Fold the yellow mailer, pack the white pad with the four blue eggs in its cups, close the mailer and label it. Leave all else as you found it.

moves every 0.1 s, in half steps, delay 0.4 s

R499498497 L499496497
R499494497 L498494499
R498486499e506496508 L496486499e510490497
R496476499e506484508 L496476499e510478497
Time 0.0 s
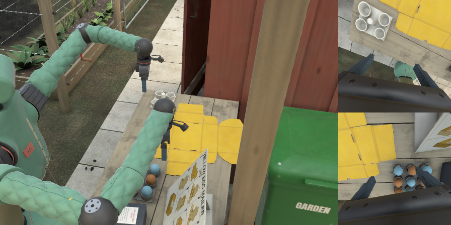C537 R496762532500600500498500400110e445723418 L470750642500600500498500400110e378715726

R496464499e506472506 L497464497e510464495
R497458497e504466506 L497458497e510458495
R499448497e506460508 L499448497e510454495
R499440497e505456510 L499440497e510452495
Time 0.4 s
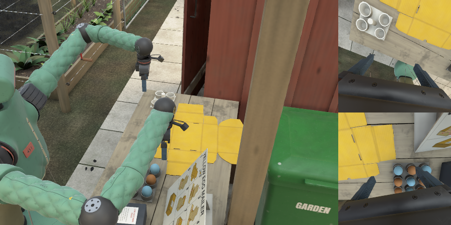C537 R496761532500600500498500400110e445723418 L470749642500600500498500400110e378715726

R498446499e505460510 L498444499e510454495
R498456499e506466508 L498454499e510458495
R498458499e506468508 L499456497e510460497
R499458497e506468508 L497458497e510460495
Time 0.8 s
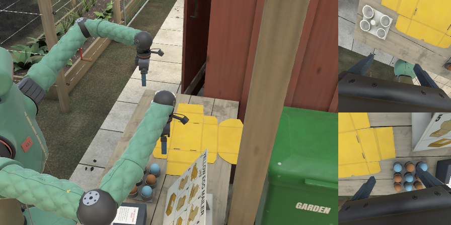C537 R496751532500600500498500400110e444714418 L470739642500600500498500400110e378706726

R497458497e506468508 L497458497e510462497
R497458497e506466508 L496458499e510460497
R496458499e506466508 L498458499e510458497
R498456499e506464508 L499454497e510456495
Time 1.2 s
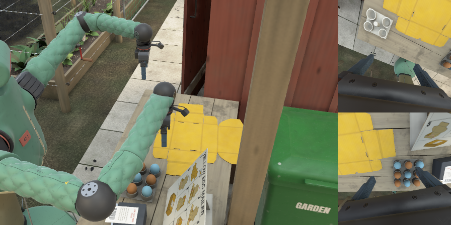C537 R496742532500600500498500400110e444705418 L471730642500600500498500400110e378698726

R498458499e506466508 L499458497e512458496
R499458497e506466508 L497456497e512458496
R497454497e506464508 L497454497e510456495
R497454497e506466508 L497454497e510458495
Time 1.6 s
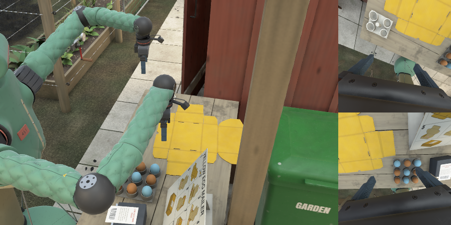C537 R496734532500600500498500400110e444697418 L470722642500600500498500400110e378689726

R497458497e506468508 L496458499e510462495
R499462497e508470509 L498460499e512464496
R498456499e508464509 L499454497e512458496
R498454499e508462509 L499454497e512454496
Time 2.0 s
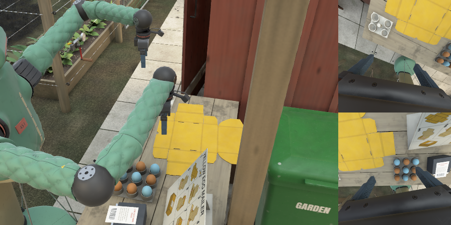C537 R496727532500600500498500400110e444689418 L470714642500600500498500400110e378681726

R496452499e506460508 L497452497e510452495
R497454497e506464508 L497454497e510454495
R497456497e506464508 L497454497e510456495
R499460497e508466509 L496458499e512458496
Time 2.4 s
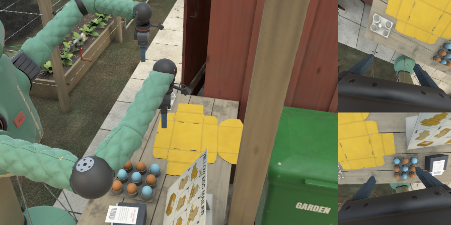C537 R496718532500600500498500400110e444680418 L471706642500600500498500400110e378673726

R498468499e508470509 L496466499e510460497
R496476499e508480509 L499476497e510470497
hold
L497496497
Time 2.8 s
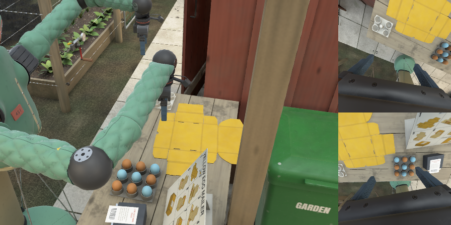C537 R496708532500600500498500400110e444671418 L470696642500600500498500400110e378664726

R499496497
hold
hold
hold
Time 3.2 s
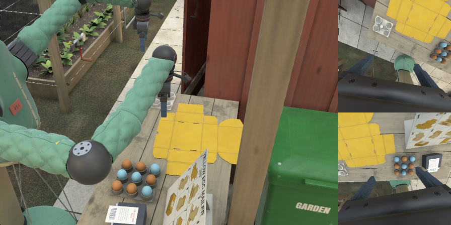C537 R496705532500600500498500400110e444666418 L471693642500600500498500400110e378658726

B501503499
B502509499
B504517497
B505523496
B507530495
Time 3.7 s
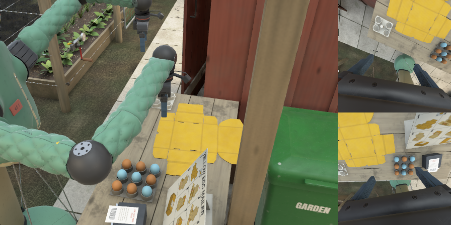C537 R496705532500600500498500400110e444666418 L470693642500600500498500400110e378658726

B508535495
B510541494
B511545493
B511549492
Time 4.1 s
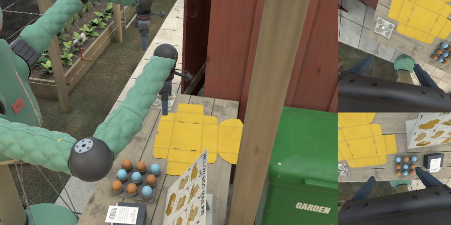C537 R497705536500600500497500400110e445666423 L473693646500600500497500400110e381658732

B512552491
B513555491
B514557491
B513557492
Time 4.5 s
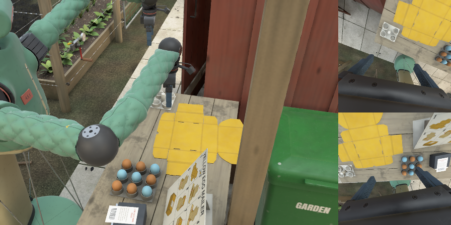C537 R501705548500600500496500400110e447666437 L478693659500600500496500400110e388658747

B513557491
B513555491
B513553492
B512549493
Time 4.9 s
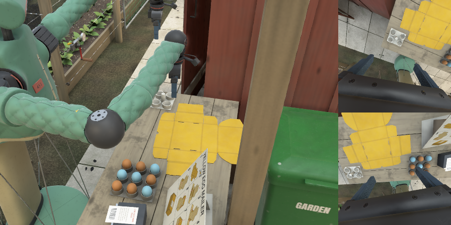C537 R507705567500600500493500400110e450666455 L487693678500600500493500400110e399658767

R497498495 B511546493
B510542493
B508537494
B507531495
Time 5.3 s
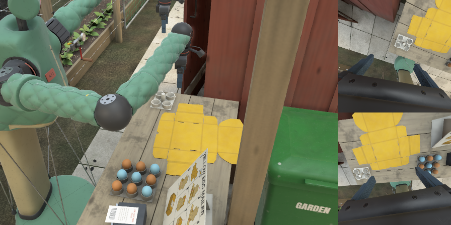C537 R514705585500600500490500400110e454666474 L497693697500600500490500400110e411658787

B506524496
B504517497
B502511498
hold
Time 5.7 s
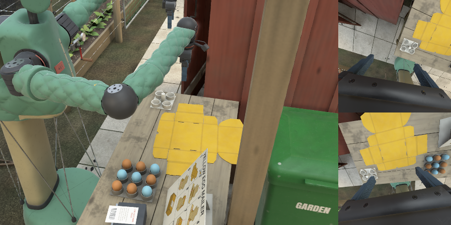C537 R520705598500600500489500401110e457666489 L504693710500600500489500401110e420658802

hold
hold
hold
hold
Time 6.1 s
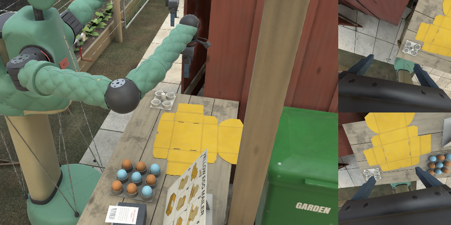C537 R522705604500600500488500401110e458666495 L508693716500600500488500401110e425658809

E496503
E477514
E449530
E427543
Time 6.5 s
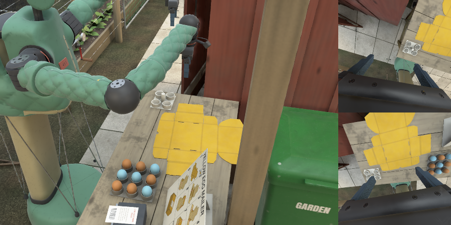C537 R522705604500600500488500401110e458666496 L508693716500600500488500401110e425658809

E423545
E443533
hold
hold
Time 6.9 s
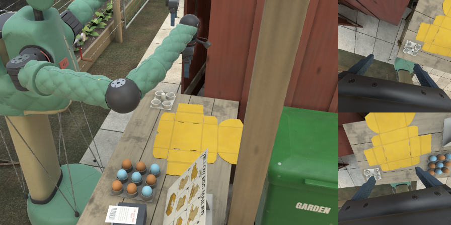C537 R522705604500600500488500401110e459666496 L508693717500600500488500401110e424658810

hold
hold
hold
hold
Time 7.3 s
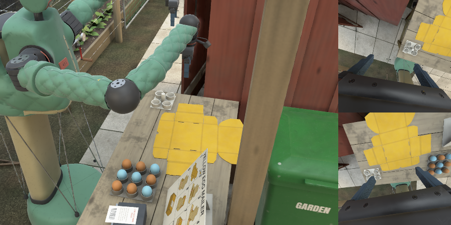C537 R522705604500600500488500401110e458666496 L508693716500600500488500401110e424658809

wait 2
R494498503504502501500
R491498507506504503500
R489498511511506505500e504508503
R488498518515508504500e502510500
R485498522519510508500e502512500
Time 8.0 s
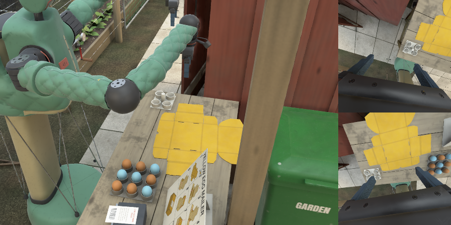C537 R522705604500600500488500401110e458666496 L508693716500600500488500401110e424658809

R479496529523512509500e502518498
R478492535528514513500e502516498
R477488539530518514500e502518498
R475484541533520518500e499520494
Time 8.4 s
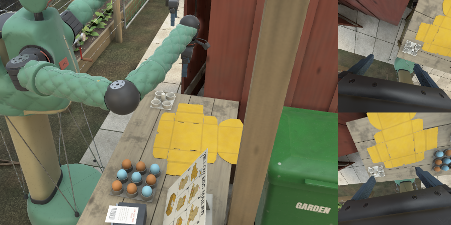C537 R520705607497600507483506402110e458667495 L508693716500600500488500401110e424658809

R473478546537524522500e499522494
R476470547539526525500e497522490
R476462547542530529500e497526490
R478452547543532535500e497526490
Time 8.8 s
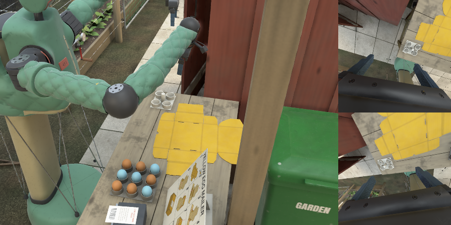C537 R516704615490595528470524408110e457669493 L508693716500600500488500401110e424658809

R482440547545536539500e494530487
R489430542546538543500e494532487
R496424535548540548500e492532485
R505418526547540555500e490530483
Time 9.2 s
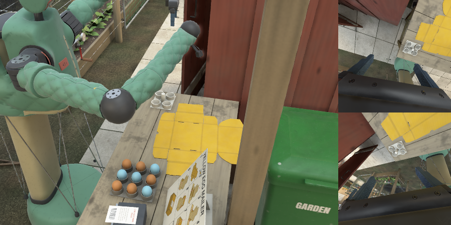C537 R511698625481581556447540425110e455672489 L508693716500600500488500401110e424658809

R516410516548542561500e492532487
R527406507548544564500e488536481
R540406495551544570500e488534483
R552412479550542574500e488538483
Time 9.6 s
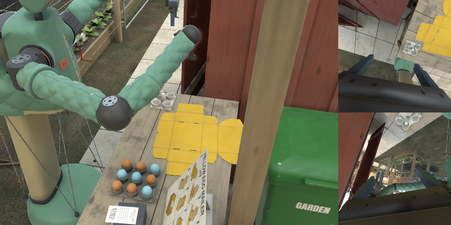C537 R510684634479551583418537456110e452676485 L508693716500600500488500401110e424658810

R564418464550542576500e486536482
R574428450551542582500e483536480
R583444435549542587500e484538482
R590460426550540591500e484536484 Le511496493
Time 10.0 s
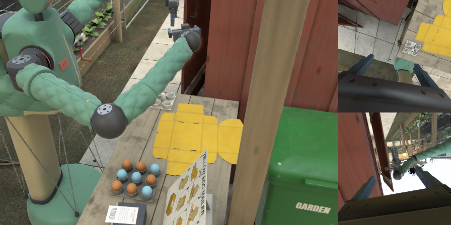C537 R516668635490517598401507489110e448680480 L508693716500600500488500401110e424658809

R588480416550538591500e484536482
R586498417550538591500e486530486
R572508429545536585500e493516491
R549510458533532572500e500494500
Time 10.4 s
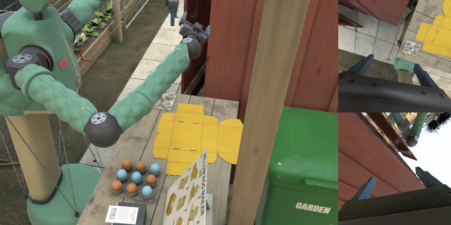C537 R533653624524483596418444511110e444685475 L508693716500600500488500401110e424658810

R528510484520530562500e509474509
R512512502511530557500e516460516
R504526500509530557500
R500542484511532559500
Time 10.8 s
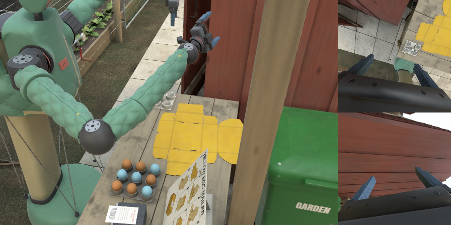C537 R550653609559481578468405500110e439689471 L508693716500600500488500401110e424658810

R498562464514534563500e503470506
R494576450514536567500e498468502
R488588439517540568500e496478499
R483608426519546572500e493500493
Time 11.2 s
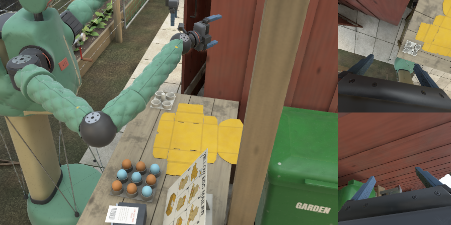C537 R553657609576500565504400494110e440682472 L508693717500600500488500401110e424658810

R480628406526552575500e486514486
R476642390530558575500e482526482
R471640385529560569500
R462636392526558563500
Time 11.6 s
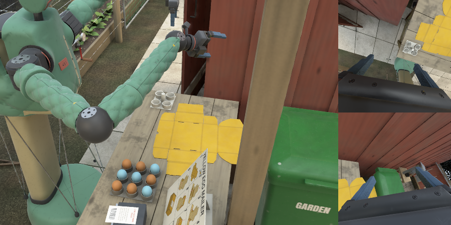C537 R553672600583531546545414477110e438677471 L508693716500600500488500401110e424658809

R455626395524558560500
R448616406519556554500
R443602414514554549500
R440596421512552547500
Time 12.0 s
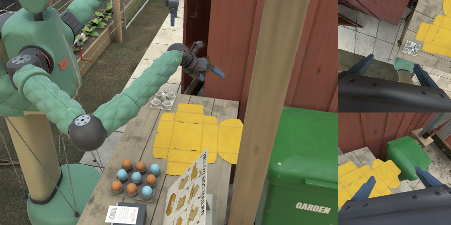C537 R547704577569569523564457436110e433681466 L508693716500600500488500401110e424658809

R438584427509550543500
R439572435507544539500
R440562443504540536500
R445552450502536532500
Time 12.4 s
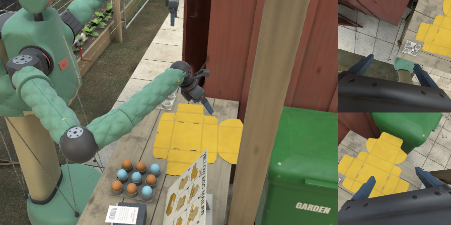C537 R537727558546588510543488410110e426689461 L508693716500600500488500401110e424658810

R448544456500532528500
R453538462499528524500
R458530469499524520500
R465522474500520516500
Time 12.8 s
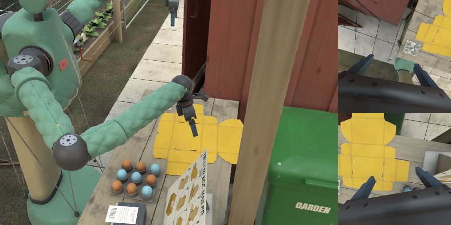C537 R525742545522597504514501401110e421694457 L508693716500600500488500401110e424658810

R471516479500516514500
R478512485499512510500
R485506492499506506500
R491502495
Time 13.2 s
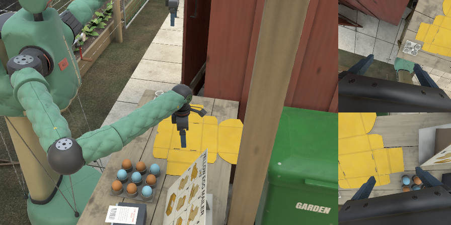C537 R516750538507600501495501400110e417696455 L508693716500600500488500401110e424658810

hold
R498498500500500500500
hold
hold
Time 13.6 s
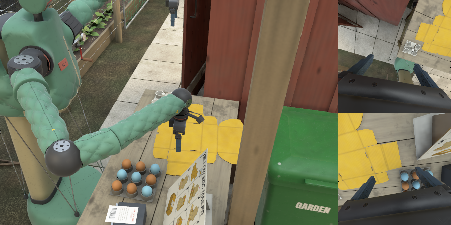C537 R512753535500600500487500401110e415697454 L508693716500600500488500401110e424658810

hold
R498496498
R496494499
hold
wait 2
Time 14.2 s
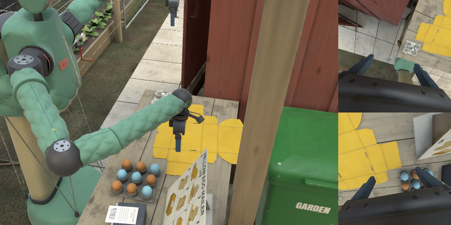C537 R512753535500600500487500401110e415697454 L508693716500600500488500401110e424658810

R512504499500500500460 L520518469500500500460
R526510499500500500460 L545542438500500500460
R536516497500502500460 L559554422500500500460
R536516497500502500460 L559554422500500500460
R532512498500500500474 L555550425500500498468e583480435
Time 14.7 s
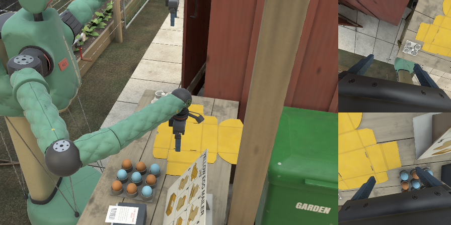C537 R512752535500600500487500401110e415697454 L508693716500600500488500401110e424658810

R528510500 L553550425
R528510499 L553550425
R530512500 L555552425
R534514500 L559554424
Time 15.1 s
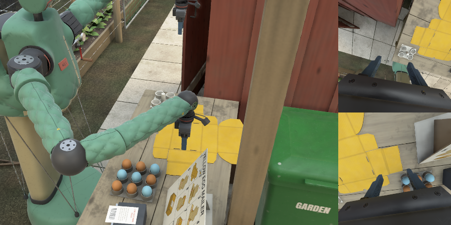C537 R519756535500600500487500401057e419698456 L519703703499600500488500401064e438655800

R534514500 L557554426e579502420
R532514500 L553556427500502500500
R530514500 L552558429
R528516500 L548568434
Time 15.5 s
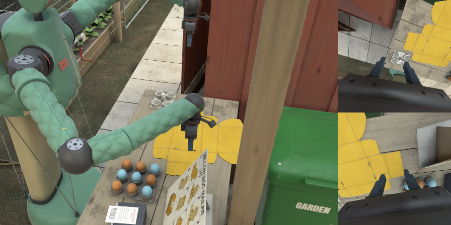C537 R524758535499600500487500401050e424700459 L529713689500600500488500401050e453653788

R528518500 L543574444
R526522501 L538584451e558538430
R522524501 L535590457e552542435
R520528501 L528594462e547550442
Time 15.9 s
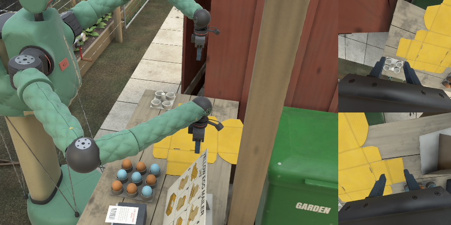C537 R532762535499600500487500401050e428701463 L541725674499600500487500401050e467654773

R516530502 L522600469500500498500e544560446
R514530500 L521600473e540558447
R514530500 L521602473e539558443
R514530502 L521600473
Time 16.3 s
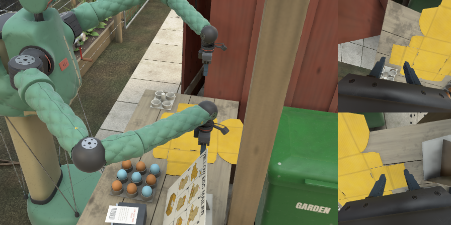C537 R539767535499600500487500401050e432704466 L551744661499600500487500401050e477660761

R512530502 L519596475
R506518503 L512560484
hold
hold
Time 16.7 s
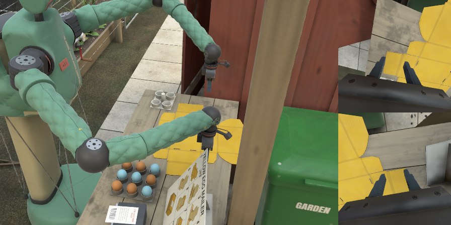C537 R542774535500600500487500401050e434707468 L556765654500600500487500401050e484670752

hold
hold
hold
L500498502
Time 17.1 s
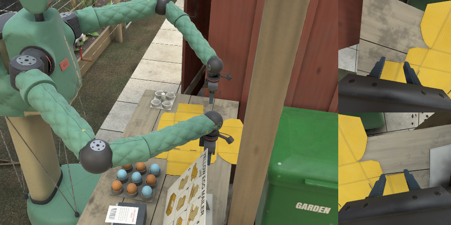C537 R544779535499600500487500401050e436709470 L560779651500600500487500401050e488678746

R500498502 L499496504
hold
hold
R498496502
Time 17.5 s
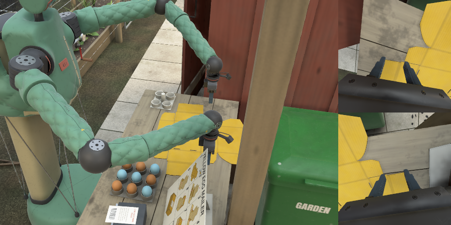C537 R544779535500600500487500401050e436709470 L559778651500600500487500401050e488678746

hold
R499510510500500500460 L497512494500500500460
R501534522500500500460e523518523 L496536484500500500460e520528465
R500552532500500500460 L493556475500500500460e522536453
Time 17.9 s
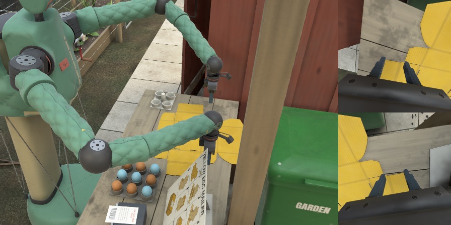C537 R544779535500600500487500401050e436709470 L559778651500600500487500401050e488678747

R502558536500500498467 L494560470500500500460
R500556534 L495556474
R499544524 L496546480
R498534518 L493536489
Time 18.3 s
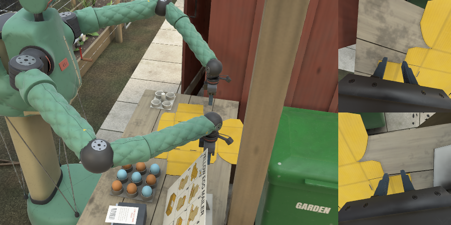C537 R545784537500600500487500401022e437710471 L559783649500600500487500401029e489679745

R497524510 L495524495
R497516504 L498516498
hold
hold
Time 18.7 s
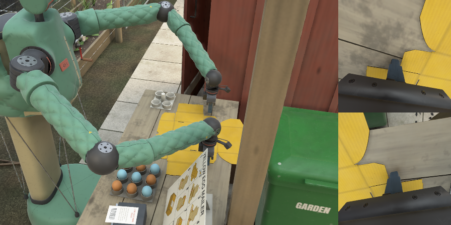C537 R545794543500600500487500401000e440716475 L558794644500600501487500401000e491686739

R500504502
R500506502
hold
hold
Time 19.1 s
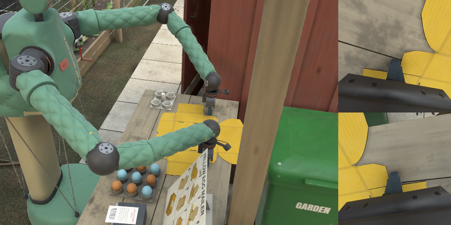C537 R545798544500600500487500401000e440718476 L558798643500600500487500401000e492688738

R500502502
R500500504 L500500496
R501500512e516504518 L499500490
R502500520e519502520 L496500484
R500498518 L496498486
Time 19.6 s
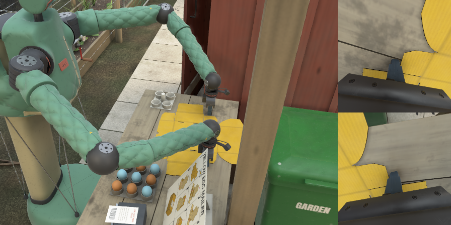C537 R545798544500600500487500401000e441718476 L558798643500600500487500401000e492688737

R500496512 L497496494
R499488508 L498488496
R499478508e512504513 L498478496e504498487
R497464510e511496511 L495466493e504492487
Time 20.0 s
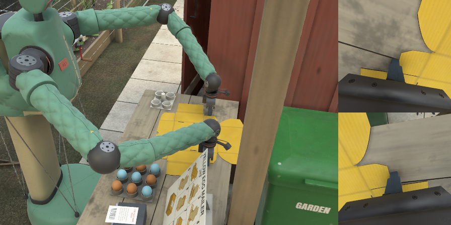C537 R546798545500600500487500401000e441717477 L558798641500600501487501401000e493688736

R498456516e514492512 L495456489e504490487
R499452522502500500500e518490516 L492454481e506494483
R501456526 L493456479e506496481
R499476508 L498476496e501504494
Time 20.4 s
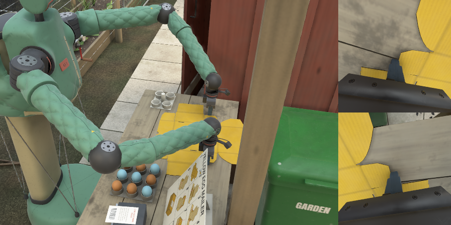C537 R546796546500600499487499401000e442717477 L558796641500600501487501401000e493687736

R496504484 L501504520e500518502
R495540474 L501540528e500536502
R496562482 L501560520e505546489
R498548498 L499546504
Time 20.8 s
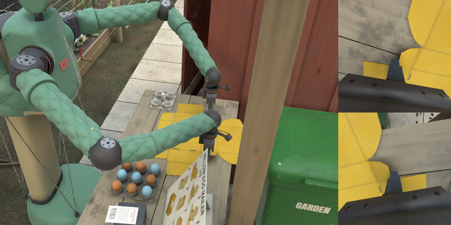C537 R546788549500600499487499401000e443713477 L557788638500600501487501401000e493682735

R499514510502500500500 L499516492498500498500
R498486516514500498500 L496490486486500500500
R498476516526500497500 L495478489472500503500
R501468520533500494500 L494468485464500504500
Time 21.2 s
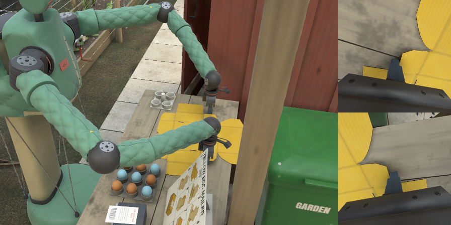C537 R545797545500600500487500401000e441716476 L558796642500600500487500401000e492686737

R501464526537500493500e487516494 L493464479462500505500
R502466532538500495500e488520498 L494466470462500505500
R505468538534500496500 L494470465466500504500
R506478546524500497500 L493478459476500503500
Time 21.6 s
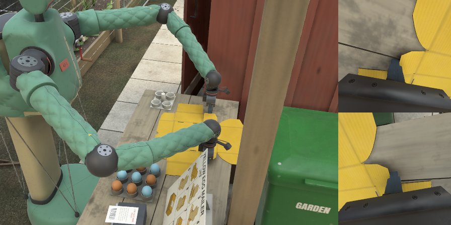C537 R546796547501600509487509401000e439718475 L558796639499600491487491401000e491689740

R506480550516500498500 L492480455484500502500
R504488552506500499500 L492488451494500501500e517512460
R504496550498502500500 L492496453502500500500
R504506550494500499500 L492504451504500498500
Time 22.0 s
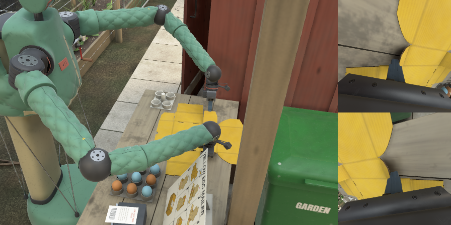C537 R547789554505593536488536408000e434721472 L557788633495593464488464408000e487695749

R504516550 L490516453504500498500
R503524542498500500500e533512536 L491526463
R502528536e529516535 L494528467502500500500
R501528526 L495530476
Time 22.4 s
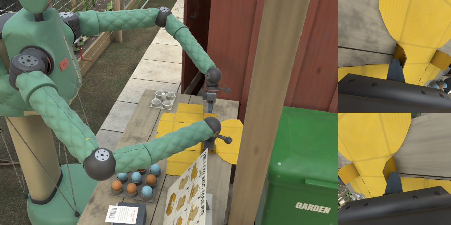C537 R548787564505592539487539409000e437723475 L556787623495592461488461409000e489696745

R500528518 L496528484
R500520512 L497522492e507524473
R497512508 L498514496e507518475
R499510506
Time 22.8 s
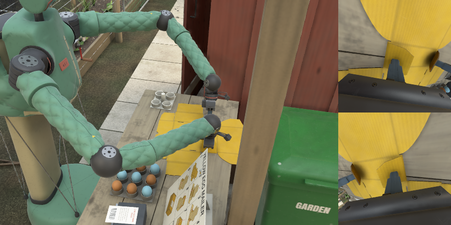C537 R549793572505593538488538408000e442725480 L554793615495593463488463408000e492698737

R499504504 L498504500
R495480493496500500500 L500480512502500500500
R493456475490500501500 L502456530508500499500
R491444447482500502500 L505446556516500498500
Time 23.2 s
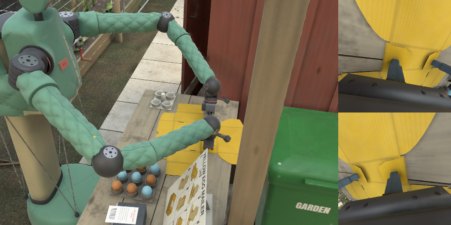C537 R549796574506593537488538408000e443727481 L554796613496593463488463408000e493700734

R481450432476500503500e502458488 L499452575524500497500e499450508
R450470426470500504500e489456475 L471472586530500496500
R417490434468500506500 L438486586532500496500
R397500446472500505500 L413500579528500497500
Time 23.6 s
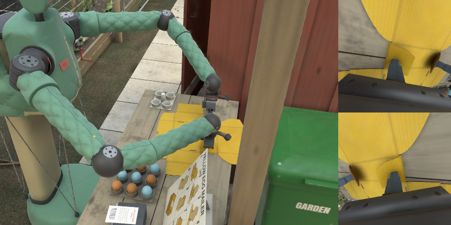C537 R549791570505594533487533407000e443725480 L555791617496594467488467407000e492697736

R391502465480500502500 L404502567522500497500e484476534
R387506480486500502500 L396506553516500500500e486480530
R386506488490500503500 L393506544512500500500e485486528
R384508492490500503500 L390508540510500501500e484492532
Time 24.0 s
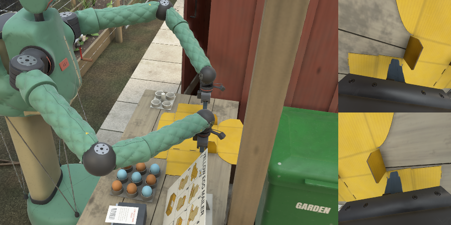C537 R540787557502599516487516402000e438715473 L550786631498599484487484402000e490684742

R384512494490500503500 L392512538508500499500e485500528
R403520496 L407520532504500500500e489508524
R419534500 L423536526e494520515
R454528502 L455528514e500522502
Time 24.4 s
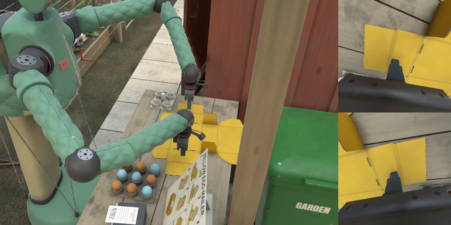C537 R518787552501600505486505401000e426713463 L529787643500600496487496401000e486678752

hold
hold
L498498502
hold
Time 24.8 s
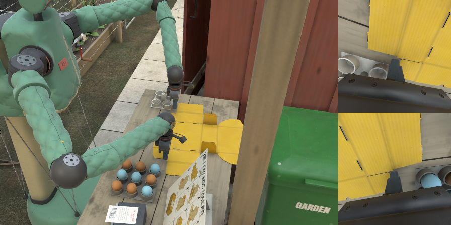C537 R496793550500600500486500401000e416713456 L509793650501600499487500401000e482678758

hold
R496494502
L496496502502500500500
hold
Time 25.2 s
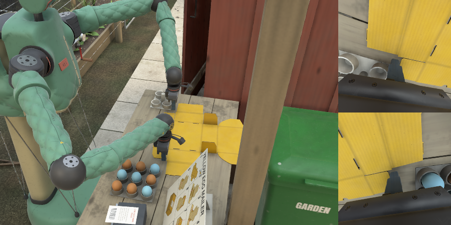C537 R495794550500600501486501401000e415714456 L508794650500600500487500401000e482679759

hold
hold
R497508504 L498510498
R495518507 L498520498498502500500
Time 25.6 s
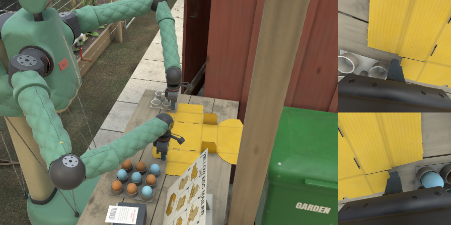C537 R495794550500600501486501401000e414714456 L508794650500600500487500401000e482679759

R497520506498500500500 L498522498
R499512506 L500512498
R500504512 L497504490
R500500516 L496500486
R500498514 L497498490
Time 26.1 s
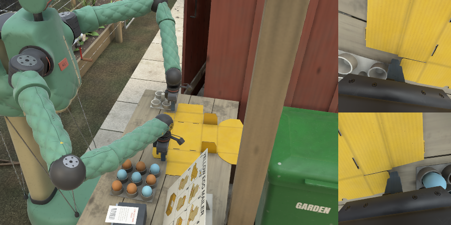C537 R495796551500600500486500401000e415715456 L508796650500600500487500401000e482680758

R499494506 L498496496
R499486506 L498488496
R499476506 L497478494
R499466510 L497466492
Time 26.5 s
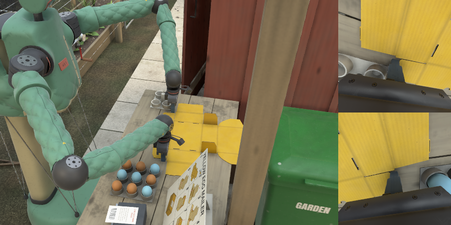C537 R495798552500600500486500401000e416716457 L507798648500600500486500401000e483681756

R500460514e515488506 L497460488e505484489
R501456522e521484509 L496456482498500500500
R501456524 L495456478
R499476506 L498476496
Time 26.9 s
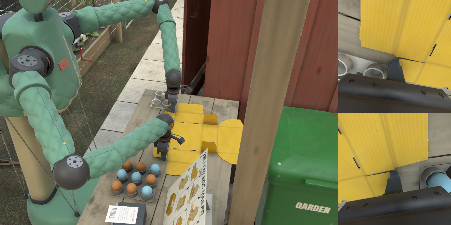C537 R495796553500600499486499401000e417716457 L507796648500600501486501401000e483681756

R496502484 L501504520
R495538476 L502540528
R494560485 L499562520e506538497
R498550500 L497550504
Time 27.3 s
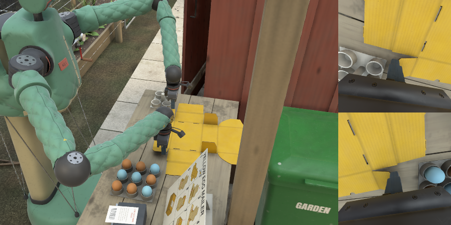C537 R495788555500600499486499401000e419712458 L507788645500600501487501401000e484676755

R501518510502500498500 L499518492498500500500
R500490514514500496500 L499490488486500502500
R498476514526500497500 L495478489474500503500
R499468520536500496500 L492468485464500504500
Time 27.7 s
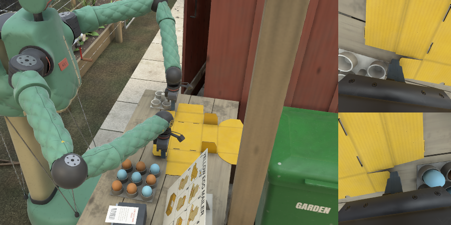C537 R495794552500600500486500401000e416715457 L507795648500600500486500401000e483680757

R501464526537500493500 L493464479462500505500
R502464534537500493500 L494466470462500505500e476528537
R505468540534500496500 L495470462464500504500
R506476546526500497500 L495476456474500503500
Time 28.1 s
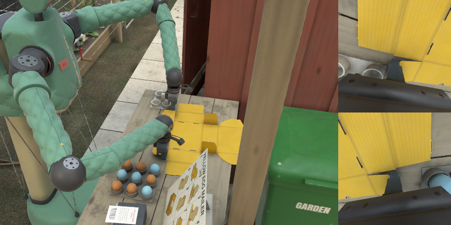C537 R495795554501600509486509401000e413716455 L507796646498600491486491401000e481682761

R506484550516500498500 L492484455484498502500
R504488552 L492488451
R504494552498500500500 L492496451500500498500
R504504552494500501500e554512529 L490506451504500498500e539500439
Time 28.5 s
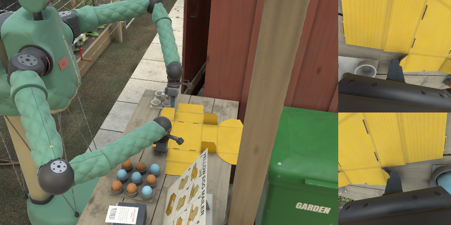C537 R496789560505594533487534407000e406716452 L506789641495594466487466407000e475687770

R504512548e550514530 L491514457506500499500
R502510530498500500500e533514522 L495510472
Re518504512
R496498502
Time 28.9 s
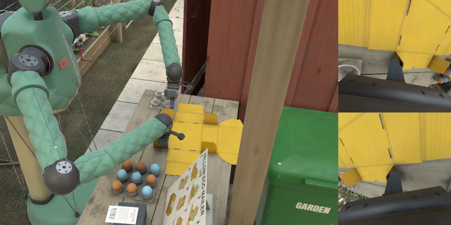C537 R497787570505592539487540409000e411719455 L505787631495592460488460409000e478689766

L496496502
hold
hold
R500500502 L500498500
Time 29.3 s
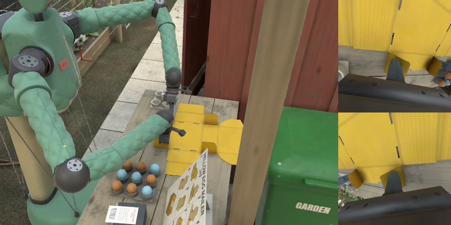C537 R498789576505593537487538408000e416720458 L505789624495593463488463408000e482688759

L500498500
hold
hold
R502512514 L497512488
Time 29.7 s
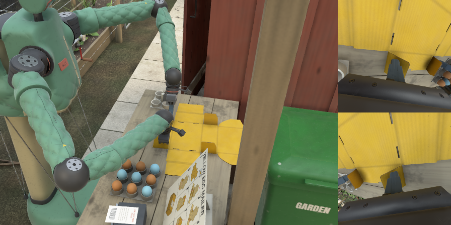C537 R498789576505593537487538408000e416720458 L504789625495593463487463408000e482688759

R503524526 L495526476
R502532528 L495534474
R500530518 L498530484
R499522510 L497520492
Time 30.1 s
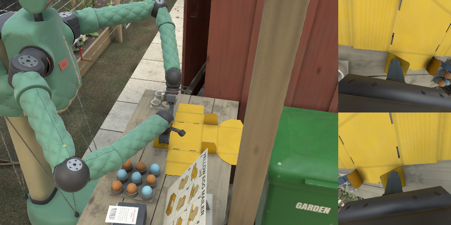C537 R498789576505593537487538408000e417720458 L504789624495593463488463408000e482688759

R499512506 L496512497
hold
R497508508 L496508500
R500508518 L497508510
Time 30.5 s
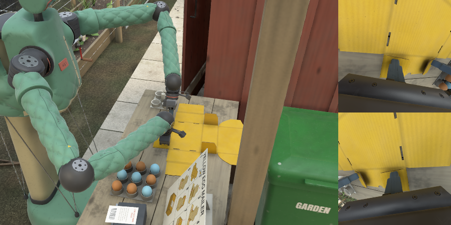C537 R499795580505593538487538408000e420723461 L504795620495593463488463408000e485692754

R502508532 L499508524e494504513
R504508550 L501508540
R504510560 L505510552
R503508558 L505508552
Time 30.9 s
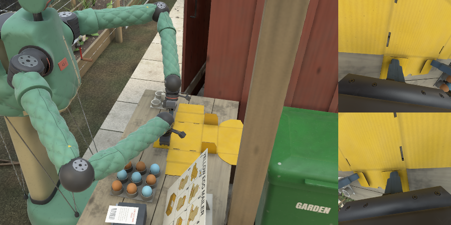C537 R499796580505593537487537408000e420724462 L504796620496593463487463408000e485693753

R502508548 L503508542
R500508530 L501508524
R498504512500498500500 L497504510
R495482493498498500500 L498480516504500499500
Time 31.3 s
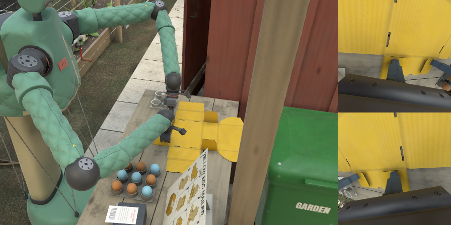C537 R500796587505593537487537408000e425725466 L505796626495593463487463408000e482692759

R493456477492498501500e500494498 L500456534510500499500e493466511
R492446451484500502500e498458484 L505446558518498498500e490450515
R487454429476500503500e500444484 L509454571526500497500e492450513
R501472409470500504500e498448484 L521474586532500496500e493460507
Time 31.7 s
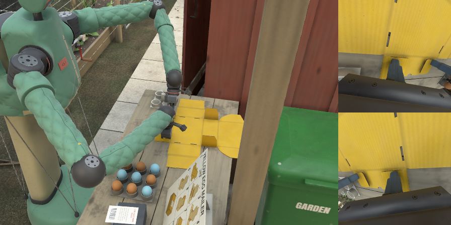C537 R501796592505593536487537408000e428727469 L506796632495593462487462408000e480692763

R513490398466500504500e499466492 L540490594534500496500e494468501
R530500398472500503500e499476494 L556500592528500497500e496480502
R538502403480500502500e495484493 L565504585520500498500e497490506
R543504406486500502500e493488493 L567506580514500498500e495500507
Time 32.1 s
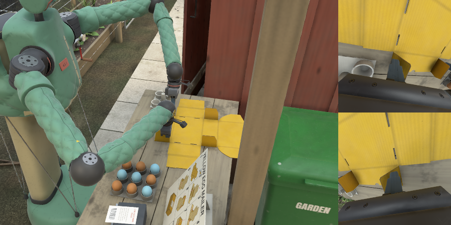C537 R500788584504596527487527405000e427719465 L507788642496596473487473405000e477683768

R547504407488500501500e495492495 L568506580512500499500e497504506
R545504412490500501500e498496498 L568504574510500497500e498506502
R545506412492500501500e500496500 L568506574508500497500e500508500
R531522424 L549522566506500499500e500516502
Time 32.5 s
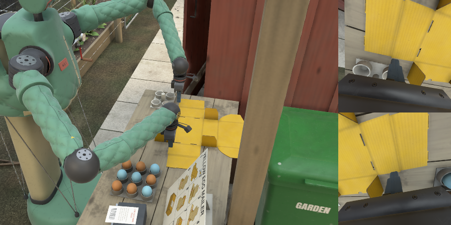C537 R505787563501600508487508401000e425713462 L517787660499600491487491401000e474678771

R514534438496500499500 L529536557e502522500
R503528463 L512528535e505522495
R499508488 L504508514
hold
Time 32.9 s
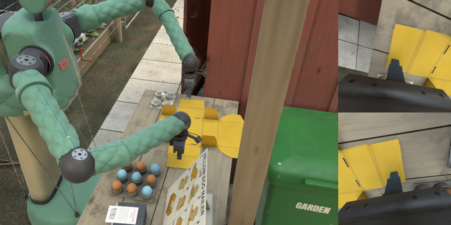C537 R514789544500600501487501401000e422710460 L532789675500600498487498401000e472677774

hold
hold
hold
L498498498
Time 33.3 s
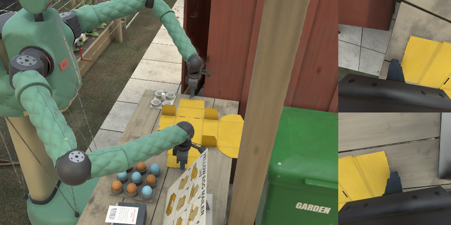C537 R517794536500600500487500401000e419711458 L536794683499600500487499401000e471680775

R498498500
hold
hold
R494508499500502500500 L503508494500502498500
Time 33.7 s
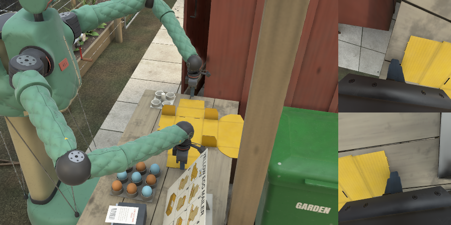C537 R516794536501600500487500401000e419711458 L536794683500600500487500401000e471680775

R492520497500504502500 L507518489500504498500
R494520497 L505520489
R498512502 L501512494
R499502510 L497504490
R500498518 L496500484500500500500
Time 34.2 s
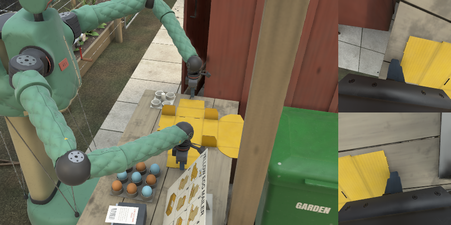C537 R516794536501600500486500401000e419712458 L537795683500600500486500401000e471680775

R500498516 L496498486
R501496506 L497496492
R499488506 L497488492
R499476508 L497478492
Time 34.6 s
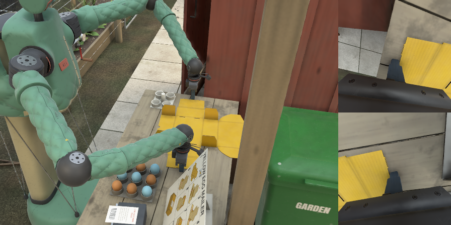C537 R516798536500600500485500401000e419713458 L537798681500600500485500401000e473682773

R500464512 L497464490
R500456516 L494458487e507486489
R501450524 L493450479
R502444532 L492444469
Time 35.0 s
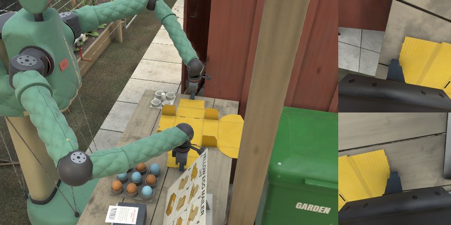C537 R516797537499600499485499401000e420713459 L537797680500600501485501401000e474682772

R503444544e531488518 L491444457
R506454546e533488520 L491456457
R500488518e515500510 L496488486
R496522480e494512497 L501524522
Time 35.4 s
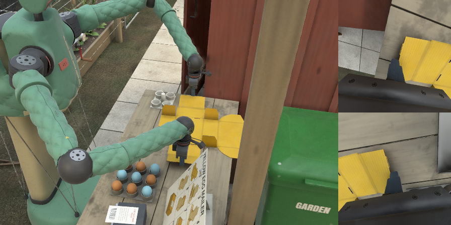C537 R516788539499600499485499401000e421711459 L537788677500600501485501401000e473678772

R493546459e483522492 L505546542
R493552461e485522494 L503552542
R494560470e492524499 L502558532
R494556483 L501558520
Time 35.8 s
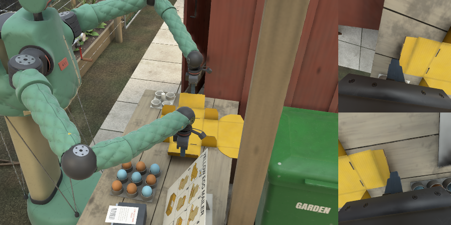C537 R517782543499600499485499401000e424708461 L536782673500600501485501401000e474674770

R495538493 L497540508
L499512504
hold
hold
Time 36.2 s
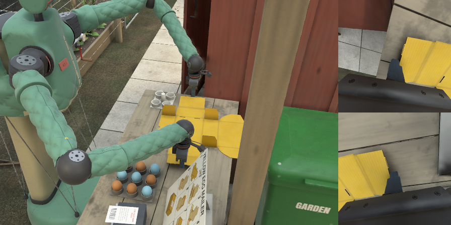C537 R516794536499600500485500401000e420711458 L537794680500600500485500401000e472679773

hold
hold
R501494510 L497494490
R502486518502500498500 L498488482
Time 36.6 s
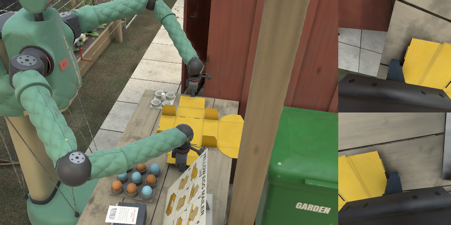C537 R515797536500600500485500401000e419713458 L537797681500600500485500401000e473682773

R502474520508500497500 L498476480494500501500e509500489
R500464516516500498500 L496464484484500502500e497500504
R501450520524500497500 L494450483476500503500e488502516
R501442524528500495500 L493444479472500503500
R504432534532500494500 L494432468468500504500
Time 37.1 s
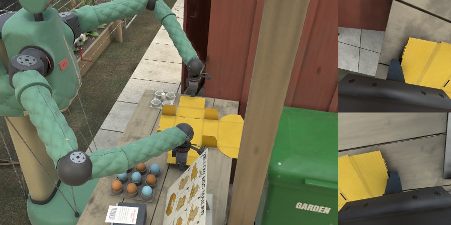C537 R516797537500600500485500401000e420713459 L537797679500600500485500401000e473682772

R503430544532500496500 L491430459467500506500
R507426556534500496500e504502503 L491426445467500506500
R511426569534500496500e511502507 L489426431466500504500
R510432583532500494500e524506515 L486432417468500504500
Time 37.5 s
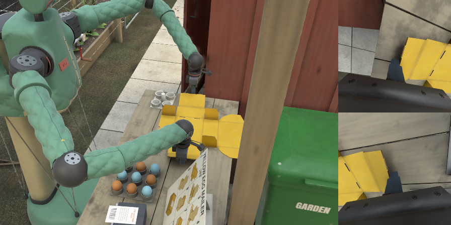C537 R517788541503599515485515402000e416712456 L537788675498599486485485402000e469681777

R512438595530500496500e535516524 L482438405470500504500
R513450601518500498500e553512534 L481452400480500502500
R513464607508500499500e570510548 L483464393e551494437
R513484607e575512555 L483484393e557492420
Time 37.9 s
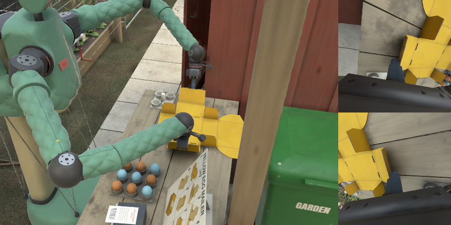C537 R518775550505594534486535407000e414711455 L535775666495594466486466407000e466682782

R514496593e569514552 L484496407e555498427
R502500530e529508523 L493500477502500500500e521506473
R491496457498500500500 L505496556504500500500e486506520
R483492413496500500500 L511492603506500499500e464506551
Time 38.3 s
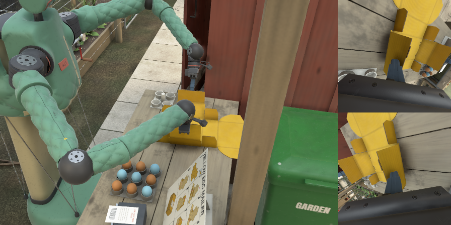C537 R521763573507587549487550414000e423712461 L532764644493587451487450414000e471682775

R481492410494500499500 L509488608510500499540e464502549
R482490405488500501500 L506482608518500498540e469486538
R491486410480500502540 L498476595528500495540e477466523
R513474424472500505540 L471472560531498486525e485454508
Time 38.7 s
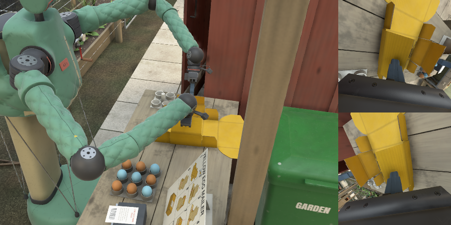C537 R523763579507587549487549414000e428712464 L532763638493587452487451414000e474680771

R536464449469500508540 L448474519529496476500
R553478489474498517540 L442494487521494461500
R557506521480496531527 L448520470512494448500e507474489
R554526542486494536500 L455532461503494445500e517490478
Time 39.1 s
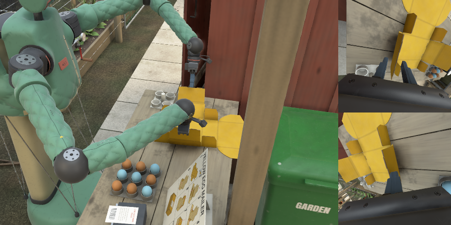C537 R520761561507591541487542410000e418708457 L533760659495592462486462409044e466676781

R546530545490494535500 L459528463501494447500
R539534541492496533500 L459526463502494449500
R541532541492496533500 L457524461501494447500
R541534541492496535500 L457524461503494445500
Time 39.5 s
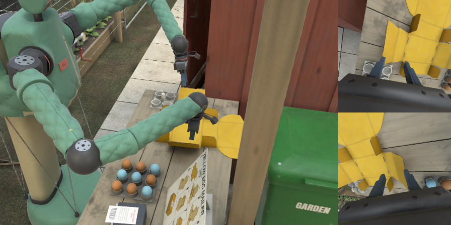C537 R529759556494597525484524404050e432703465 L522760659521595477483480403051e463668782

R546538545491494539500 L453526460503492441500e557584436
R548538546491494539500 L454526457502492439500e564586419
R546538547491494537500e589520660 L452524458502494439500e565594407
R539534541492496533500e578504657 L453518460501494445500e557590408
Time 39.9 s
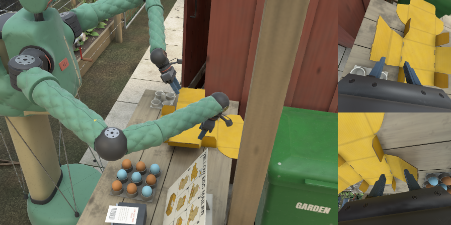C537 R539766564469593519483514403050e450705483 L514766651554582480481488402051e468673778

R523516521494498519500e550498607 L471508475500496468500
R505498505
L496496499
hold
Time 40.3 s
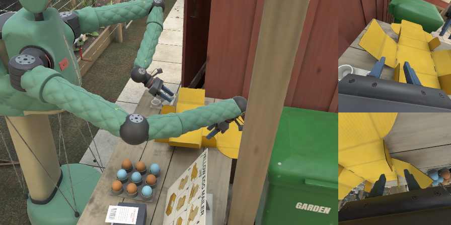C537 R549774574443582512484503401050e468709509 L505772643583553485484498401051e480690763

hold
hold
R500502498 L502500500
hold
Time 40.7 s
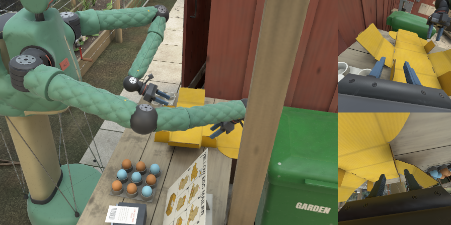C537 R552776577436577510485500401050e473708519 L501773640590541486485500401051e484697756

L500498498
hold
hold
R496522499 L494522497
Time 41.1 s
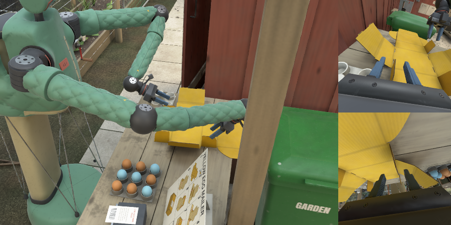C537 R552777577437577509485500401050e473708520 L501773640590541486485500401051e483698756

R494548497 L491546495e506534481
R493558495 L491554495
R495544495 L495544495e497546492
R494524497 L494526497e494538499
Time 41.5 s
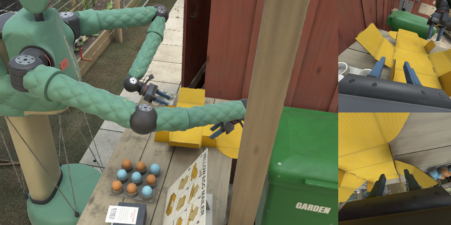C537 R552777576437577509485500401050e473708519 L502774640590541486485500401051e483698756

Le496518500
hold
hold
L500498498
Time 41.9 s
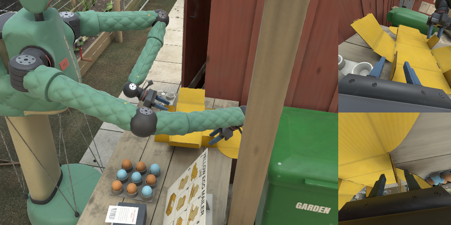C537 R552786576436577510485500401050e472713521 L501782639590541486485500401051e484705754

hold
hold
R496496499
R496494499
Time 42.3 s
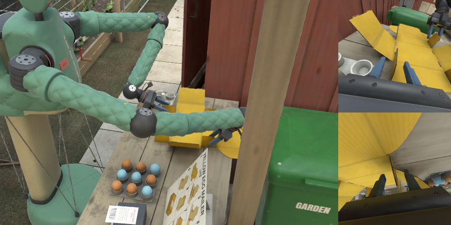C537 R551788576437577509485500401050e472714521 L500785639590541486485500401051e483707754

hold
hold
hold
R498498500502498500460 L498498500502500498460
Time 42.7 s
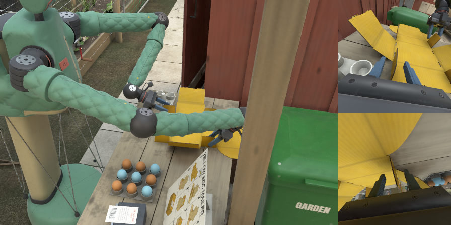C537 R551788576437577509485500401050e472714521 L501785639590541486485500401051e483707754

R498498500502498500460 L498498498502500498460
R498498498500500500460 L498498498500500500460
R496496499500500500471 L498496498500500500471
R496496499500500500500
L496496499500500500500
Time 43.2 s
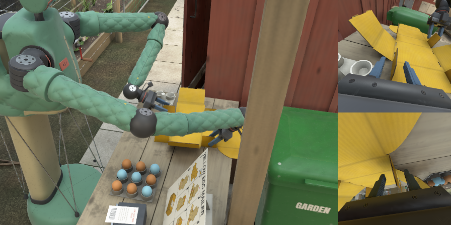C537 R551788576437577510485500401050e472714521 L501785639590541486485500401051e483707754

hold
L498498500
R496496499499500494500 L502496500501500506500
R492494499498500482500 L506494499504500518500
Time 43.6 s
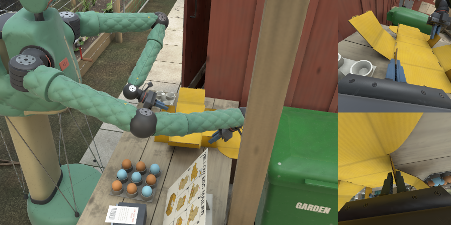C537 R551788576436577510486500401006e472714521 L501785639590540486485500401002e483708754

R486490500496500470500 L512490497506500530500e499460508
R482488500493500463500 L516488496506500535500e500448512
R480488501493500457500 L522488495507498541500e500444514
R478488501494498454500 L526488495506498546500e499444508
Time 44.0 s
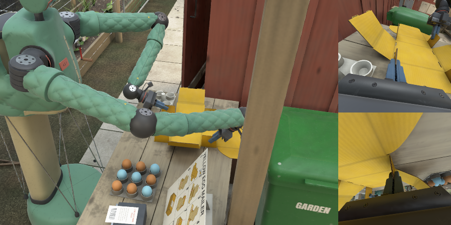C537 R551788576437577510485500401002e472714520 L501785639590541486485500401002e483707755

R476488501494498452500e466474438 L530488494506498550500e500442502
R474490503494498454500e467478444 L532490494506498550500e506448497
R472492503495498456500e468484452 L533494494508496549500e507456489
R470494506495496456500 L533496494508496549500e511466478
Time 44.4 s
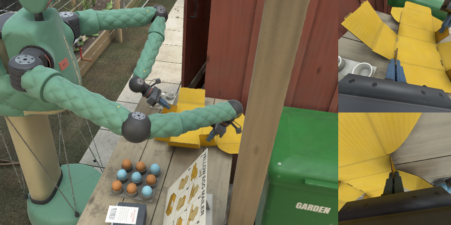C537 R548786576459591506484499401002e466708506 L504783639577563489485501401002e483698758

R470496506494496454500 L535500494506496550500e514478470
R470500506494496454500 L535502494506496550500
R470502506495496456500 L535506494508496549500
R470506506493498459500 L533510494508496547500
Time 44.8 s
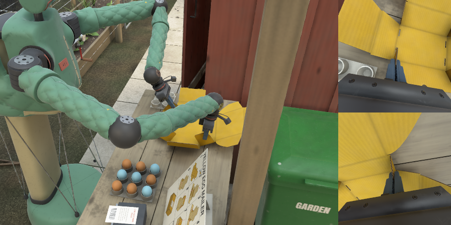C537 R545784576489599501484500401002e457701491 L509781638552585492484501401002e483685758

R470508506493498459500 L532514494507496543500
R472510505495498460500 L530516494504496534500
R474512505495496462500e485532490 L528520495502498520500e519528457
R477514507493496463500e489536495 L528524495501496506500
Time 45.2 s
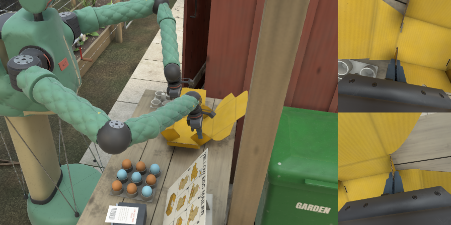C537 R539783577528596496484500401002e450699482 L516782637512599498484500401002e485681753

R481514508494498467500e494534499 L524524497
R483514508496498470500 L518524498
R487512506497496476500 L512518499
R491510505497498476500 L504514500
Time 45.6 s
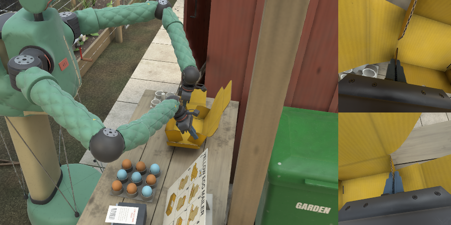C537 R535784577553584492484500401002e444704476 L521784636485599502484500401002e489686746

R495508505498498482500
R497504504
hold
hold
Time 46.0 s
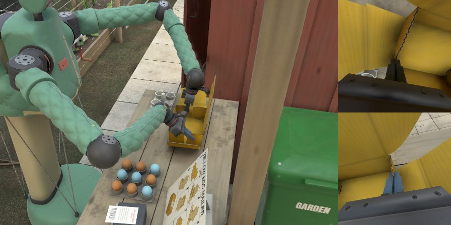C537 R532786578575566488484500401002e442710475 L525787635483598503485500401003e490687744

L500508500500498498528
hold
hold
hold
L498500500500500496500
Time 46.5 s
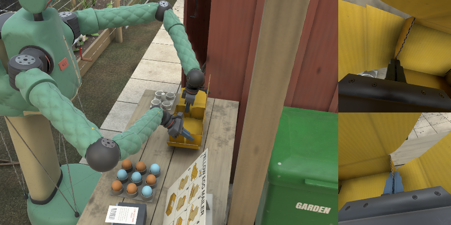C537 R531786578578561488484500401002e441713475 L525787635484599503485500401002e490687744

hold
L490474503495500495500
L481432506489498491500
L481404523480498488470e468468566
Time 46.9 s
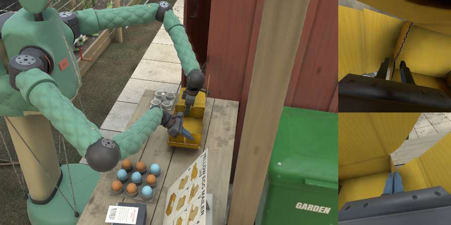C537 R531786579578561489485500401002e441713475 L526788635484599502485500401030e490688743

L492406545474498489500e454474586
L508420567473498493500
L520432582471498496500
L525444590471500498500
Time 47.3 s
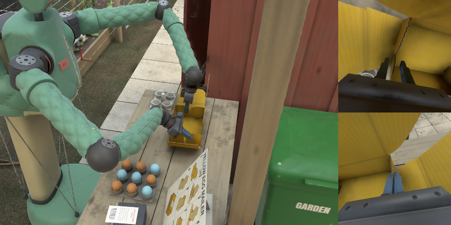C537 R531786579578561489486500401002e441713475 L524783636487599499486497401030e488685748

L522456596469500498500e425524596
Re507508507 L514484595470500500500e424532588
L502520593470498502500e427548580
L490554582472498503500e437554562
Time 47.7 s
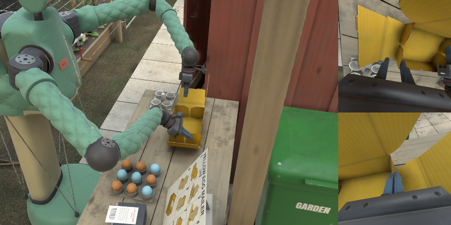C537 R531786579578561489486500401002e441713475 L525766647494598480486480403030e476681769

L484576565474500503500e449558545
L490582534472500504500e469564524
L505572489470500504500e499562496
L516552452470500504523e528560470
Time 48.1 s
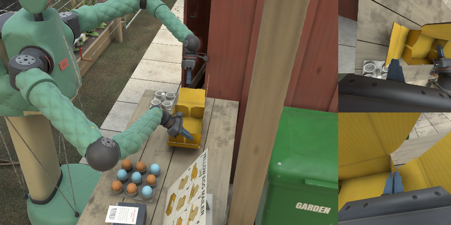C537 R531786579579561489486500401002e441712475 L528762667494591460486459410000e458687790

L525504428472500504500e539546461
L518470417474500503540e539532461
L501456411476500503535e536528463
L489464409478500503539e534528464
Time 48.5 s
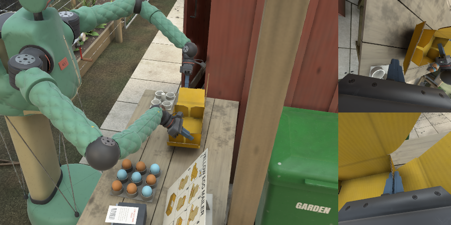C537 R531786579579561489486500401002e441712475 L527778675491581442488441420000e450699797

L482480403480500502500e535536459
L484494405486500502496e542528452
L485502411
L486508423514500498490e553502441
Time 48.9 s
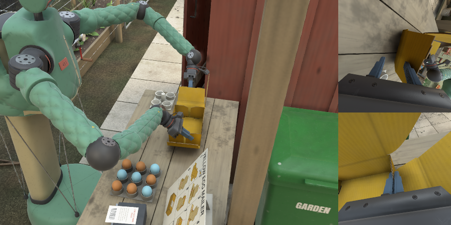C537 R531786579578561489486500401002e441712475 L531778661489570429490429431052e456705791

L486516433537500493500e565474427
L489520447555500491496
L494520468561500490500
L498522486561498488496
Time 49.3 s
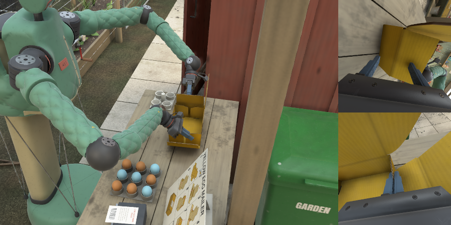C537 R531786579578561489486500401002e441712475 L528774640488561422491421440075e463709783

L503526496558498483500e561428408
L512532497556498477492e558436400
L520538501551496471500e552450399
L526544501540494465490
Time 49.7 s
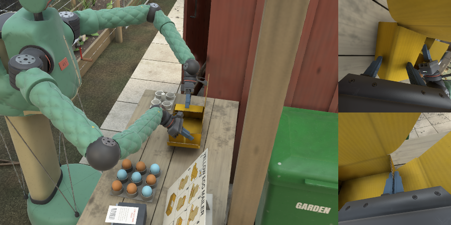C537 R531786579578561489485500401002e441712475 L526779630491583444488444418067e476699769

L529550504530494462500
L527542503518496466493
L519534508509498475500
L513522506502498486500
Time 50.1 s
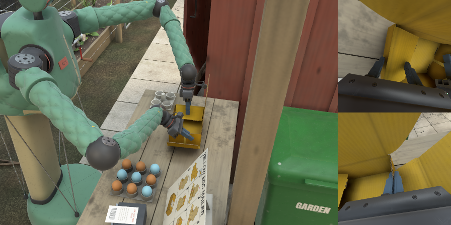C537 R531786579578561488485500401002e441712475 L528783629503597476484476404055e486684751

L505510509
L501502510500500498483
L499498510
L499498506500500498490
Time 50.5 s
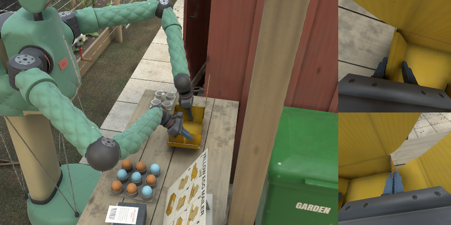C537 R531786578578561488485500401002e441712475 L533792630527596496485500401039e490683742

L501498506502500500490
L501498506500500500490e503500492
L501498506498502500491
L499498506494502501492
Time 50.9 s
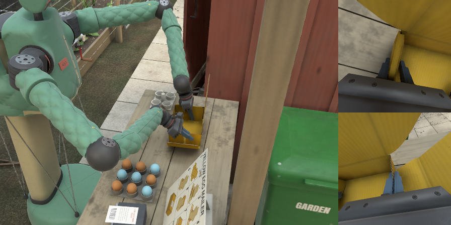C537 R531786578578561488485500401002e441712475 L534794632530595495485500401025e490684743

L501496506490504501494
L501496506490504501495
L499496506492502501495
L498496502496500500495
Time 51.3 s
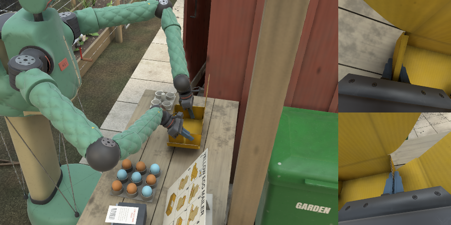C537 R531786578578561488485500401002e441713475 L535794633530595494485498401013e489683745

L498498500500498500500
L498502500502498500500
L498512500502498500500
L498522500
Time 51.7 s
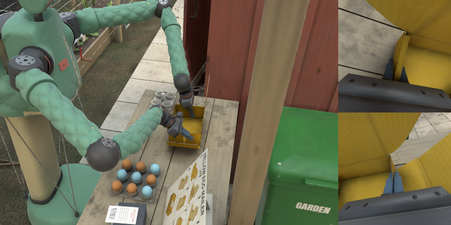C537 R530786579578561489485500401002e441713475 L535794634530595493484498401009e488683746

L498532500
L498536502
hold
L498534502
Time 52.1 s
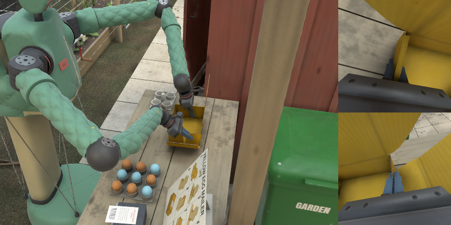C537 R531786579579561489486500401002e441712475 L535794634531595495484500401009e489683745

hold
hold
R500498500500500500500 L496532500
hold
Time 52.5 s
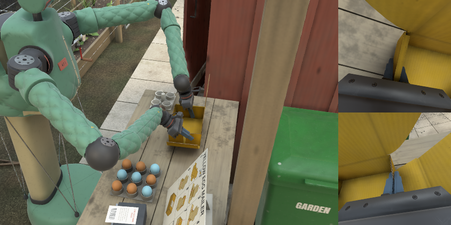C537 R531786579579561489486500401002e441713475 L535794634531595495484500401009e489684745

hold
hold
R498498500
hold
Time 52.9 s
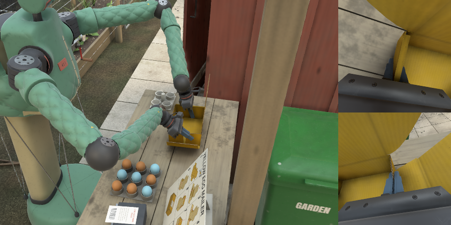C537 R531786579578561489486500401002e441713475 L535795634531595495484500401009e489684745

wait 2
R498498500500500500528 L498522500
R494492501 L498516500
R472468502501500506500 L498514500
R448442503504500520500e490460483
R443428499513496537500e480434470
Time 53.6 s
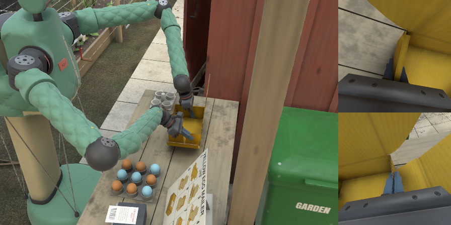C537 R531786579578561489486500401002e441713475 L535795634531595495484500401009e489684745

R451428492521490552470
R461432477528488559500
R465434464530488561500
R474442441534490558500
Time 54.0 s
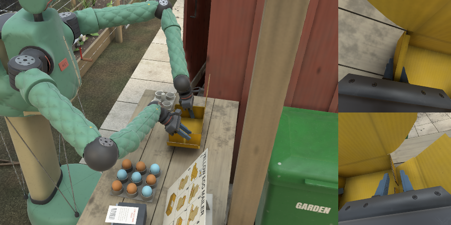C537 R525781579574566490486501401030e439709473 L535795634531595496485500401009e489684745

R482448420535492556500
R484460407539494552500
R482472404538494544500e437506462
R473504411535494526500e429518461
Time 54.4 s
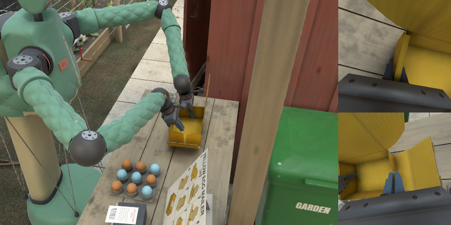C537 R517768575545589507490513401000e430695464 L535795634531595496485500401009e489684745

R467534417533498508500
R465566434530500498500
R472580457526500495500
R498578496528500495500
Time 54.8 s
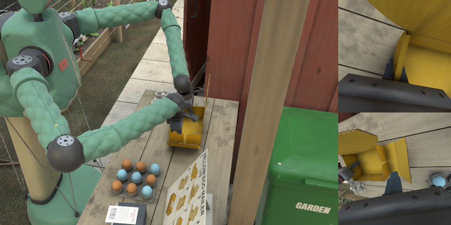C537 R513760560514595530488531406000e415693454 L535795634531595496485500401009e489684745

R524562531532500496529
R541522557530500496500e545544525
R545486573528500495540e554530528
R533466585526500495540
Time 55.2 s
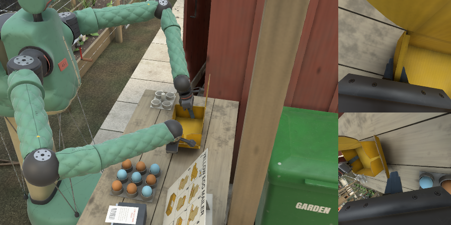C537 R507769544507586550487551415000e398700446 L535795634531595496485500401009e489685745

R519470588522500497540
R512480593520500497530
R512496591514502496505e550528532
R509504590502502500500
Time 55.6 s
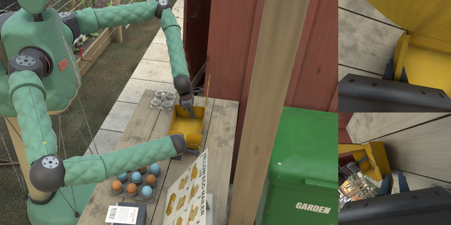C537 R512778550510573567489568427019e404708449 L535795634530595496485500401009e489684745

R510508579486500502492
R508514565466498504500
R504520550450500506496
R502520532442500507500e596420559
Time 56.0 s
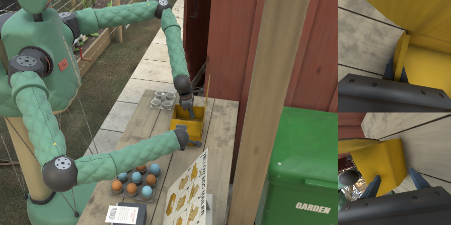C537 R517774571512561578491579439078e411714454 L535795634530595496485500401009e489685745

R500522516438500508495
R506524503440502504500
R512528499441502495492
R517536494444504487500
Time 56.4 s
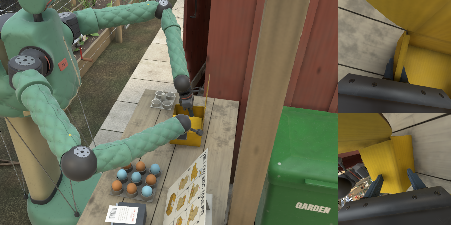C537 R519777584510575565489566425066e426707462 L535795634530595496485500401009e489684745

R523546493449506478490
R527548487458506473500e551486556
R527544491470504472495
R519534490483502478497
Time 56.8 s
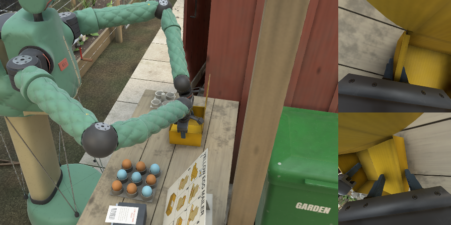C537 R520782586508595529487530405053e442692474 L535795634530595496485500401009e489684745

R509520491492502487497
R503508490497500494495
R499502492500500498481
R497498492
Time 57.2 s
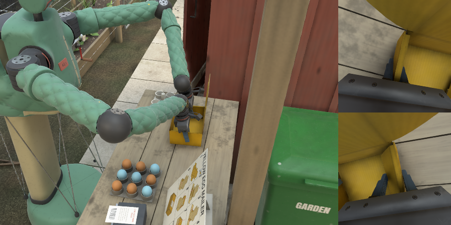C537 R525790584523597501486505401040e452688484 L535795634530595496485500401009e489684745

R495500495500500500490
R498500496498500500490
R498502496498500500490
R498500496500498500491
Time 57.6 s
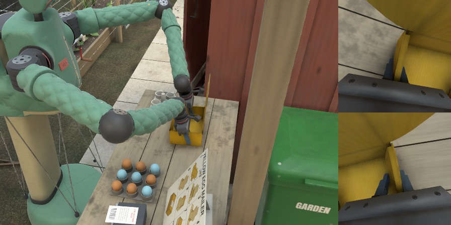C537 R527794582530595496486500401030e453689484 L535795634530595496485500401009e489684745

R498500496506498499493
R498498496510496499495
R497498494512496499495
R498498496512496499495
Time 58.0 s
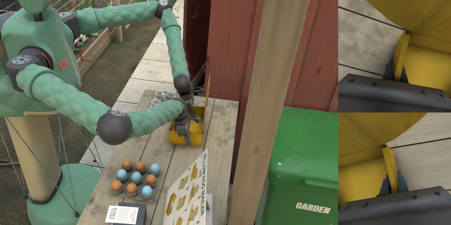C537 R527793581531595497485501401015e451689483 L535795634530595496485501401009e489684745

R498498496508498499500 L498512502
R498498498504500500500
R498502498498500500500e509504507
R498510498e509506511
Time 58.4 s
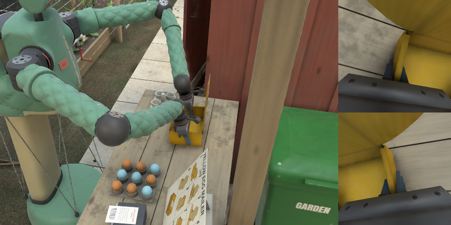C537 R527793580531595498486502401009e450690482 L535795634530595496486500401009e489684745

R498518498
R496528499
R496536499500502500500
R496538499
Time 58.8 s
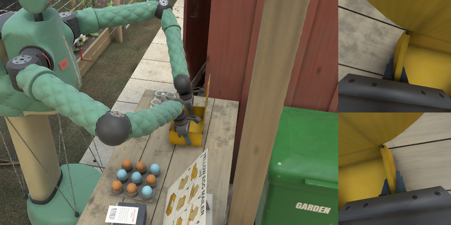C537 R527793579531595496486500401009e451689482 L535795634530595495485500401009e489684745

hold
hold
hold
hold
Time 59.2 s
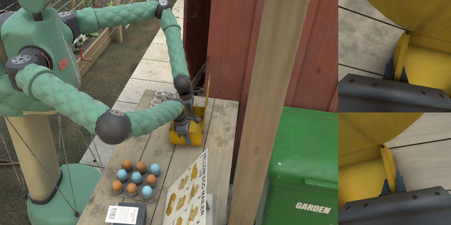C537 R527794579531595496486500401009e451689483 L535795634530595496485500401009e489685745

hold
R496518499500500502521 L498504502500500498521
R494498499 L496492502
R484460500 L484456504
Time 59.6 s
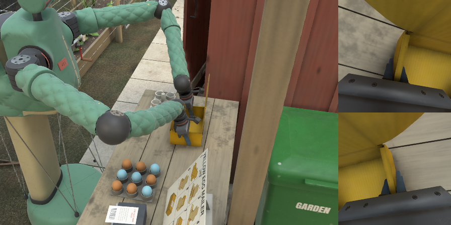C537 R527794579531595495485500401009e451690483 L535795634530595496486500401009e489685744

R470420504e486458488 L472416505e490456517
R460390505e482442484 L461390509e486440520
R453394498500500500524e477450481 L453396514500500500510e483450526
R444418475501500508500e464464466 L443422531501500506500e477464539
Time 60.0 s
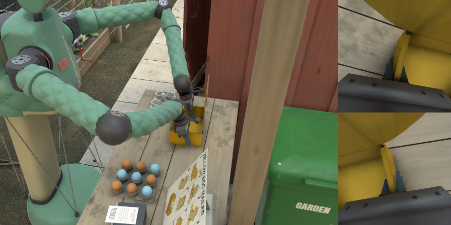C537 R527794579531595495486500401009e451690483 L535795634530595496486500401009e489685745

R437444449502500516500e450476454 L432448549501500512500e470476550
R432468428503500522500e437490445 L424472566504500516500e465488561
R431482420503500524500e430498442 L420482572504500516500e462496563
R430492412502500518500e424506439 L417488577504500516500e456500568
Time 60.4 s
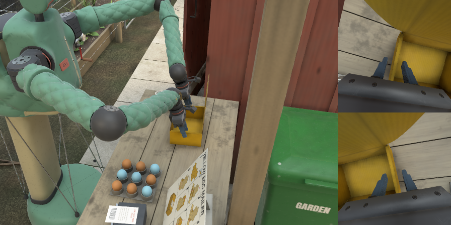C537 R521779580531595496485500401040e446679478 L530779635531595495486500401039e485673751

R436498411501500510500e420510441 L419492577502502518500e454504566
R442504408e416514444 L426508582503506522500
R448510408500500500500e413518446 L438526586505510524500
R450514406e409522449 L452546581505512522500
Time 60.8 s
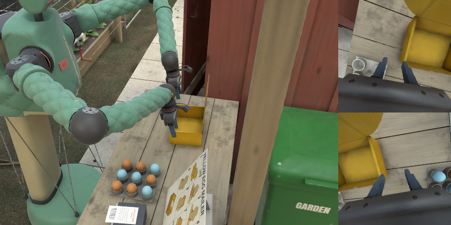C537 R507768566518598498486500401054e432675466 L513769648522597497485500401040e477669765

R452516407e412524457 L466556567504512520500
R458532423e432524468 L481542539
R466544438e449522476 L492518517
R479530464 L498500502
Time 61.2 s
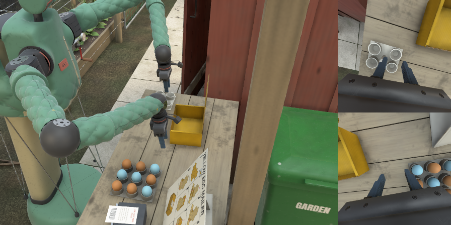C537 R495768548515599499486501401054e412677453 L498770664509600498481500402040e466670780

R490512487498502498500
hold
hold
hold
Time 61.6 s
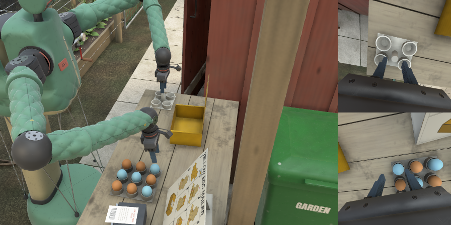C537 R486774531515599499486501401054e395681445 L494778673501600500476500403040e461674785

hold
L496496502
L494496503
hold
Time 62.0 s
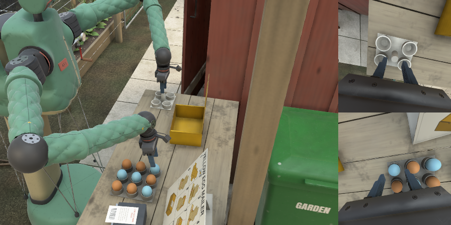C537 R485776530516599498485500401054e393682444 L494778673500600500476500403040e462674785

hold
hold
L500518500500498502500
L500538498
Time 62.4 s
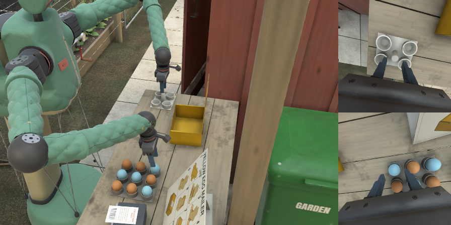C537 R485776530516599498485500401054e393682444 L494778673501600500476500403040e461674785

R498498502 L500548498500498500500
L498546500
L498534502
L498520502
L498508502
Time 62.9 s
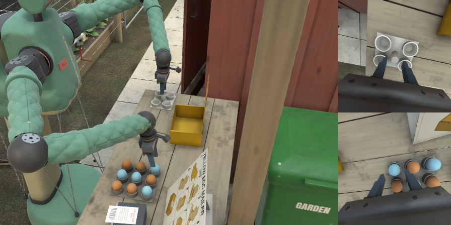C537 R485776530516599498485500401054e393682444 L494781673500600500477500403040e463676784

hold
L498500500
L500498500500500500478
hold
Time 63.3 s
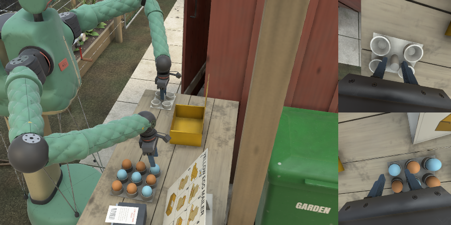C537 R485776530516599498485500401054e393682444 L494789673500600500478500403040e464680783

L498498502
Le509496489
L498496502
L498482500500500500495
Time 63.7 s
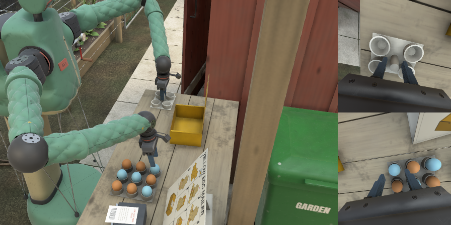C537 R485776530516599498485500401054e393682444 L494790673500600500478500403036e465680783

L498462500
L498436502
L498418502e487466510
L498410500e487460508
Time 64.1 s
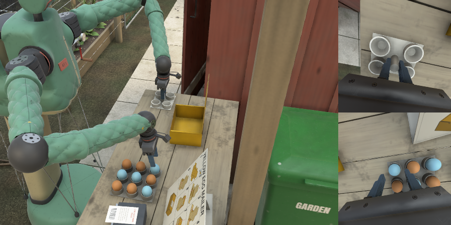C537 R485776530516599498485500401054e394682444 L494790673500600500477500403022e465679783

L501412494e496462497
L513426472500496500500e517468474
L526442446500492500500e540472451
L533468429500490500500e557482428
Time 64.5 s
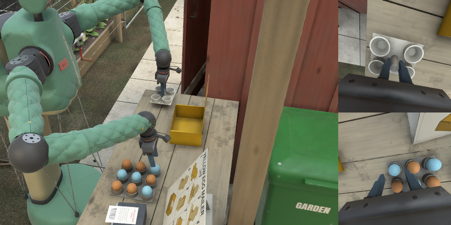C537 R485776530516599498485500401054e393682444 L494779673500600500478500403022e462675785

L538484421500490500500e564490417
L538496419e564498415
L536498421e558502418
L535500423e556506414
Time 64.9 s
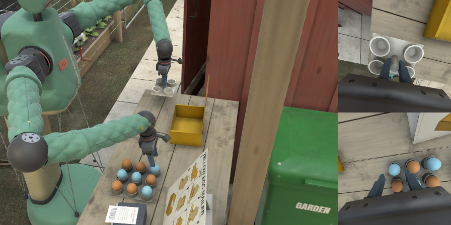C537 R485776530516599497485500401054e394682444 L496765669500600500479500402022e464667782

L535502423e552506417
L535502423e548508417
L536502421e546512416
L536502421e543514412
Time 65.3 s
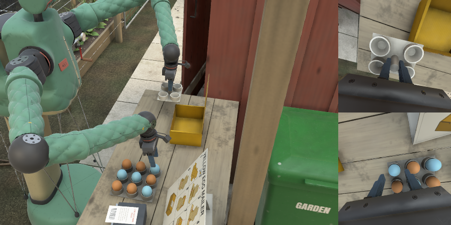C537 R485777530516599498485500401054e394682444 L505762650500600501485501401022e475665766

R498496502 L537502423e540514414
L537500423e536514415
L537500423e533516413
L535502423e531520411
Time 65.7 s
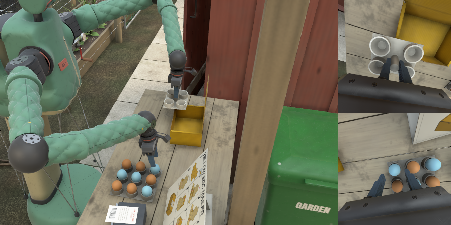C537 R485776530516599497485500401054e394682444 L512763634500600501485501401022e484665750

L533500427e527520414
L521500455
hold
L499496504498498500500
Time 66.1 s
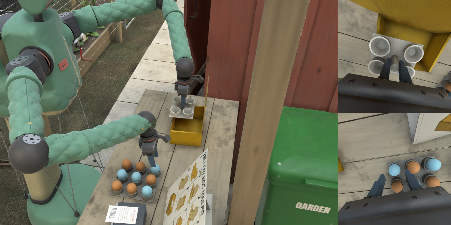C537 R485776530516599498485500401054e394682444 L519764619499600501485500401022e491666733

hold
hold
L500524500500500498506
R498502500 L502550500
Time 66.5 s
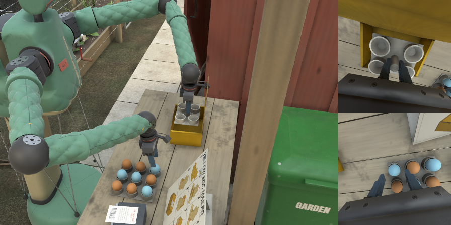C537 R485776530516599498485500401054e394682444 L526764607500600501485501401022e494668723

R500520504500498500500 L502566502e511546478
R505542505 L504564503e511542474
R503554506500498500500 L502564504
R500552502500498500496 L500562502500498500500
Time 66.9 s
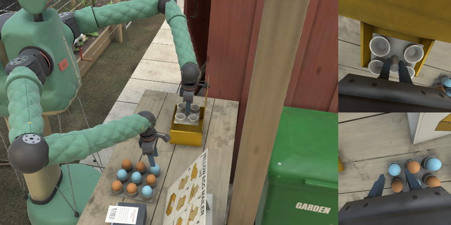C537 R485776530516599497485500401054e394682444 L525764607499600500485500401022e494669723

R496538502500500500500 L500550502
R496522502 L498536502
R498510502 L498520502
R498502502500500500496 L496510502500500500516
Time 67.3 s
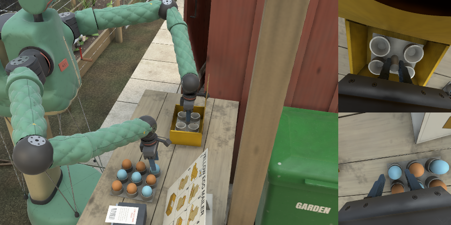C537 R486784530516599498486500401054e397684445 L526780607500600500485500401022e496676721

R498498502
R498498502500500500496
R498498500
R498496500500500500496 L498498502
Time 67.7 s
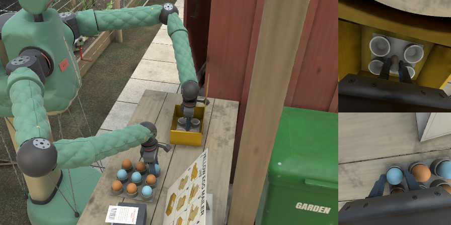C537 R486790530515599498486500401050e398687446 L527788607500600500486500401022e497682719

R498496502
R498492502 L498490502e502500488
R498470502 L496452502e500478496
R498440502500500500496 L496412502500502498500e495462509
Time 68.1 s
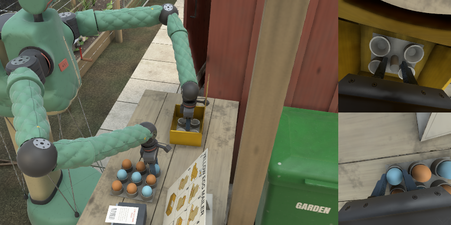C537 R486791530515599498486500401042e398687446 L527789607500600500486500401038e497682719

R499412506e494470499 L496394513498510498500e491454521
R504402514e502468504 L497404525498522498500e488460532
R519414540e538468517 L501418538496540499500e485476544
R535440570e577472535 L504438548494554499500e484488552
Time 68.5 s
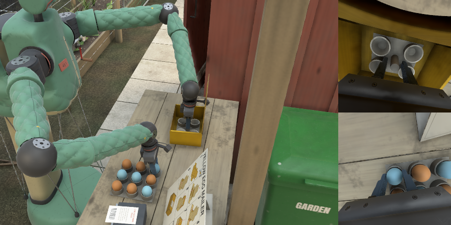C537 R486790530515599498486500401041e397686445 L527788607500600500486500401038e497680719

R546466591e605478547 L505448554494562499500e481494557
R550480597e610482557 L503446556494564497500e479496559
R548486597e608488561 L501444556494564497500e477500559
R547486599e607490567 L499442555493566495500e475500560
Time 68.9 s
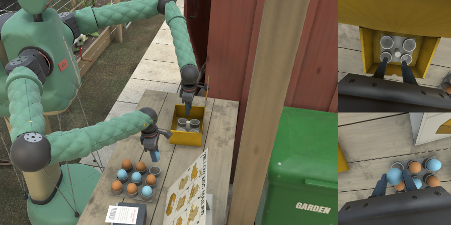C537 R487771533515599499486501401040e397680446 L526766611501600498471499404038e493670728

R546488597e604494572 L499444555494564497500e477504555
R550492596e602498576 L503446556494564497500e475506556
R554494596e599500578 L513450555492564497500e477508545
R554496596e593502583 L527458551492564497500
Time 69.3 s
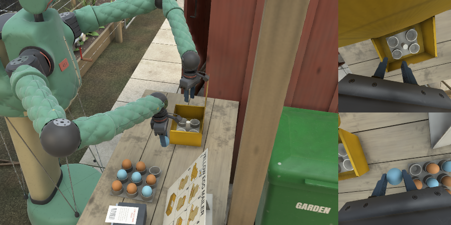C537 R497767550515599498486500401040e418675456 L527758621501600494436496423038e488667743

R554496596e590504587 L556464545491558495500
R554496594e584506588 L580472542491550495500
R554498594 L598478538491546495500
R552498590 L591484533491540495500
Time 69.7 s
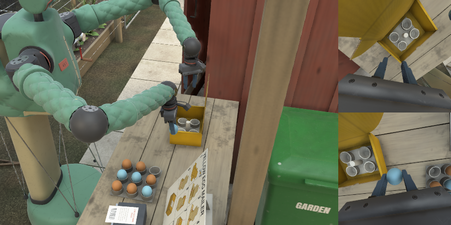C537 R508765572515599498486500401040e437673470 L529746633499599488406495465038e482666755

R552496592e568516588 L559490519494526497500
R552494592e564510593 L521494505
R552496590e560514595 L498494498500502498500
R549496585e556520596
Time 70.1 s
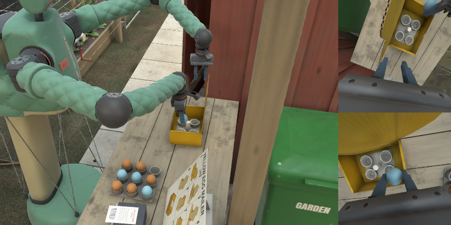C537 R519765589515599498486500401040e453672487 L541740641497598483400496498038e480670760

R531496553
R511496521
hold
hold
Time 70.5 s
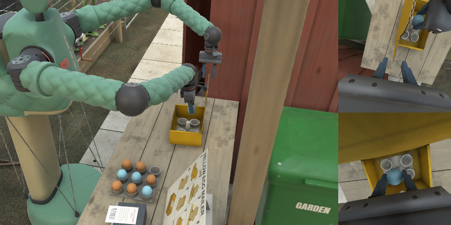C537 R532765611515599498486500401040e466673505 L552739645495598480401498514038e481672759

L498496498
hold
R498496498
R498498496
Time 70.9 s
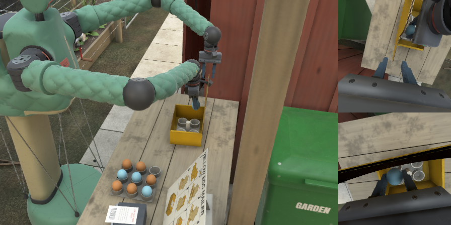C537 R536765618515599498486500401040e469674512 L552739645495598480401498514038e481672759

hold
hold
hold
hold
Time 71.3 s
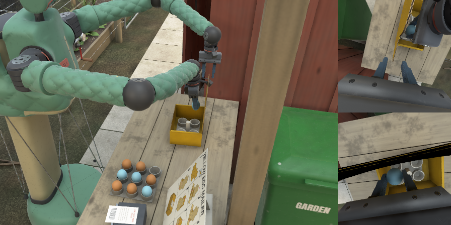C537 R536765618515599498486500401040e469674512 L552739645495598480401498514038e481672759

R498516496
R497540494
R495566495e512546515
R498574498e512548517
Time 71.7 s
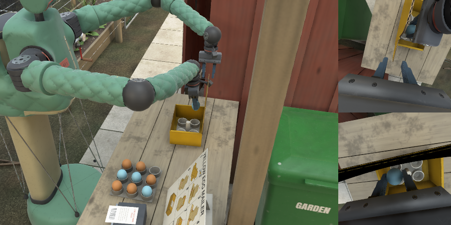C537 R536765617515599498486500401040e469674511 L552739645495598480401498514038e481672759

R498576498500500498500e512550519
R498564498
R496546499
R496530499
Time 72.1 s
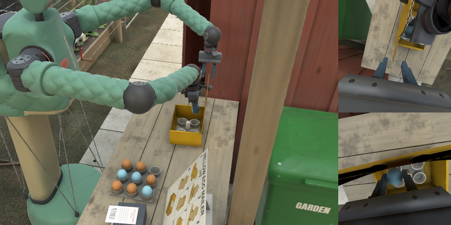C537 R536771617515599498486500401040e470679512 L552739645496598480401498514038e481672759

R498514498
R498504498500500500513
hold
R498498500
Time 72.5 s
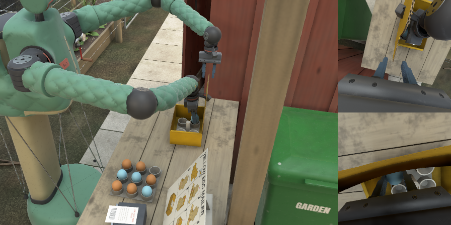C537 R536787617516599498486500401040e471686514 L552739645495598480401498514038e481672759

hold
R498490498
R498452498e500482502
R495412495e495462493
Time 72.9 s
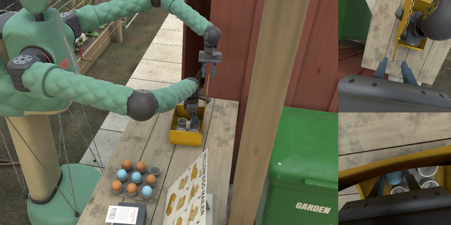C537 R536790617516599498486500401051e471688514 L552739645496598480401498514038e481672759

R486398482e487456479
R471412461e477462461
R452450438e464480438
R439478415e454492423
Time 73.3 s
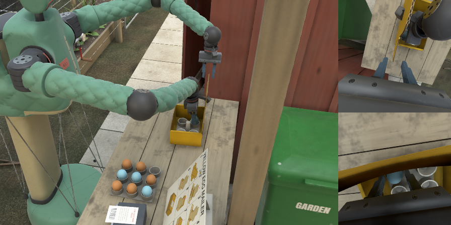C537 R536789617515599498486500401053e471686514 L552739645495598480401498514038e481672759

R432500406e447502418
R432500408e443504418
R430500408e440506421
R428500406e433504420
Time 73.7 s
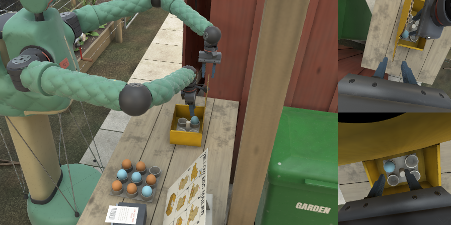C537 R532770612516599498486500401053e465676504 L552739645495598480401498514038e481672759

R430500406e430508422
R432500410e428510426
R432502406e423510429
R432502408e419510432
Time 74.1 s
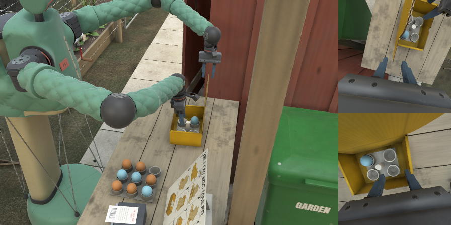C537 R519770594516599498486500401053e453674486 L552739645495598480401498514038e481672759

R432504406e411514431
R434504408e409516437
R436506409e408520443
R436508409e402518444
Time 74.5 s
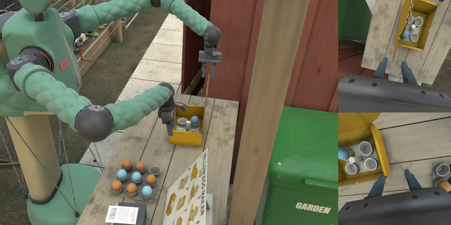C537 R503770572516599498486500401053e435675469 L552739645496598480401498514038e481672759

R436510409e399520448
R436508409e396522455
R436508407e390522457
R436508409
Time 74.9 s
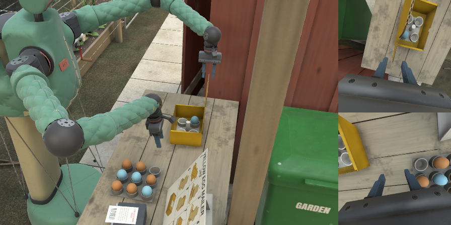C537 R491772555516599498486500401053e414677454 L552739645496598480401498514038e481672759

R438508409
R441510417
R461504448
hold
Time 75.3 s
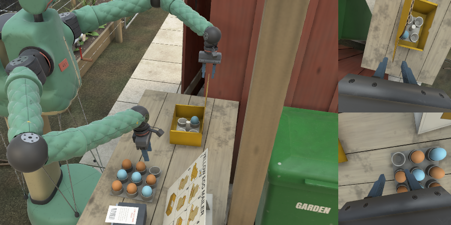C537 R477774534516599498486501401053e389682443 L552739644495598480401498514038e481672759

hold
hold
hold
hold
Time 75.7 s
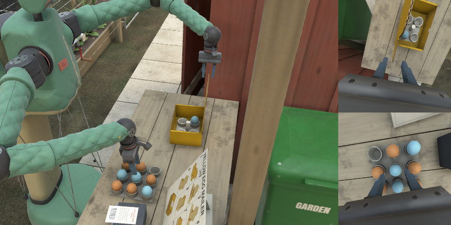C537 R466776517516599499486501401053e366687438 L551739644496598480401498514038e481672759

hold
hold
R498496502
hold
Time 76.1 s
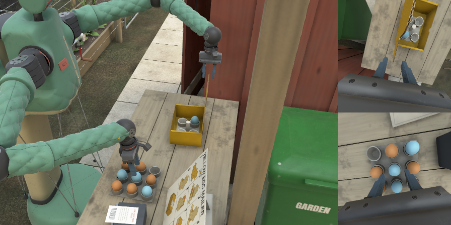C537 R466776517515599498486500401053e366687438 L552739645495598480401498514038e481672759

hold
R498496502
R500508504
R502530504
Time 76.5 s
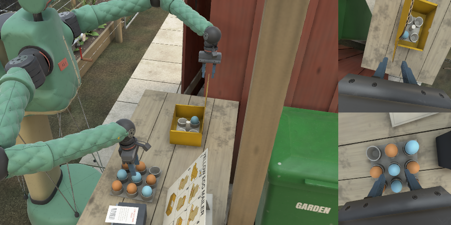C537 R465776517516599498486500401053e366687438 L552739644496598480401498514038e481672759

R502550504 L498498502
R500556504e539504507
R498546502500500500493
R498530502
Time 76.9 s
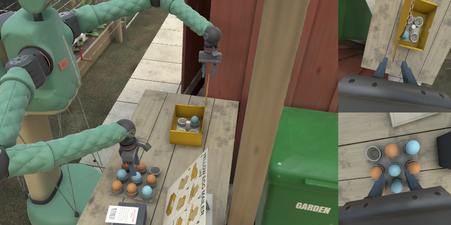C537 R466778517516599498486500401053e366687438 L552739645496598480401498514038e481672759

R496516502e516514502
R498504502e514514500
R498500502e512508502
Re514502502
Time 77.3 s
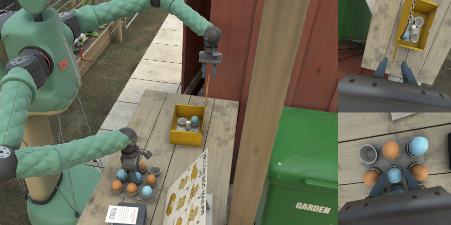C537 R466789518515599498486500401046e371688438 L552739644495598480401498514038e481672759

hold
R498496502500500500492
hold
hold
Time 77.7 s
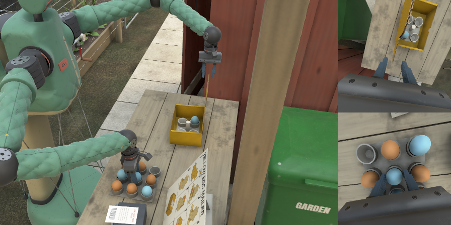C537 R466790518515599498486500401046e371690438 L552739644496598480401498514038e481672759

hold
R498492500
R498470502500500500497
R498440502500500500497
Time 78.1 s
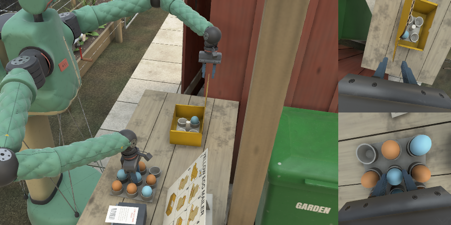C537 R466790518515599498486500401041e371691438 L552739644495598480401498514038e481673759

R501412506
R506400515
R523416541
R545446569e601470520
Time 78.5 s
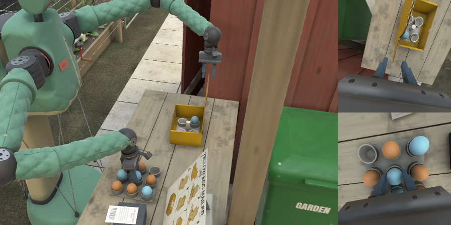C537 R466787518515599498486501401041e370690438 L552739644495598480401498514038e481673759

R559470587e633464530
R562482595e642468541
R559490598e637476545
R556490596e632488554
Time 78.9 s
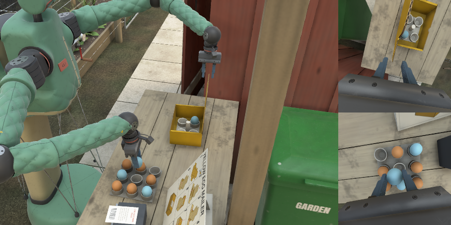C537 R469770523516599498486501401041e370687438 L551738645496598480401499514038e481673759

R558486595e626486557
R559488597e627488567
R557490598e620488570
R553494600e616494576
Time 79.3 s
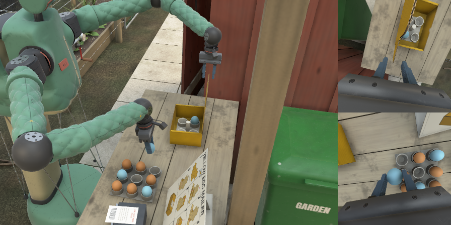C537 R482767542515599498486500401041e396681445 L552739644495598480401498514038e481672759

R549494601e609498579
R545494601e601498578
R541496600e595502581
R541494604e594506587
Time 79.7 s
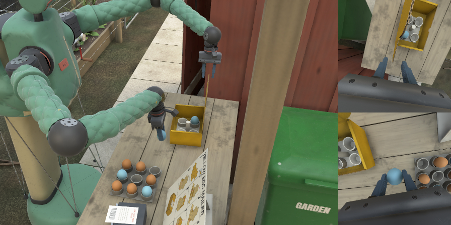C537 R495766562515599498486500401041e420677457 L552739644496598480401498514038e481672759

R541496604e588506590
R539498602e582510592
R541496604e578512595
R539496600e570512592
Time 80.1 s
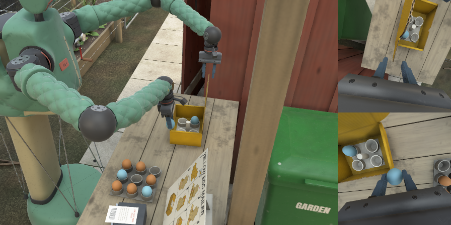C537 R503765580515599498486500401041e440676472 L552739645495598480401498514038e481672759

R539498600e567512596
R536498594e558514590
R522496560
R507496521
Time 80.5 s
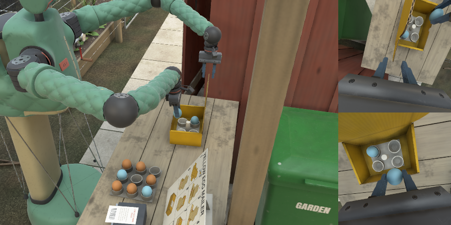C537 R514765604515599498486500401041e456676490 L552739645495598480401498514038e481672759

hold
hold
hold
hold
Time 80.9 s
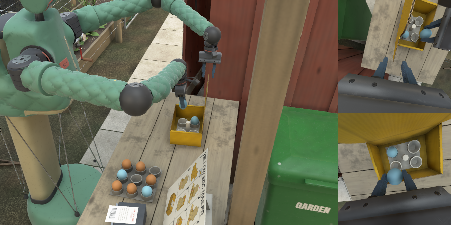C537 R520765620515599498486500401041e467676507 L552739645495598479401498514038e481672759

hold
R498498498
R498498496
hold
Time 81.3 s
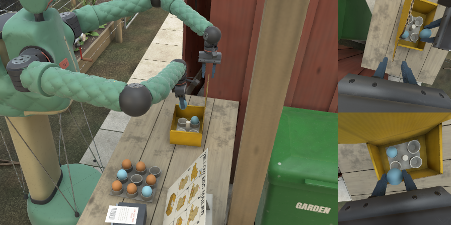C537 R520765619515599498486500401041e467677507 L552739645496598480401498514038e481672759

hold
hold
R498518498
R498542498
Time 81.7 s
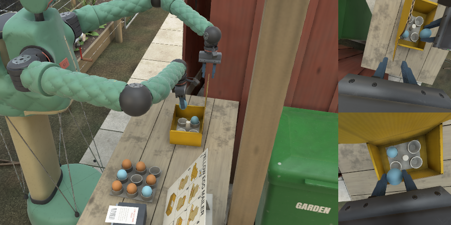C537 R520765619515599498486500401041e467677507 L552739645495598480401498514038e481672759

R496566499
R498574498500500498500e512548519
R498574498e513544521
R498564498
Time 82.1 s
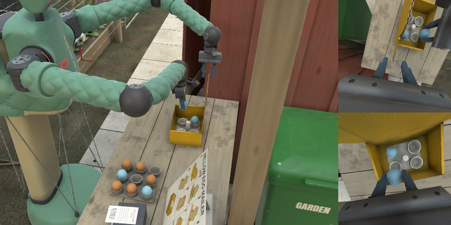C537 R520768619515599498486500401041e467678507 L552739645496598480401498514038e481672759

R498546498
R496534497
R498514498
R498504498500500500513
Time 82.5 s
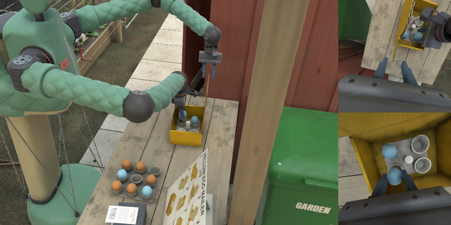C537 R520782619516599498486500401041e469685509 L552739645495598480401498514038e481672759

hold
hold
hold
R498490498
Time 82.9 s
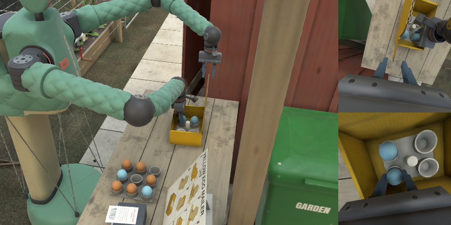C537 R520790619516599498486500401041e469690509 L552739645495598480401498514038e481672759

R498452498
R495414495e495458493
R488398481
R475414461
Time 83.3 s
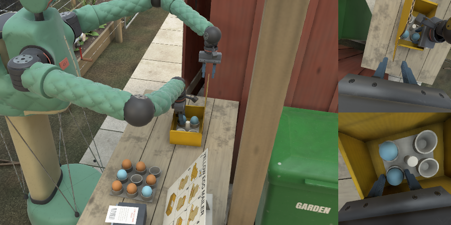C537 R520790619516599498486500401054e469690509 L552739645495598480401498514038e481672759

R459446433
R446480410e450492424
R443500400e444496420
R443500402
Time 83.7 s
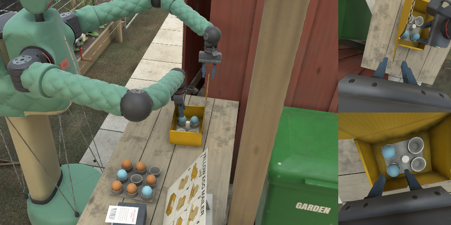C537 R519774617516599498486500401054e467682506 L552739645495598480401498514038e481672759

R441502403
R439500403
R439500401e422504421
R441500403e421502429
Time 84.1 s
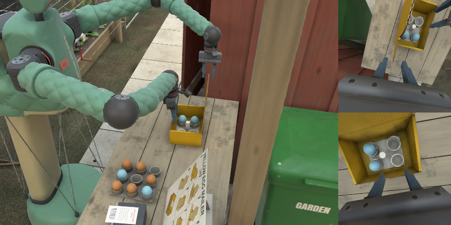C537 R508770599516599498486500401054e456678490 L552739645496598480401498514038e481672759

R440500405e415506430
R436504405e409512431
R434504409
R431504414
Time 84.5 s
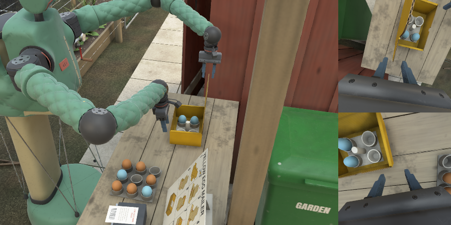C537 R497770579516599498486501401054e440679472 L552739645496598480401498514038e481672759

R427508414
R427506418e397514452
R428508420
R425508419
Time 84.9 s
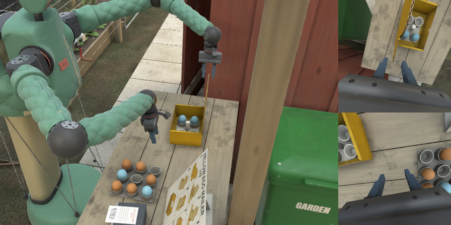C537 R483772559516599498486501401054e419679457 L552739645496598480401498514038e481672759

R425508419
R425508419
R426508421
R430508424
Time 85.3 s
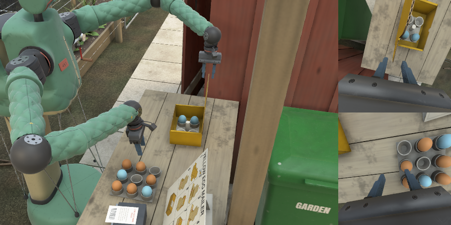C537 R469774542516599498486501401054e394683445 L552739644496598480401498514038e481672759

R456502453
hold
R500498502
hold
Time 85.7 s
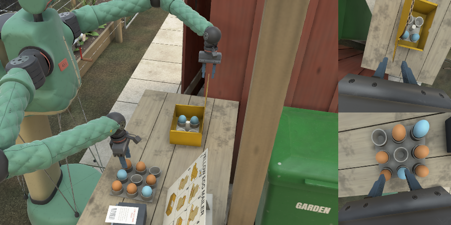C537 R455776527516599498486500401054e365689437 L552739644496598480401498514038e481672759

hold
hold
R496494502
hold
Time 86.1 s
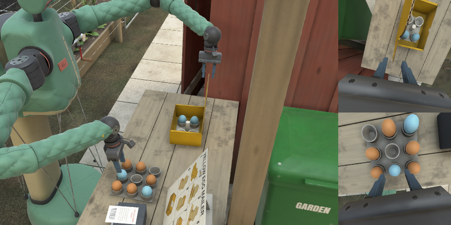C537 R450776521516599498486500401054e354691437 L552739645495598480401498514038e481673759

hold
hold
R500520504
R500542504
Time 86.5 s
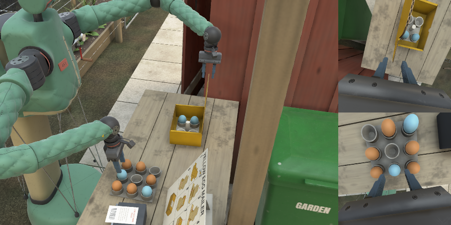C537 R450776521516599498486500401054e353691437 L552739644496598480401498514038e481672759

R500556502e540500501
R498554500500500500493
R498540502
R496522502
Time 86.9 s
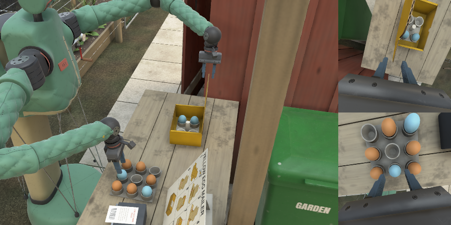C537 R450779521516599498486500401054e354691437 L552739645495598480401498514038e481673759

R498508502
R498502502
hold
hold
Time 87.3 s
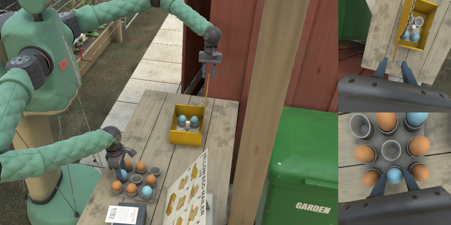C537 R450789521515599498486500401047e359692437 L552739644495598480401498514038e481672759

R498496502500500500492
hold
hold
R498498500498500500496
R498492500
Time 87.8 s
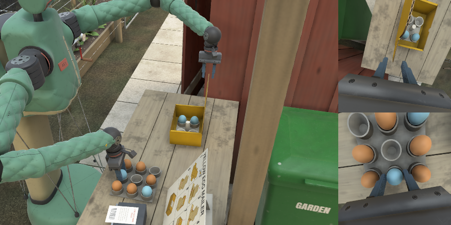C537 R450790521516599498486500401047e359692437 L552739644496598480401498514038e481672759

R498470502
R498442502
R500416504
R505402511
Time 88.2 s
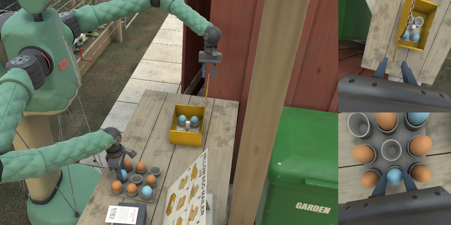C537 R450790521515599498486500401041e360692437 L552739644495598480401498514038e481672759

R527416537e551472504
R550440560e608466511
R568468576e646458520
R573484584
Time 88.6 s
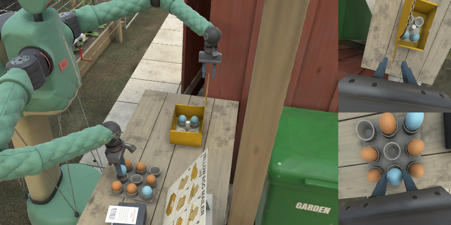C537 R450780521515599497486500401040e356691437 L552739644495598480401498514038e481672759

R569490584
R567490584
R567488586e635480549
R569490584e630478556
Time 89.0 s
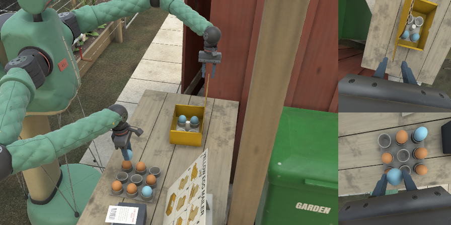C537 R459768532515599497486499401040e372685439 L552739645495598480401498514038e481673759

R571490586e627480563
R571492586e619486566
R569492584e609492567
R571494584e606494571
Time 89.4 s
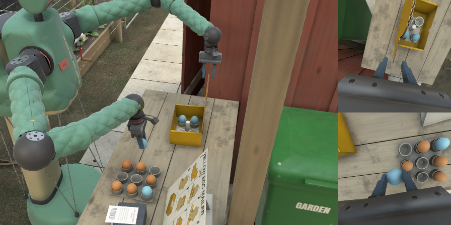C537 R474767548515599497486499401040e400680447 L552739644495598480401498514038e481672759

R567496580e598498574
R569496582e594502577
R569496582e589504580
R571496584e585508582
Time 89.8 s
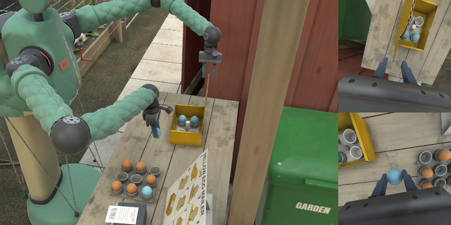C537 R487766564515599497486499401040e424676460 L552739645495598480401498514038e481672759

R569496582e579508585
R564498577e570510580
R540498547e545512553
R514496518e519508522
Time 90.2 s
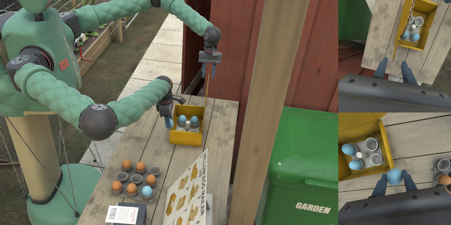C537 R504765582515599497486499401040e443675475 L552739645495598480401498514038e481672759

R498496498502500498500
hold
R498500496
R498520498
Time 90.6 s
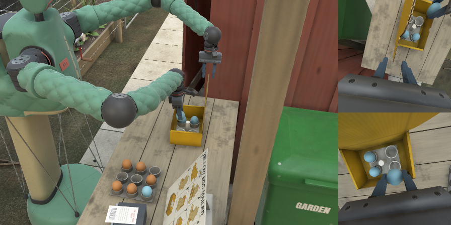C537 R517766597515599497486499401040e455675489 L552739645495598480401498514038e481672759

R496542499
R496562499
R498574498e516546516
R498574498e516546518
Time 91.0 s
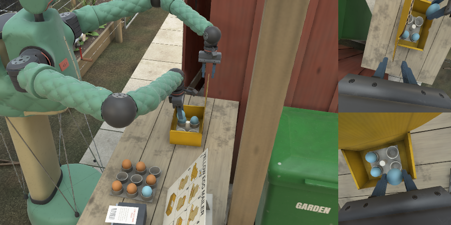C537 R517765597516599498486500401040e455675489 L552739645496598480401498514038e481672759

R498564500e514544516
R496548499e509536511 Le510504485
R498530498
R498514498
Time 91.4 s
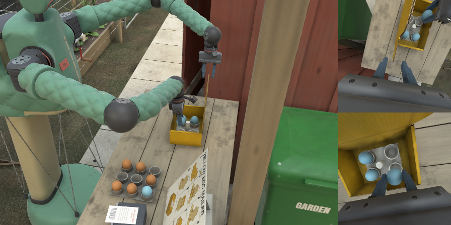C537 R517775597515599498486500401040e457682490 L552739645495598480401498514038e481672759

R496506499500500500513
hold
R498498500
hold
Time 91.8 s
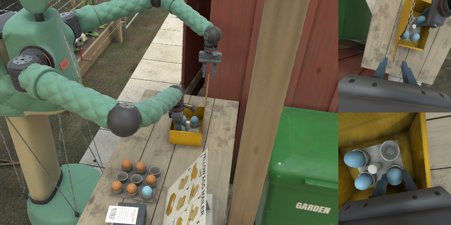C537 R517788597515599498486500401040e458687491 L552739645495598480401498514038e481671759

R498490498
R498454498
R498414496e493462493
R494398481e481450478
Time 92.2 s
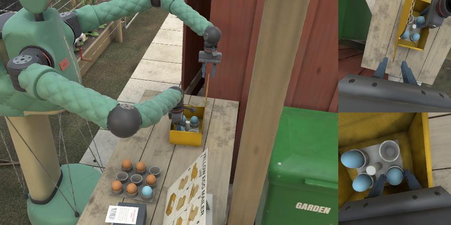C537 R517790597515599498486500401053e458688492 L552739645495598480401498514038e481672759

R485412460e469460466
R477448430e453482443
R470484407e441498435
R468500391e430506426
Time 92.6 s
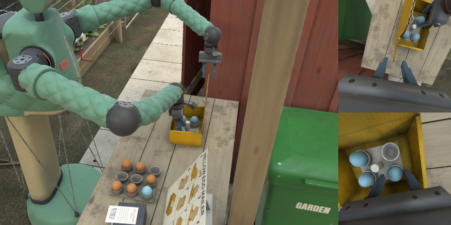C537 R517784597516599498486500401053e457684490 L552739645495598480401498514038e481672759

R466502391e427510429
R465502396e427510435
R461504398e424512437
R461502400e422512441
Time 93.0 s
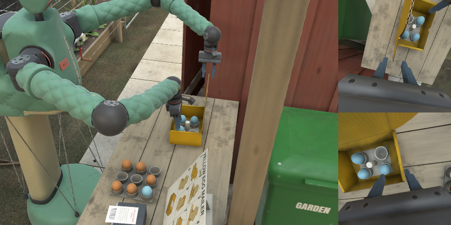C537 R513770584516599498486500401053e447677479 L552739645496598480401498514038e481672759

R459506398e418514444
R459506400e419514450
R455506401e415514452
R456506403e416516458
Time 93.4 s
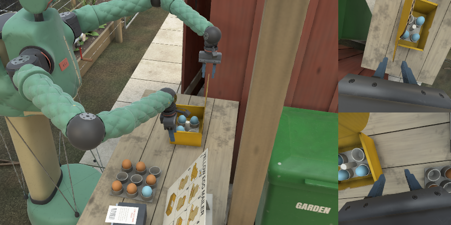C537 R506771562516599498486500401053e429678463 L552739645496598480401498514038e481672759

R456504403e412518461
R456506405e413518465
R456504405e413512469
R456504403
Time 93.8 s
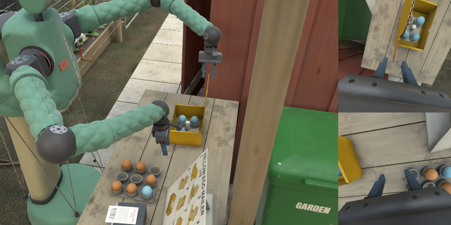C537 R498773544516599498486500401053e409681451 L552739645496598480401498514038e481672759

R456506403
R456508403
R461506410
R473502445
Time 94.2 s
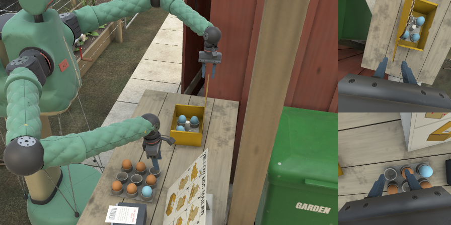C537 R489774523516599498486500401053e388684442 L552739644496598480401498514038e481672759

R489498479
hold
R500496504
hold
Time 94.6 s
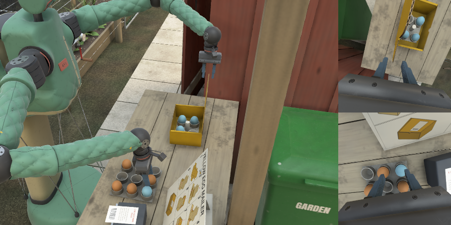C537 R480776501516599498486500401053e367688438 L552739644496598480401498514038e481672759

hold
R498520500
R498542500e529500504
R498554502e531502502
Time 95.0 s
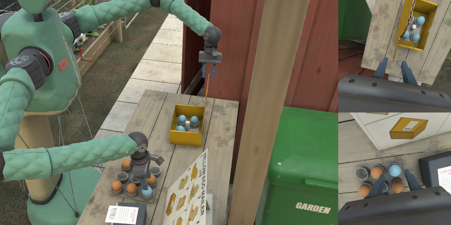C537 R479777498515599498486500401053e364688437 L552739645495598480401498514038e481672759

R500552502500500498493e531502504
R498540502e531508504
R498524502500500500500e525504503
R496510502
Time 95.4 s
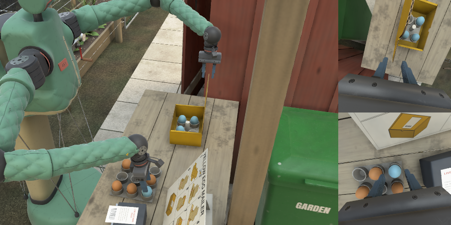C537 R478781498515599498486500401053e365689437 L552739644496598480401498514038e481672759

hold
hold
R498496502500500500492
hold
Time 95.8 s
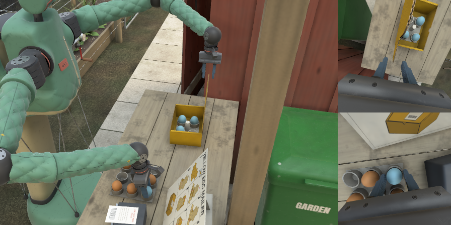C537 R479790498516599498486500401046e368690438 L552739644495598480401498514038e481672759

R498492502500500500496
R498470502
R498442502
R500414504
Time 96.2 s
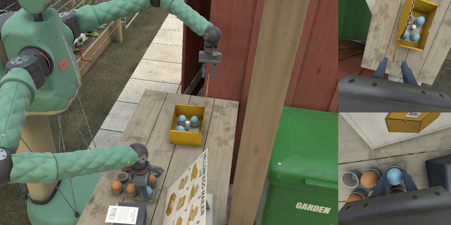C537 R478791498516599498486500401041e368690438 L552739644496598480401498514038e481672759

R502402514
R515416542e537476505
R529440573e574472511
R540468594e605472519
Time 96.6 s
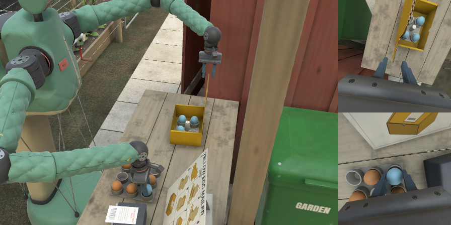C537 R479785498516599498486500401040e366689438 L552739644495598480401498514038e481672759

R543484599e612478524
R543488603e619478532
R539490602e618482538
R539490602e616482542
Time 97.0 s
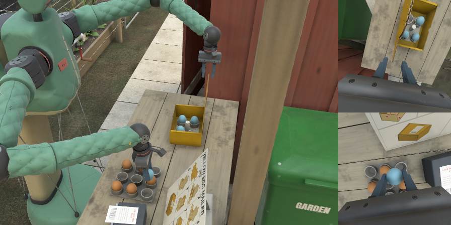C537 R482769505516599498486500401040e370685438 L551739645496598480401498514038e481672759

R539492604e621486551
R541490604e618488556
R543490603e612490556
R545492601e611492565
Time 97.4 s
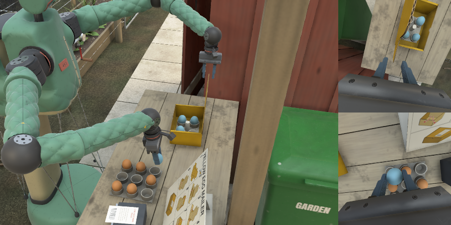C537 R491767525515599498486500401040e391681444 L552739644495598480401498514038e481672759

R544492597e605490567
R548494595
R554490594
R558494593
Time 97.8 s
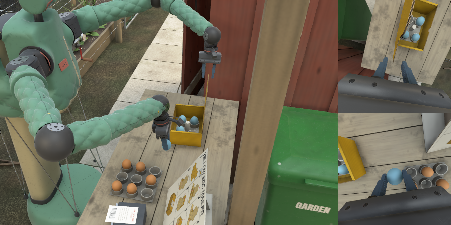C537 R498766544515599498486500401040e414677454 L552739644496598480401498514038e481672759

R561496587e591504581
R565496587e587500586
R565496585
R563498585
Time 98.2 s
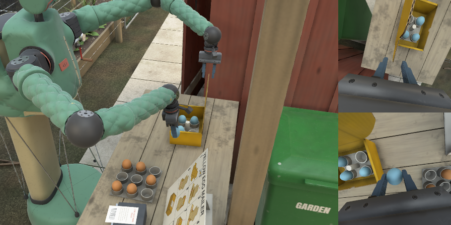C537 R511765566515599498486500401040e433675467 L552739645496598480401498514038e481672759

R558496577
R536496550e545512557
Re519502526
R498496498
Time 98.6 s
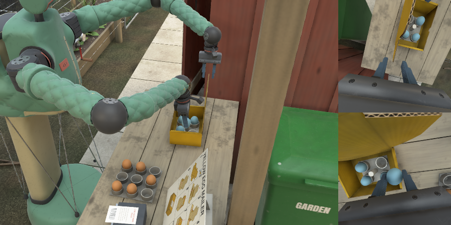C537 R524765584515599498486500401040e450675483 L552739645495598480401498514038e481672759

hold
hold
hold
R500498498
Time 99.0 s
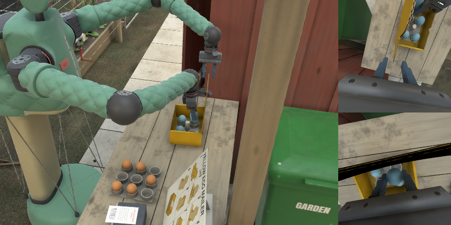C537 R533765595515599498486500401040e458675493 L552739645495598479401498514038e481672759

R500498496
R498498496
hold
hold
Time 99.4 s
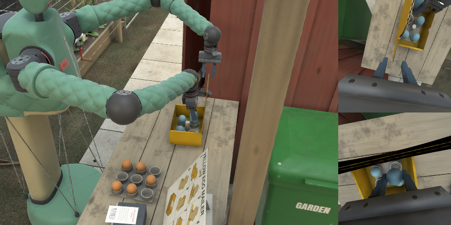C537 R532765595516599498486500401040e458675493 L552739645496598480401498514038e481672759

hold
R496518499
R494542499
R494566499
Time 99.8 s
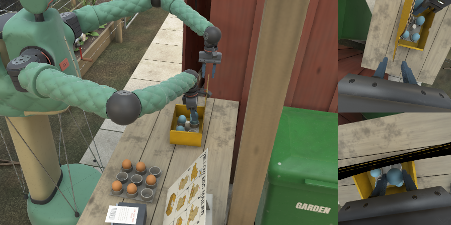C537 R533766595515599498486500401040e458675493 L552739645495598480401498514038e481672759

R498572500
R498576498e516548518
R498568498e514542518
R498548498500500498500e512530517
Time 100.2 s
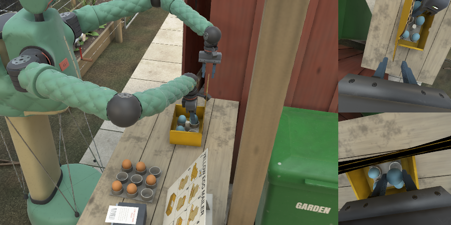C537 R532771595515599498486500401040e459678493 L552739645496598480401498514038e481672759

R496532499e511530511
R498510500
R498504498500500500513
R498500498
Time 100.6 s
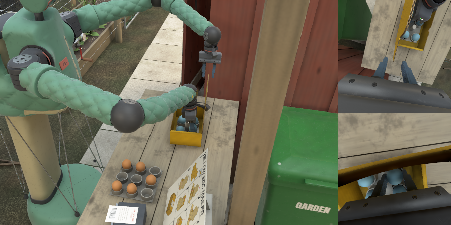C537 R532787595515599498486500401040e460685495 L552739645496598480401498514038e481671759

hold
hold
R498490500
R498452500
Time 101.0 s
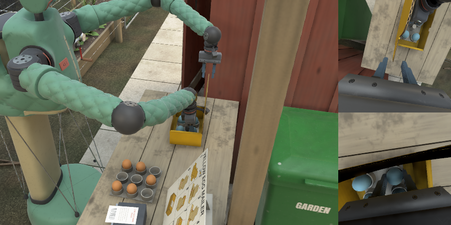C537 R532790595516599498486500401047e461688496 L552739645495598480401498514038e481671759

R498410498500500500482e495466495
R495386495e491448491
R489392489500494500500e486454486
R486414484500474502500e481472478
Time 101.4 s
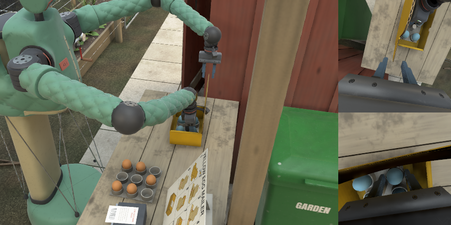C537 R532789595516599498486500401053e461688496 L552739645495598480401498514038e481672759

R485432480502450502500e476478473
R481450474502438504500
R478450470502434502500
R474452469500434502500
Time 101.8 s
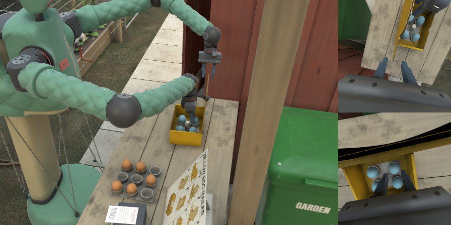C537 R531768593516599498490500401035e458678492 L552739645496598480401498514038e481672759

R474450469500434502500
R476450469500434504500e474496473
R478454469502436504500e477498477
R482458468502436504500e481504480
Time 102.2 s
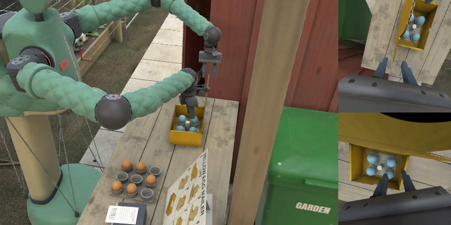C537 R527757588513599506533501406035e451673484 L552739645495598480401498514038e481672759

R489464463504436501500e484512482
R506472453515444494500e467532464
R523480445532454486500e451552450
R544490434544462482500
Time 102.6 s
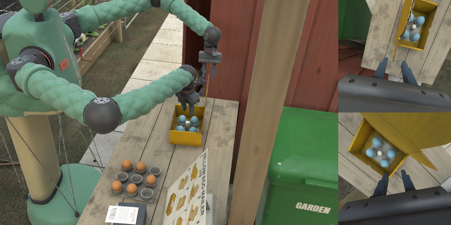C537 R523749583508599511568503426035e444671477 L552739645496598480401498514038e481672759

R560498430552466479500
R565504427554468479500
R564506430552472479500
R539500459532482486500
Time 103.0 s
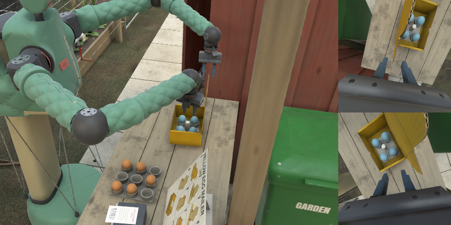C537 R524743574505597525591506459035e435676468 L552739645495598480401498514038e481672759

R514498486e509524507
Re515500510
hold
hold
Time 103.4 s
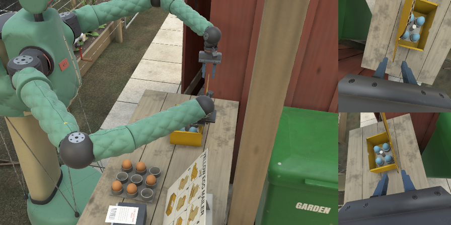C537 R539744557508578562599502485035e425693460 L552739644496598480401498514038e481672759

hold
hold
R499498504
hold
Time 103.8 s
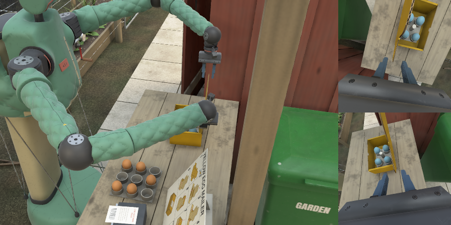C537 R539744557508576564599501486035e424694459 L552739645496598480401498514038e481672759

hold
R499496504
hold
hold
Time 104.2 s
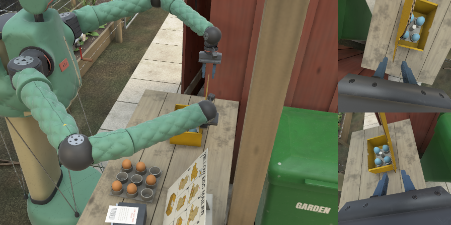C537 R539744557508576564599501486035e424694459 L552739644495598480401498514038e481672759

R501520520500500504500 L499526494500502502500
R503542538501498506500 L500554488500502504500e522534469
R504554548 L498570486500502504500e522538469
R503548544 L497562488e519530471
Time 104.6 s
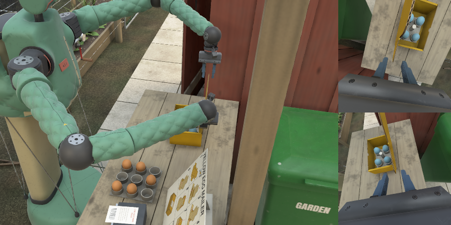C537 R540744557508576564599501486035e424694459 L552739645496598480401498514038e481672759

R500528530 L493540495
R496508515500500498464 L494514499500500500462
hold
R496498502
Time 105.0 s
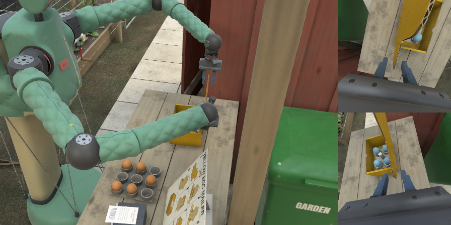C537 R541753564505576564599504487035e428697462 L552750642493598480401496515038e483676756

hold
hold
hold
R496498502500504500500 L496498502500496500500
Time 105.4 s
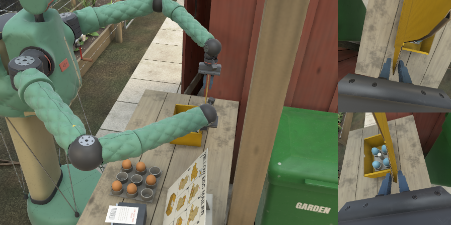C537 R540755566506576564599503487008e430699463 L551753641493598480401496515010e483678755

R487498506498524500500 L488498501500476498500
R477498509498546498500e475480481 L478498501500454498500
R471498512498556496500 L470498500500444496500
R471500514498558498500 L469498498500442496500
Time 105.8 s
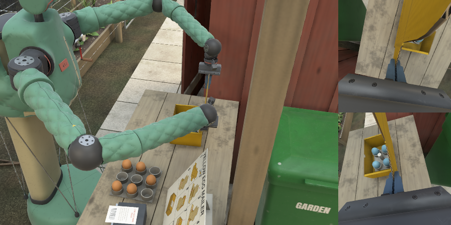C537 R541755566506576564599504487002e430699464 L551753641493598480401496515002e483678755

R474500517498558498500 L473498495500442498500e500488498
R476500519498554498500 L477498493500444498500e503484492
R478500521498552498500e506502503 L477500491500446498500e505486489
R478500521498552500500e509548507 L476500489500446498500e507498489
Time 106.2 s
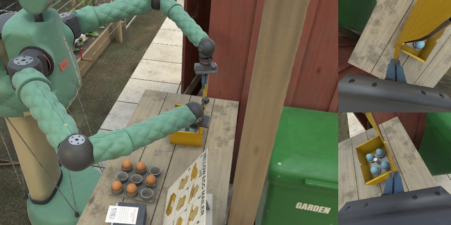C537 R536755568526577559590502457002e424695459 L547753641501598480401498485002e481676759

R481502523500552500500e518566512 L474500489500446498500e508492485
R481502525500556498500e529556523 L474500485500442498500e511490476
R483502528500558498500e544540533 L476500483500442496500e514490470
R486502530500558498500e556532541 L480500482498442498500e516494468
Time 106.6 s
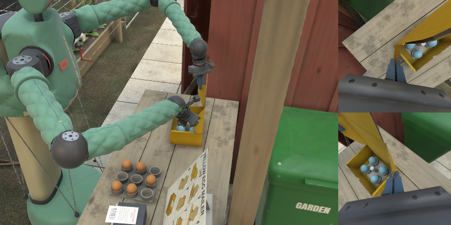C537 R532755571549576543566500425002e420690456 L543753640511598482415500448002e480672760

R488504532501560496500e565534550 L481502480498440496500e518494466
R490504532501556494500e565536554 L479502480495442493500e518498464
R486510530502552486500e561542555 L475506481492446485500
R479516527501546476500 L470512484491452475500
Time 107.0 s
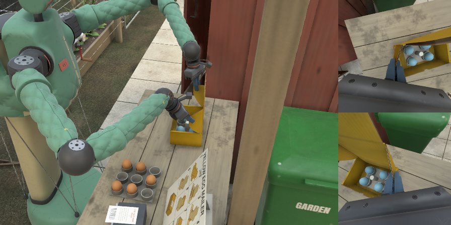C537 R529755575563575520531499405002e423700459 L538753636520597488443501418002e481669758

R472524522499532462500 L465522492489468463500
R467532512496512452500 L462530501490488453500
R467540506491498445500e484566504 L461538507493502444500
R468542502487494443500e480564501 L463542509495508442500
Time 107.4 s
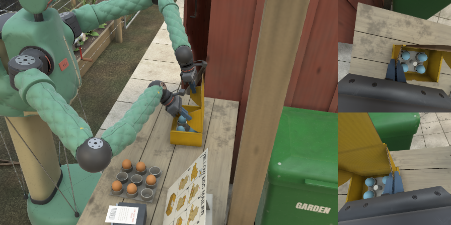C537 R527756580571570496496499400002e435706468 L535754633529596494476501403002e483666753

R476534501488494455500e487550506 L472534505494506454500
R486518502493498477500 L484518502497504476500
hold
hold
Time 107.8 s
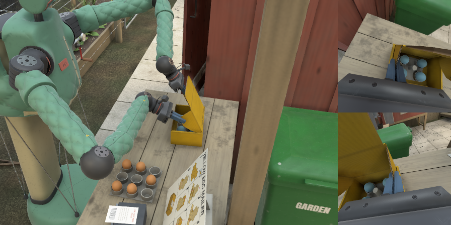C537 R521762583589543486483502401002e436719472 L528760633558581493489499401002e483671754

R498498500
L498498498498500500522
hold
hold
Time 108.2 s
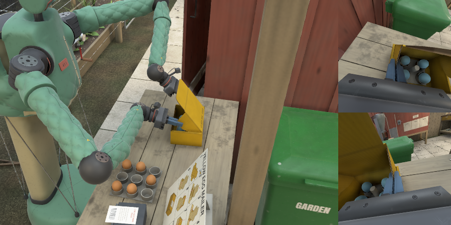C537 R518767583596524486486501401002e433726472 L525765633574567490486501401002e484678755

L498498500
hold
hold
L480480502
L450448506e493472507
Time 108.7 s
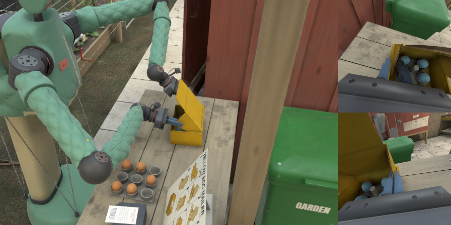C537 R518767583596524486486500401002e433726472 L525765633574567490486500401024e484678754

L436424504509512507526
L447420495525532519500
L466424484536548530500
L473422481541554535500e478382485
L477424481541554537500
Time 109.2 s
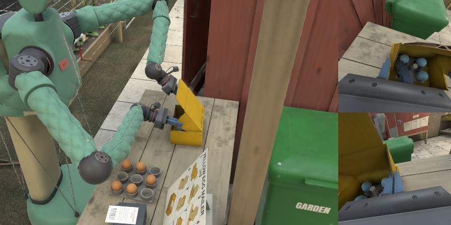C537 R518767583596524486486500401002e433726472 L522763633573567489486500401024e483676756

L479422478541556537500
L489428475539558537518
L504442471535560534500
L524458463528564529500
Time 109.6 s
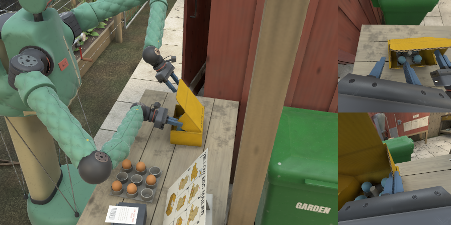C537 R518767583596524486486500401002e433726472 L512745631557581487457515411050e479655756

L543472454519568526500
L556484451515572526500e542530434
L562490448515572526500e547536422
L556502451513564521500e546542418
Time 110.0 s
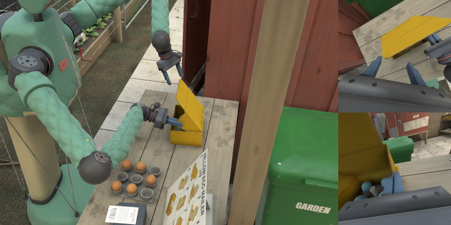C537 R518767583596524486486500401002e433726472 L510733627533594492426521437068e476639749

L547524460510552515500e541550428
L523538475505532509500e532546450
L491544489502514504500e521536471
L470544502500504500500e511528493
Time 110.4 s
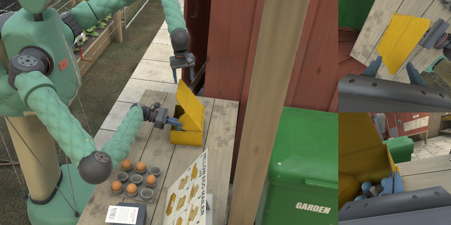C537 R518767583596524486486500401002e433725472 L521728616509600496401508488068e483642737

L463546507e508528501
L465550508e510530499
L468558506e511534495
L482558504e513536490
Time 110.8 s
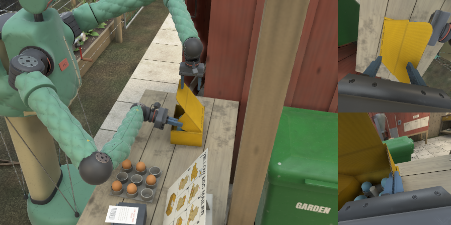C537 R518767583596524487486500401002e433725472 L526735610499600500401499514068e489649727

L494558503500500502500e515542488
L508552501500500502494e516542482
L520544499500500502500e516538480
L520528499
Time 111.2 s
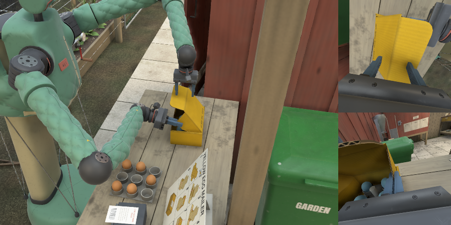C537 R518767583596523486486500401002e433726472 L521743610500600500401500515068e490653728

L512514502
hold
hold
hold
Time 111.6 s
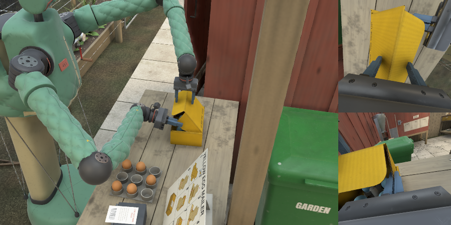C537 R518767583596524487486500401002e433726472 L521755610498600500401498515067e492659726

hold
hold
R498496502500500500520
hold
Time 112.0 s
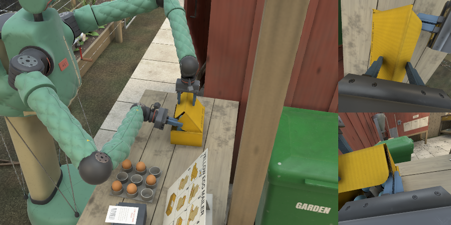C537 R518767583596524486486500401002e433726472 L523756610498600500401498515062e492660725

hold
hold
R475490507
R431480513e494506497
R395470515e489506495
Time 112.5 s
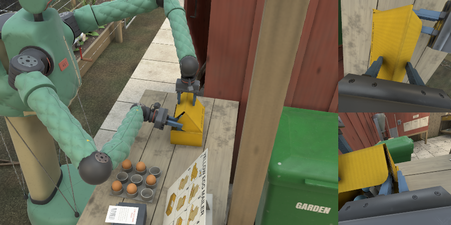C537 R518767582596524486486500401016e433726472 L523756610498600500401498515063e492660725

R383468515e485510492
R400474488492494499508e462496469 L500504502499498492490
R425484449477480495500e419462430 L500510504497498478490
R447490416467470492500e376434399 L496514502496500466490
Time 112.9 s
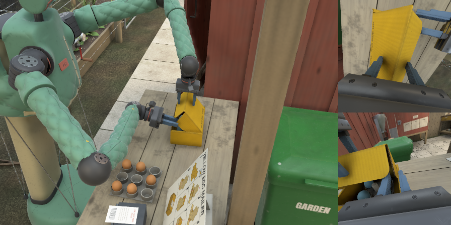C537 R509765584596524486486500401022e432726471 L523757610497600500401497515063e492660725

R459494400465466492500e350422394 L492516503495500462496
R467496399465466492500e339424407 L490520503495500462500
R471498401465466492500e329430421 L487524506494500465500
R480498436477478495500e385456454 L489518505495500476500
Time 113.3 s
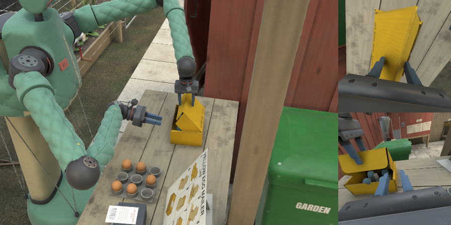C537 R492761581597522490492494401030e424724464 L523758610504600499401504514053e492659725

R491500477
R500500504498498500500
R503498506
hold
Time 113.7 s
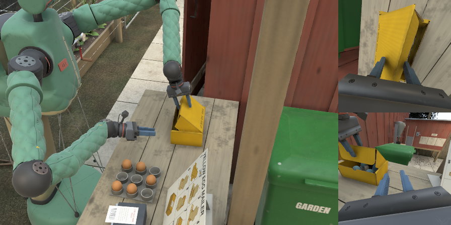C537 R484760558598516511516467407030e390709444 L521762610532595495406532513050e491655726

hold
L496496500
hold
hold
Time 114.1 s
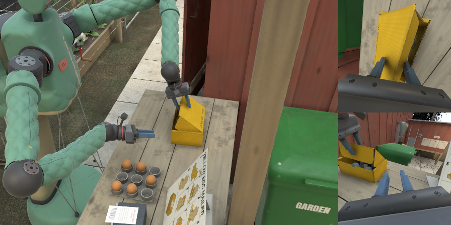C537 R484761557598516513518465408030e384706442 L521763611533594495407534513050e491656727

hold
hold
R495496493496496499500 L496502502500500496500
R491496477492492499500 L497506504499500490500
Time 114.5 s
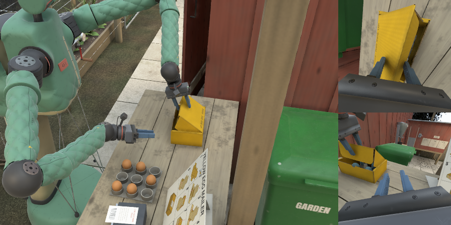C537 R484760557598516513518465408030e384706442 L521763610533594495407534513050e491655726

R481498446481482496500 L491516505498500480500
R472498419471472494500 L487526506494500470500
R463500400465466492500 L485534506494500465500
R459500398463466493500 L486532504496500468500e513532478
R457502399463468493500 L491520505500500498500e506510483
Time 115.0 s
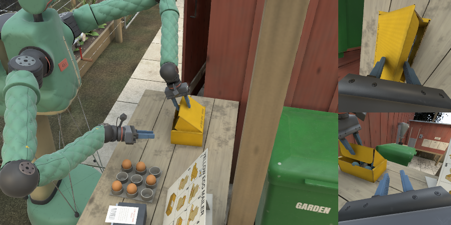C537 R484760554598516515520463409030e380705441 L520764610536593495408536513050e491656726

R453504399463474493500 L491504505504500536500e499490494
R449508400465486494500 L495490505509500555500
R447508398467498496500e392486522 L495490505507500558516
R443508402469504494500e396492523 L490492503506500546500
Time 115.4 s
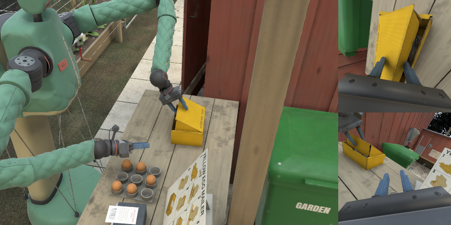C537 R478760539594516529533446423030e347697437 L518768611553584492417554512050e492660725

R439506403469506492500e401492529 L484494504504500532523
R435508401467506492500e407486530 L482496502502500520500
R435508401467506494500e417482531 L484500504501500512504
R435508403467506494500e431476529 L486508504501500508500
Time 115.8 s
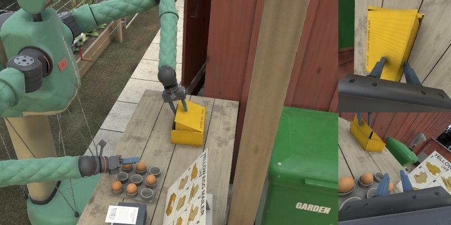C537 R468762517590521538540427445030e319692440 L517769611533594496407533514050e492657725

R435508403469506492500e447464525 L486518504501500506500
R435506403469504492500e455462524 L486528504
R433508402467504494500 L490532503
R435506403467506494500 L492528503
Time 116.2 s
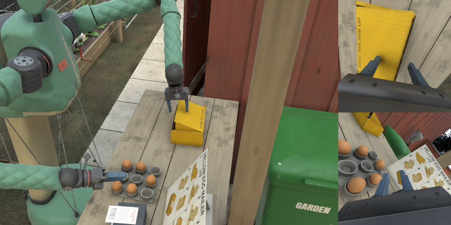C537 R456764496592525529535414462030e297689447 L514769611513599498402513514076e492659726

R436508405469506494500e468476520 L494526503
R458502437479504495500e483488510 L496522502
R483498476e500498500 L498516502
hold
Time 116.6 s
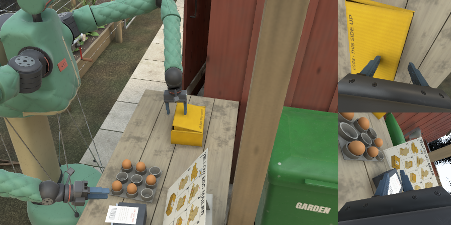C537 R441767473595526519529406484030e285681453 L512774612510600499402510515076e493662725

L499500504
L498474502
L498444502500500502460e494474503
L506422503500500502460e491462505
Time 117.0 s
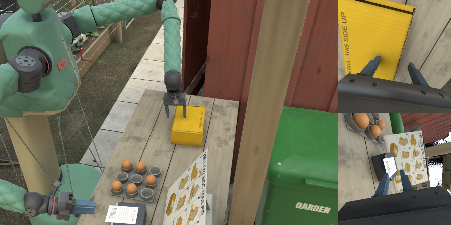C537 R432768460596525513526403498030e280676456 L511778612510600499402510515076e493665724

L519422508500500502460e489464511
L548436512500500504460e495484505
L574452515501500506460e499498504
L591462517501500508476e504512498
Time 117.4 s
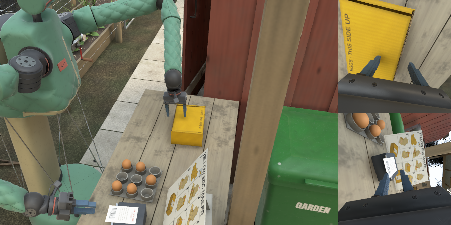C537 R433768460596525513526403498030e279677457 L511776612509600499402510515076e493663725

L593464519501500508500e505512491
L593464521501500508500e506512487
L587464519501500506500e508512483
R496496502 L556476513e508510483
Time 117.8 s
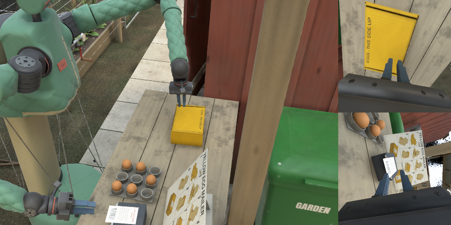C537 R432768460596525513526403498030e279677457 L520761614507600499401507515002e491657728

hold
L500496502
hold
hold
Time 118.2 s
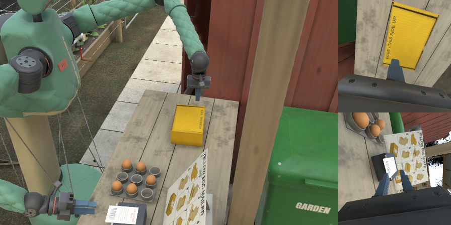C537 R433768460596525513526403498030e279677457 L537755617501600500401501515000e491659728

hold
hold
R498496502
hold
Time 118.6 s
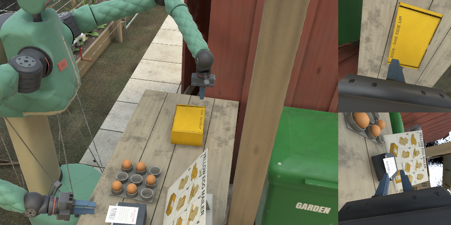C537 R432768460596525513526403498030e279677457 L542753618500600500401500515000e491659728

hold
R519520506
R537544507 L498498502
R550544510e556556465
R545530506e551546471
R543514509e545536476
R537508509e544528478
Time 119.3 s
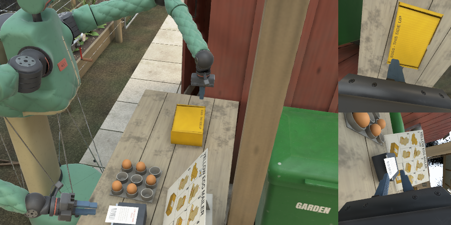C537 R433770460596525513526403498030e280678456 L542753618501600500401501515000e491659728

R523504507e530518484
Re517508492
hold
hold
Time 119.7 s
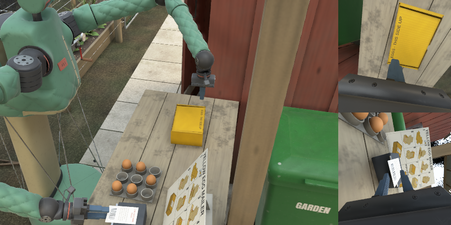C537 R445778462596525513526403498030e289687450 L543753617501600500401501515000e491658727

R498496500500500500470
R498496502
hold
hold
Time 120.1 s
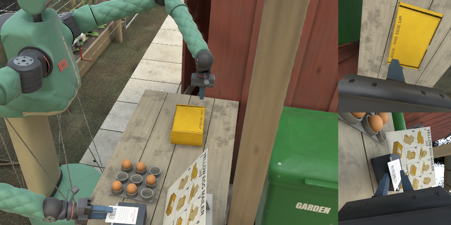C537 R447778462596525513526403498030e292689449 L542753618501600500401501515000e491659728

hold
hold
R496496502
R496478502
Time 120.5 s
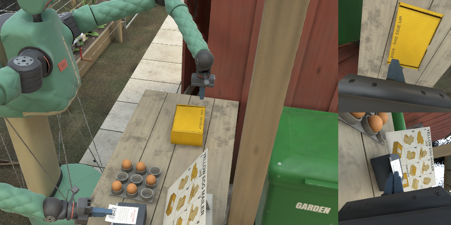C537 R447778462596525513526403498001e292689449 L543753617501600500401501515000e491659728

R496454502
R496432502e477484511
R497420510e475486513
R510430531e485506508
R523450554e505514495
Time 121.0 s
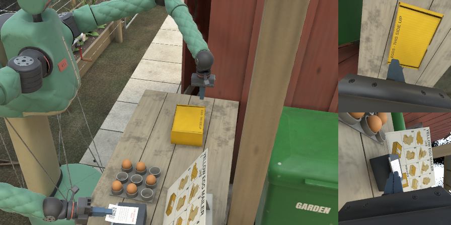C537 R447776462596525513526403498000e291689450 L543753617501600500401501515000e491659728

R532470564e532512484
R534484566e559486470 Le504502487
R532498566
R536498576500502498500
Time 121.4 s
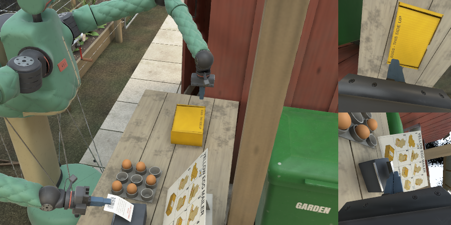C537 R447764463596526513526403498000e284686453 L542753618501600500401501515000e491659728

R541496590
R547500599500502500500
R549500605
R549500601
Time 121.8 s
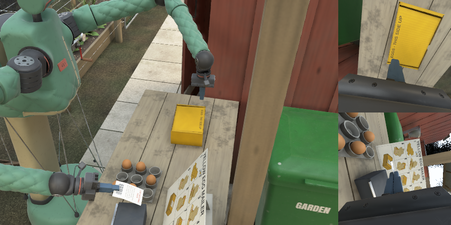C537 R453760476596526513526403498000e292685449 L543753618500600500401501515000e491659727

R549498599
R549496601500502500500
R549496603
R549498603
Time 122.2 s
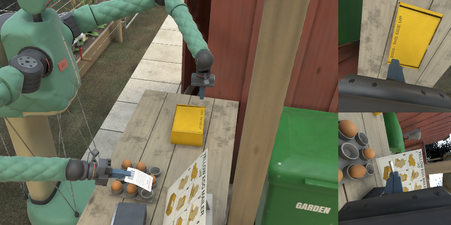C537 R464760497596525512526403497000e312684442 L543753618501600500401501515000e491659727

R549498603
R549498601
R547498599500502500500
R547498603e644554520
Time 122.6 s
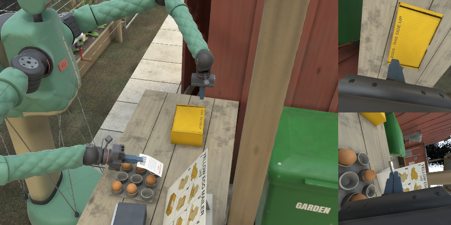C537 R475760517596525511526403497000e334693437 L543753617501600500401501515000e491658727

R549496603
R551496600
R549498603500502500500
R549498603e638550555
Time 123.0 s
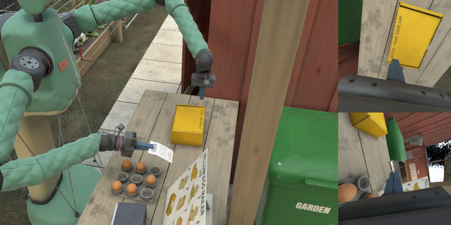C537 R485761537596526510526403497000e360705438 L543753617501600500401501515000e491658728

R549498603e635544564
R549498601e625540567
R547500603e620542576
R547498599500502500500e612536577
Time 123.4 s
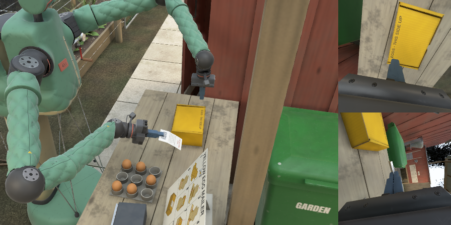C537 R496761558596526509526404496000e387716444 L543753618501600500401501515000e491658728

R549496603e611534585
R549498601e601530584
R547498599e594526587
R534498576
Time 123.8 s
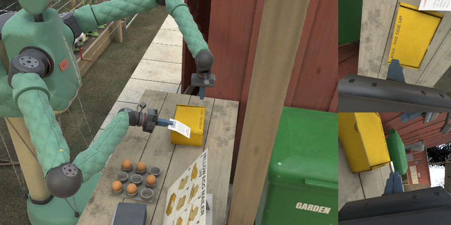C537 R505761576596526509526404496000e413724457 L543753618501600500401501515000e491658727

R515496536
hold
R496496499500502498500
hold
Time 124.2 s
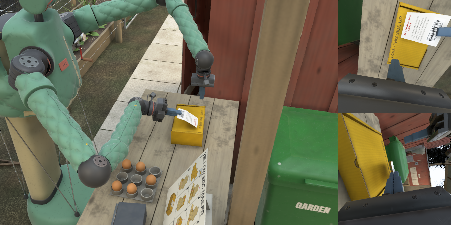C537 R516761597596526508526404496000e434730474 L543753618501600500401501515000e491658727

hold
hold
hold
hold
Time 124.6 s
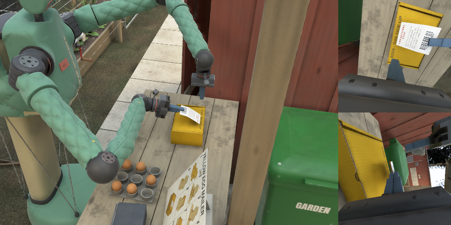C537 R519761604596525507526403496000e438732478 L542753618501600500401501515000e491658727

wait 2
R496516500 L486522468
R494532501 L474548435
R492540499 L468566419500500502500e528548420
R494534499 L473566429e524546422
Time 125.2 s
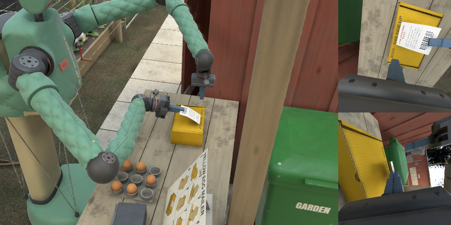C537 R519761604597525507525403496000e438732479 L543753618501600500401501515000e491658727

R492530503 L478568454e519546441
R493524505 L490562481
L496544502
R497502504 L497528504
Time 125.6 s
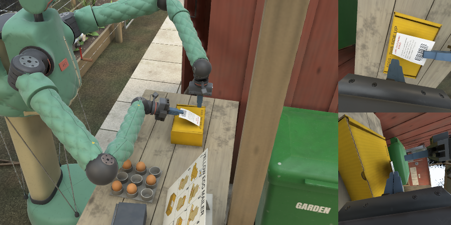C537 R519767603597525507525403496000e437735479 L539761607500600500401500515000e494663718

L498518502
R498498500 L498516500
L498510500
hold
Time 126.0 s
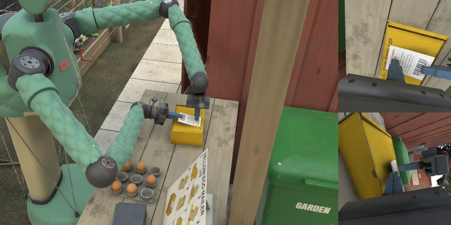C537 R518772604597525507525403496000e436738480 L536774601500600500401500515000e497669711

L498510502
hold
R498496500500500500512
hold
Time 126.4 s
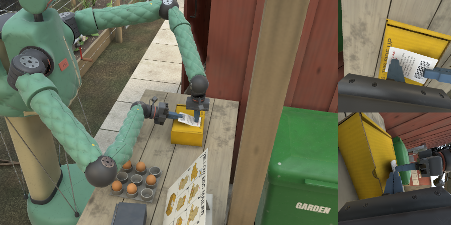C537 R518772604597525507525403496000e436738480 L536777601500600500401500515000e497671711

hold
L498510500500500500500
R492496499
R459488497e493496491
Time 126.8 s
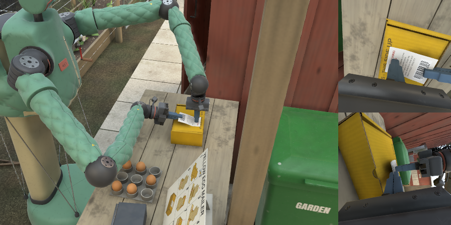C537 R518772604597525507525403496000e436738480 L536777601500600500401500515000e497671711

R423478494500500500540e481494480 L498508502
R407468483500496502540 L494498503
R414466473502488504527 L486488504
R433468452509478509500 L463486507e499494504
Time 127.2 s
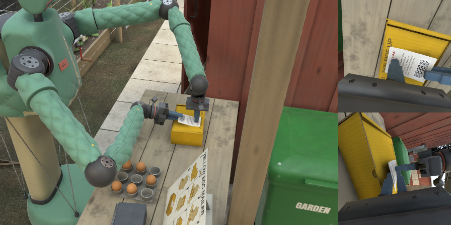C537 R518772604597525507525403496012e436738479 L536777601500600500401500514000e497671711

R456462437513468510500 L441488509e497490508
R468460425515464510500 L451502508e500504502
R470462423516462512500 L477516507e503518496
R472460421516460512500 L495516505e505522491
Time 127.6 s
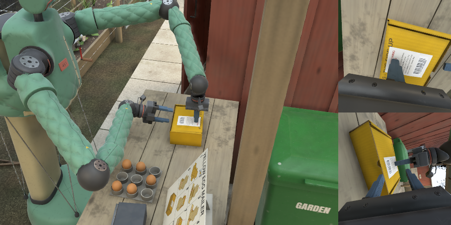C537 R504768601596526509526404496060e428736472 L536777601500600500401500514000e497671711

R472462425516462512500
R481474448511474509500 L499508504
R493486477504488503500
L497498504
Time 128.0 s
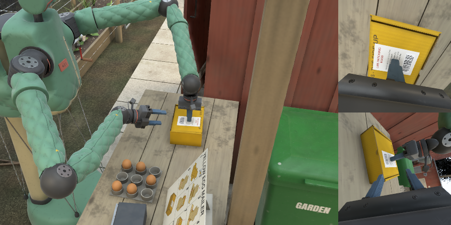C537 R494760586588531536535407494060e403719451 L527777602500600500401500514000e496668713

L489486507
L463484509
L441488509e499492504
L448506506
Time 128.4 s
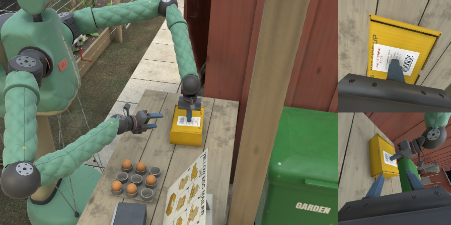C537 R490755575578532553542409494060e383707442 L527777602501600500401501514000e496669714

L472518505
L492520503
hold
hold
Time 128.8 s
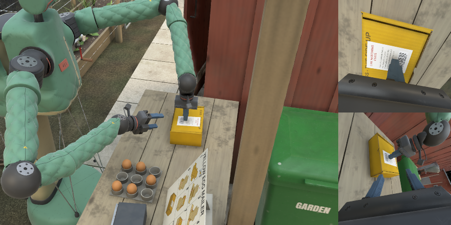C537 R490755575578533553542409494060e382707442 L522776603500600500401500515000e496667716

L500504504
L500480504
L501450506500500500540e496482500
L502428516500498500540e490466515
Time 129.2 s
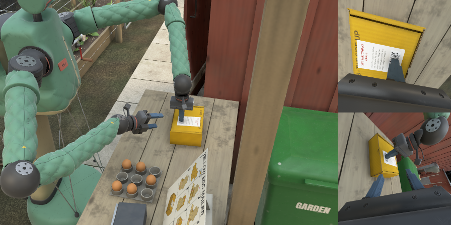C537 R490755575578532553542409494060e383707442 L517777603500600500401500515000e496667716

L504422532500494500540e486464532
L511432557500490500540e482474553
L518448578500486500520e480482565
L522458592500484500500e475488576
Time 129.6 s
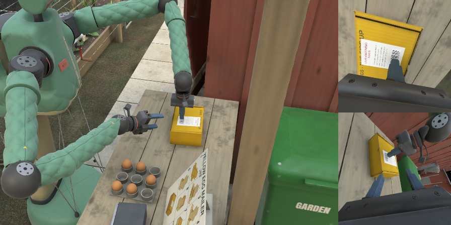C537 R490755575578533553542409494060e383707442 L518772604500600500401500514008e495665717

L522462592500484500500e474490570
L522460596500482500500e471490572
L522460594500482500500e470492568
L522460592500484500500e470496564
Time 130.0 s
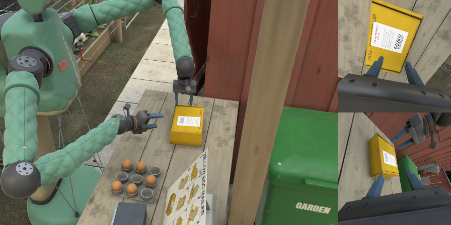C537 R490755575578532553542409494060e383707442 L520759616500600500400500507060e491657728

L519462588500484500500e469496558
L514474563
L503488526
L498498502
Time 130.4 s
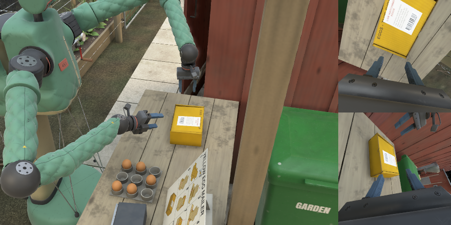C537 R490755575578532553542409494060e382707442 L526752635500600499400500494060e483653745

hold
hold
hold
hold
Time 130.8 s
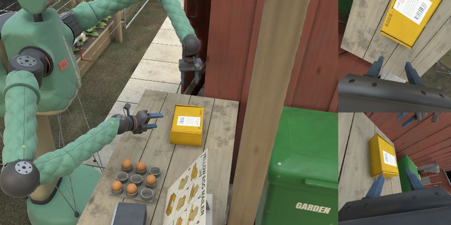C537 R490755575578532553542409494060e382707442 L528748645500600499401500489060e478652755

hold
hold
hold
hold
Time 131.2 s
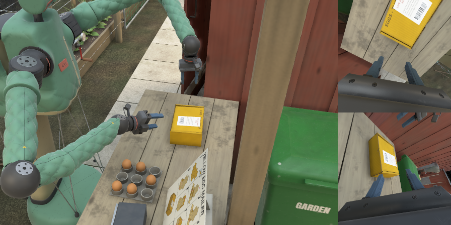C537 R490755575578532553542409494060e382707442 L528748645500600500401500489060e478652755

hold
hold
hold
hold
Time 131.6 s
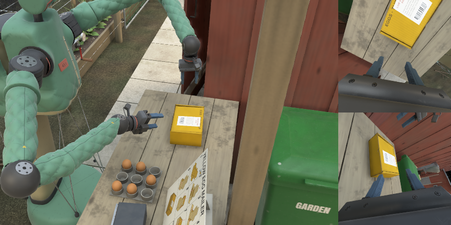C537 R490755575578532553542409494060e382707442 L528748645500600500401500489060e478652755

hold
hold
hold
hold
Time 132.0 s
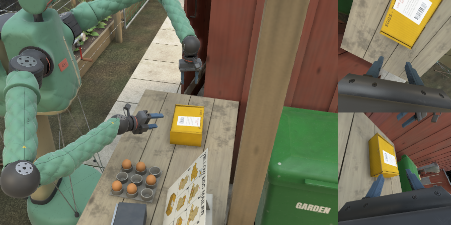C537 R490755575578532553542409494060e382707442 L528748645500600500401500489060e478652755

done
